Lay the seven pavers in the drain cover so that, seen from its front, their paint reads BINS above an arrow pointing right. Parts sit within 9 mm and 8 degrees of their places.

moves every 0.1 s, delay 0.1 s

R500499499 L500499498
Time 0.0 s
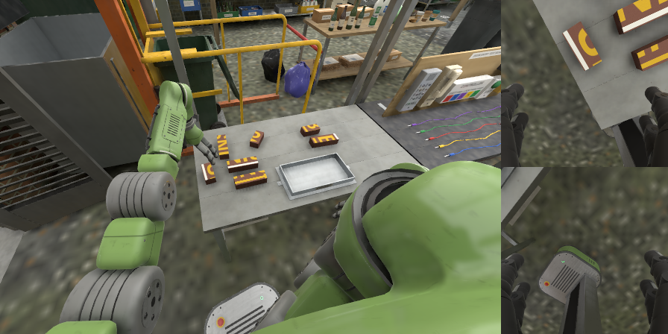C551 R591656315499600502589502454126t518426647i518574647m482574647r482426647e538619265 L447640375500600500598500479126t518574647i518426647m482426647r482574647e448584298

B499496500
B495485500
B491471500
R504502499 B487460501
L508498500 B486455501
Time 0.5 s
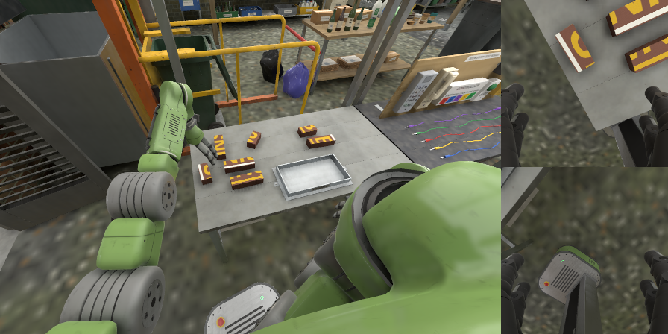C551 R593655315500600502589501454126t518426647i518574647m482574647r482426647e541619265 L448640375501600500598499479126t518574647i518426647m482426647r482574647e451584298

B486456500
B489463500
B492476500
B497490500
hold
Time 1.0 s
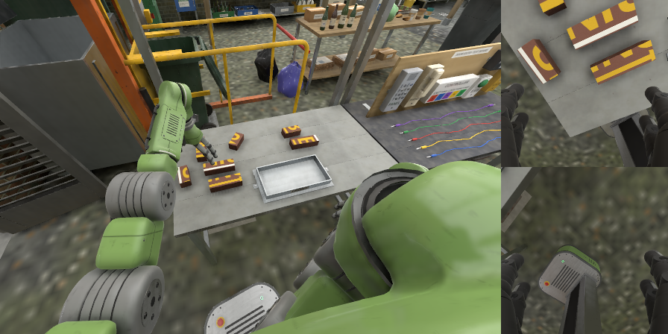C552 R589657315499600502589502454126t518426647i518574647m482574647r482426647e534619264 L444640375500600500598500479126t518574647i518426647m482426647r482574647e444584297

hold
hold
hold
hold
hold
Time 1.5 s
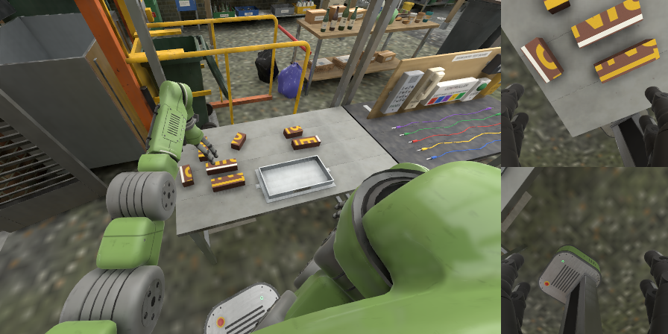C551 R592656315499600502589502454126t518426647i518574647m482574647r482426647e538619265 L447640375500600500598500479126t518574647i518426647m482426647r482574647e448584298

hold
hold
hold
R489500504504490498500t500503500i500498500m500498500r500502500 L482500497501496498500t500497500i500503500m500503500r500497500
R479502511508478497500t500508500i500492500m500492500r500508500 L465499495502491495500t500492500i500509500m500509500r500491500
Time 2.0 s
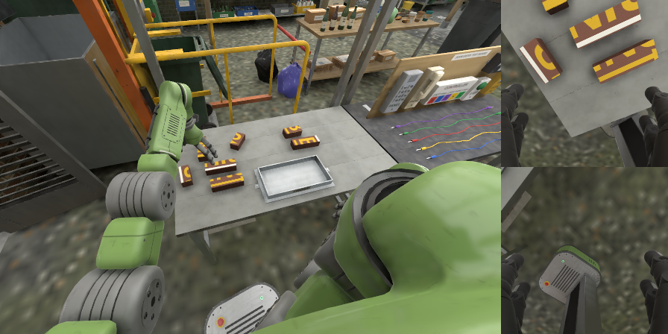C551 R590656316500600504591502459126t518427647i518573647m482573647r482427647e537620264 L444640375501600500598499481126t518573647i518427647m482427647r482573647e446584297

R469503517511469497500t500512500i500488500m500488500r500512500 L448499492504487493500t500488500i500512500m500512500r500488500
R462503520513464498500t500510500i500489500m500489500r500511500 L438499489505484492500t500489500i500511500m500511500r500489500
R457503521515461500500t500508500i500489500m500489500r500511500 L432499484506483491500t500492500i500511500m500511500r500489500
R454503523515461502500t500506500i500489500m500489500r500511500 L432498480506483492500t500494500i500511500m500511500r500489500
R453503524514461504500t500505500i500490500m500490500r500510500 L434497476506482493500t500495500i500509500m500509500r500491500
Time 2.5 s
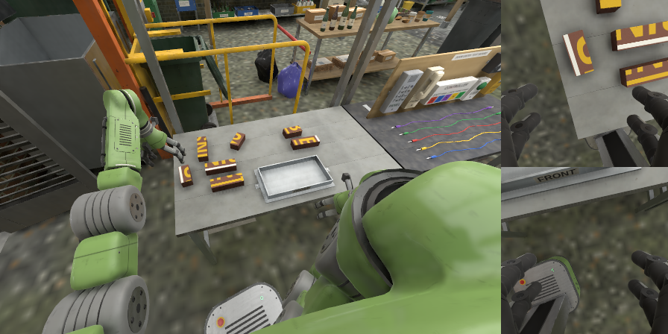C551 R570658328493596526597501523098t518442647i518556647m482556647r482444647e532629256 L413640369514598512598485509098t518558647i518444647m482444647r482556647e428591290

R451503524514461506500t500505500i500496500m500496500r500504500e501503498 L437496473507482493500t500494500i500504500m500504500r500496500e466522477
R449503525513461508500t500505500i500501500m500501500r500499500e501499498 L438496469507481494500i500500499m500500499r500500499e469523475
R446504526512461509500t500505501i500486500m500486500r500514500 L440497466506480495500t500495501i500514500m500514500r500486500
R445504527510462510500t500498500i500499500m500499500r500501500 L442497462506479496500t500502500i500502500m500502500r500498500
R445505526508464511500t500502499i500500499m500500499r500500499 L445500459505477497500t500499499i500502500m500502500r500498500
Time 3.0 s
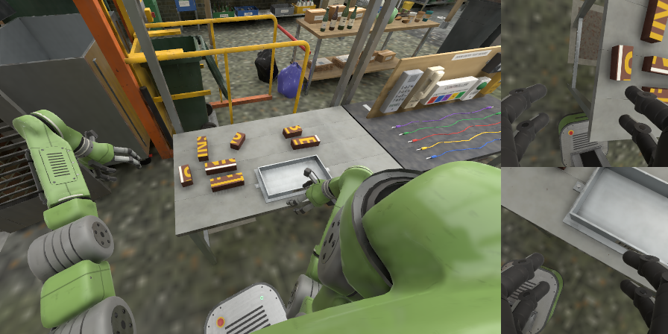C551 R541660342460587529559500581081t518448648i518545647m482545647r482455647e536630258 L380637354517594530587471540080t518551647i518455647m482455647r482545647e412601275

R445505527506466512500 L448502456504474498500t500499499i500495500m500495500r500505500
R501501500500500501500 L500499499500499500500
R500501500i500501500m500501500r500499500 L500499498500499500500t500499500
R500500499 Lt500499500
Li500499500m500499500r500501500
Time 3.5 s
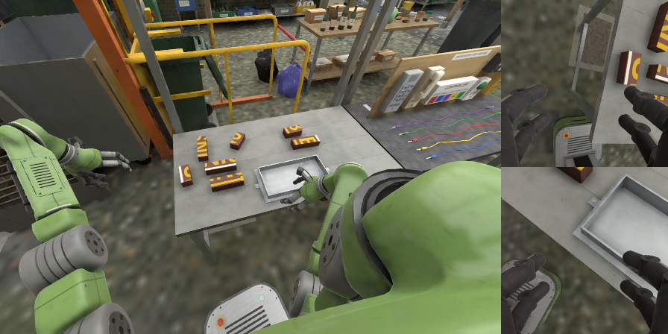C551 R540660342459586529558500582084t518450646i518550646m482550646r482450646e535630258 L379637353517594530586471542084t518551646i518451647m482451647r482549647e411601274

hold
hold
L501499499
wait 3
R500500502500499500500 L499501500500499502500
R501501515501493502500 L495511506499493510500
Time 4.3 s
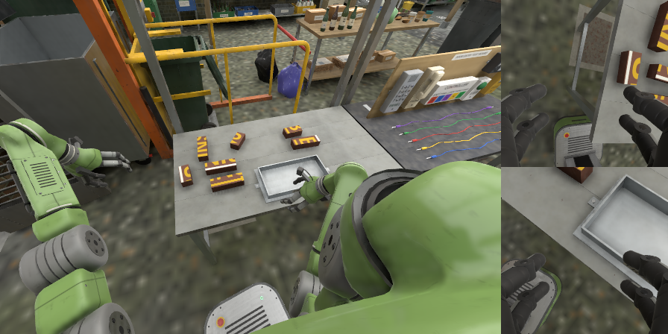C551 R541660342459586529558500582084t518450646i518550647m482550647r482450647e536630258 L379637353517594530586471542084t518550646i518450647m482450647r482550647e412601274

R500504530503486504500 L490521513498486520500
R490506541504480507500 L485525518500478530500
R477508545503476508500 L480520519505473536500
R464507541503477508500 L478509514512470538500
R454505532503479507500 L477497507518470538500
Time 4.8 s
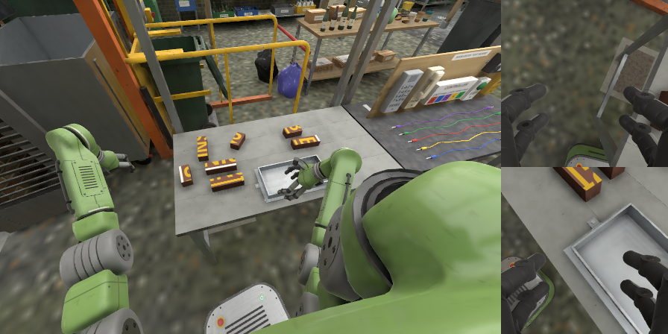C551 R535662358444581518533501595084t518450646i518550647m482550647r482450647e543630277 L370647359471591529575503566084t518550646i518450647m482450647r482550647e422612275

R446504524502481507500 L479488499524472537500
R443503519502483506500e493502533 L482481493529476536500e516521491
R442503515502485505500 L489475491533483535500
R442503513501487505500 L497471491534492534500
R442504511500488505500 L506472493533500531500
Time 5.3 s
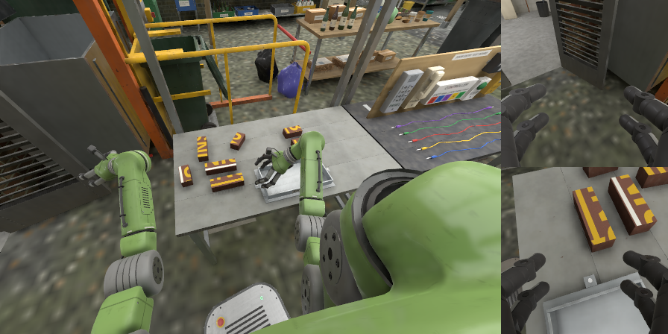C551 R504666372432573497496500600084t518450646i518550647m482550647r482450647e541629299 L358638359410531531531496595084t518550646i518450647m482450647r482550647e437631265

R441505510500488505500 L514474496531508529500
R443508508500489504500 L523480501526517526500
R448511506500491504500 L530489508518524523500
R461514503500494503500 L536506516506531519500
R474516501501497502500e492498508 L538521524493536516500e500519476
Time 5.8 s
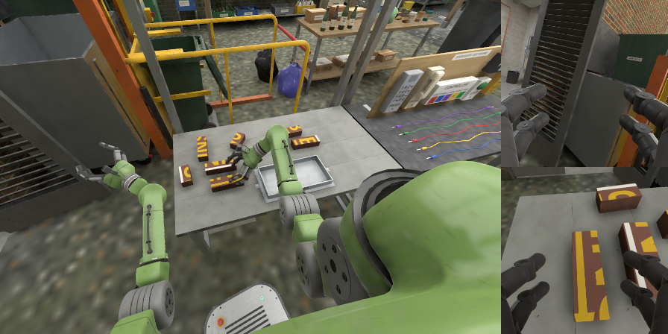C551 R475670377428567482476501597084t518450646i518550647m482550647r482450647e531626312 L370626362422472556562475575084t518550646i518450647m482450647r482550647e441643251

R488510500501499501500e494503505 L533535531477534513500e499511487
R497503499 L527541535465529512500
R500499499 L530535538461527511500
L538529539462526509500
R500500499 L546528534466522502500
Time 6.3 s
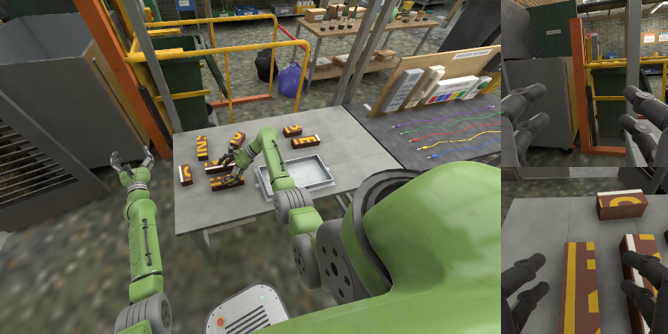C551 R471673377428567481474500597084t518450646i518550647m482550647r482450647e530626313 L389643381469501595594518530084t518550646i518450647m482450647r482550647e438641252

L550532526470515494500
L551537517472505487500
L546538508474496484500
L537536500479487484500
L527529497484482486500
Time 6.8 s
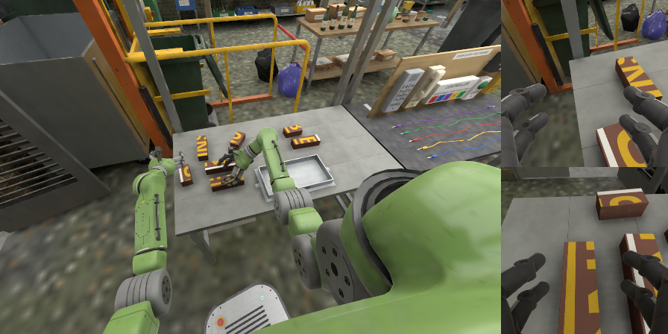C551 R471673377428567481474500597084t518450646i518550647m482550647r482450647e530626313 L414664391486551585599510510084t518550646i518450647m482450647r482550647e441633263

L518521495489482490500
L511511496494486494500
L506506496497492497500
hold
hold
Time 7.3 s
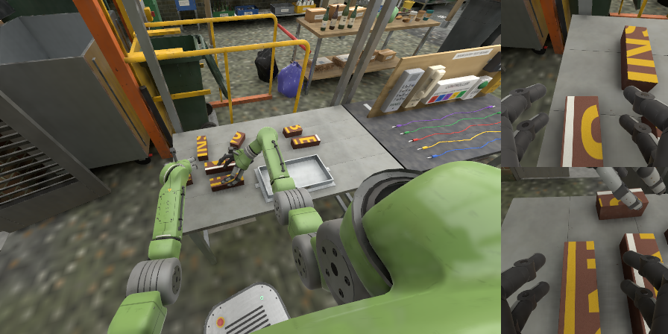C551 R471673377428567481474500597084t518450646i518550647m482550647r482450647e530626313 L421673389475565572594501533084t518550646i518450647m482450647r482550647e445631267

hold
hold
hold
R500498498 L500498498
hold
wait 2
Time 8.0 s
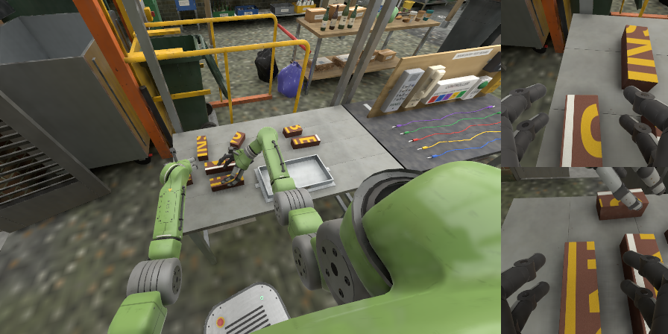C551 R471672377428567481474500597084t518450646i518550647m482550647r482450647e530626313 L421672389475565572594500533084t518550646i518450647m482450647r482550647e445631267

R499509495t500503500i500497500m500497500r500503500
R498519492500499499500t500509500i500491500m500491500r500509500
R499519493t500512500i500488500m500488500r500512500
R500511497i500488500m500488500r500512500
R500505498t500506500i500488500m500488500r500512500
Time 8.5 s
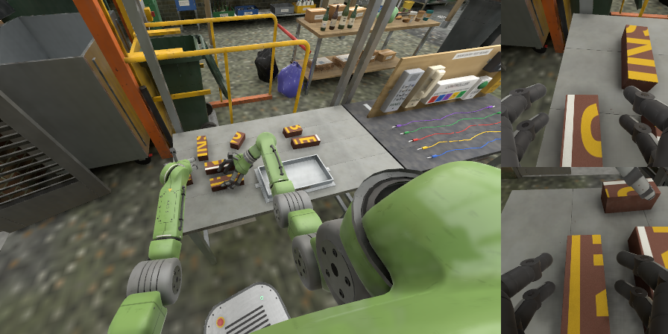C551 R470679375429567480473500596062t518461646i518539647m482539647r482461647e530628312 L421672389475565572594500533084t518550646i518450647m482450647r482550647e445631267

Rt500509500i500488500m500488500r500512500
Rt500511500i500488500m500488500r500512500
R500499499t500511500i500495500m500499500r500505500
Rt500504500i500496500m500501500r500499500
Rt500502500i500496499m500494499r500506499
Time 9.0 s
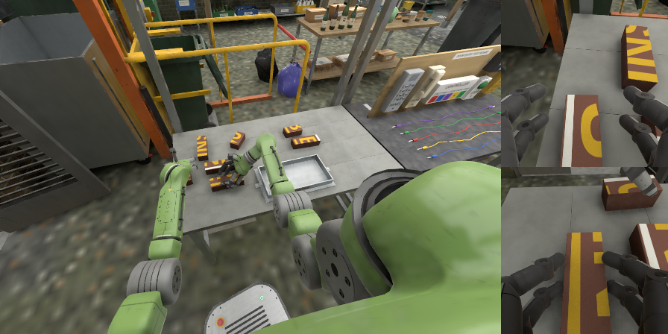C551 R470680375429567480473500596037t518474646i518527647m482533647r482469647e530628312 L421672389475565572595500533084t518550646i518450647m482450647r482550647e445631267

Rt500510497i500482494m500479494r500521494
Rt500520492i500469487m500465487r500535487
Rt500523490i500467484m500459482r500541482
Rt500492503i500514505m500494500r500506500
Rt500485506m500493500r500506500
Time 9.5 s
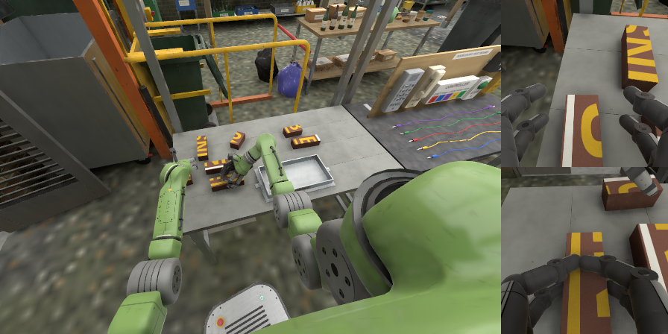C551 R470680375429567480473500596000t518489641i518503638m482530646r482470647e530628312 L421672389475565572595500533084t518550646i518450647m482450647r482550647e445631267

Rm500492500r500507500
Rm500490499r500510499
Rm500489499 L499499499
Rm500488498r500512498
Rm500486497r500513497
Rm500485497r500514497
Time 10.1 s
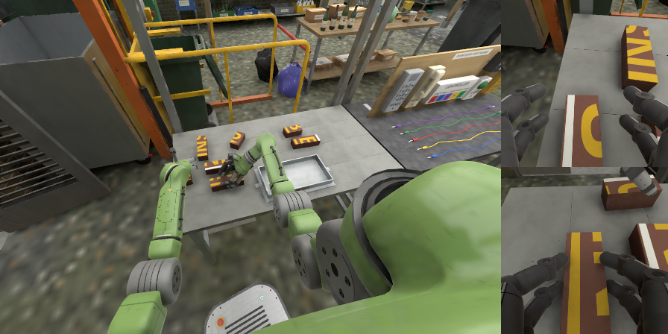C551 R470680375429567480473500596033t518476646i518525646m482530648r482470648e530628312 L421672389475565572595500533084t518550646i518450647m482450647r482550647e445631267

Rm500484497r500515497
Rm500483496r500516496
Rm500482496r500517496
Rr500518495
Rm500480495r500519495
R499498499m500479495r500520495
R500492499m500478494r500521494
R500484499m500477494r500522494
R503471499m500477493r500523493
R510463499m500476493r500524493
R527465498m500475492r500525492
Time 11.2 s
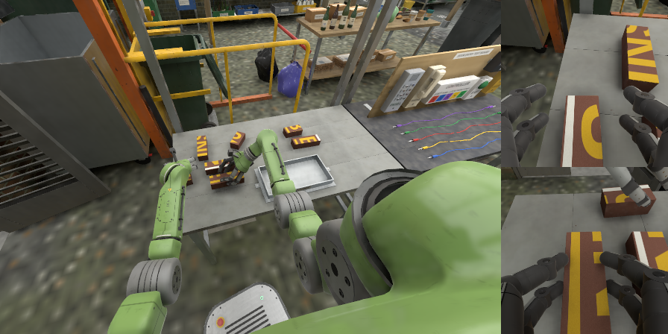C552 R472670374429567480474500596033t518475646i518525646m482530648r482470648e531626310 L421672389475565572595500533084t518550646i518450647m482450647r482550647e445631266

R543472498m500474491r500526492
R555483499m500473491r500527491
R560492499m500472490r500528491
R562497499m500471490
R561497498500500500500r500530490
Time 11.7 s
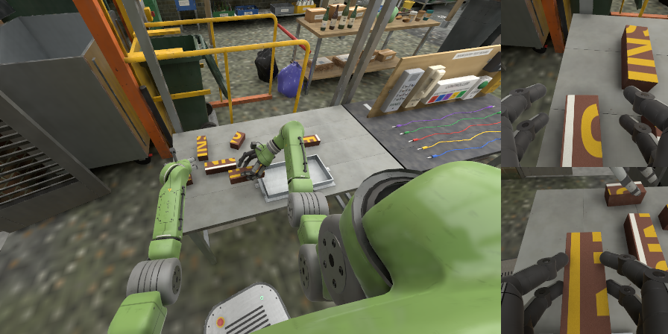C552 R500663374428567481474500596033t518475646i518525646m482530648r482470648e541622309 L420672389475565572595500533084t518550646i518450647m482450647r482550647e445631267

R561498498m500470489
R562498498m500469489r500531489
R562498498m500468488r500532488
R561497498r500533488e527477513 Le500500502
R561498498500500500500m500467487r500534487
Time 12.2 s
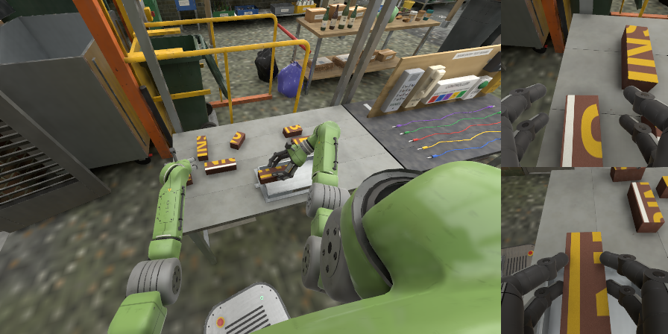C552 R532664374428567481474500597033t518475646i518525646m482530648r482470647e554615312 L420672389475565572595500533084t518550646i518450647m482450647r482550647e444631267

R559497498m500466486r500535487
R553498497m500465486r500535486
R545499498r500536485
R531504498m500464485r500537485
R519507498r500538484
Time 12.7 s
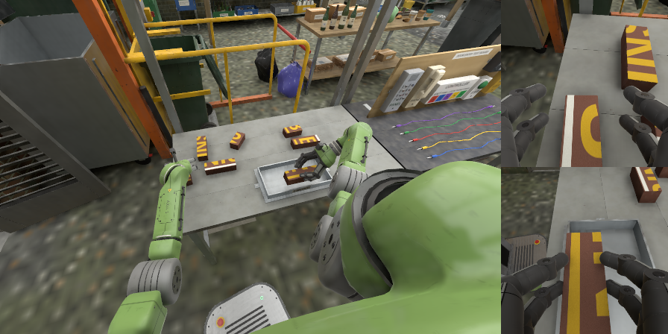C552 R557665374427566481474500597033t518475646i518525646m482530647r482470647e567608318 L420673389475565572595500533084t518550646i518450647m482450647r482550647e444631267

R508505498m500463484r500539484
Rm500462483
Rm500461483r500540483
Rr500541482
Rm500460483
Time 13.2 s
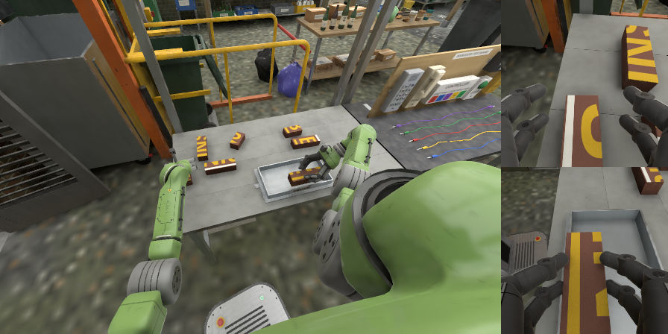C552 R560667373428566481474500597033t518475646i518525646m482529647r482470647e569609319 L420673389475565572594500533084t518550646i518450647m482450647r482550647e444631267

hold
R500498499500500499500m500459482 L500503496501499499500t500495500i500504500m500504500r500496500
R499499500500500498500 L499513492501498499500t500489500i500510500m500510500r500490500
R499501500500499497500 L498518491t500488500i500511500m500511500r500488500
R499504499 L498515494500499500500i500512500m500512500r500488500
R500506498 L499509497t500493500i500512500m500512500r500488500
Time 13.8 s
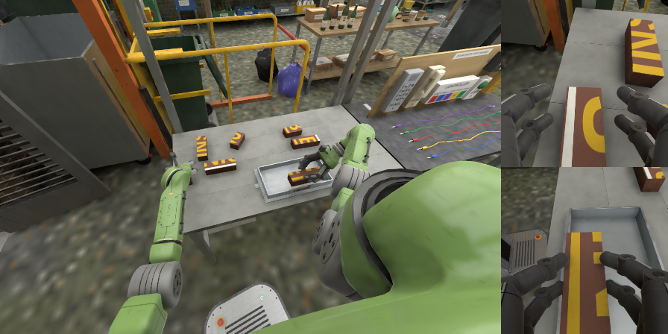C552 R560668374429568480473501596033t518475646i518525646m482529647r482470647e568609319 L420677387474565572594499534067t518541646i518458647m482458647r482542647e444633265

R500508498 Lt500490500i500512500m500512500r500488500
R500509498 L500500499t500489500i500511500m500511500r500489500
R500509498 Lt500495500i500506500m500506500r500501500
R500506498 Lt500495500i500504499m500500499
Lt500494498i500509497m500512497r500488497
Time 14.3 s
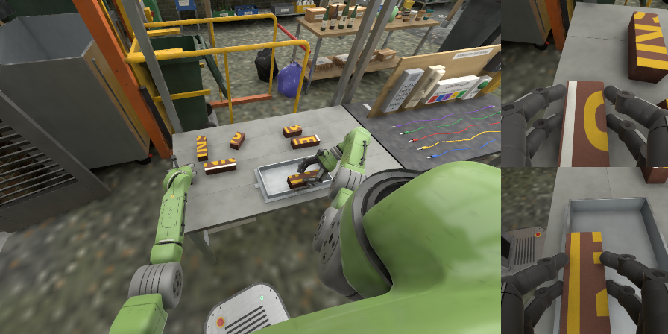C552 R560674374430568480473501596033t518475646i518525646m482529647r482470647e568613320 L420680387474565571594500535038t518527647i518473647m482469647r482532647e444633265

Lt500485495i500523492m500526492r500472492
Lt500477491i500533485m500539484r500459484
R500498498
Lt500512505i500482507m500504500r500493500
Lm500505500r500492500
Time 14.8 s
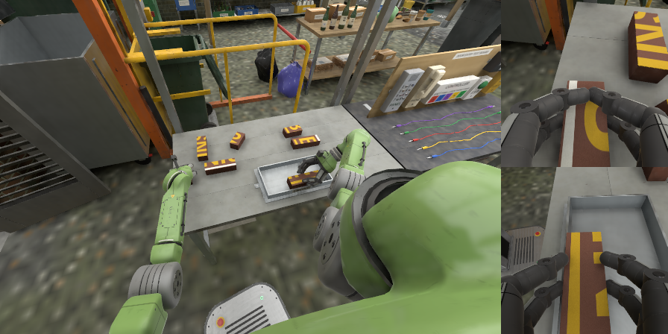C552 R560675374430568480473501596033t518475646i518525646m482529647r482470647e568614320 L420680387474565571594499535000t518509641i518498637m482471646r482531647e444633265

Lm500506500r500491500
Lm500508499r500489498
Lm500510499r500488498
Rt500496500i500504500m500463483r500538483 Lm500511498r500487497
R499499498t500491500i500509500m500468486r500533486 Li500499500m500512498r500486497
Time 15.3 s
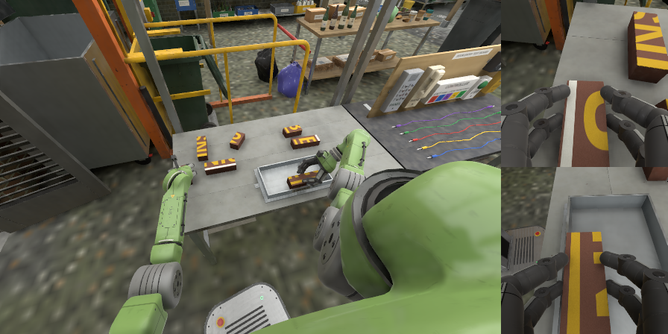C552 R560675374430568480473501596034t518475646i518525646m482529647r482470647e568614320 L420680387474565571594499535032t518524647i518476647m482470648r482531648e444633265

R499502497t500486500i500514500m500474489r500527489 Lm500513498r500484497
R499503497t500483500i500517500m500481492r500520492 Lm500514497r500483496
R499501498t500483500i500518500m500488495r500512495 Lm500515497r500482496
R499499498m500492496r500508496e501496501 Lm500516496r500481495e500500502
Rm500495498r500505498e501494501 Lr500480495
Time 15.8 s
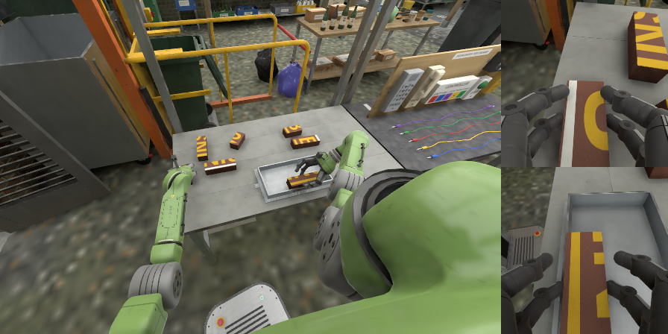C551 R559677374430568480473501596071t518456646i518543647m482531646r482470646e568615320 L420680387474565571594499535033t518524647i518475647m482470648r482531648e444633265

Rm500498499r500501499 Lm500517496r500479495
R499498497m500504501r500496501 Lm500518495r500478494
R496484499500502500500m500508501r500492501 Lm500519495r500476494
R491468501500505501500m500511502r500487502 Lm500520495r500476493
R477468508500514501500m500515501r500484501 L499493498m500521494r500475492
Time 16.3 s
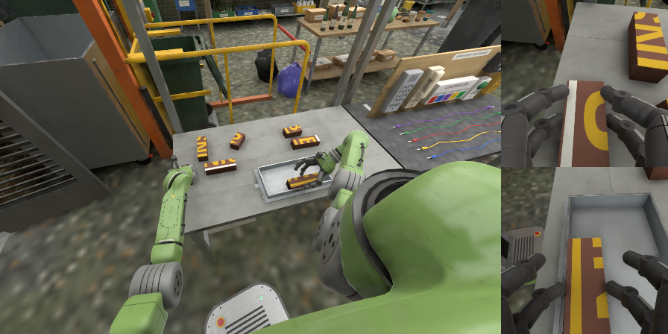C551 R559675374430568481474501597084t518450646i518550647m482533645r482468645e568613319 L420681387474565571594500535033t518524647i518475647m482470648r482531648e444634265

R462479514500524502500m500513501r500487501 L500484497m500522494r500474492
R455488518500529503500m500509500r500491500 L502471496501502500500m500523493r500473491
R456491518501530504500m500505500 L506462493501505500500m500524493r500472491
R463494515501525504500 L517465480500513500500m500525492
R473496511501519503500 L528472467500522500500m500526492r500471490
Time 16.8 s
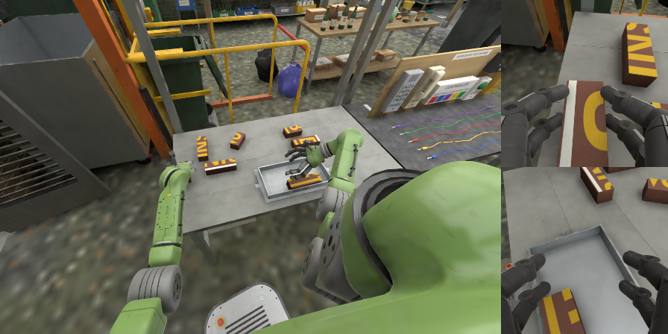C552 R539664383426566514519500598084t518450646i518550647m482549646r482451646e555621302 L422669384478565573595499530033t518524647i518475647m482470648r482530648e445634260

R485497506501511502500 L536483458500529500500m500527491r500470490
R494499501 L539491455500532500500r500469489
R499499500501501500500 L540497454500532500500m500528490r500468489
L540498455500532500500m500529490r500468488
L540497455500533499500m500530489r500467488
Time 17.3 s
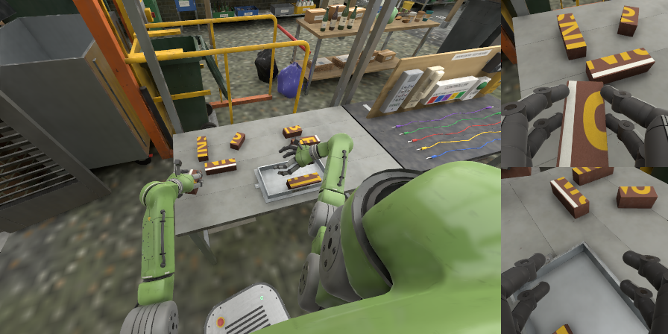C551 R534664387428564525532500595084t518450646i518550647m482550647r482450646e552623299 L441664365513565575599500483033t518525647i518475647m482470648r482530647e446638244

L539497455500532499500m500531488r500466487
L535498459500529499500m500532488
L530498465500526500500m500533487r500465486
L524498472500520500500m500534487r500464486
L517498480500514499500m500534486r500463485
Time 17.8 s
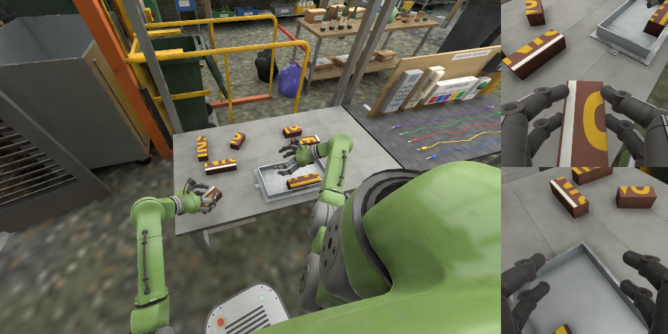C551 R534664387428564525532500595084t518450646i518550647m482550647r482450646e552623299 L462663342551565556574501432033t518525647i518475647m482470647r482530647e447639232

L510499488499509499500m500535486
Lm500536485r500462484
Lm500537485r500461483
Lm500537484
Lm500538484r500460483
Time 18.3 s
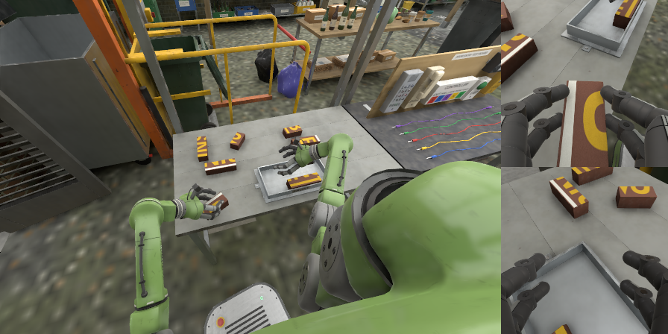C551 R534664387428565525532500595084t518450646i518550647m482550647r482450646e552623299 L466663338557565550566500425033t518525647i518475647m482470647r482529647e447638232

B501497500
Lm500539483r500459482 B503491500
Lm500540483 B505484500
B506477500
Lm500541482 B508471500
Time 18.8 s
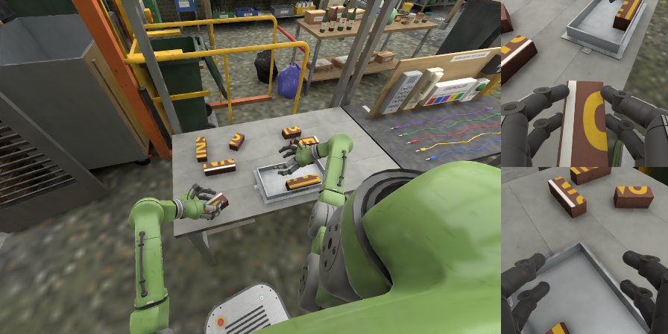C551 R534663388428565525532500595084t518450646i518550647m482550647r482450646e554623301 L466663338557565550566500425033t518525647i518475647m482470647r482529647e450638235

B510465501
R502500499 B512459501
B514454501
B515450500
B516446500
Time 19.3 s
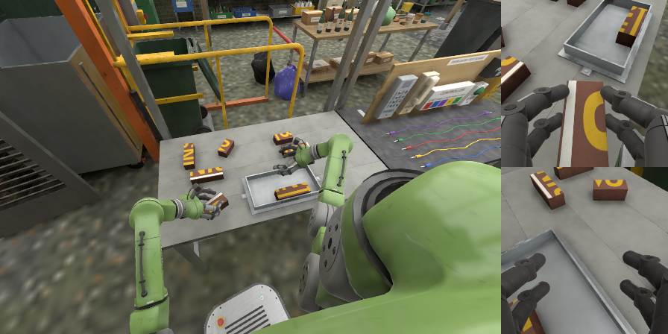C551 R534664387428565525532500595084t518450646i518550647m482550647r482450646e554623302 L466663338557565550566500425033t518525647i518475647m482470647r482529647e450638235

B517443500
B517441501
B518438501
B518437501
B519437500
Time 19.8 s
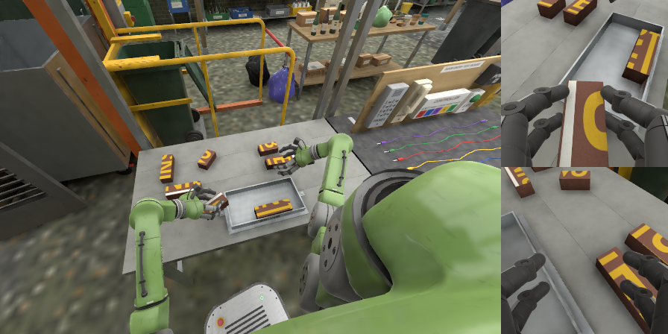C551 R534664387428565525532500595084t518450646i518550647m482550647r482450646e555623302 L466663338557565550566500425033t518525647i518475647m482470647r482529647e450638235

B519437500
B518439501
B517441501
B516443501
B516446500
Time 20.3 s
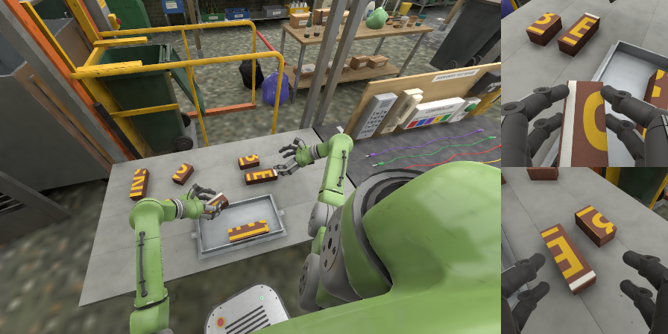C552 R534664387428564525532500595084t518450646i518550647m482550647r482450646e551623299 L466663337557565550566499425033t518525647i518475647m482470647r482529647e447638232

B515450500
B513456500
B511461501
B510466501
B508472501
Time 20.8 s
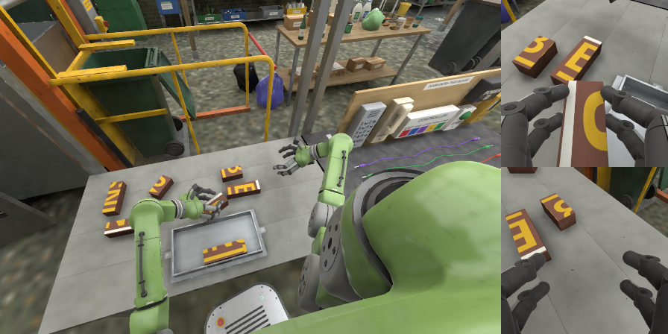C552 R533664386428564525532500595084t518450646i518550647m482550647r482450646e552623299 L465663337557565550566499425033t518525647i518475647m482470647r482529647e448638233

B506479500
B504486500
B503492500
hold
hold
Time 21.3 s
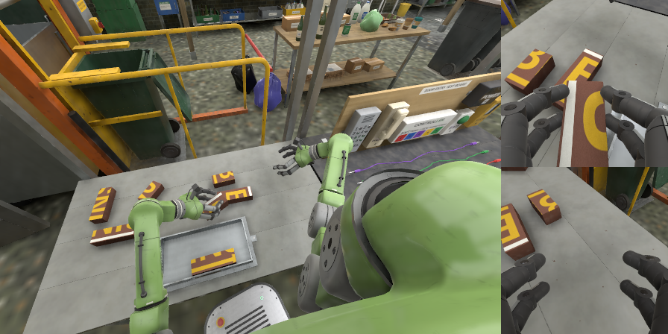C552 R533664387428564525532500595084t518450646i518550647m482550647r482450646e551623298 L465663337557565550566500425033t518525647i518475647m482470647r482529647e446638232

L499498498
hold
hold
hold
hold
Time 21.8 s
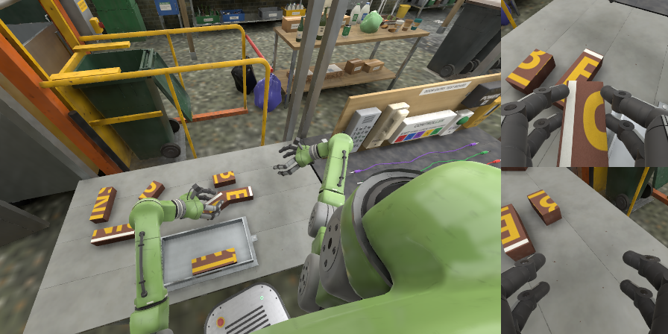C551 R534664387428564525532500595084t518450646i518550647m482550647r482450646e552623299 L466663338557565550566500425033t518525647i518475647m482470647r482529647e447638233

hold
hold
L504499493500504500500
L509500488500509500500
L516500480500514500500
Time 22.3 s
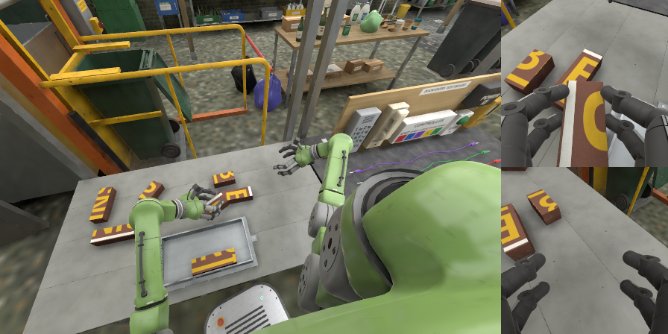C551 R534664387428565525532500595084t518450646i518550647m482550647r482450646e552623299 L467663336559565548563500423033t518525647i518475647m482470647r482529647e447638232

L521499474500519500500
L524500470500523500500
L524502470500523500500
L518507477500518500500
L511510485500512500500
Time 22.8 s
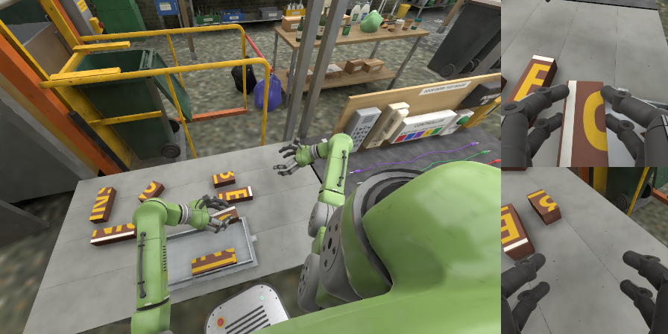C551 R534664387428564525532500595084t518450646i518550647m482550647r482450646e552623299 L479664322572565525532500405033t518525647i518475647m482470647r482530647e448638232

L505506492
hold
hold
hold
L499500498500500499500
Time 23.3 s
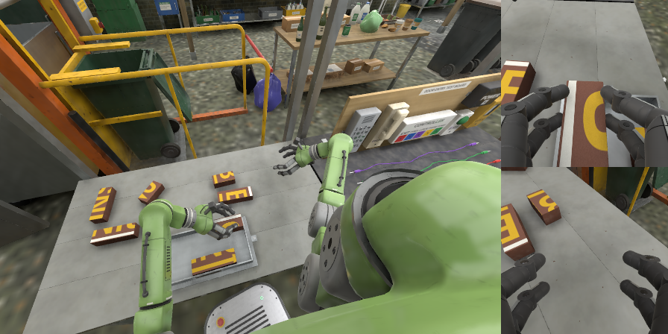C551 R534664387428565525532500595084t518450646i518550647m482550647r482450646e552623299 L481667320573565519526500403033t518525647i518475647m482470647r482529647e448638232

L499502498
L499505498
L499507499
L500509499
L500510499
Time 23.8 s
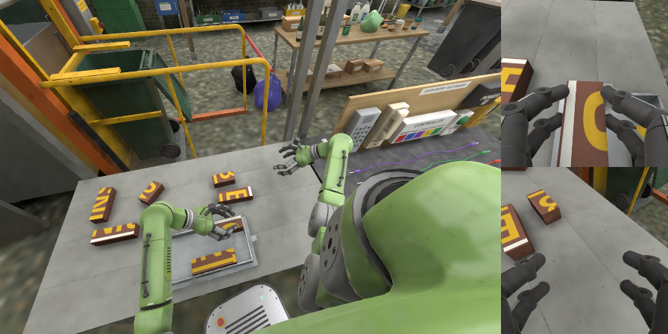C551 R534664387428565525532500595084t518450646i518550647m482550647r482450646e552623299 L481670319574564519526499403033t518525647i518475647m482470647r482529647e448638232

L499510498
L499509498
L499505499
hold
hold
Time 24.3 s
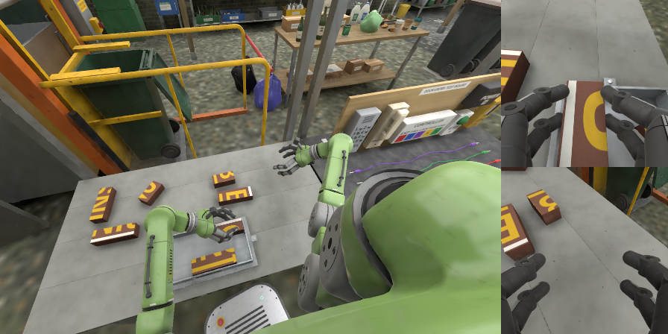C551 R534664387428565525532500595084t518450646i518550647m482550647r482450646e552623299 L481675319574564519526499403033t518525647i518475647m482470647r482529647e448639231

hold
L500501499t500506500i500494500m500536485r500465485
L501504500t500512500i500488500m500530487r500471487
L502504501t500516500i500483500m500523490r500477490
L501502500t500518500i500482500m500516493r500485493
L501501499t500515500i500485500m500510496r500490496
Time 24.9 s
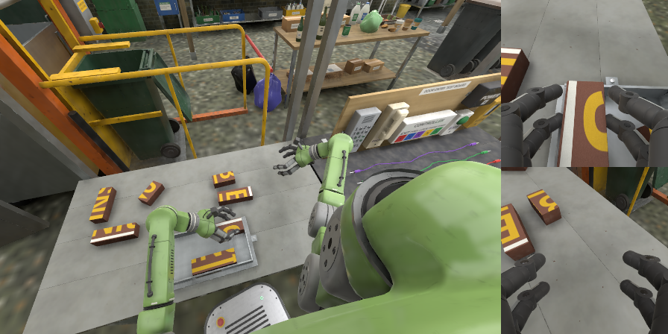C551 R534664387428565525532500595084t518450646i518550647m482550647r482450646e552623299 L482677320574564519526500403054t518535647i518465647m482470646r482530646e448640232

Lm500507498r500493498
Lm500503499r500496499
L500497500m500499500r500500499
L500482503m500496500r500503500
L501469509500501500500m500488502r500508502
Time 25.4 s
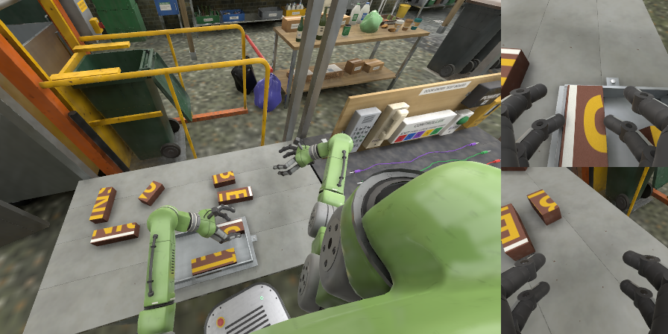C551 R534664387428564525532500595084t518450646i518550647m482550647r482450646e552623299 L482676321574564519526500403083t518550647i518451647m482470645r482531645e448639233

L502473526m500483502r500515502
L502486542500502501500m500485501r500515501
L502495551500502501500m500490500r500512500
L502499553500502502500
L502503551500502502500
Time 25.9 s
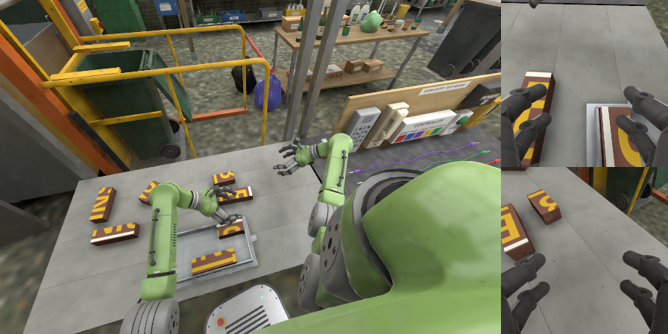C551 R534664387428565525532500595084t518450646i518550647m482550647r482450646e552623299 L484667340574565517523499403084t518550647i518451647m482452647r482548647e446633256

L502506544i500499500
L501512531501500501500
L500516517501500501500
L499512506501500501500
hold
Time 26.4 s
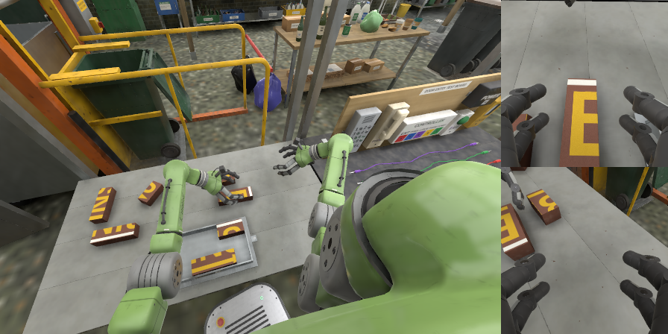C551 R534664387428565525532500595084t518450646i518550647m482550647r482450646e552623299 L485673357573566514520499402084t518550647i518450647m482450647r482550647e445628271

hold
hold
L500500499
hold
L500505499t500494500i500505500m500506500r500494500
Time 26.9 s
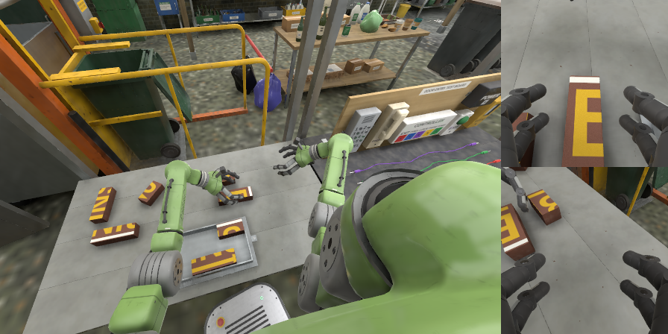C551 R534664387428564525532500595084t518450646i518550647m482550647r482450646e552623299 L485673358573567515520500402084t518550647i518450647m482450647r482550646e445628271

L500515500500500501500t500488500i500510500m500511500r500489500
L501519500t500488500i500511500m500512500r500488500
L500515499i500511500m500512500r500488500
L500509498t500494500i500512500m500512500r500488500
Lt500490500i500512500m500512500r500488500
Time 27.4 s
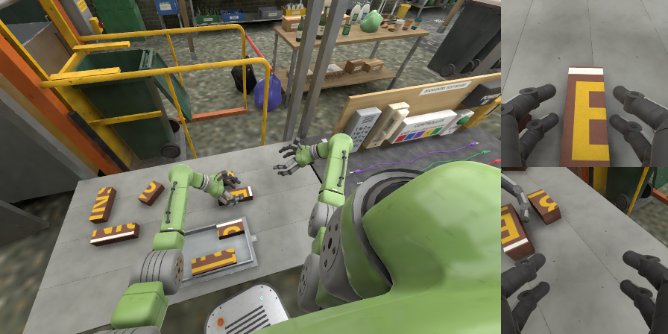C551 R534664387428565525532500595084t518450646i518550647m482550647r482450646e552623299 L485681358572567515520500402057t518537647i518464647m482466647r482534647e445629272

Lt500488500i500511500m500505500r500494500
Lt500494500i500506500m500501500r500501500
Li500502499m500502499r500498499
Lt500494498i500510497m500514497r500487497
Lt500484494i500523491m500527491r500473492
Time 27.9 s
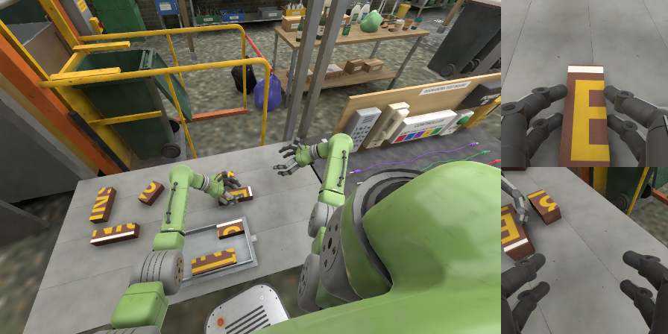C551 R534664387428565525532500595084t518450646i518550647m482550647r482450646e552623299 L485681358572567515520500402035t518526647i518475646m482470647r482532647e445629272

Lt500476490i500534485m500539484r500461485
L499499499i500526488r500461484
Lt500512505i500482507m500505500r500493500
Lr500492500
Lm500506500r500491500
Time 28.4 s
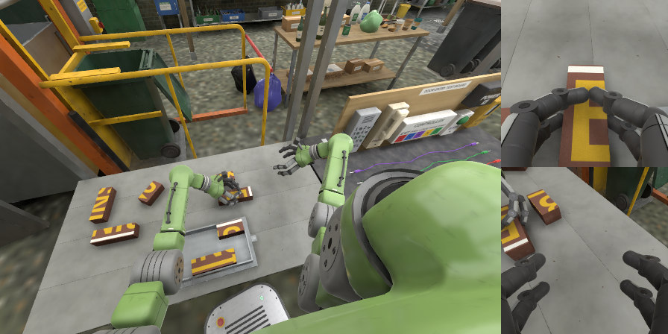C551 R534664387428564525532500595084t518450646i518550647m482550647r482450646e552623299 L485681358572567515520500402018t518519645i518485644m482470647r482532647e445629272

Lm500508499r500488499
Li500496501m500509499r500487499
Lt500501500m500510499r500486498
Lm500511498r500485497
Lm500512498r500483497
Lm500513497r500482496
Lm500514497r500481496
Lm500515496r500480495
Lm500516496r500479494
Lr500478494
Lm500517495r500477493
L500496499m500518495r500476493
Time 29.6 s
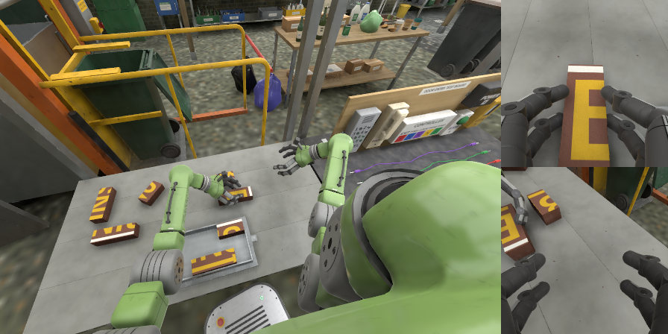C551 R534664387428564525532500595084t518450646i518550647m482550647r482450646e552623299 L485681358572567515520500402033t518525646i518475647m482470648r482531648e445629272

L500489499m500519494r500475492
L499477499501499500500m500521494r500474492
L497465498501497500500m500522494
L489463491500490500500m500523493r500473491e498505480
L477467483500479500500m500524493e498516460
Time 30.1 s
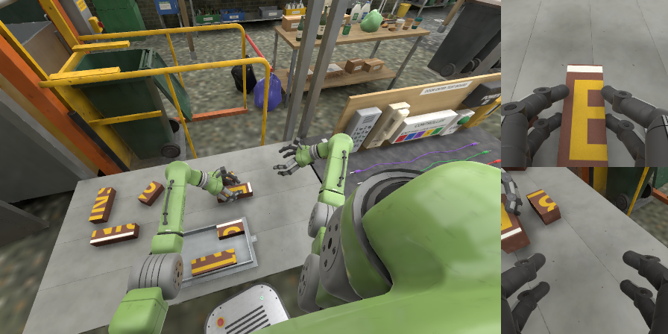C552 R534664386428565525532500595084t518450646i518550647m482550647r482450646e552623298 L484671357571568518524500403033t518525646i518475647m482469648r482529648e446628269

L469477476500471499500m500526492r500472490
L466487474501468499500m500527492r500471490
L465495474500467500500m500528491r500471489
L465497476500466500500r500470489
L465498476500466500500m500530490r500469488
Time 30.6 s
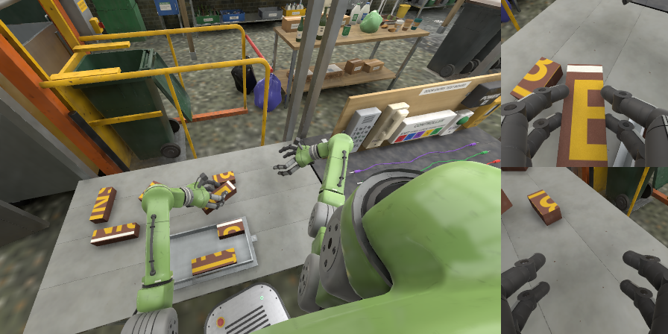C551 R534664387428564525532500595084t518450646i518550647m482550647r482450646e552623299 L465664346548568556576500435033t518525646i518475647m482469648r482529647e447638236

L465498475500466500500m500531489r500469488
L465497475501466500500m500532489r500468488
L465497474501466500500m500533488r500467487
L467497476501469501500
L471498479500472501500m500534487r500466486
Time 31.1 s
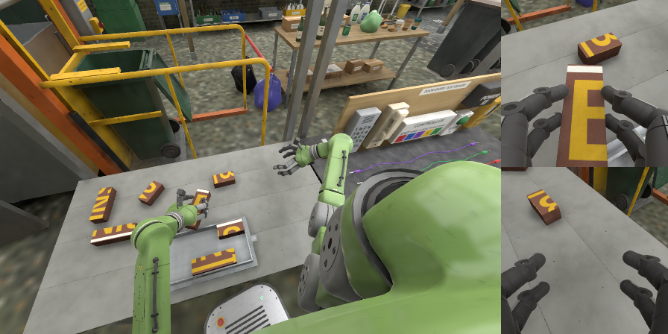C551 R534664387428564525532500595084t518450646i518550647m482550647r482450646e552623299 L445663334508567574599500490034t518525646i518475647m482469648r482529647e451638213

L477498484500477500500m500535486
L483498488500483500500m500536485r500465485
L489498492500489501500m500537485r500464485
Lm500538484
Lm500539484r500463484
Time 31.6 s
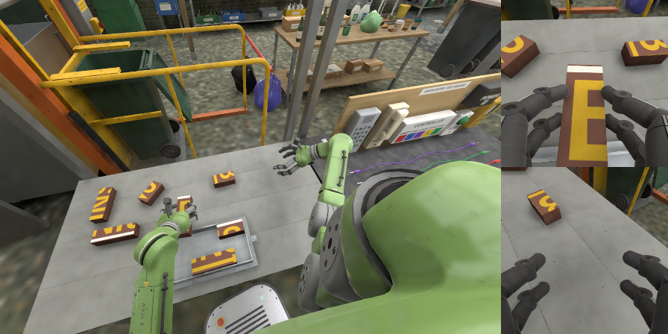C551 R534664387428565525532500595084t518450646i518550647m482550647r482450646e552623299 L437663328488567573599500517034t518525646i518475647m482470647r482529647e451637207

L500499498m500539483r500462484
Lm500540483r500462483
Lr500461483 B496501500
Lm500541482 B484505500
Lr500460482 B469509500
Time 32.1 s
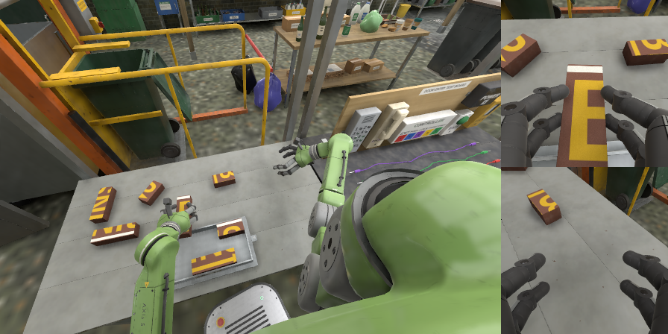C552 R534664387428565525532500595084t518450646i518550647m482550647r482450646e552623299 L437663328487568573599500517034t518525646i518475647m482470647r482529647e451637207

B457512500
B453513500
B458512500
B472508500
B489503500
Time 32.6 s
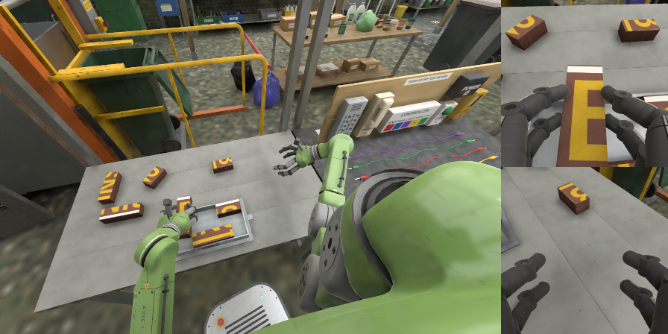C551 R534662388428564526532499595084t518450646i518550647m482550647r482450646e551623304 L437662329487567574599500517034t518525646i518475647m482470647r482529647e450637212

hold
hold
hold
hold
hold
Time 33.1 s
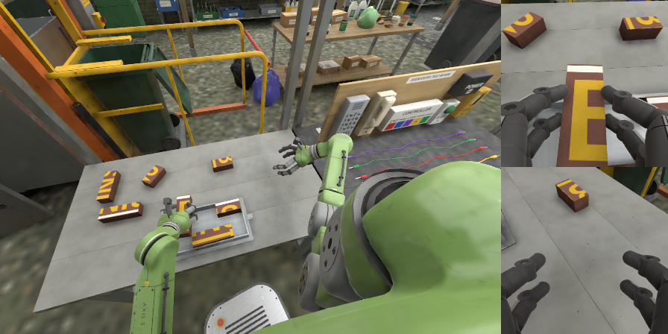C552 R534664386428565524532500595084t518450646i518550647m482550647r482450646e552623297 L437664327487568573599500517034t518525646i518475647m482470647r482529647e451637205

hold
hold
hold
hold
L500500500
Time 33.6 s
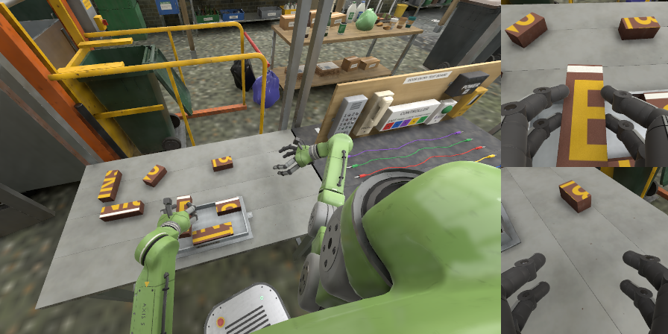C551 R534664387428565525532500595084t518450646i518550647m482550647r482450646e552623299 L437663328487567573599500517034t518525646i518475647m482470647r482529647e451637207

hold
hold
hold
hold
hold
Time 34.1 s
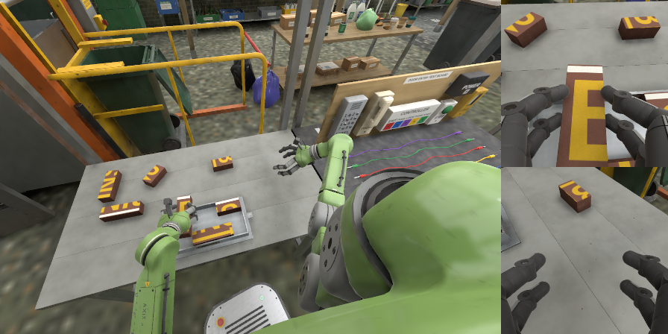C551 R534664387428564525532500595084t518450646i518550647m482550647r482450646e552623300 L437663329487567573599500517034t518525646i518475647m482470647r482529647e451637208

R485500503500506500500t500496500i500504500m500504500r500496500 L495498496500499500500
R468501506500512500500t500491500i500509500m500509500r500491500 L490498492
R454501509500517500500t500486500i500514500m500514500r500486500 L484499487500497500500
R447500511501520500500t500483500i500517500m500517500r500483500 L479499484500496500500
R442501512501522500500t500484500i500516500m500516500r500484500 L475501482500496500500
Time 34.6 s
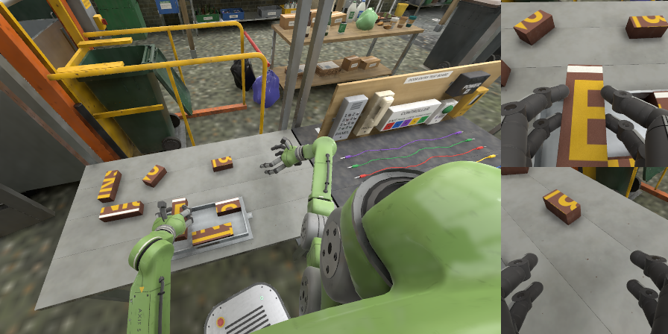C551 R517665392435565540553500585112t518436647i518564647m482563647r482436647e544627291 L431664324485567572598500520034t518525646i518475647m482470647r482529647e453636204

R441501513501523500500t500489500 L475504483500496500500
R442501513501523500500t500495500 L482506488500497500500
R442502514500523500500t500499500 L490508492500498500500
R441502514500523501500t500501500 L496505496
R441502514501523501500
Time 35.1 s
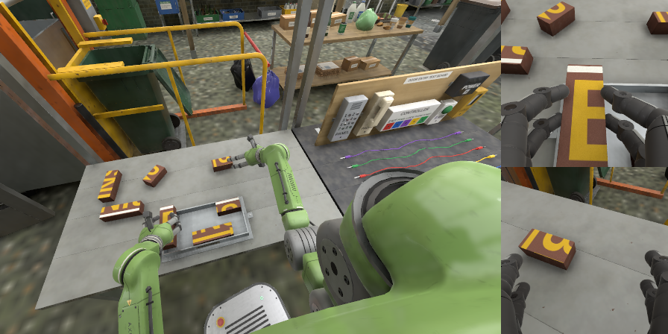C551 R487667401457566562583500556126t518425647i518574647m482574647r482426647e533629287 L422668319482567572597500525034t518525646i518475647m482470647r482529647e456636201

R443505512501521500500
R448508511501519500500
R462513508501515500500
R477515504501509501500
R490511501501504501500
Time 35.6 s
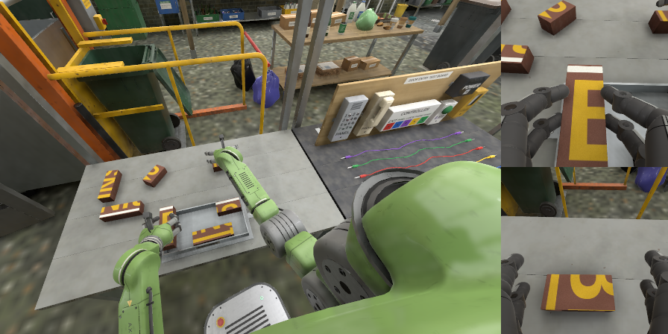C551 R465673406478565573596500530126t518426647i518574647m482574647r482426647e520627295 L423668319482567572597500525034t518525646i518475647m482470647r482529647e457636201

hold
R501499499500500500500
hold
hold
hold
hold
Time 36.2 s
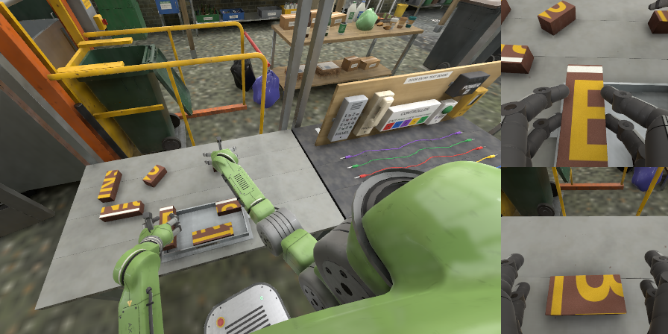C551 R463674406478565573596500529126t518426647i518574647m482574647r482426647e519627296 L422668319482567572597500525034t518525646i518475647m482470647r482529647e457636201

R502499499
hold
R502499499
hold
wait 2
R500509498t500506500i500494500m500495500r500506500 L503498498499499500500
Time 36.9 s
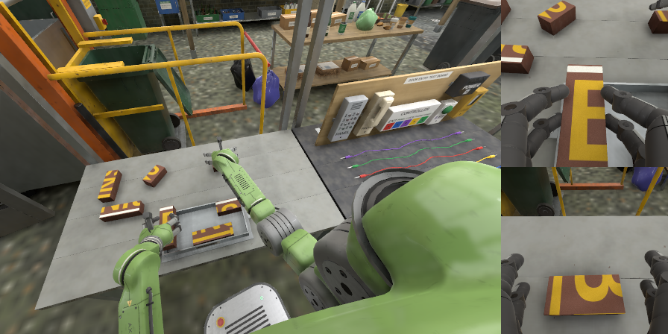C551 R464674406478565573596500529126t518426647i518574647m482574647r482426647e519627296 L422668319482567572597500525034t518525646i518475647m482470647r482529647e457636201

R500518496t500511500i500489500m500489500r500511500 L505498497
R501518496t500512500i500489500m500489500r500511500 L504499497499499500500
R501512498t500509499i500490499m500490499r500511499 L502501498
Rt500506500i500490500m500489500r500511500 L501504499
R501501499t500505500i500489500m500489500r500510500 L501506499
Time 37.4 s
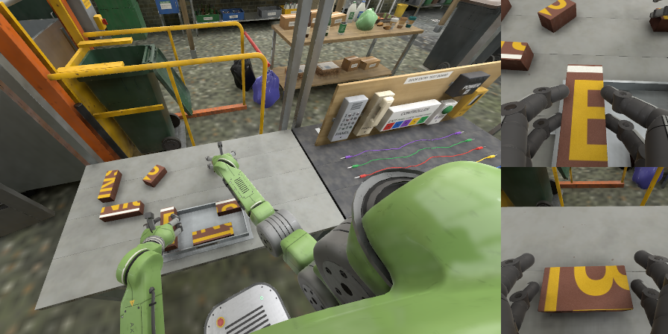C551 R464681406478565573596500529106t518439647i518561647m482561647r482439647e519629296 L424668319481568571596500526034t518525646i518475647m482470647r482529647e456636201

Rt500505500i500495500m500499500r500501500 L501508499
Rt500507500i500496500m500501500r500499500 L501509498
Rt500498501i500495500m500493501r500508501 L501509498
Rt500509501i500478499m500474500r500526500 L501508498
Rt500523500i500459494m500454495r500546495 L501505499
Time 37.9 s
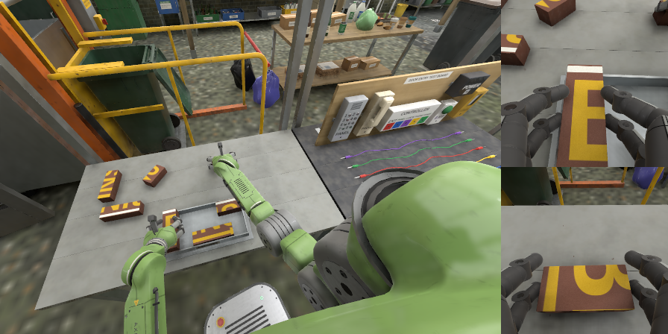C551 R464681406478565573596500529089t518447647i518551647m482558647r482443647e519629296 L424674319481568570596500526034t518525646i518475647m482470647r482529647e456637200

Rt500535496i500451486m500442487r500558487
Rt500521497i500470491m500447490r500553490
Rt500482500i500535505m500494500r500505500
Rm500493500r500506500 L501497498
Ri500540506m500492500r500508500
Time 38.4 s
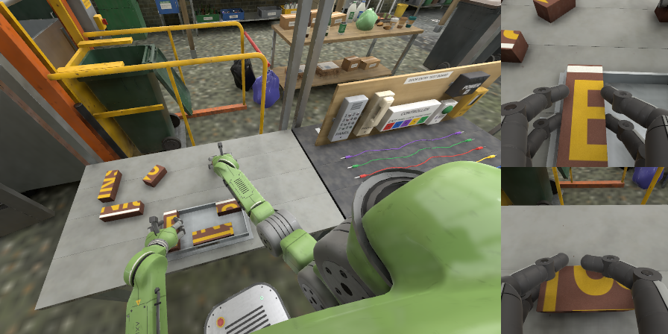C551 R464681406478565573596500529024t518471646i518510641m482556647r482444647e519629296 L424676319481568571596500526034t518525646i518475647m482470647r482529647e456637200

Rm500490500r500510500
Rm500489500r500511500 L500499499t500505500i500495500m500537484r500464484
Rm500488500r500512500 L500501499t500511500i500489500m500532487r500470487
Rm500487500r500513500 L499503499t500515500i500484500m500525489r500477490
Rm500486500r500514500 L499503499t500517500i500482500m500518492r500484493
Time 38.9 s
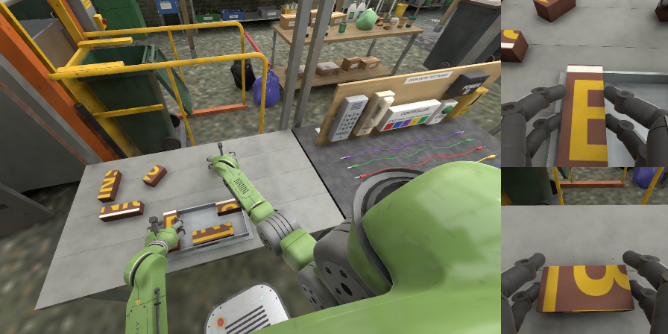C551 R464681406478565573596500529084t518450647i518550647m482556646r482444646e519629296 L423677319481568570597500526047t518532647i518469647m482470647r482530647e456637200

Rm500485501r500515501 L500502499t500515500i500484500m500511495r500490496
Rm500484501r500516501 Lt500510500m500508497r500493497
Rm500482501r500518501 L501499499m500504499r500496498
Rr500519501 L500499499m500500499r500499499
Rm500480501r500520501 L500495499m500494501r500505501
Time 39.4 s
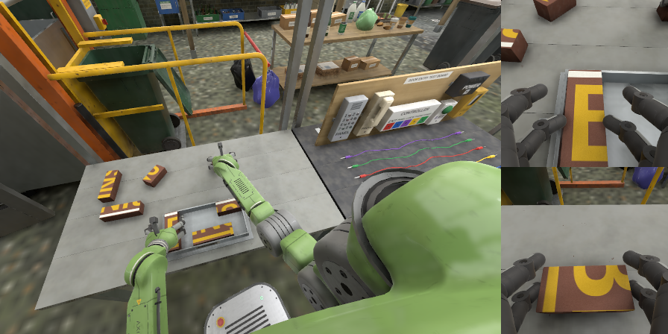C551 R464681406478565573596500529084t518450647i518550647m482556646r482444646e519629296 L423677319480568571597500526082t518549647i518451647m482472644r482529644e456637201

Rr500521501 L500475499m500490502r500509502
R500497499m500478500r500522500 L501453499m500484502r500514502
R500490499m500477500r500523500 L501442498m500484501r500515501
R500480499m500476500 L502442498r500512500
R500466500m500475500r500524500 L502452498m500493500
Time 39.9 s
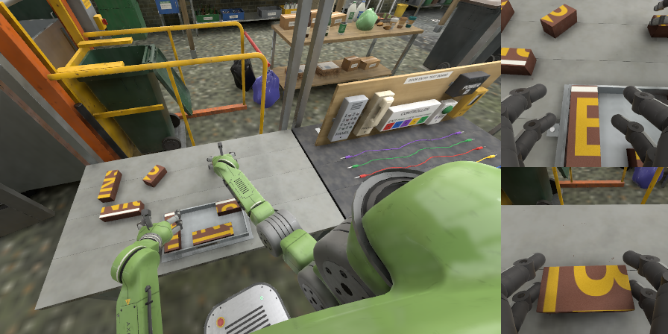C551 R464679405478565573596500529084t518450647i518550647m482556646r482444646e519628295 L423657319481568571597500526083t518550647i518451647m482455646r482545647e455634203

R501456499m500474500r500525500 L502466498
R501446499m500473500r500526500 L502482498
R500442499500501500500m500472500r500527500 L501494498
R500444500m500471499r500529499
R500452499m500470499r500530499 L500500499
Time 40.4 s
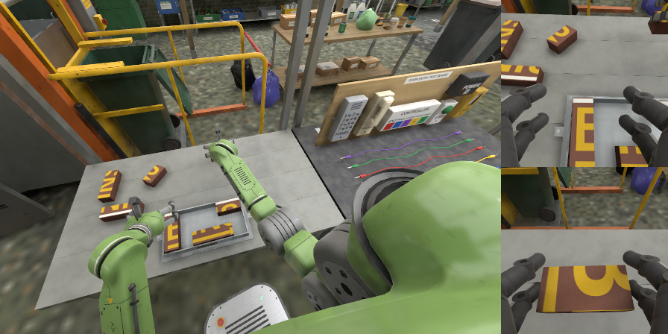C551 R464655406479565573596500528085t518450647i518550647m482556646r482444646e519621296 L424646319481568570597500526083t518550647i518451647m482450646r482549646e455632205

R500464499r500531499
R500474499m500469498r500532499
R501486499m500468498
Rm500467498r500533498
Rm500466498r500534498
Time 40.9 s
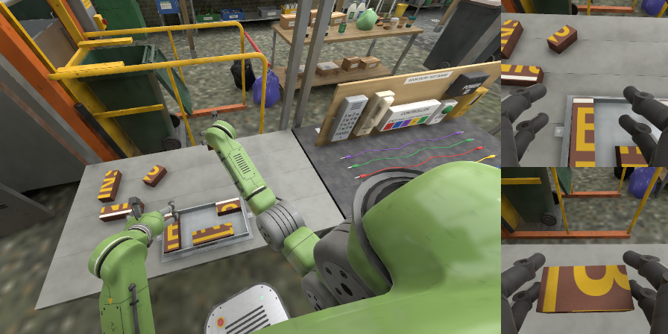C551 R464641406479565573596500528085t518450647i518550647m482556646r482444646e518618297 L424646319481568570597500526083t518550647i518451647m482450646r482549646e455632205

Rm500465497r500535498
Rr500536497
Rm500464497r500537497
Rm500463496r500538496
Rm500462496r500539496 L501500498
Rm500461496r500540496
Rm500460496
Rm500460495r500541495 L501499499
Rm500459495r500542495
R501501499r500543495 L501502499e499504501
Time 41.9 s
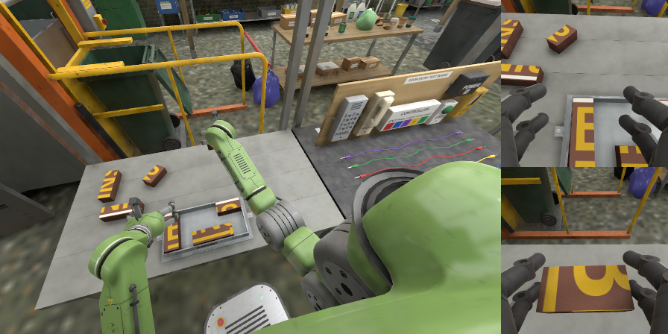C551 R464641406479565573596500528085t518450647i518550647m482555646r482444646e518618297 L424646318481568570597500526083t518550647i518451647m482450646r482549646e455632205

R501507499m500458495e499511501 L500509499e500512502
R500516498r500544495e499519501 L500517499e500520502
R500522499m500457495e500524501 L500523499e500525502
R500526499m500456494r500545494e500525500 L501526499e500526500
R501527499e500525500 L501529499e500525499
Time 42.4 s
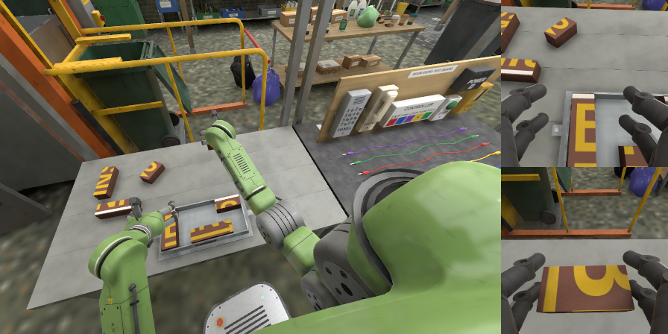C551 R464642406479565573596500528085t518450647i518550647m482556646r482445646e518618297 L424646319481568570597500526083t518550647i518451647m482450646r482549646e455632205

R501524498m500455494e500524500 L501526499e500524500
R501521498e500523500 L501523498e500523500
R501517498e500521501 L501518498e500522502
R500511498e499517501 L500512499e499519503
R500503499 L500504499
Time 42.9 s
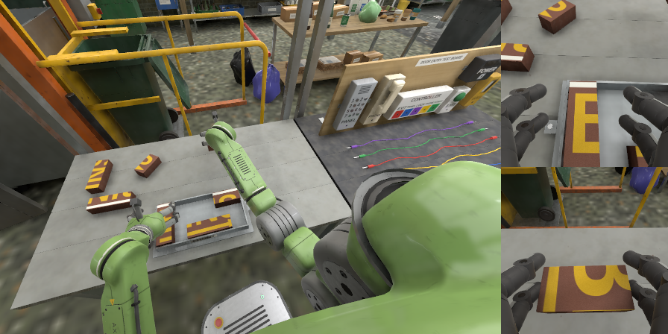C551 R464642406479565573596500528085t518450647i518550647m482555646r482445646e518617297 L424647318481568570597500526083t518550647i518451647m482450646r482549646e455632205

hold
hold
hold
hold
R499498492500497500500 L496501514490500497500
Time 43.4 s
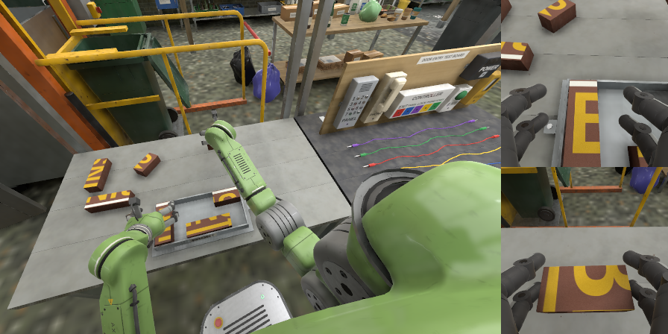C551 R464641406479565573596500528085t518450647i518550647m482555646r482445646e518618297 L424646318481568570597500526083t518550647i518451647m482450646r482549646e455633205

R497498485500493500500 L492501530480501494500
R494499477500488500500 L486500544477501494500
R491499469500484500500 L480500551478501495500
R489499458500480500500 L474499551485501496500
R487498450500476500500 L468498548493502498500
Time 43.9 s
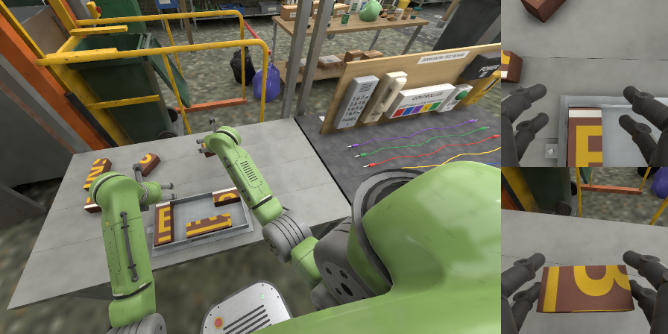C551 R460642394465565568589500546085t518450647i518550647m482556646r482445646e522620290 L417647338488589544597500525083t518550647i518451647m482450646r482549646e445625238

R485498444500474500500 L462499542498502499500
R484498443500473500500 L456499537500501500500
R483499444500472500500e508500489 L451501532501501501500e472489536
R483499445499472500500 L447501528502501501500
R484500444499472500500 L444501524503501501500
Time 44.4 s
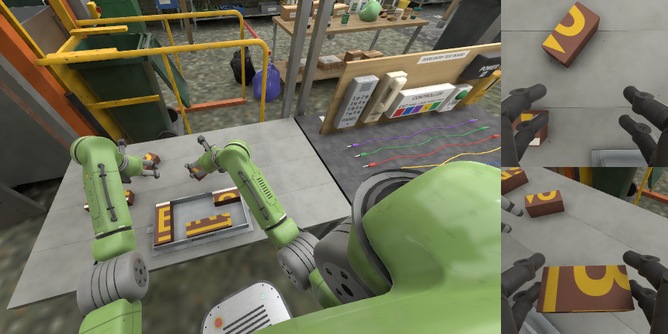C551 R450641362436565541554499584085t518450647i518550647m482555646r482445646e532622276 L391646361491591540598500521083t518550647i518451647m482450646r482549646e428612269

R484499443500472501500 L443499520504501501500
R484499443500472501500 L443500515505501502500
R484499444499473500500 L442500513507500502500
R484499444499473500500 L441500510511500503500
R485499446499473500500 L441501508515501504500
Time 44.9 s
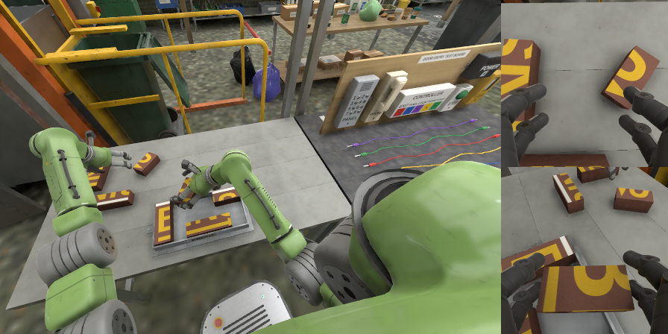C551 R441641332424565506508499600085t518450647i518550647m482555646r482445646e535622270 L361645370491587549598499520083t518550647i518451647m482450646r482549646e411603277

R487500452499475500500 L443505505521501505500
R489502460499479500500 L447508503525500506500
R493506471499485500500 L459515500522500506500
R496508482500491500500 L473516499516500504500
R499506491 L488513498509499503500
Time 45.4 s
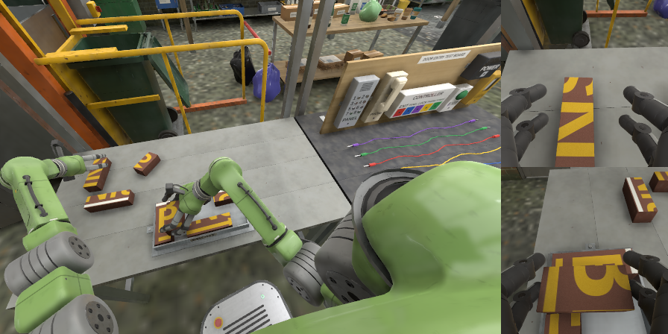C551 R436643314426565483477500597085t518450647i518550647m482555646r482445646e535622271 L338649373487566574598499518083t518550647i518451647m482450646r482549646e402607273

hold
hold
hold
L501500499
hold
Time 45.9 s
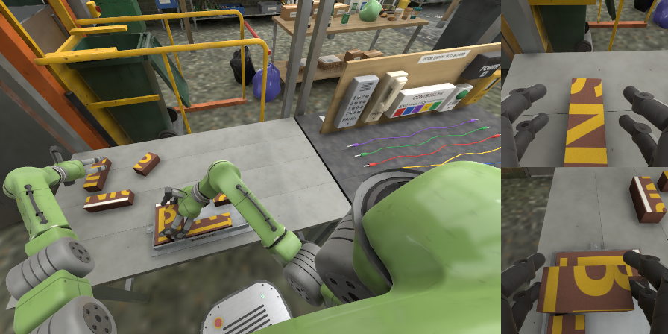C551 R436644313426565481475500597085t518450647i518550647m482555646r482445646e534622271 L336651373485562577598500519083t518550647i518451647m482450646r482549646e401610271

R502500500 L502505500t500493500i500505500m500506500r500494500
R503501500499499500500 L504513500t500487500i500511500m500512500r500488500
R503504500 L504517500t500488500i500512500m500512500r500487500
R502508500 L503514500t500492500i500512500m500512500r500488500
R502511500 L502508499t500491500i500512500m500512500r500488500
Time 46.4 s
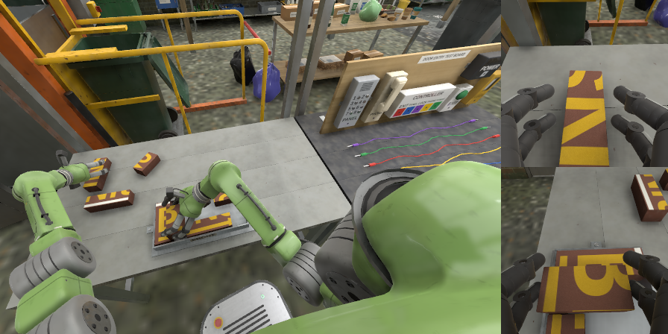C551 R436647313426565480474501597085t518450647i518550647m482555646r482445646e534623271 L337657374485562577598500519059t518537647i518462647m482462646r482537646e401611271

R502510500 Lt500489500i500512500m500512500r500488500
R501508499 Lt500497499i500505499m500505499r500496499
R501509499 Lt500489497i500518495m500518495r500481495
R501507499 Lt500479492i500532486m500535486r500464486
R502502500 Lt500470487i500541478m500547476r500453476
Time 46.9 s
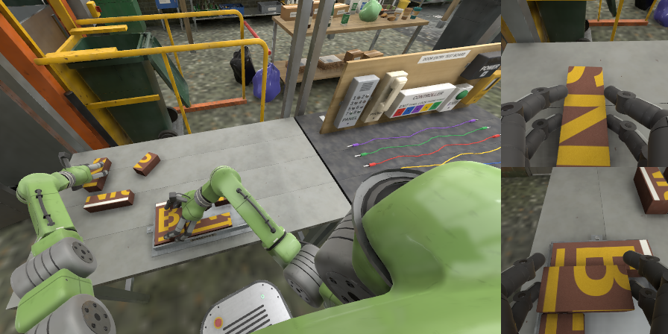C551 R436652313426565480474501597085t518450647i518550647m482555646r482445646e535624270 L337659373485562577598500519030t518525645i518479644m482470646r482531646e401611271

Lt500480490i500528484m500545477r500454477
Lt500515507i500477511m500505501r500494501
Li500475512m500506501
Li500477510m500507501r500492501
Lm500509499r500490499
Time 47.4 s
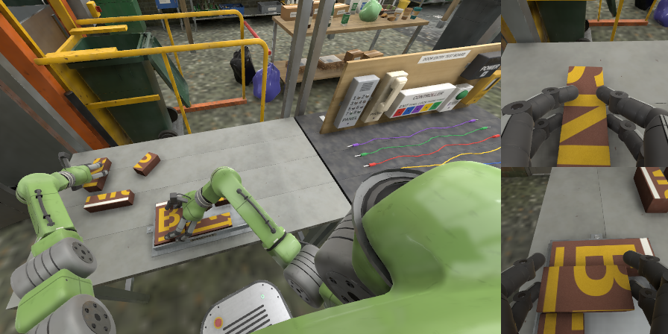C551 R436653313426565480474500597085t518450647i518550647m482555646r482445646e535625270 L337658373485562577598500519025t518522646i518481645m482469648r482532648e401611271

Lm500510498r500488498
Lm500511498r500487498
R501500499t500492500i500508500m500462498r500538498 Lm500512498r500486497
R502503498t500486500i500514500m500467502r500532502 Lm500513498r500485497
R502504498t500482499i500518499m500474505r500525505 Lm500514497r500484496
R503503499t500484500i500517500m500482508r500518508 Lm500515497r500482496
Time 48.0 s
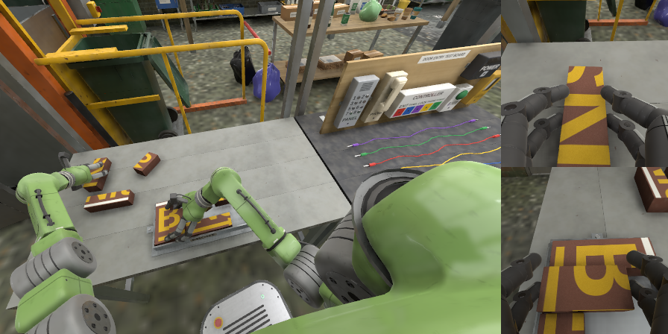C551 R436654313426565480474501597105t518439647i518560647m482556648r482444648e535625270 L337658373485562577598500519033t518525646i518476647m482470648r482531648e401611271

R502501499t500489500m500485507r500515507 Lm500516496r500481495
R502500499i500505500m500489505r500511505 Lm500517496r500480495
Rm500492503r500508503 Lm500518495
Rm500495501r500504501 Lm500519495r500479494
Rt500501500m500498500r500501500 L501495500m500520494r500478494
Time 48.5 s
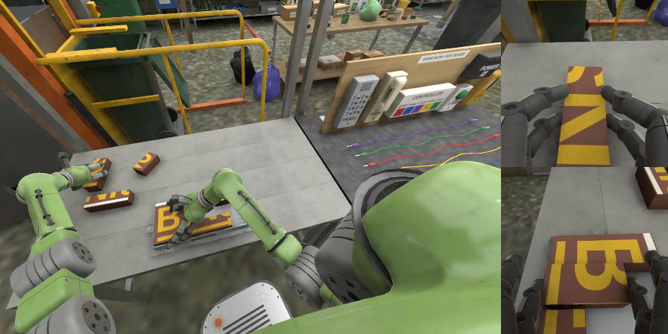C551 R437655313426565480474501597126t518425647i518574647m482558653r482443654e535625270 L337658373485562577598500519033t518525646i518476647m482470648r482530648e401611271

R502501500m500502499r500497499 L501488500m500521494r500477493
R503491504m500505498r500494498 L503476499501501500500m500522494r500476493
R504473510m500508497r500492497 L507461498501503500500m500523493r500475492
R506468524m500513495r500490496 L520460492500507500500m500524493r500474492
R509478543m500512495r500489495 L537466486500512500500m500525492r500473491
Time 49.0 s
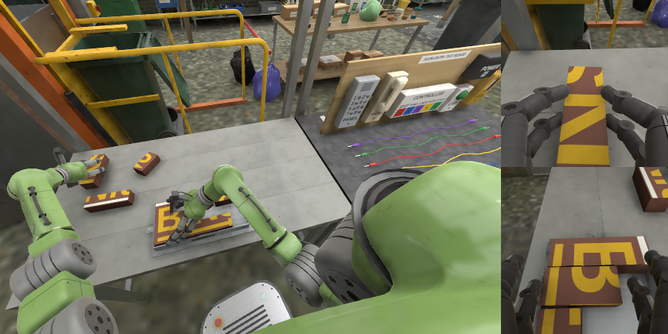C551 R438648316426565480474501597126t518426647i518574647m482563651r482436651e533622273 L339649373488562578599500516033t518525646i518475647m482470648r482530648e403611269

R511490556m500509496 L550479481500517500500r500472491
R511496561r500495498 L556488480500520500500m500526491r500471490
R512498561r500497499 L559495480500521499500m500527490
R514498560501501500500 L559497479500521499500m500528490r500470489
R516498560 L560497478500522499500m500529489r500469488
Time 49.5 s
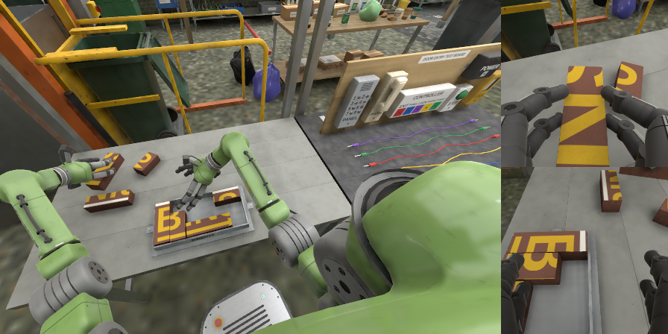C551 R443644346426564479473501596126t518426647i518574647m482574647r482426647e525616294 L366642363512562578599500485033t518525646i518475647m482470648r482530648e414620259

R519498559 L560497478500522499500m500530489r500468488
R522498558 L560497478500522499500r500468488
R525498557 L560498478500522499500m500532488r500467487
R530498554501501500500 L559498479500522499500m500533487r500466487
R536498550 L559498479500522499500r500465486
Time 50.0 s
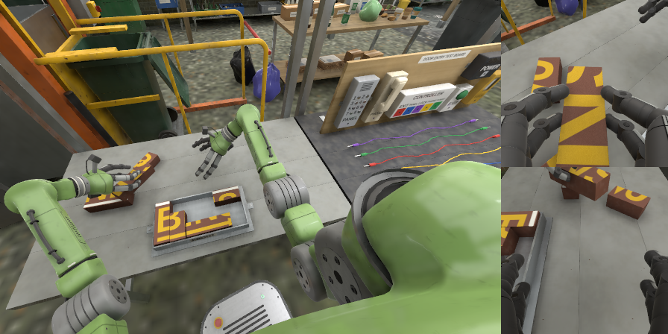C551 R454643378426564479474501596126t518426647i518574647m482574647r482426647e524606319 L398641351540562568586500449033t518525646i518475647m482470647r482530647e424624252

R543498543 L559498478500521499500m500534486
R550498535 L560498477500521499500m500535486r500464485
R555498525e523489521 L560498478500522499500m500536485r500463485
R560497516e526496514 L560498478500522500500r500463484
R560498508e527501508 L559498478500522499500m500537484r500462484
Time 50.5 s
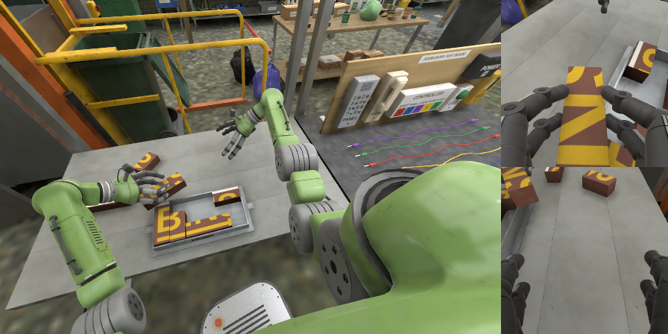C552 R479642397426564480474500597126t518426647i518574647m482574646r482426647e535598333 L429641339562562548561500421033t518525646i518475647m482470647r482530647e433625247

R559498503 L558498478499522499500m500538484r500461483
R551498499 L554499479499520499500
R540498497 L548500481500518499500m500539483r500460483
R525498497 L538503485500514499500m500540483r500460482
R510499497 L525508490500509499500r500459482
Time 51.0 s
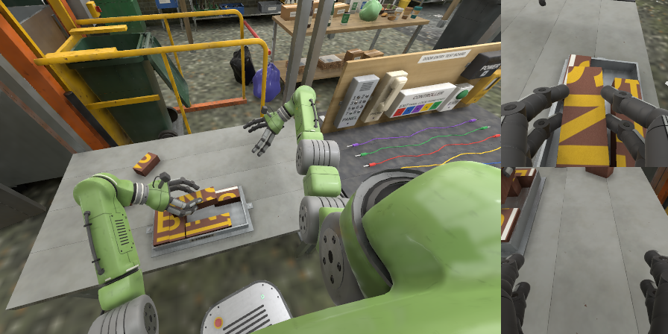C551 R505642399426564480475500597126t518426647i518574647m482574646r482426647e545596334 L457642329575562524531500405033t518525646i518475647m482470647r482530647e440625245

R501499498 L513509493500506499500m500541482
hold
hold
L500498499
hold
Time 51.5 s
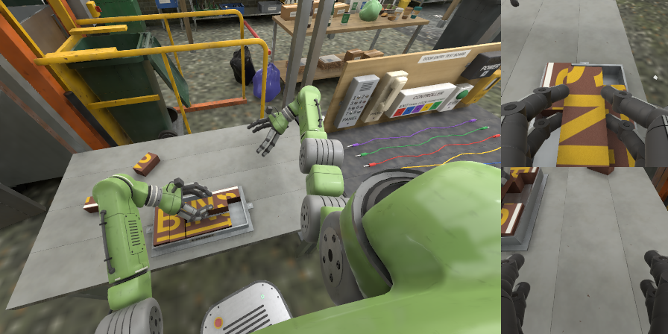C552 R507642399426564480474500597126t518426647i518574647m482574646r482426647e546596334 L462645326577561519524500403033t518525646i518475647m482470647r482530647e441626244

hold
hold
R498498497
hold
R499498497
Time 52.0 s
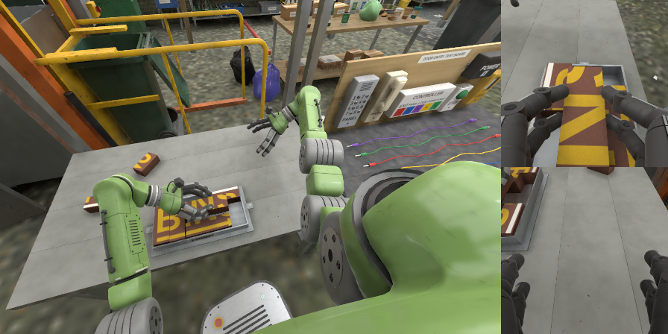C552 R506642399426564480475500597126t518426647i518574647m482574646r482426647e546596334 L462645327577561519524500403033t518525646i518475647m482470647r482530647e441626245

hold
hold
L499499498500499501500
L499501497500498501500
L500504497
L500507498
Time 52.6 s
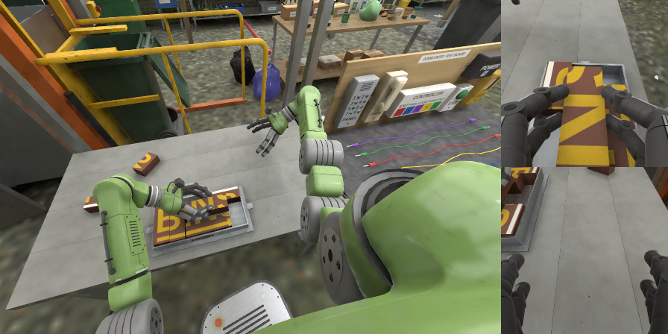C552 R506642398426564480474500597126t518426647i518574647m482574646r482426647e546596334 L462646326576562520525500403033t518525646i518475647m482470647r482530647e441626244

L499511499
L499511499
L499507498
hold
hold
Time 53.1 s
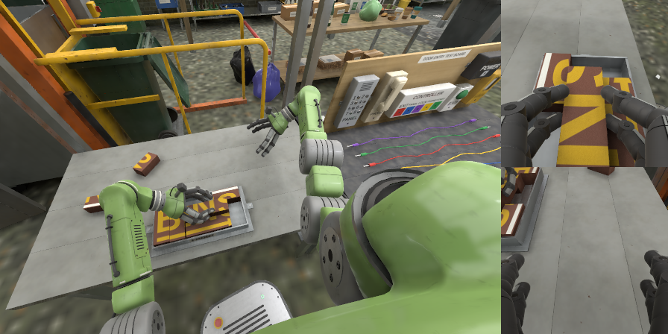C552 R506642398426564480474500597126t518426647i518574647m482574646r482426647e546596334 L463651326576562520526500403033t518525646i518475647m482470647r482530647e442628243

L500500498t500504500i500496500m500538484r500463484
L500502498t500510500i500490500m500532486r500468486
L500502498t500514500i500485500m500526489r500474489
L499501498t500517500i500483500m500519492r500482492
Lt500516500i500483500m500512495r500489495
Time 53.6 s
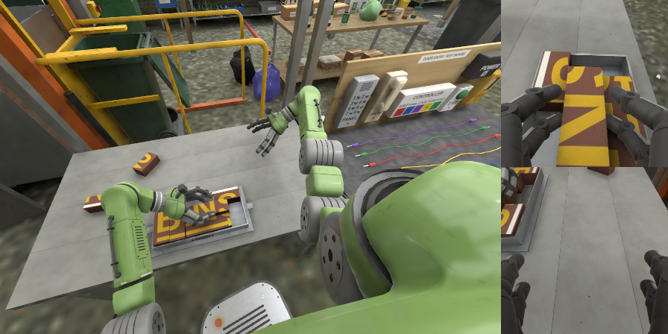C551 R506642398426564480474500597126t518426647i518574647m482574646r482426647e546596334 L463653326576562520526500403056t518536647i518465647m482470646r482530646e442629242

L500499498m500508497r500492497
Lm500505498r500496498
L499496500m500502499r500499499
L494485503500498500500m500485502r500516502
L486473509500495500500m500479503r500521503
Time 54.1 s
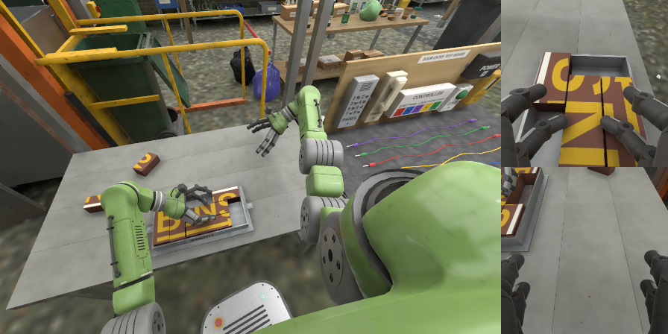C551 R506642399426564480474500597126t518426647i518574647m482574646r482426647e545596334 L462650327576562521527500404083t518549647i518451647m482470645r482530645e441628244

L472478520500491500500m500481502r500519502
L459490530500486501500m500488500
L453498534500484501500r500505500
L451500535500483501500
L451500535500483501500m500499500
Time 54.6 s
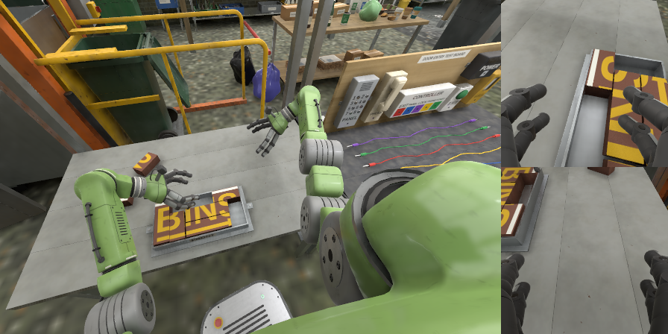C551 R506642399426564480475500597126t518426647i518574647m482574646r482426647e545596334 L444644341570562535546500411083t518550647i518451647m482451646r482549647e436624251

L451500535501482501500r500501500
L451500536501482501500
L451500536501482501500
L451500536500482501500
L450500536500482501500
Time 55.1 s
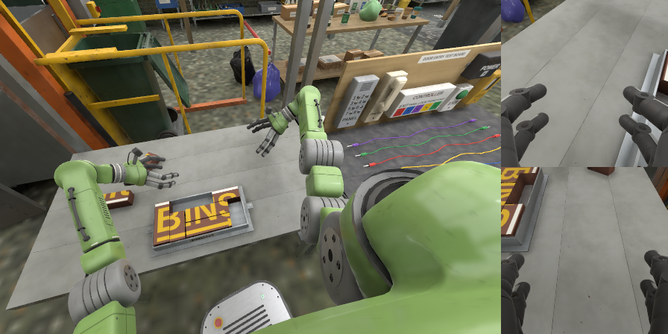C551 R506642398426564480475500597126t518426647i518574647m482574646r482426647e546596334 L418644361555563555570500429083t518550647i518451647m482450646r482550647e425620262

L451499536500482501500
L452500535500482502500
L453503534501483502500
L457507531501484501500
L468513522500488501500
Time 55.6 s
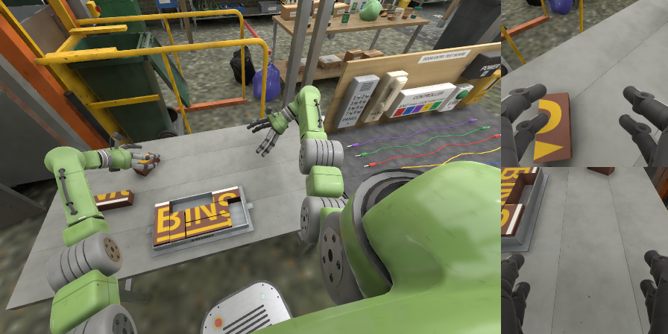C551 R506642398426564480475500597126t518426647i518574647m482574646r482426647e546596333 L393645381537563568588500453083t518550647i518451647m482450646r482550647e414611274

L480517513500492502500
L491513505
L498505501
L500501499500499500500
hold
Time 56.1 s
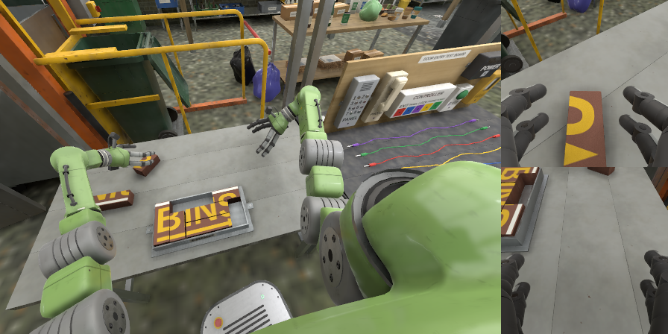C552 R506642398426564480474500597126t518426647i518574647m482574646r482426647e546596333 L385650387529564571592500462083t518550647i518451647m482450646r482550647e411608278

L500501498t500497500i500503500m500503500r500497500
L501510499t500491500i500508500m500509500r500492500
L502519499t500488500i500512500m500512500r500488500
L502518499i500512500m500512500r500488500
L501512499501499500500t500493500i500512500m500512500r500488500
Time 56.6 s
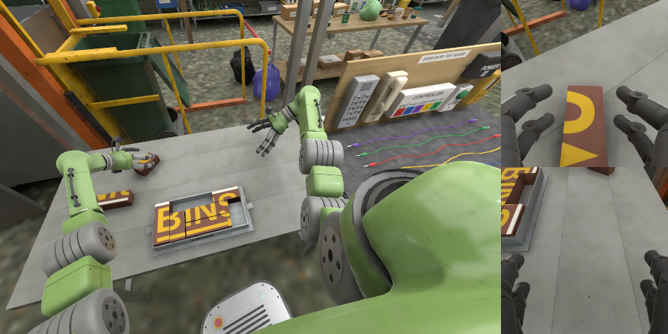C552 R506642398426564480474500597126t518426647i518574647m482574646r482426647e546596333 L385656387529564571592500462065t518540647i518459647m482459646r482541647e411609279

L501505498t500491500i500512500m500512500r500488500
L501501498t500489500i500511500m500511500r500489500
L500498499500500500500t500490500i500505500m500501500r500495500
Lt500495500i500504500m500499500r500500499
Lt500498499i500505498m500507498r500493498
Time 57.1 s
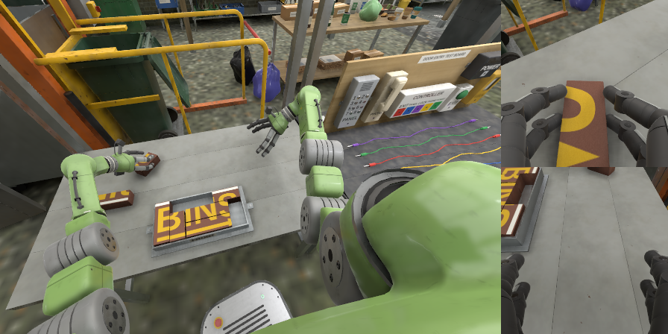C551 R506642398426564480474500597126t518426647i518574647m482574646r482426647e546596334 L385658387529564571593500463037t518526647i518473647m482468647r482532647e411610279

Lt500491496i500518494m500521494r500480494
Lt500482493i500528489m500533489r500467489
Lt500479491i500530486m500539484r500461484
Lt500488495i500517492m500535486r500464486
Lt500515506i500478509m500506500r500494500
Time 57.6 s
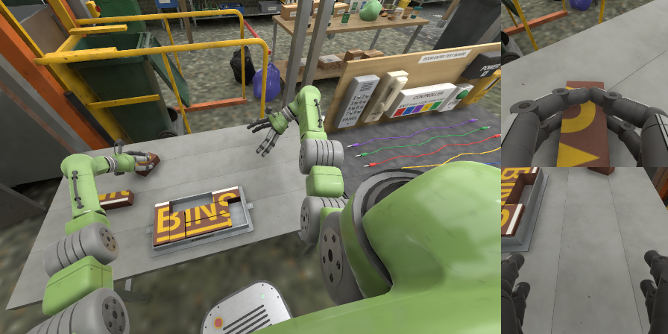C552 R506642398426564480474500597126t518426647i518574647m482574646r482426647e546596333 L385659387529564571593500463000t518510640i518499637m482470646r482530646e411610278

Lm500507500r500493500
Li500479508m500508500r500491500
Lm500510499r500489499
Lm500511499r500488499
Lm500512498r500487498
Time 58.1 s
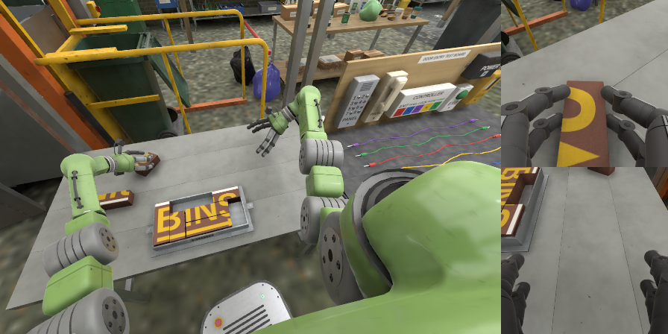C551 R506642398426564480474500597126t518426647i518574647m482574646r482426647e546596334 L385658387529564571593500463033t518525646i518476647m482470648r482530648e411610279

Lm500513498r500486498
Lm500514498r500485497
Lm500515497r500484496
Lm500516497r500483496
Lm500517496r500482495
Lm500518496r500481495
Lm500519495r500480495
L500498499m500520495r500479495
L501492499m500521494r500478494
L501483499m500522494r500477493
L504470497m500523493r500476493e503499498
L509463492500499500500m500524492r500475492e507505494
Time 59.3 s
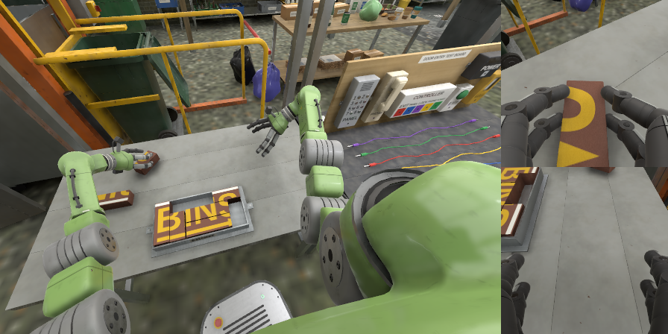C552 R506642398426564480474500597126t518426647i518574647m482574646r482426647e546596333 L386654387529564571593500463033t518525646i518476647m482470648r482530648e412610278

L524466484500496500500m500525492r500474492
L539473476500493500500m500526491r500473491
L550484470500491499500m500527491
L554491469501491499500r500472490
L554498468500491500500m500528490r500471489
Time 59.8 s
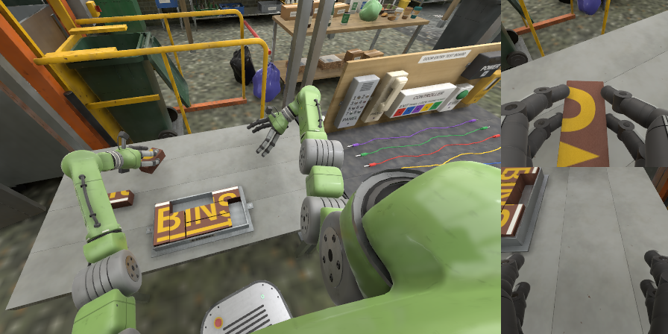C552 R506641398426564480474500597126t518426647i518574647m482574646r482426647e546596333 L403641376520564574596500473033t518525646i518476647m482470648r482530648e424620266

L554499468500491500500m500529489r500470489
L554499468500491499500m500530489r500469489
L555499468500491499500m500531488r500469488
L555499468500491499500m500532488r500468488
L554499467500491500500r500467487
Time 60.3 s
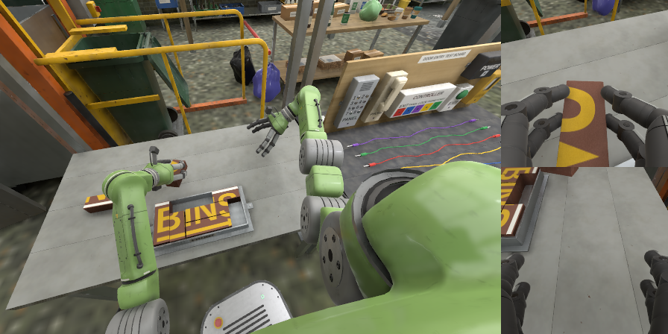C551 R506642398426564480474500597126t518426647i518574647m482574646r482426647e546596334 L434641359506564577600500492033t518525646i518476647m482470647r482530647e446631241

L554499467500491500500m500533487r500466487
L554499468500491499500m500534486r500466486
L554499468500491499500m500535486r500465486
L554499468500491500500m500536485r500464485
L554499468500490500500r500463485
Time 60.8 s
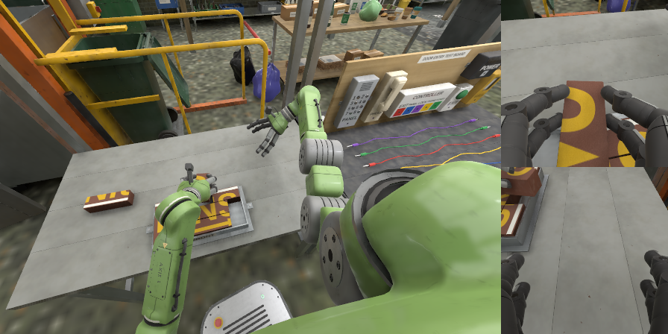C551 R506642399426564480474500597126t518426647i518574647m482574646r482426647e545596334 L459641344494564577600500508033t518525646i518476647m482470647r482530647e450632227

L553499469500491500500m500537484r500463484
L547500472500492500500r500462484
L539503476500493500500m500538484
L529507482500495499500m500539483r500461483
L518509488r500460483
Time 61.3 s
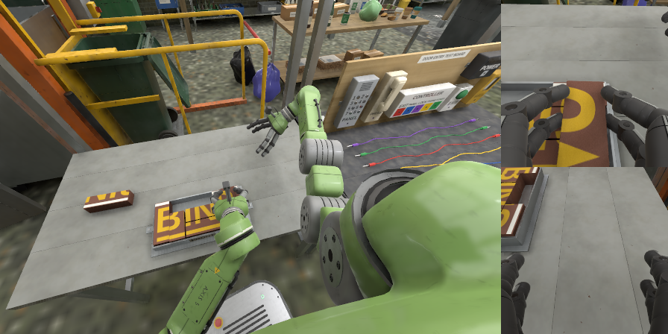C551 R506642399426564480474500597126t518426647i518574647m482574646r482426647e545596334 L484643329481563575597500524033t518525646i518476647m482470647r482530647e451631225

L507507494499499500500m500540483
Lr500459482
L500499498m500541482
hold
hold
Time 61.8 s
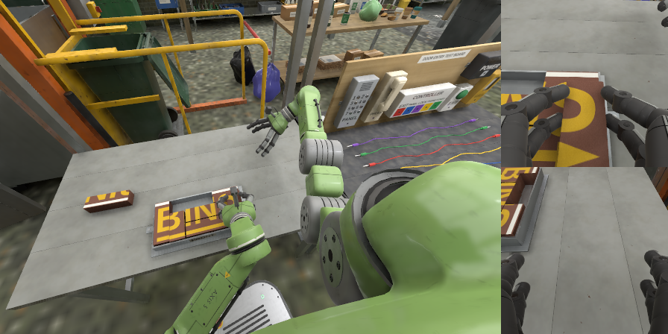C551 R506642399426564480474500597126t518426647i518574647m482574646r482426647e545596334 L486645328481564575597500525033t518525646i518476647m482470647r482530647e452631226

L501498499500500499500
L502499499499499499500
L502500499
L501502499
L500505499
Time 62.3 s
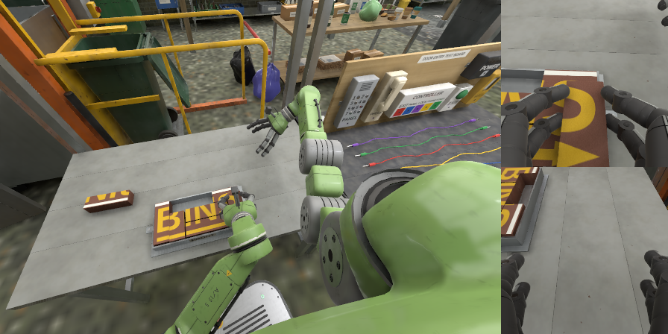C551 R506642399426564480474500597126t518426647i518574647m482574646r482426647e545596334 L487646328481565574597500526033t518525646i518476647m482470647r482530647e452631226

L499506498
L498505499
L497503500
L498503499
L499504498
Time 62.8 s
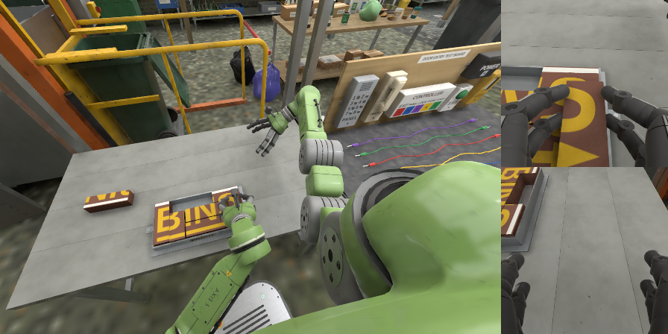C551 R506642399426564480474500597126t518426647i518574647m482574646r482426647e545596334 L486649328480565574597500526033t518525646i518476647m482470647r482530647e452632226

L500505498
L500505499
hold
L499499498
hold
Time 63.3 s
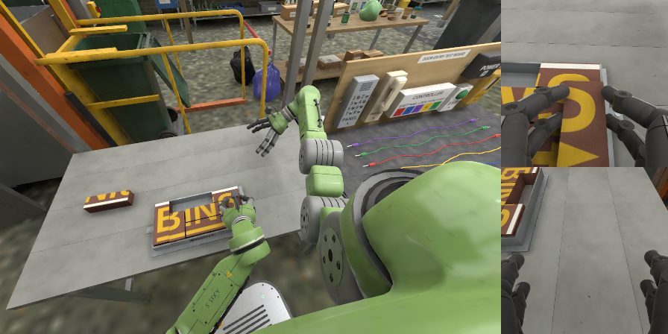C551 R506642399426564480474500597126t518426647i518574647m482574646r482426647e545596334 L486651328481565574597500526033t518525646i518476647m482470647r482530647e451633225

hold
hold
L500500499t500506501i500493500m500535485r500465485
L500503499t500512500i500488500m500530487r500470487
L500503499t500516500i500483500m500523490r500477490
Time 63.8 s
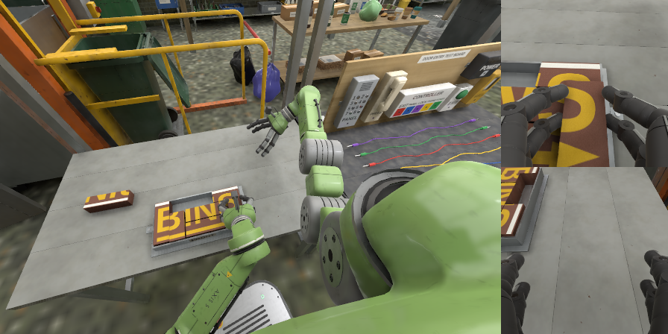C551 R506642399426564480474500597126t518426647i518574647m482574646r482426647e545596334 L486652328481565574597500526039t518528647i518473647m482470647r482530647e451633225

L500502498t500517499i500482499m500515493r500484493
L500500498t500514500i500484500m500510496r500490496
L499500499m500507497r500494497
Li500495500m500503499r500497499
L498496499499501499500m500499500r500500499
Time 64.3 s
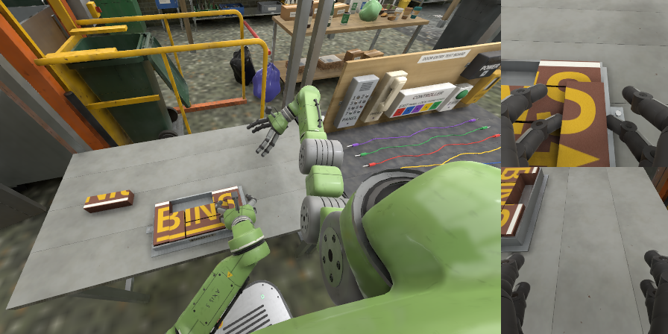C551 R506642399426564480474500597126t518426647i518574647m482574646r482426647e545596334 L486653329481565574597500526082t518549647i518451647m482469645r482531645e451633225

L492483500497506499500m500496501r500503501
L482473502494512499500m500484502r500516502
L466479505488521499500m500482502r500518502e497493497
L453491507483530499500m500485501r500515501e499494506
L445498508481535501500
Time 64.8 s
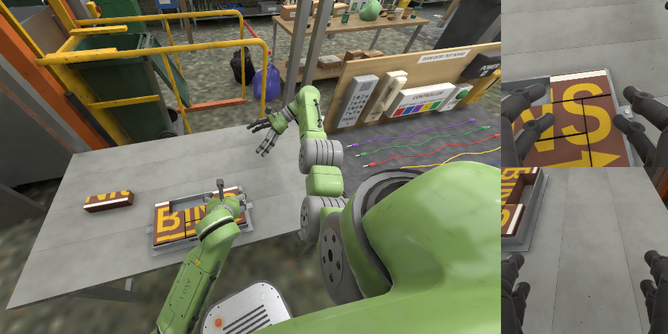C551 R506642399426564480474500597126t518426647i518574647m482574646r482426647e545596334 L476645331498575567600500503084t518550647i518450647m482455647r482544647e450631224

L443499508481537504500
L440501507482536506500
L438501505484534507500
L437501503486531509500
L437501501488528510500
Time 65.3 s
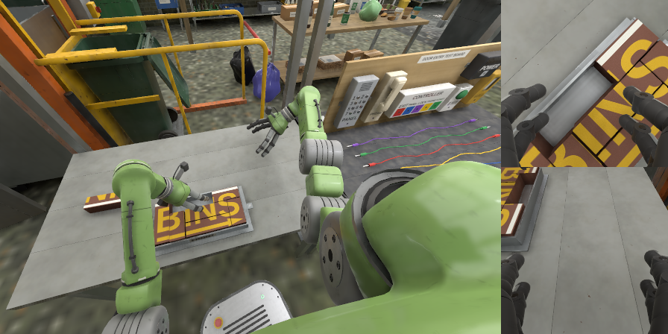C551 R506642399426564480475500597126t518426647i518574647m482574646r482426647e545597334 L442647334523593528578499437084t518550647i518450647m482450647r482550647e444619247

L438501501490526510500
L439501502492523510500
L439501503493521511500
L440501503494519510500
L440501504496516509500
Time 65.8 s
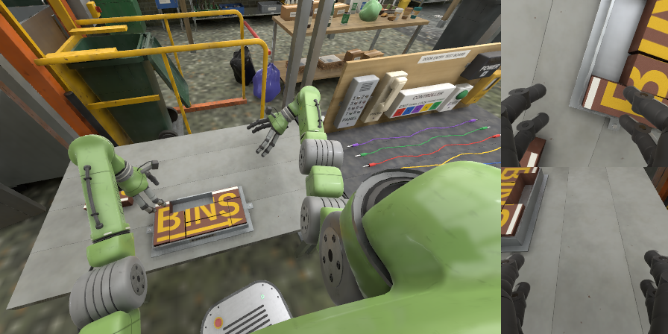C551 R506642398426564480475500597126t518426647i518574647m482574646r482426647e546597334 L412647335515599506548499412084t518550647i518450647m482450647r482550647e434610261

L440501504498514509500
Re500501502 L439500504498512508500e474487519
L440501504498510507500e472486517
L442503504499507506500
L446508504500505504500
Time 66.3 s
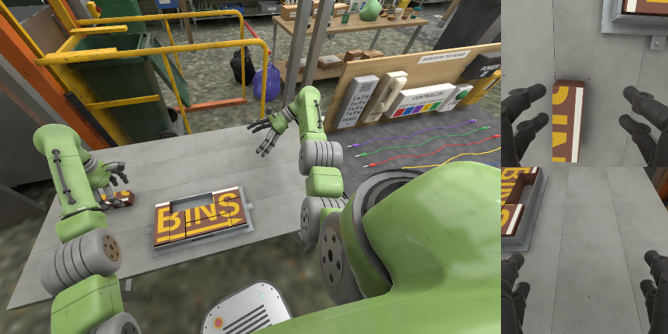C551 R506641398426564480474500597126t518426647i518574647m482574646r482426647e546597334 L380647337504600499526498403084t518550647i518450647m482450647r482550647e419602273

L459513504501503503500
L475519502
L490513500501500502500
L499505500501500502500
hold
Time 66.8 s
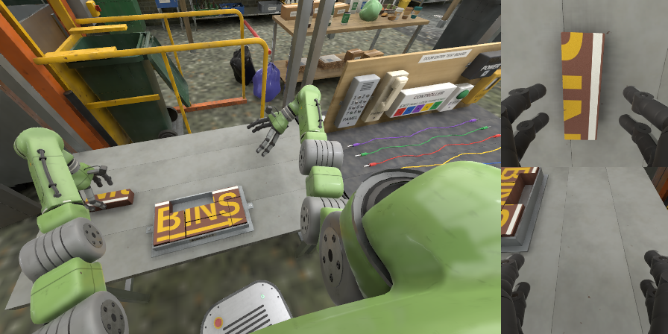C552 R507641398426564480474500597126t518426647i518574647m482574646r482426647e546597333 L364653339501600499522499402084t518550647i518450647m482450647r482550647e409602277

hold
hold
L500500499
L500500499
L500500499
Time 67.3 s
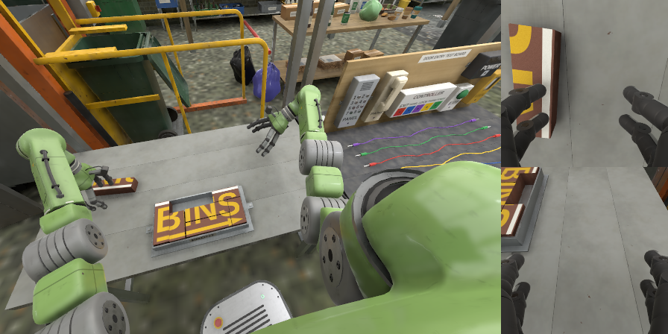C552 R506641398426564480474500597126t518426647i518574647m482574646r482426647e546597333 L364653339500600499522499402084t518550647i518450647m482450647r482550647e409602277

hold
hold
L500489499
L500480499501500500500
L500484499
L501494498
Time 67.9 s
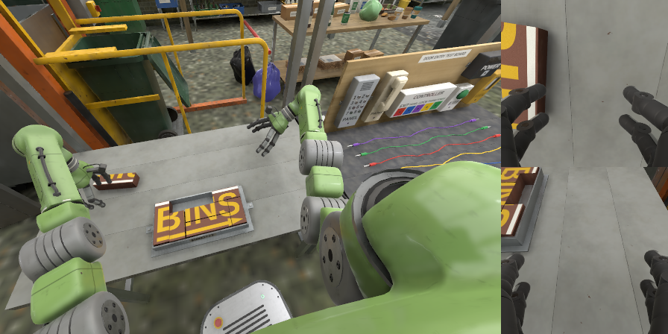C552 R506641398426564480474500597126t518426647i518574647m482574646r482426647e546597333 L364648339500600500522500402084t518550647i518450647m482450647r482550647e409600277

hold
hold
L500500498 B500501500
B503508500
B510521500
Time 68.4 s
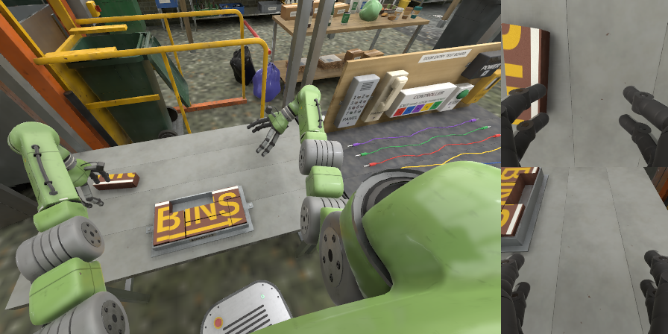C552 R506641398426564480474500597126t518426647i518574647m482574646r482426647e545597333 L364648339500600500522500402084t518550647i518450647m482450647r482550647e408600277

B517535500
B521545500
B524550500
B523549500
B520542500
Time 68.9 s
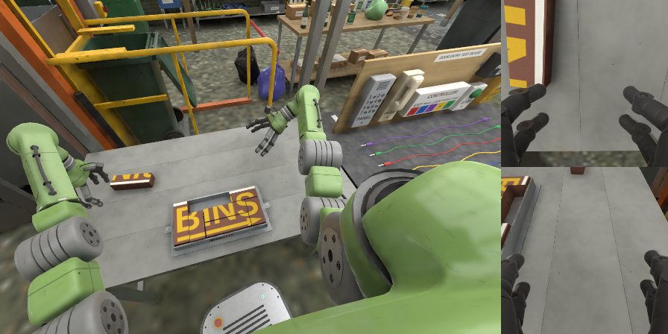C552 R505641398426564480474500597126t518426647i518574647m482574646r482426647e545597333 L363648339500600500522500402084t518550647i518450647m482450647r482550647e408600277

B514530500
B507514500
hold
hold
hold
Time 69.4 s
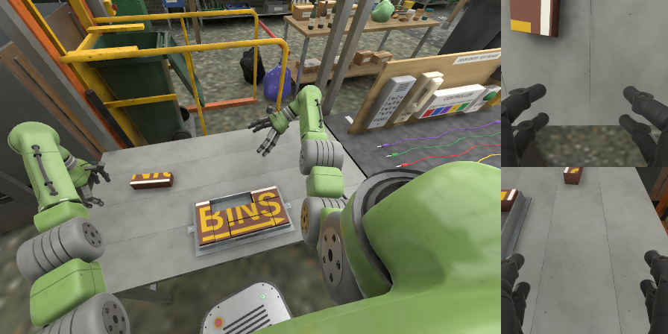C551 R508641398426565480474500597126t518426647i518574647m482574646r482426647e548597333 L365648339500600500522500402084t518550647i518450647m482450647r482550647e412600277

hold
hold
hold
hold
hold
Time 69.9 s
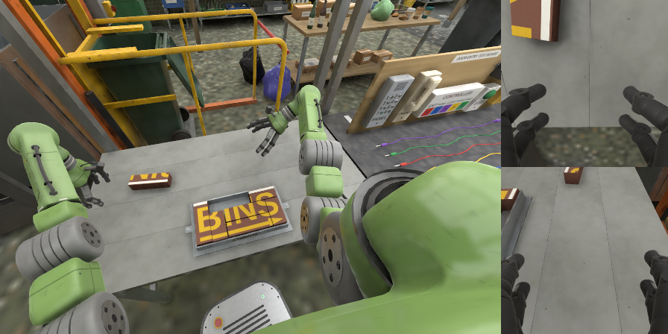C552 R507641398426564480474500597126t518426647i518574647m482574646r482426647e546597333 L364648339500600500522500402084t518550647i518450647m482450647r482550647e410600277

hold
L515497508500501500500
L529497519500503500500
L542498528500504500500
L549499533500505500500
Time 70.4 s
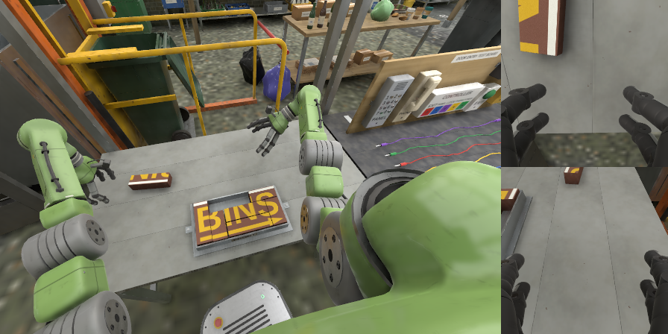C551 R506641398426564480474500597126t518426647i518574647m482574646r482426647e546597334 L370647343500600500520500402084t518550647i518450647m482450647r482550647e412599280

L552501535500505500500
L549505533501504500500
L536512524501503500500
L522517514501503499500
L510513505
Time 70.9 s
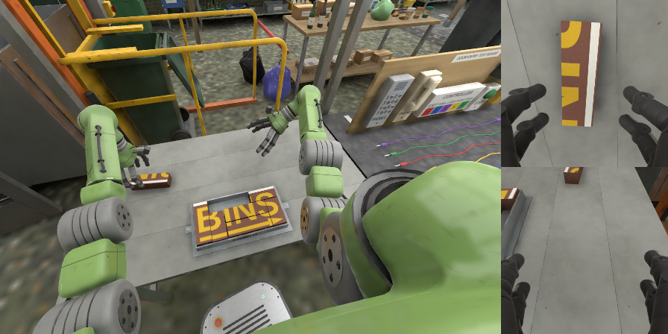C552 R506641398426564480474500597126t518426647i518574647m482574646r482426647e545597333 L395651361499600500512500401084t518550647i518450647m482450647r482550647e423597289

L502504500501500500500
hold
L500499498
hold
hold
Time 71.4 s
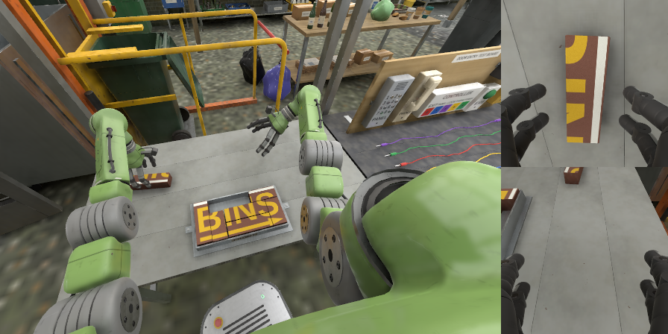C552 R506641398426564480474500597126t518426647i518574647m482574646r482426647e546597333 L397653362500600500511500401084t518550647i518450647m482450647r482550647e424598289

L499499498
hold
hold
hold
Re500499502 L500508497500501500500t500493500i500505500m500505500r500495500e499506502
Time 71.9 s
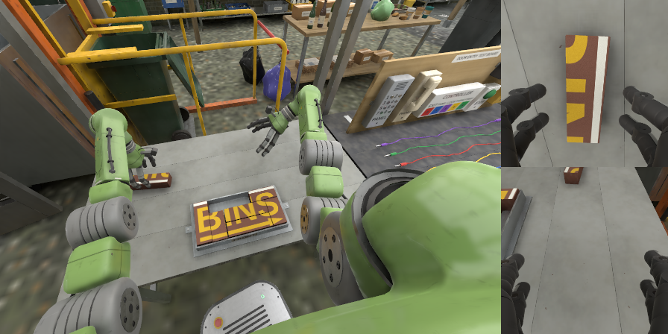C552 R506641398426564480474500597126t518426647i518574647m482574646r482426647e546597333 L397653362500600500511500401084t518550647i518450647m482450647r482550647e424598289

Re500498502 L500517497t500487500i500511500m500511500r500489500e499510502
L500518497499501499500t500488500i500512500m500512500r500488500
L499511498t500492500i500512500m500512500r500488500
L499505498t500491500i500512500m500512500r500488500
Lt500497499i500505499m500505499r500495499
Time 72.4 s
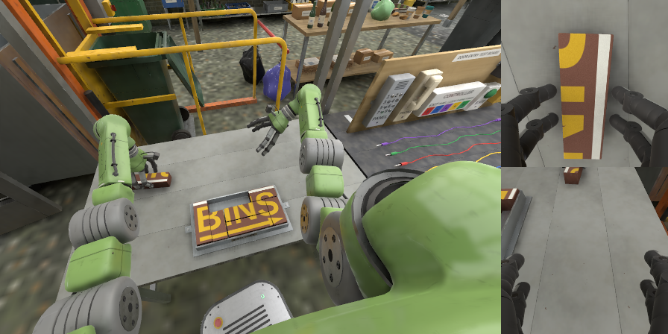C552 R506640398426564480474500597126t518426647i518574647m482574646r482426647e546595333 L397659361501600499510499400054t518535647i518465647m482465647r482535647e424600289

Lt500485497i500521495m500521495r500479495
Lt500497500i500501500m500501500r500496500
Lt500492499i500513498m500513498r500487498
Lt500479493i500531489m500531489r500469489
L500499498t500469487i500546478m500546478r500455478
L500492498t500472489i500542481m500543481r500459481
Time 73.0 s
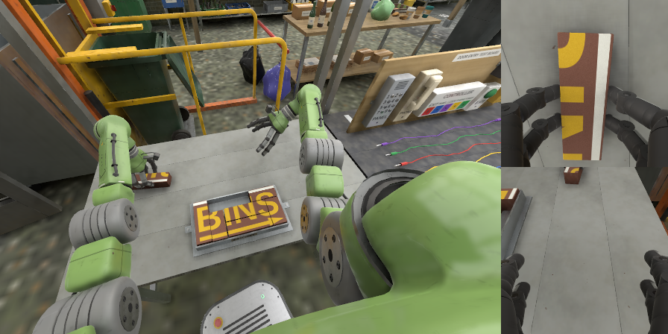C552 R506640398426564480474500597126t518426647i518574647m482574646r482426647e546595333 L397659361500600499510499400044t518529646i518469646m482469646r482529646e424600289

L501483498t500475491i500538484m500539484r500463484
L502470498501502500500t500477492i500536486m500536486r500465486
L506460497501506500500t500478492i500534487m500534487r500467487
L516462494501516500500t500479493i500533488m500533488r500468488
L526471490500526500500i500532488m500532488r500469488
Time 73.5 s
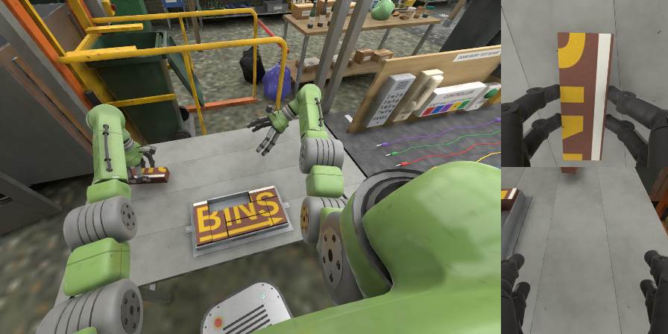C552 R507640398426564480474500597126t518426647i518574647m482574646r482426647e546595333 L399648360500600500503500400044t518529646i518469646m482469646r482529646e425597288

L531484488500532500500t500480494i500532489m500532489
L532492489500533500500
L533497489500534500500r500470489
L533497488500534500500
L533497488499534499500e515504491
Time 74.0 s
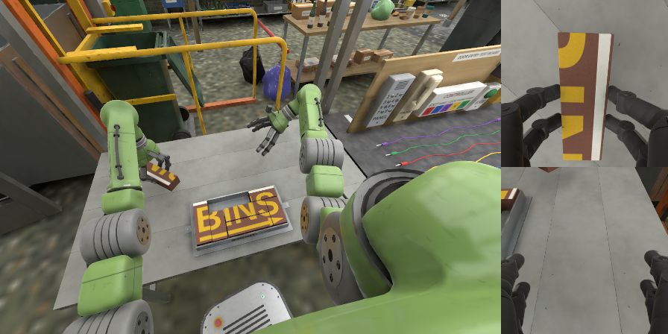C552 R506640398426564480474500597126t518426647i518574647m482574646r482426647e546595333 L416643355500600500442500418044t518529646i518469646m482469646r482529646e435601282

Re500499502 L533497488499534499500i500530489m500531489e515499491
L533497489500534499500
L533498488500534500500
L532498488500533500500
L532498489500533499500
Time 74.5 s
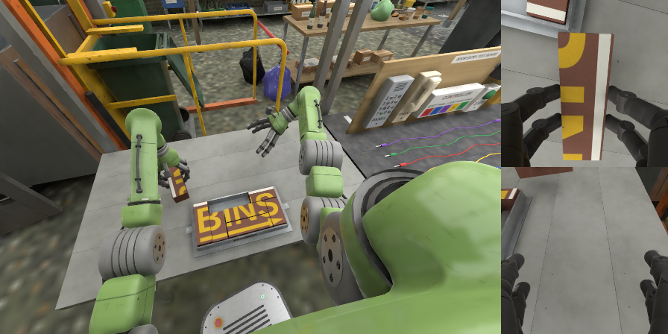C552 R506642398426564480474500597126t518426647i518574647m482574646r482426647e546597333 L434644349500600500405500467044t518529646i518469646m482469646r482529646e443605276

L532497489500534499500
L532497488500534500500
L532497488500533500500
L532497488500533500500
L532498488499533500500
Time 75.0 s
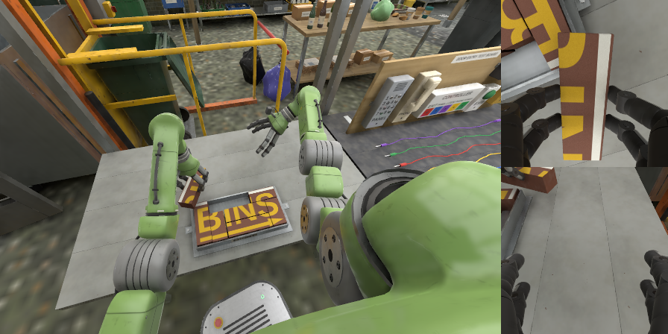C552 R506642398426564480474500597126t518426647i518574647m482574646r482426647e545597333 L451644344500600500404500529044t518529646i518469646m482469646r482529646e450609271

L532498489499533500500
L532498489500533499500
L532497488500533499500
L531497488500532500500
L531497489500532500500
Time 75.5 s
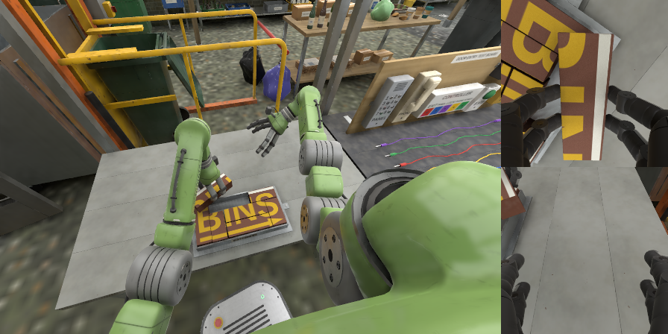C552 R506642398426564480474500597126t518426647i518574647m482574646r482426647e545597333 L467644339500600499434500575044t518529646i518469646m482469646r482529646e455609268

L527498490500529499500
L523500491500524499500
L516505493500517500500
L510508495500511500500
L504506497
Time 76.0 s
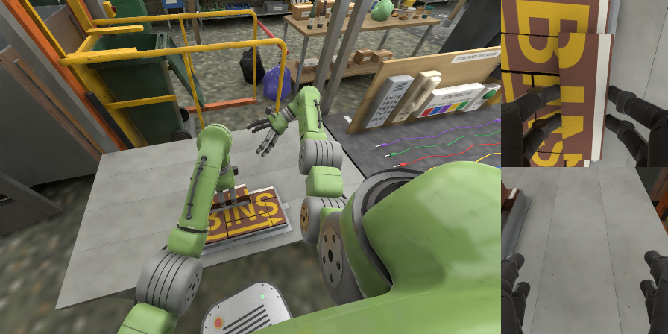C552 R506642398426564480474500597126t518426647i518574647m482574646r482426647e545597333 L479647335500600499474501597044t518529646i518469646m482469646r482529646e461612265

L501500498
hold
hold
L500497500502500500500
L501498501503501501500
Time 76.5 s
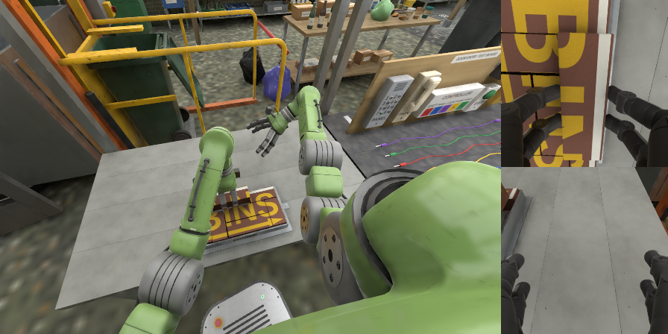C552 R506642398426564480474500597126t518426647i518574647m482574646r482426647e545597333 L480648335500600500475500597044t518529646i518469646m482469646r482529646e461613265

L501500500
L500501499501500501500e500501500
L499502499e500501499
L500503498e499501500
L500503497e499501499
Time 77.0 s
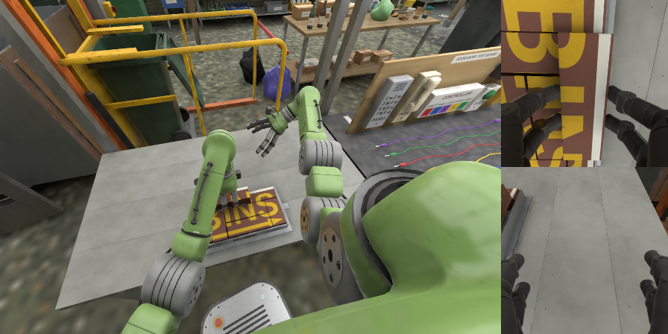C552 R506642398426564480474500597126t518426647i518574647m482574646r482426647e545597333 L480650335498600502475498597044t518529646i518469646m482469646r482529646e461615264

L501502497e499500499
L501502498e499499499
L500503498e499500500
L499504498e499501500
L499504498e499501500
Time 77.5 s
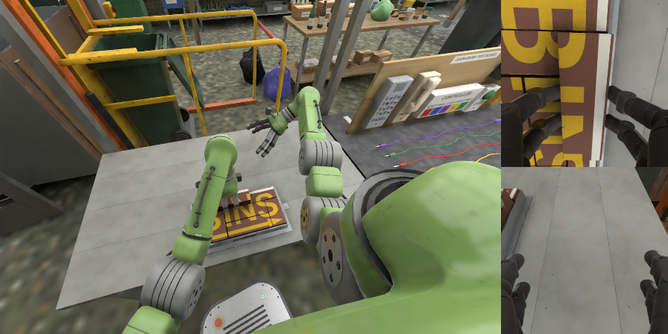C552 R506642398426564480474500597126t518426647i518574647m482574646r482426647e545597333 L480653335498600502475498597044t518529646i518469646m482469646r482529646e461616263

Le499499501
L500498499
L500497499
hold
L500500498t500485495i500523493m500523493r500478493
L499502499t500495499i500508499m500508499r500492499
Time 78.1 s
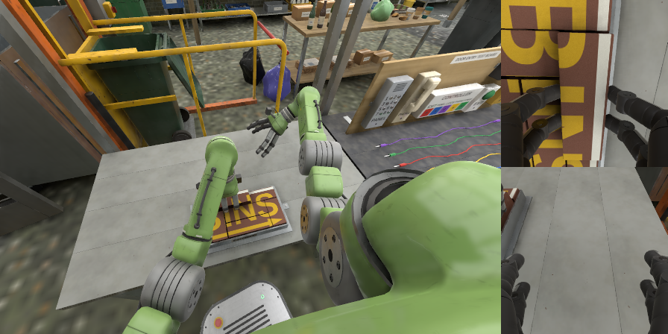C552 R506643398426564480474500597126t518426647i518574647m482574646r482426647e545597333 L480655335499600502475498597044t518529646i518469646m482469646r482529646e461617263

L499503499t500501500i500499500m500499500r500501500
L499502499t500501500i500499500m500499500r500501500
L500501499t500501500i500499500m500499500r500501500
Lt500506500i500495500m500495500r500506500e499494498
L498498498t500511500i500489500m500489500r500512500
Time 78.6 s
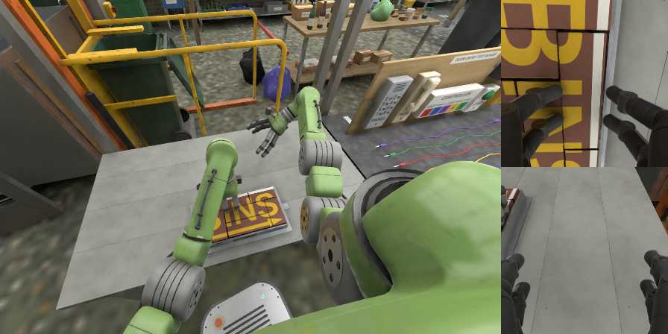C551 R506642398426564480474500597126t518426647i518574647m482574646r482426647e545597334 L480656336499600502475497597047t518531646i518468646m482468646r482531647e461618263

L491485499500500501500t500515500i500484500m500482500r500516500
L481472501499500504500t500514500i500486500m500485500r500515500
L463477503498500508500m500491500
L447489505497499511500m500497500
L440496506496499512500
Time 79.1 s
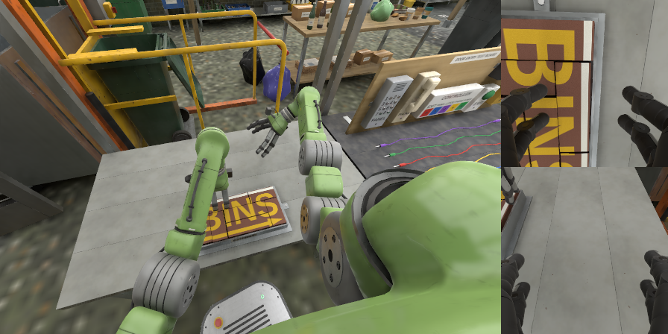C551 R506642398426564480474500597126t518426647i518574647m482574646r482426647e545597334 L468648337491600500475497597082t518549646i518451646m482450647r482549647e459611264

L439497506496500512500
L440497506497500513500
L440496505497500513500
L439496505497500513500
L439496506497500513500
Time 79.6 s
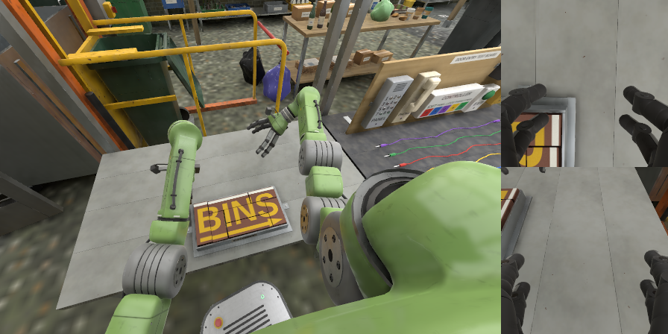C551 R506642398426564480475500597126t518426647i518574647m482574646r482426647e545597334 L432646341467594493475499597083t518550646i518450646m482450647r482550647e451611272

L439496506497500514500
L439495506497500514500
L439496507497500514500
L440496507497500514500
L439496507497500514500
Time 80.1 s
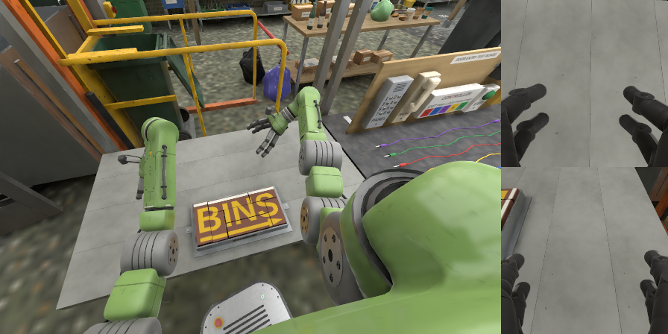C552 R506642398426564480475500597126t518426647i518574647m482574646r482426647e545597333 L403645345448585487475500597083t518550646i518450646m482450647r482550647e444616279

L440497508497501514500
L441497508497501514500
L445497507497501514500
L455498506498501512500
L467499504499501509500
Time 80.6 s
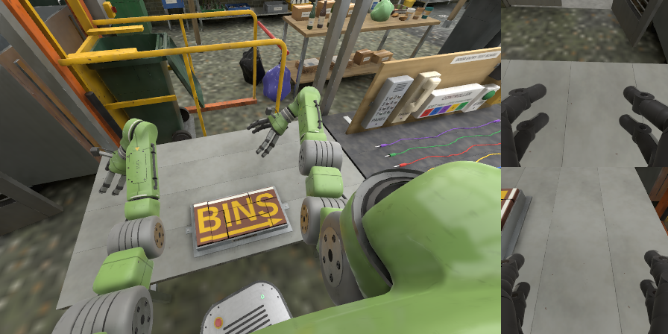C552 R506642398426564480475500597126t518426647i518574647m482574646r482426647e546597333 L370643349429568481474501597083t518550646i518450646m482450647r482550647e433614287

L481499501
L494499500500501502500
Le500484498
Le501484498
hold
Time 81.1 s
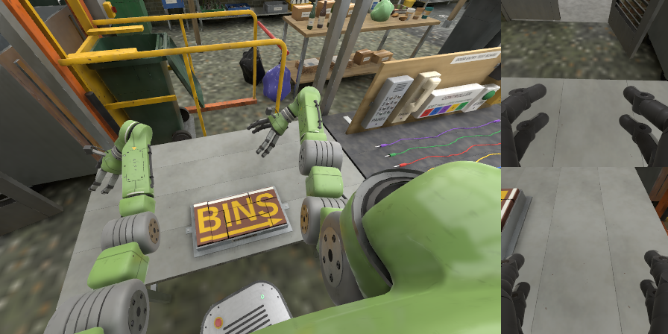C552 R506642398426564480474500597126t518426647i518574647m482574646r482426647e546597333 L365642350426565481475500597083t518550646i518450646m482450647r482550647e432613288

hold
hold
hold
hold
hold
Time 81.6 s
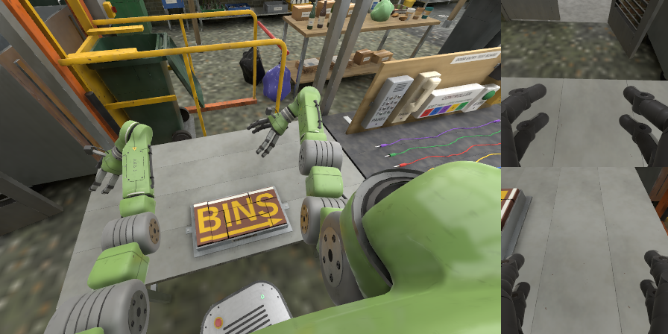C552 R506642398426564480474500597126t518426647i518574647m482574646r482426647e546597333 L365643350426565481475500597083t518550646i518450646m482450647r482550647e432613288

hold
hold
hold
hold
hold
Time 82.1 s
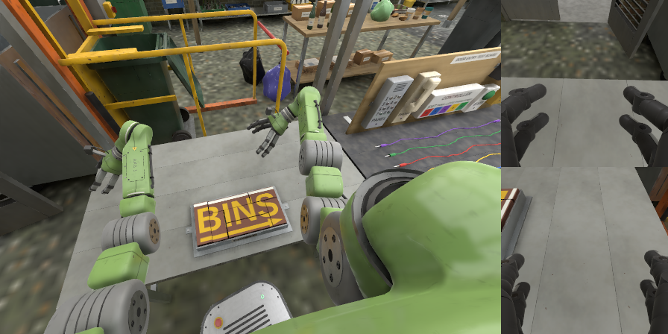C552 R506642398426564480474500597126t518426647i518574647m482574646r482426647e546597333 L365643350426564481475500597083t518550646i518450646m482450647r482550647e432613288

done
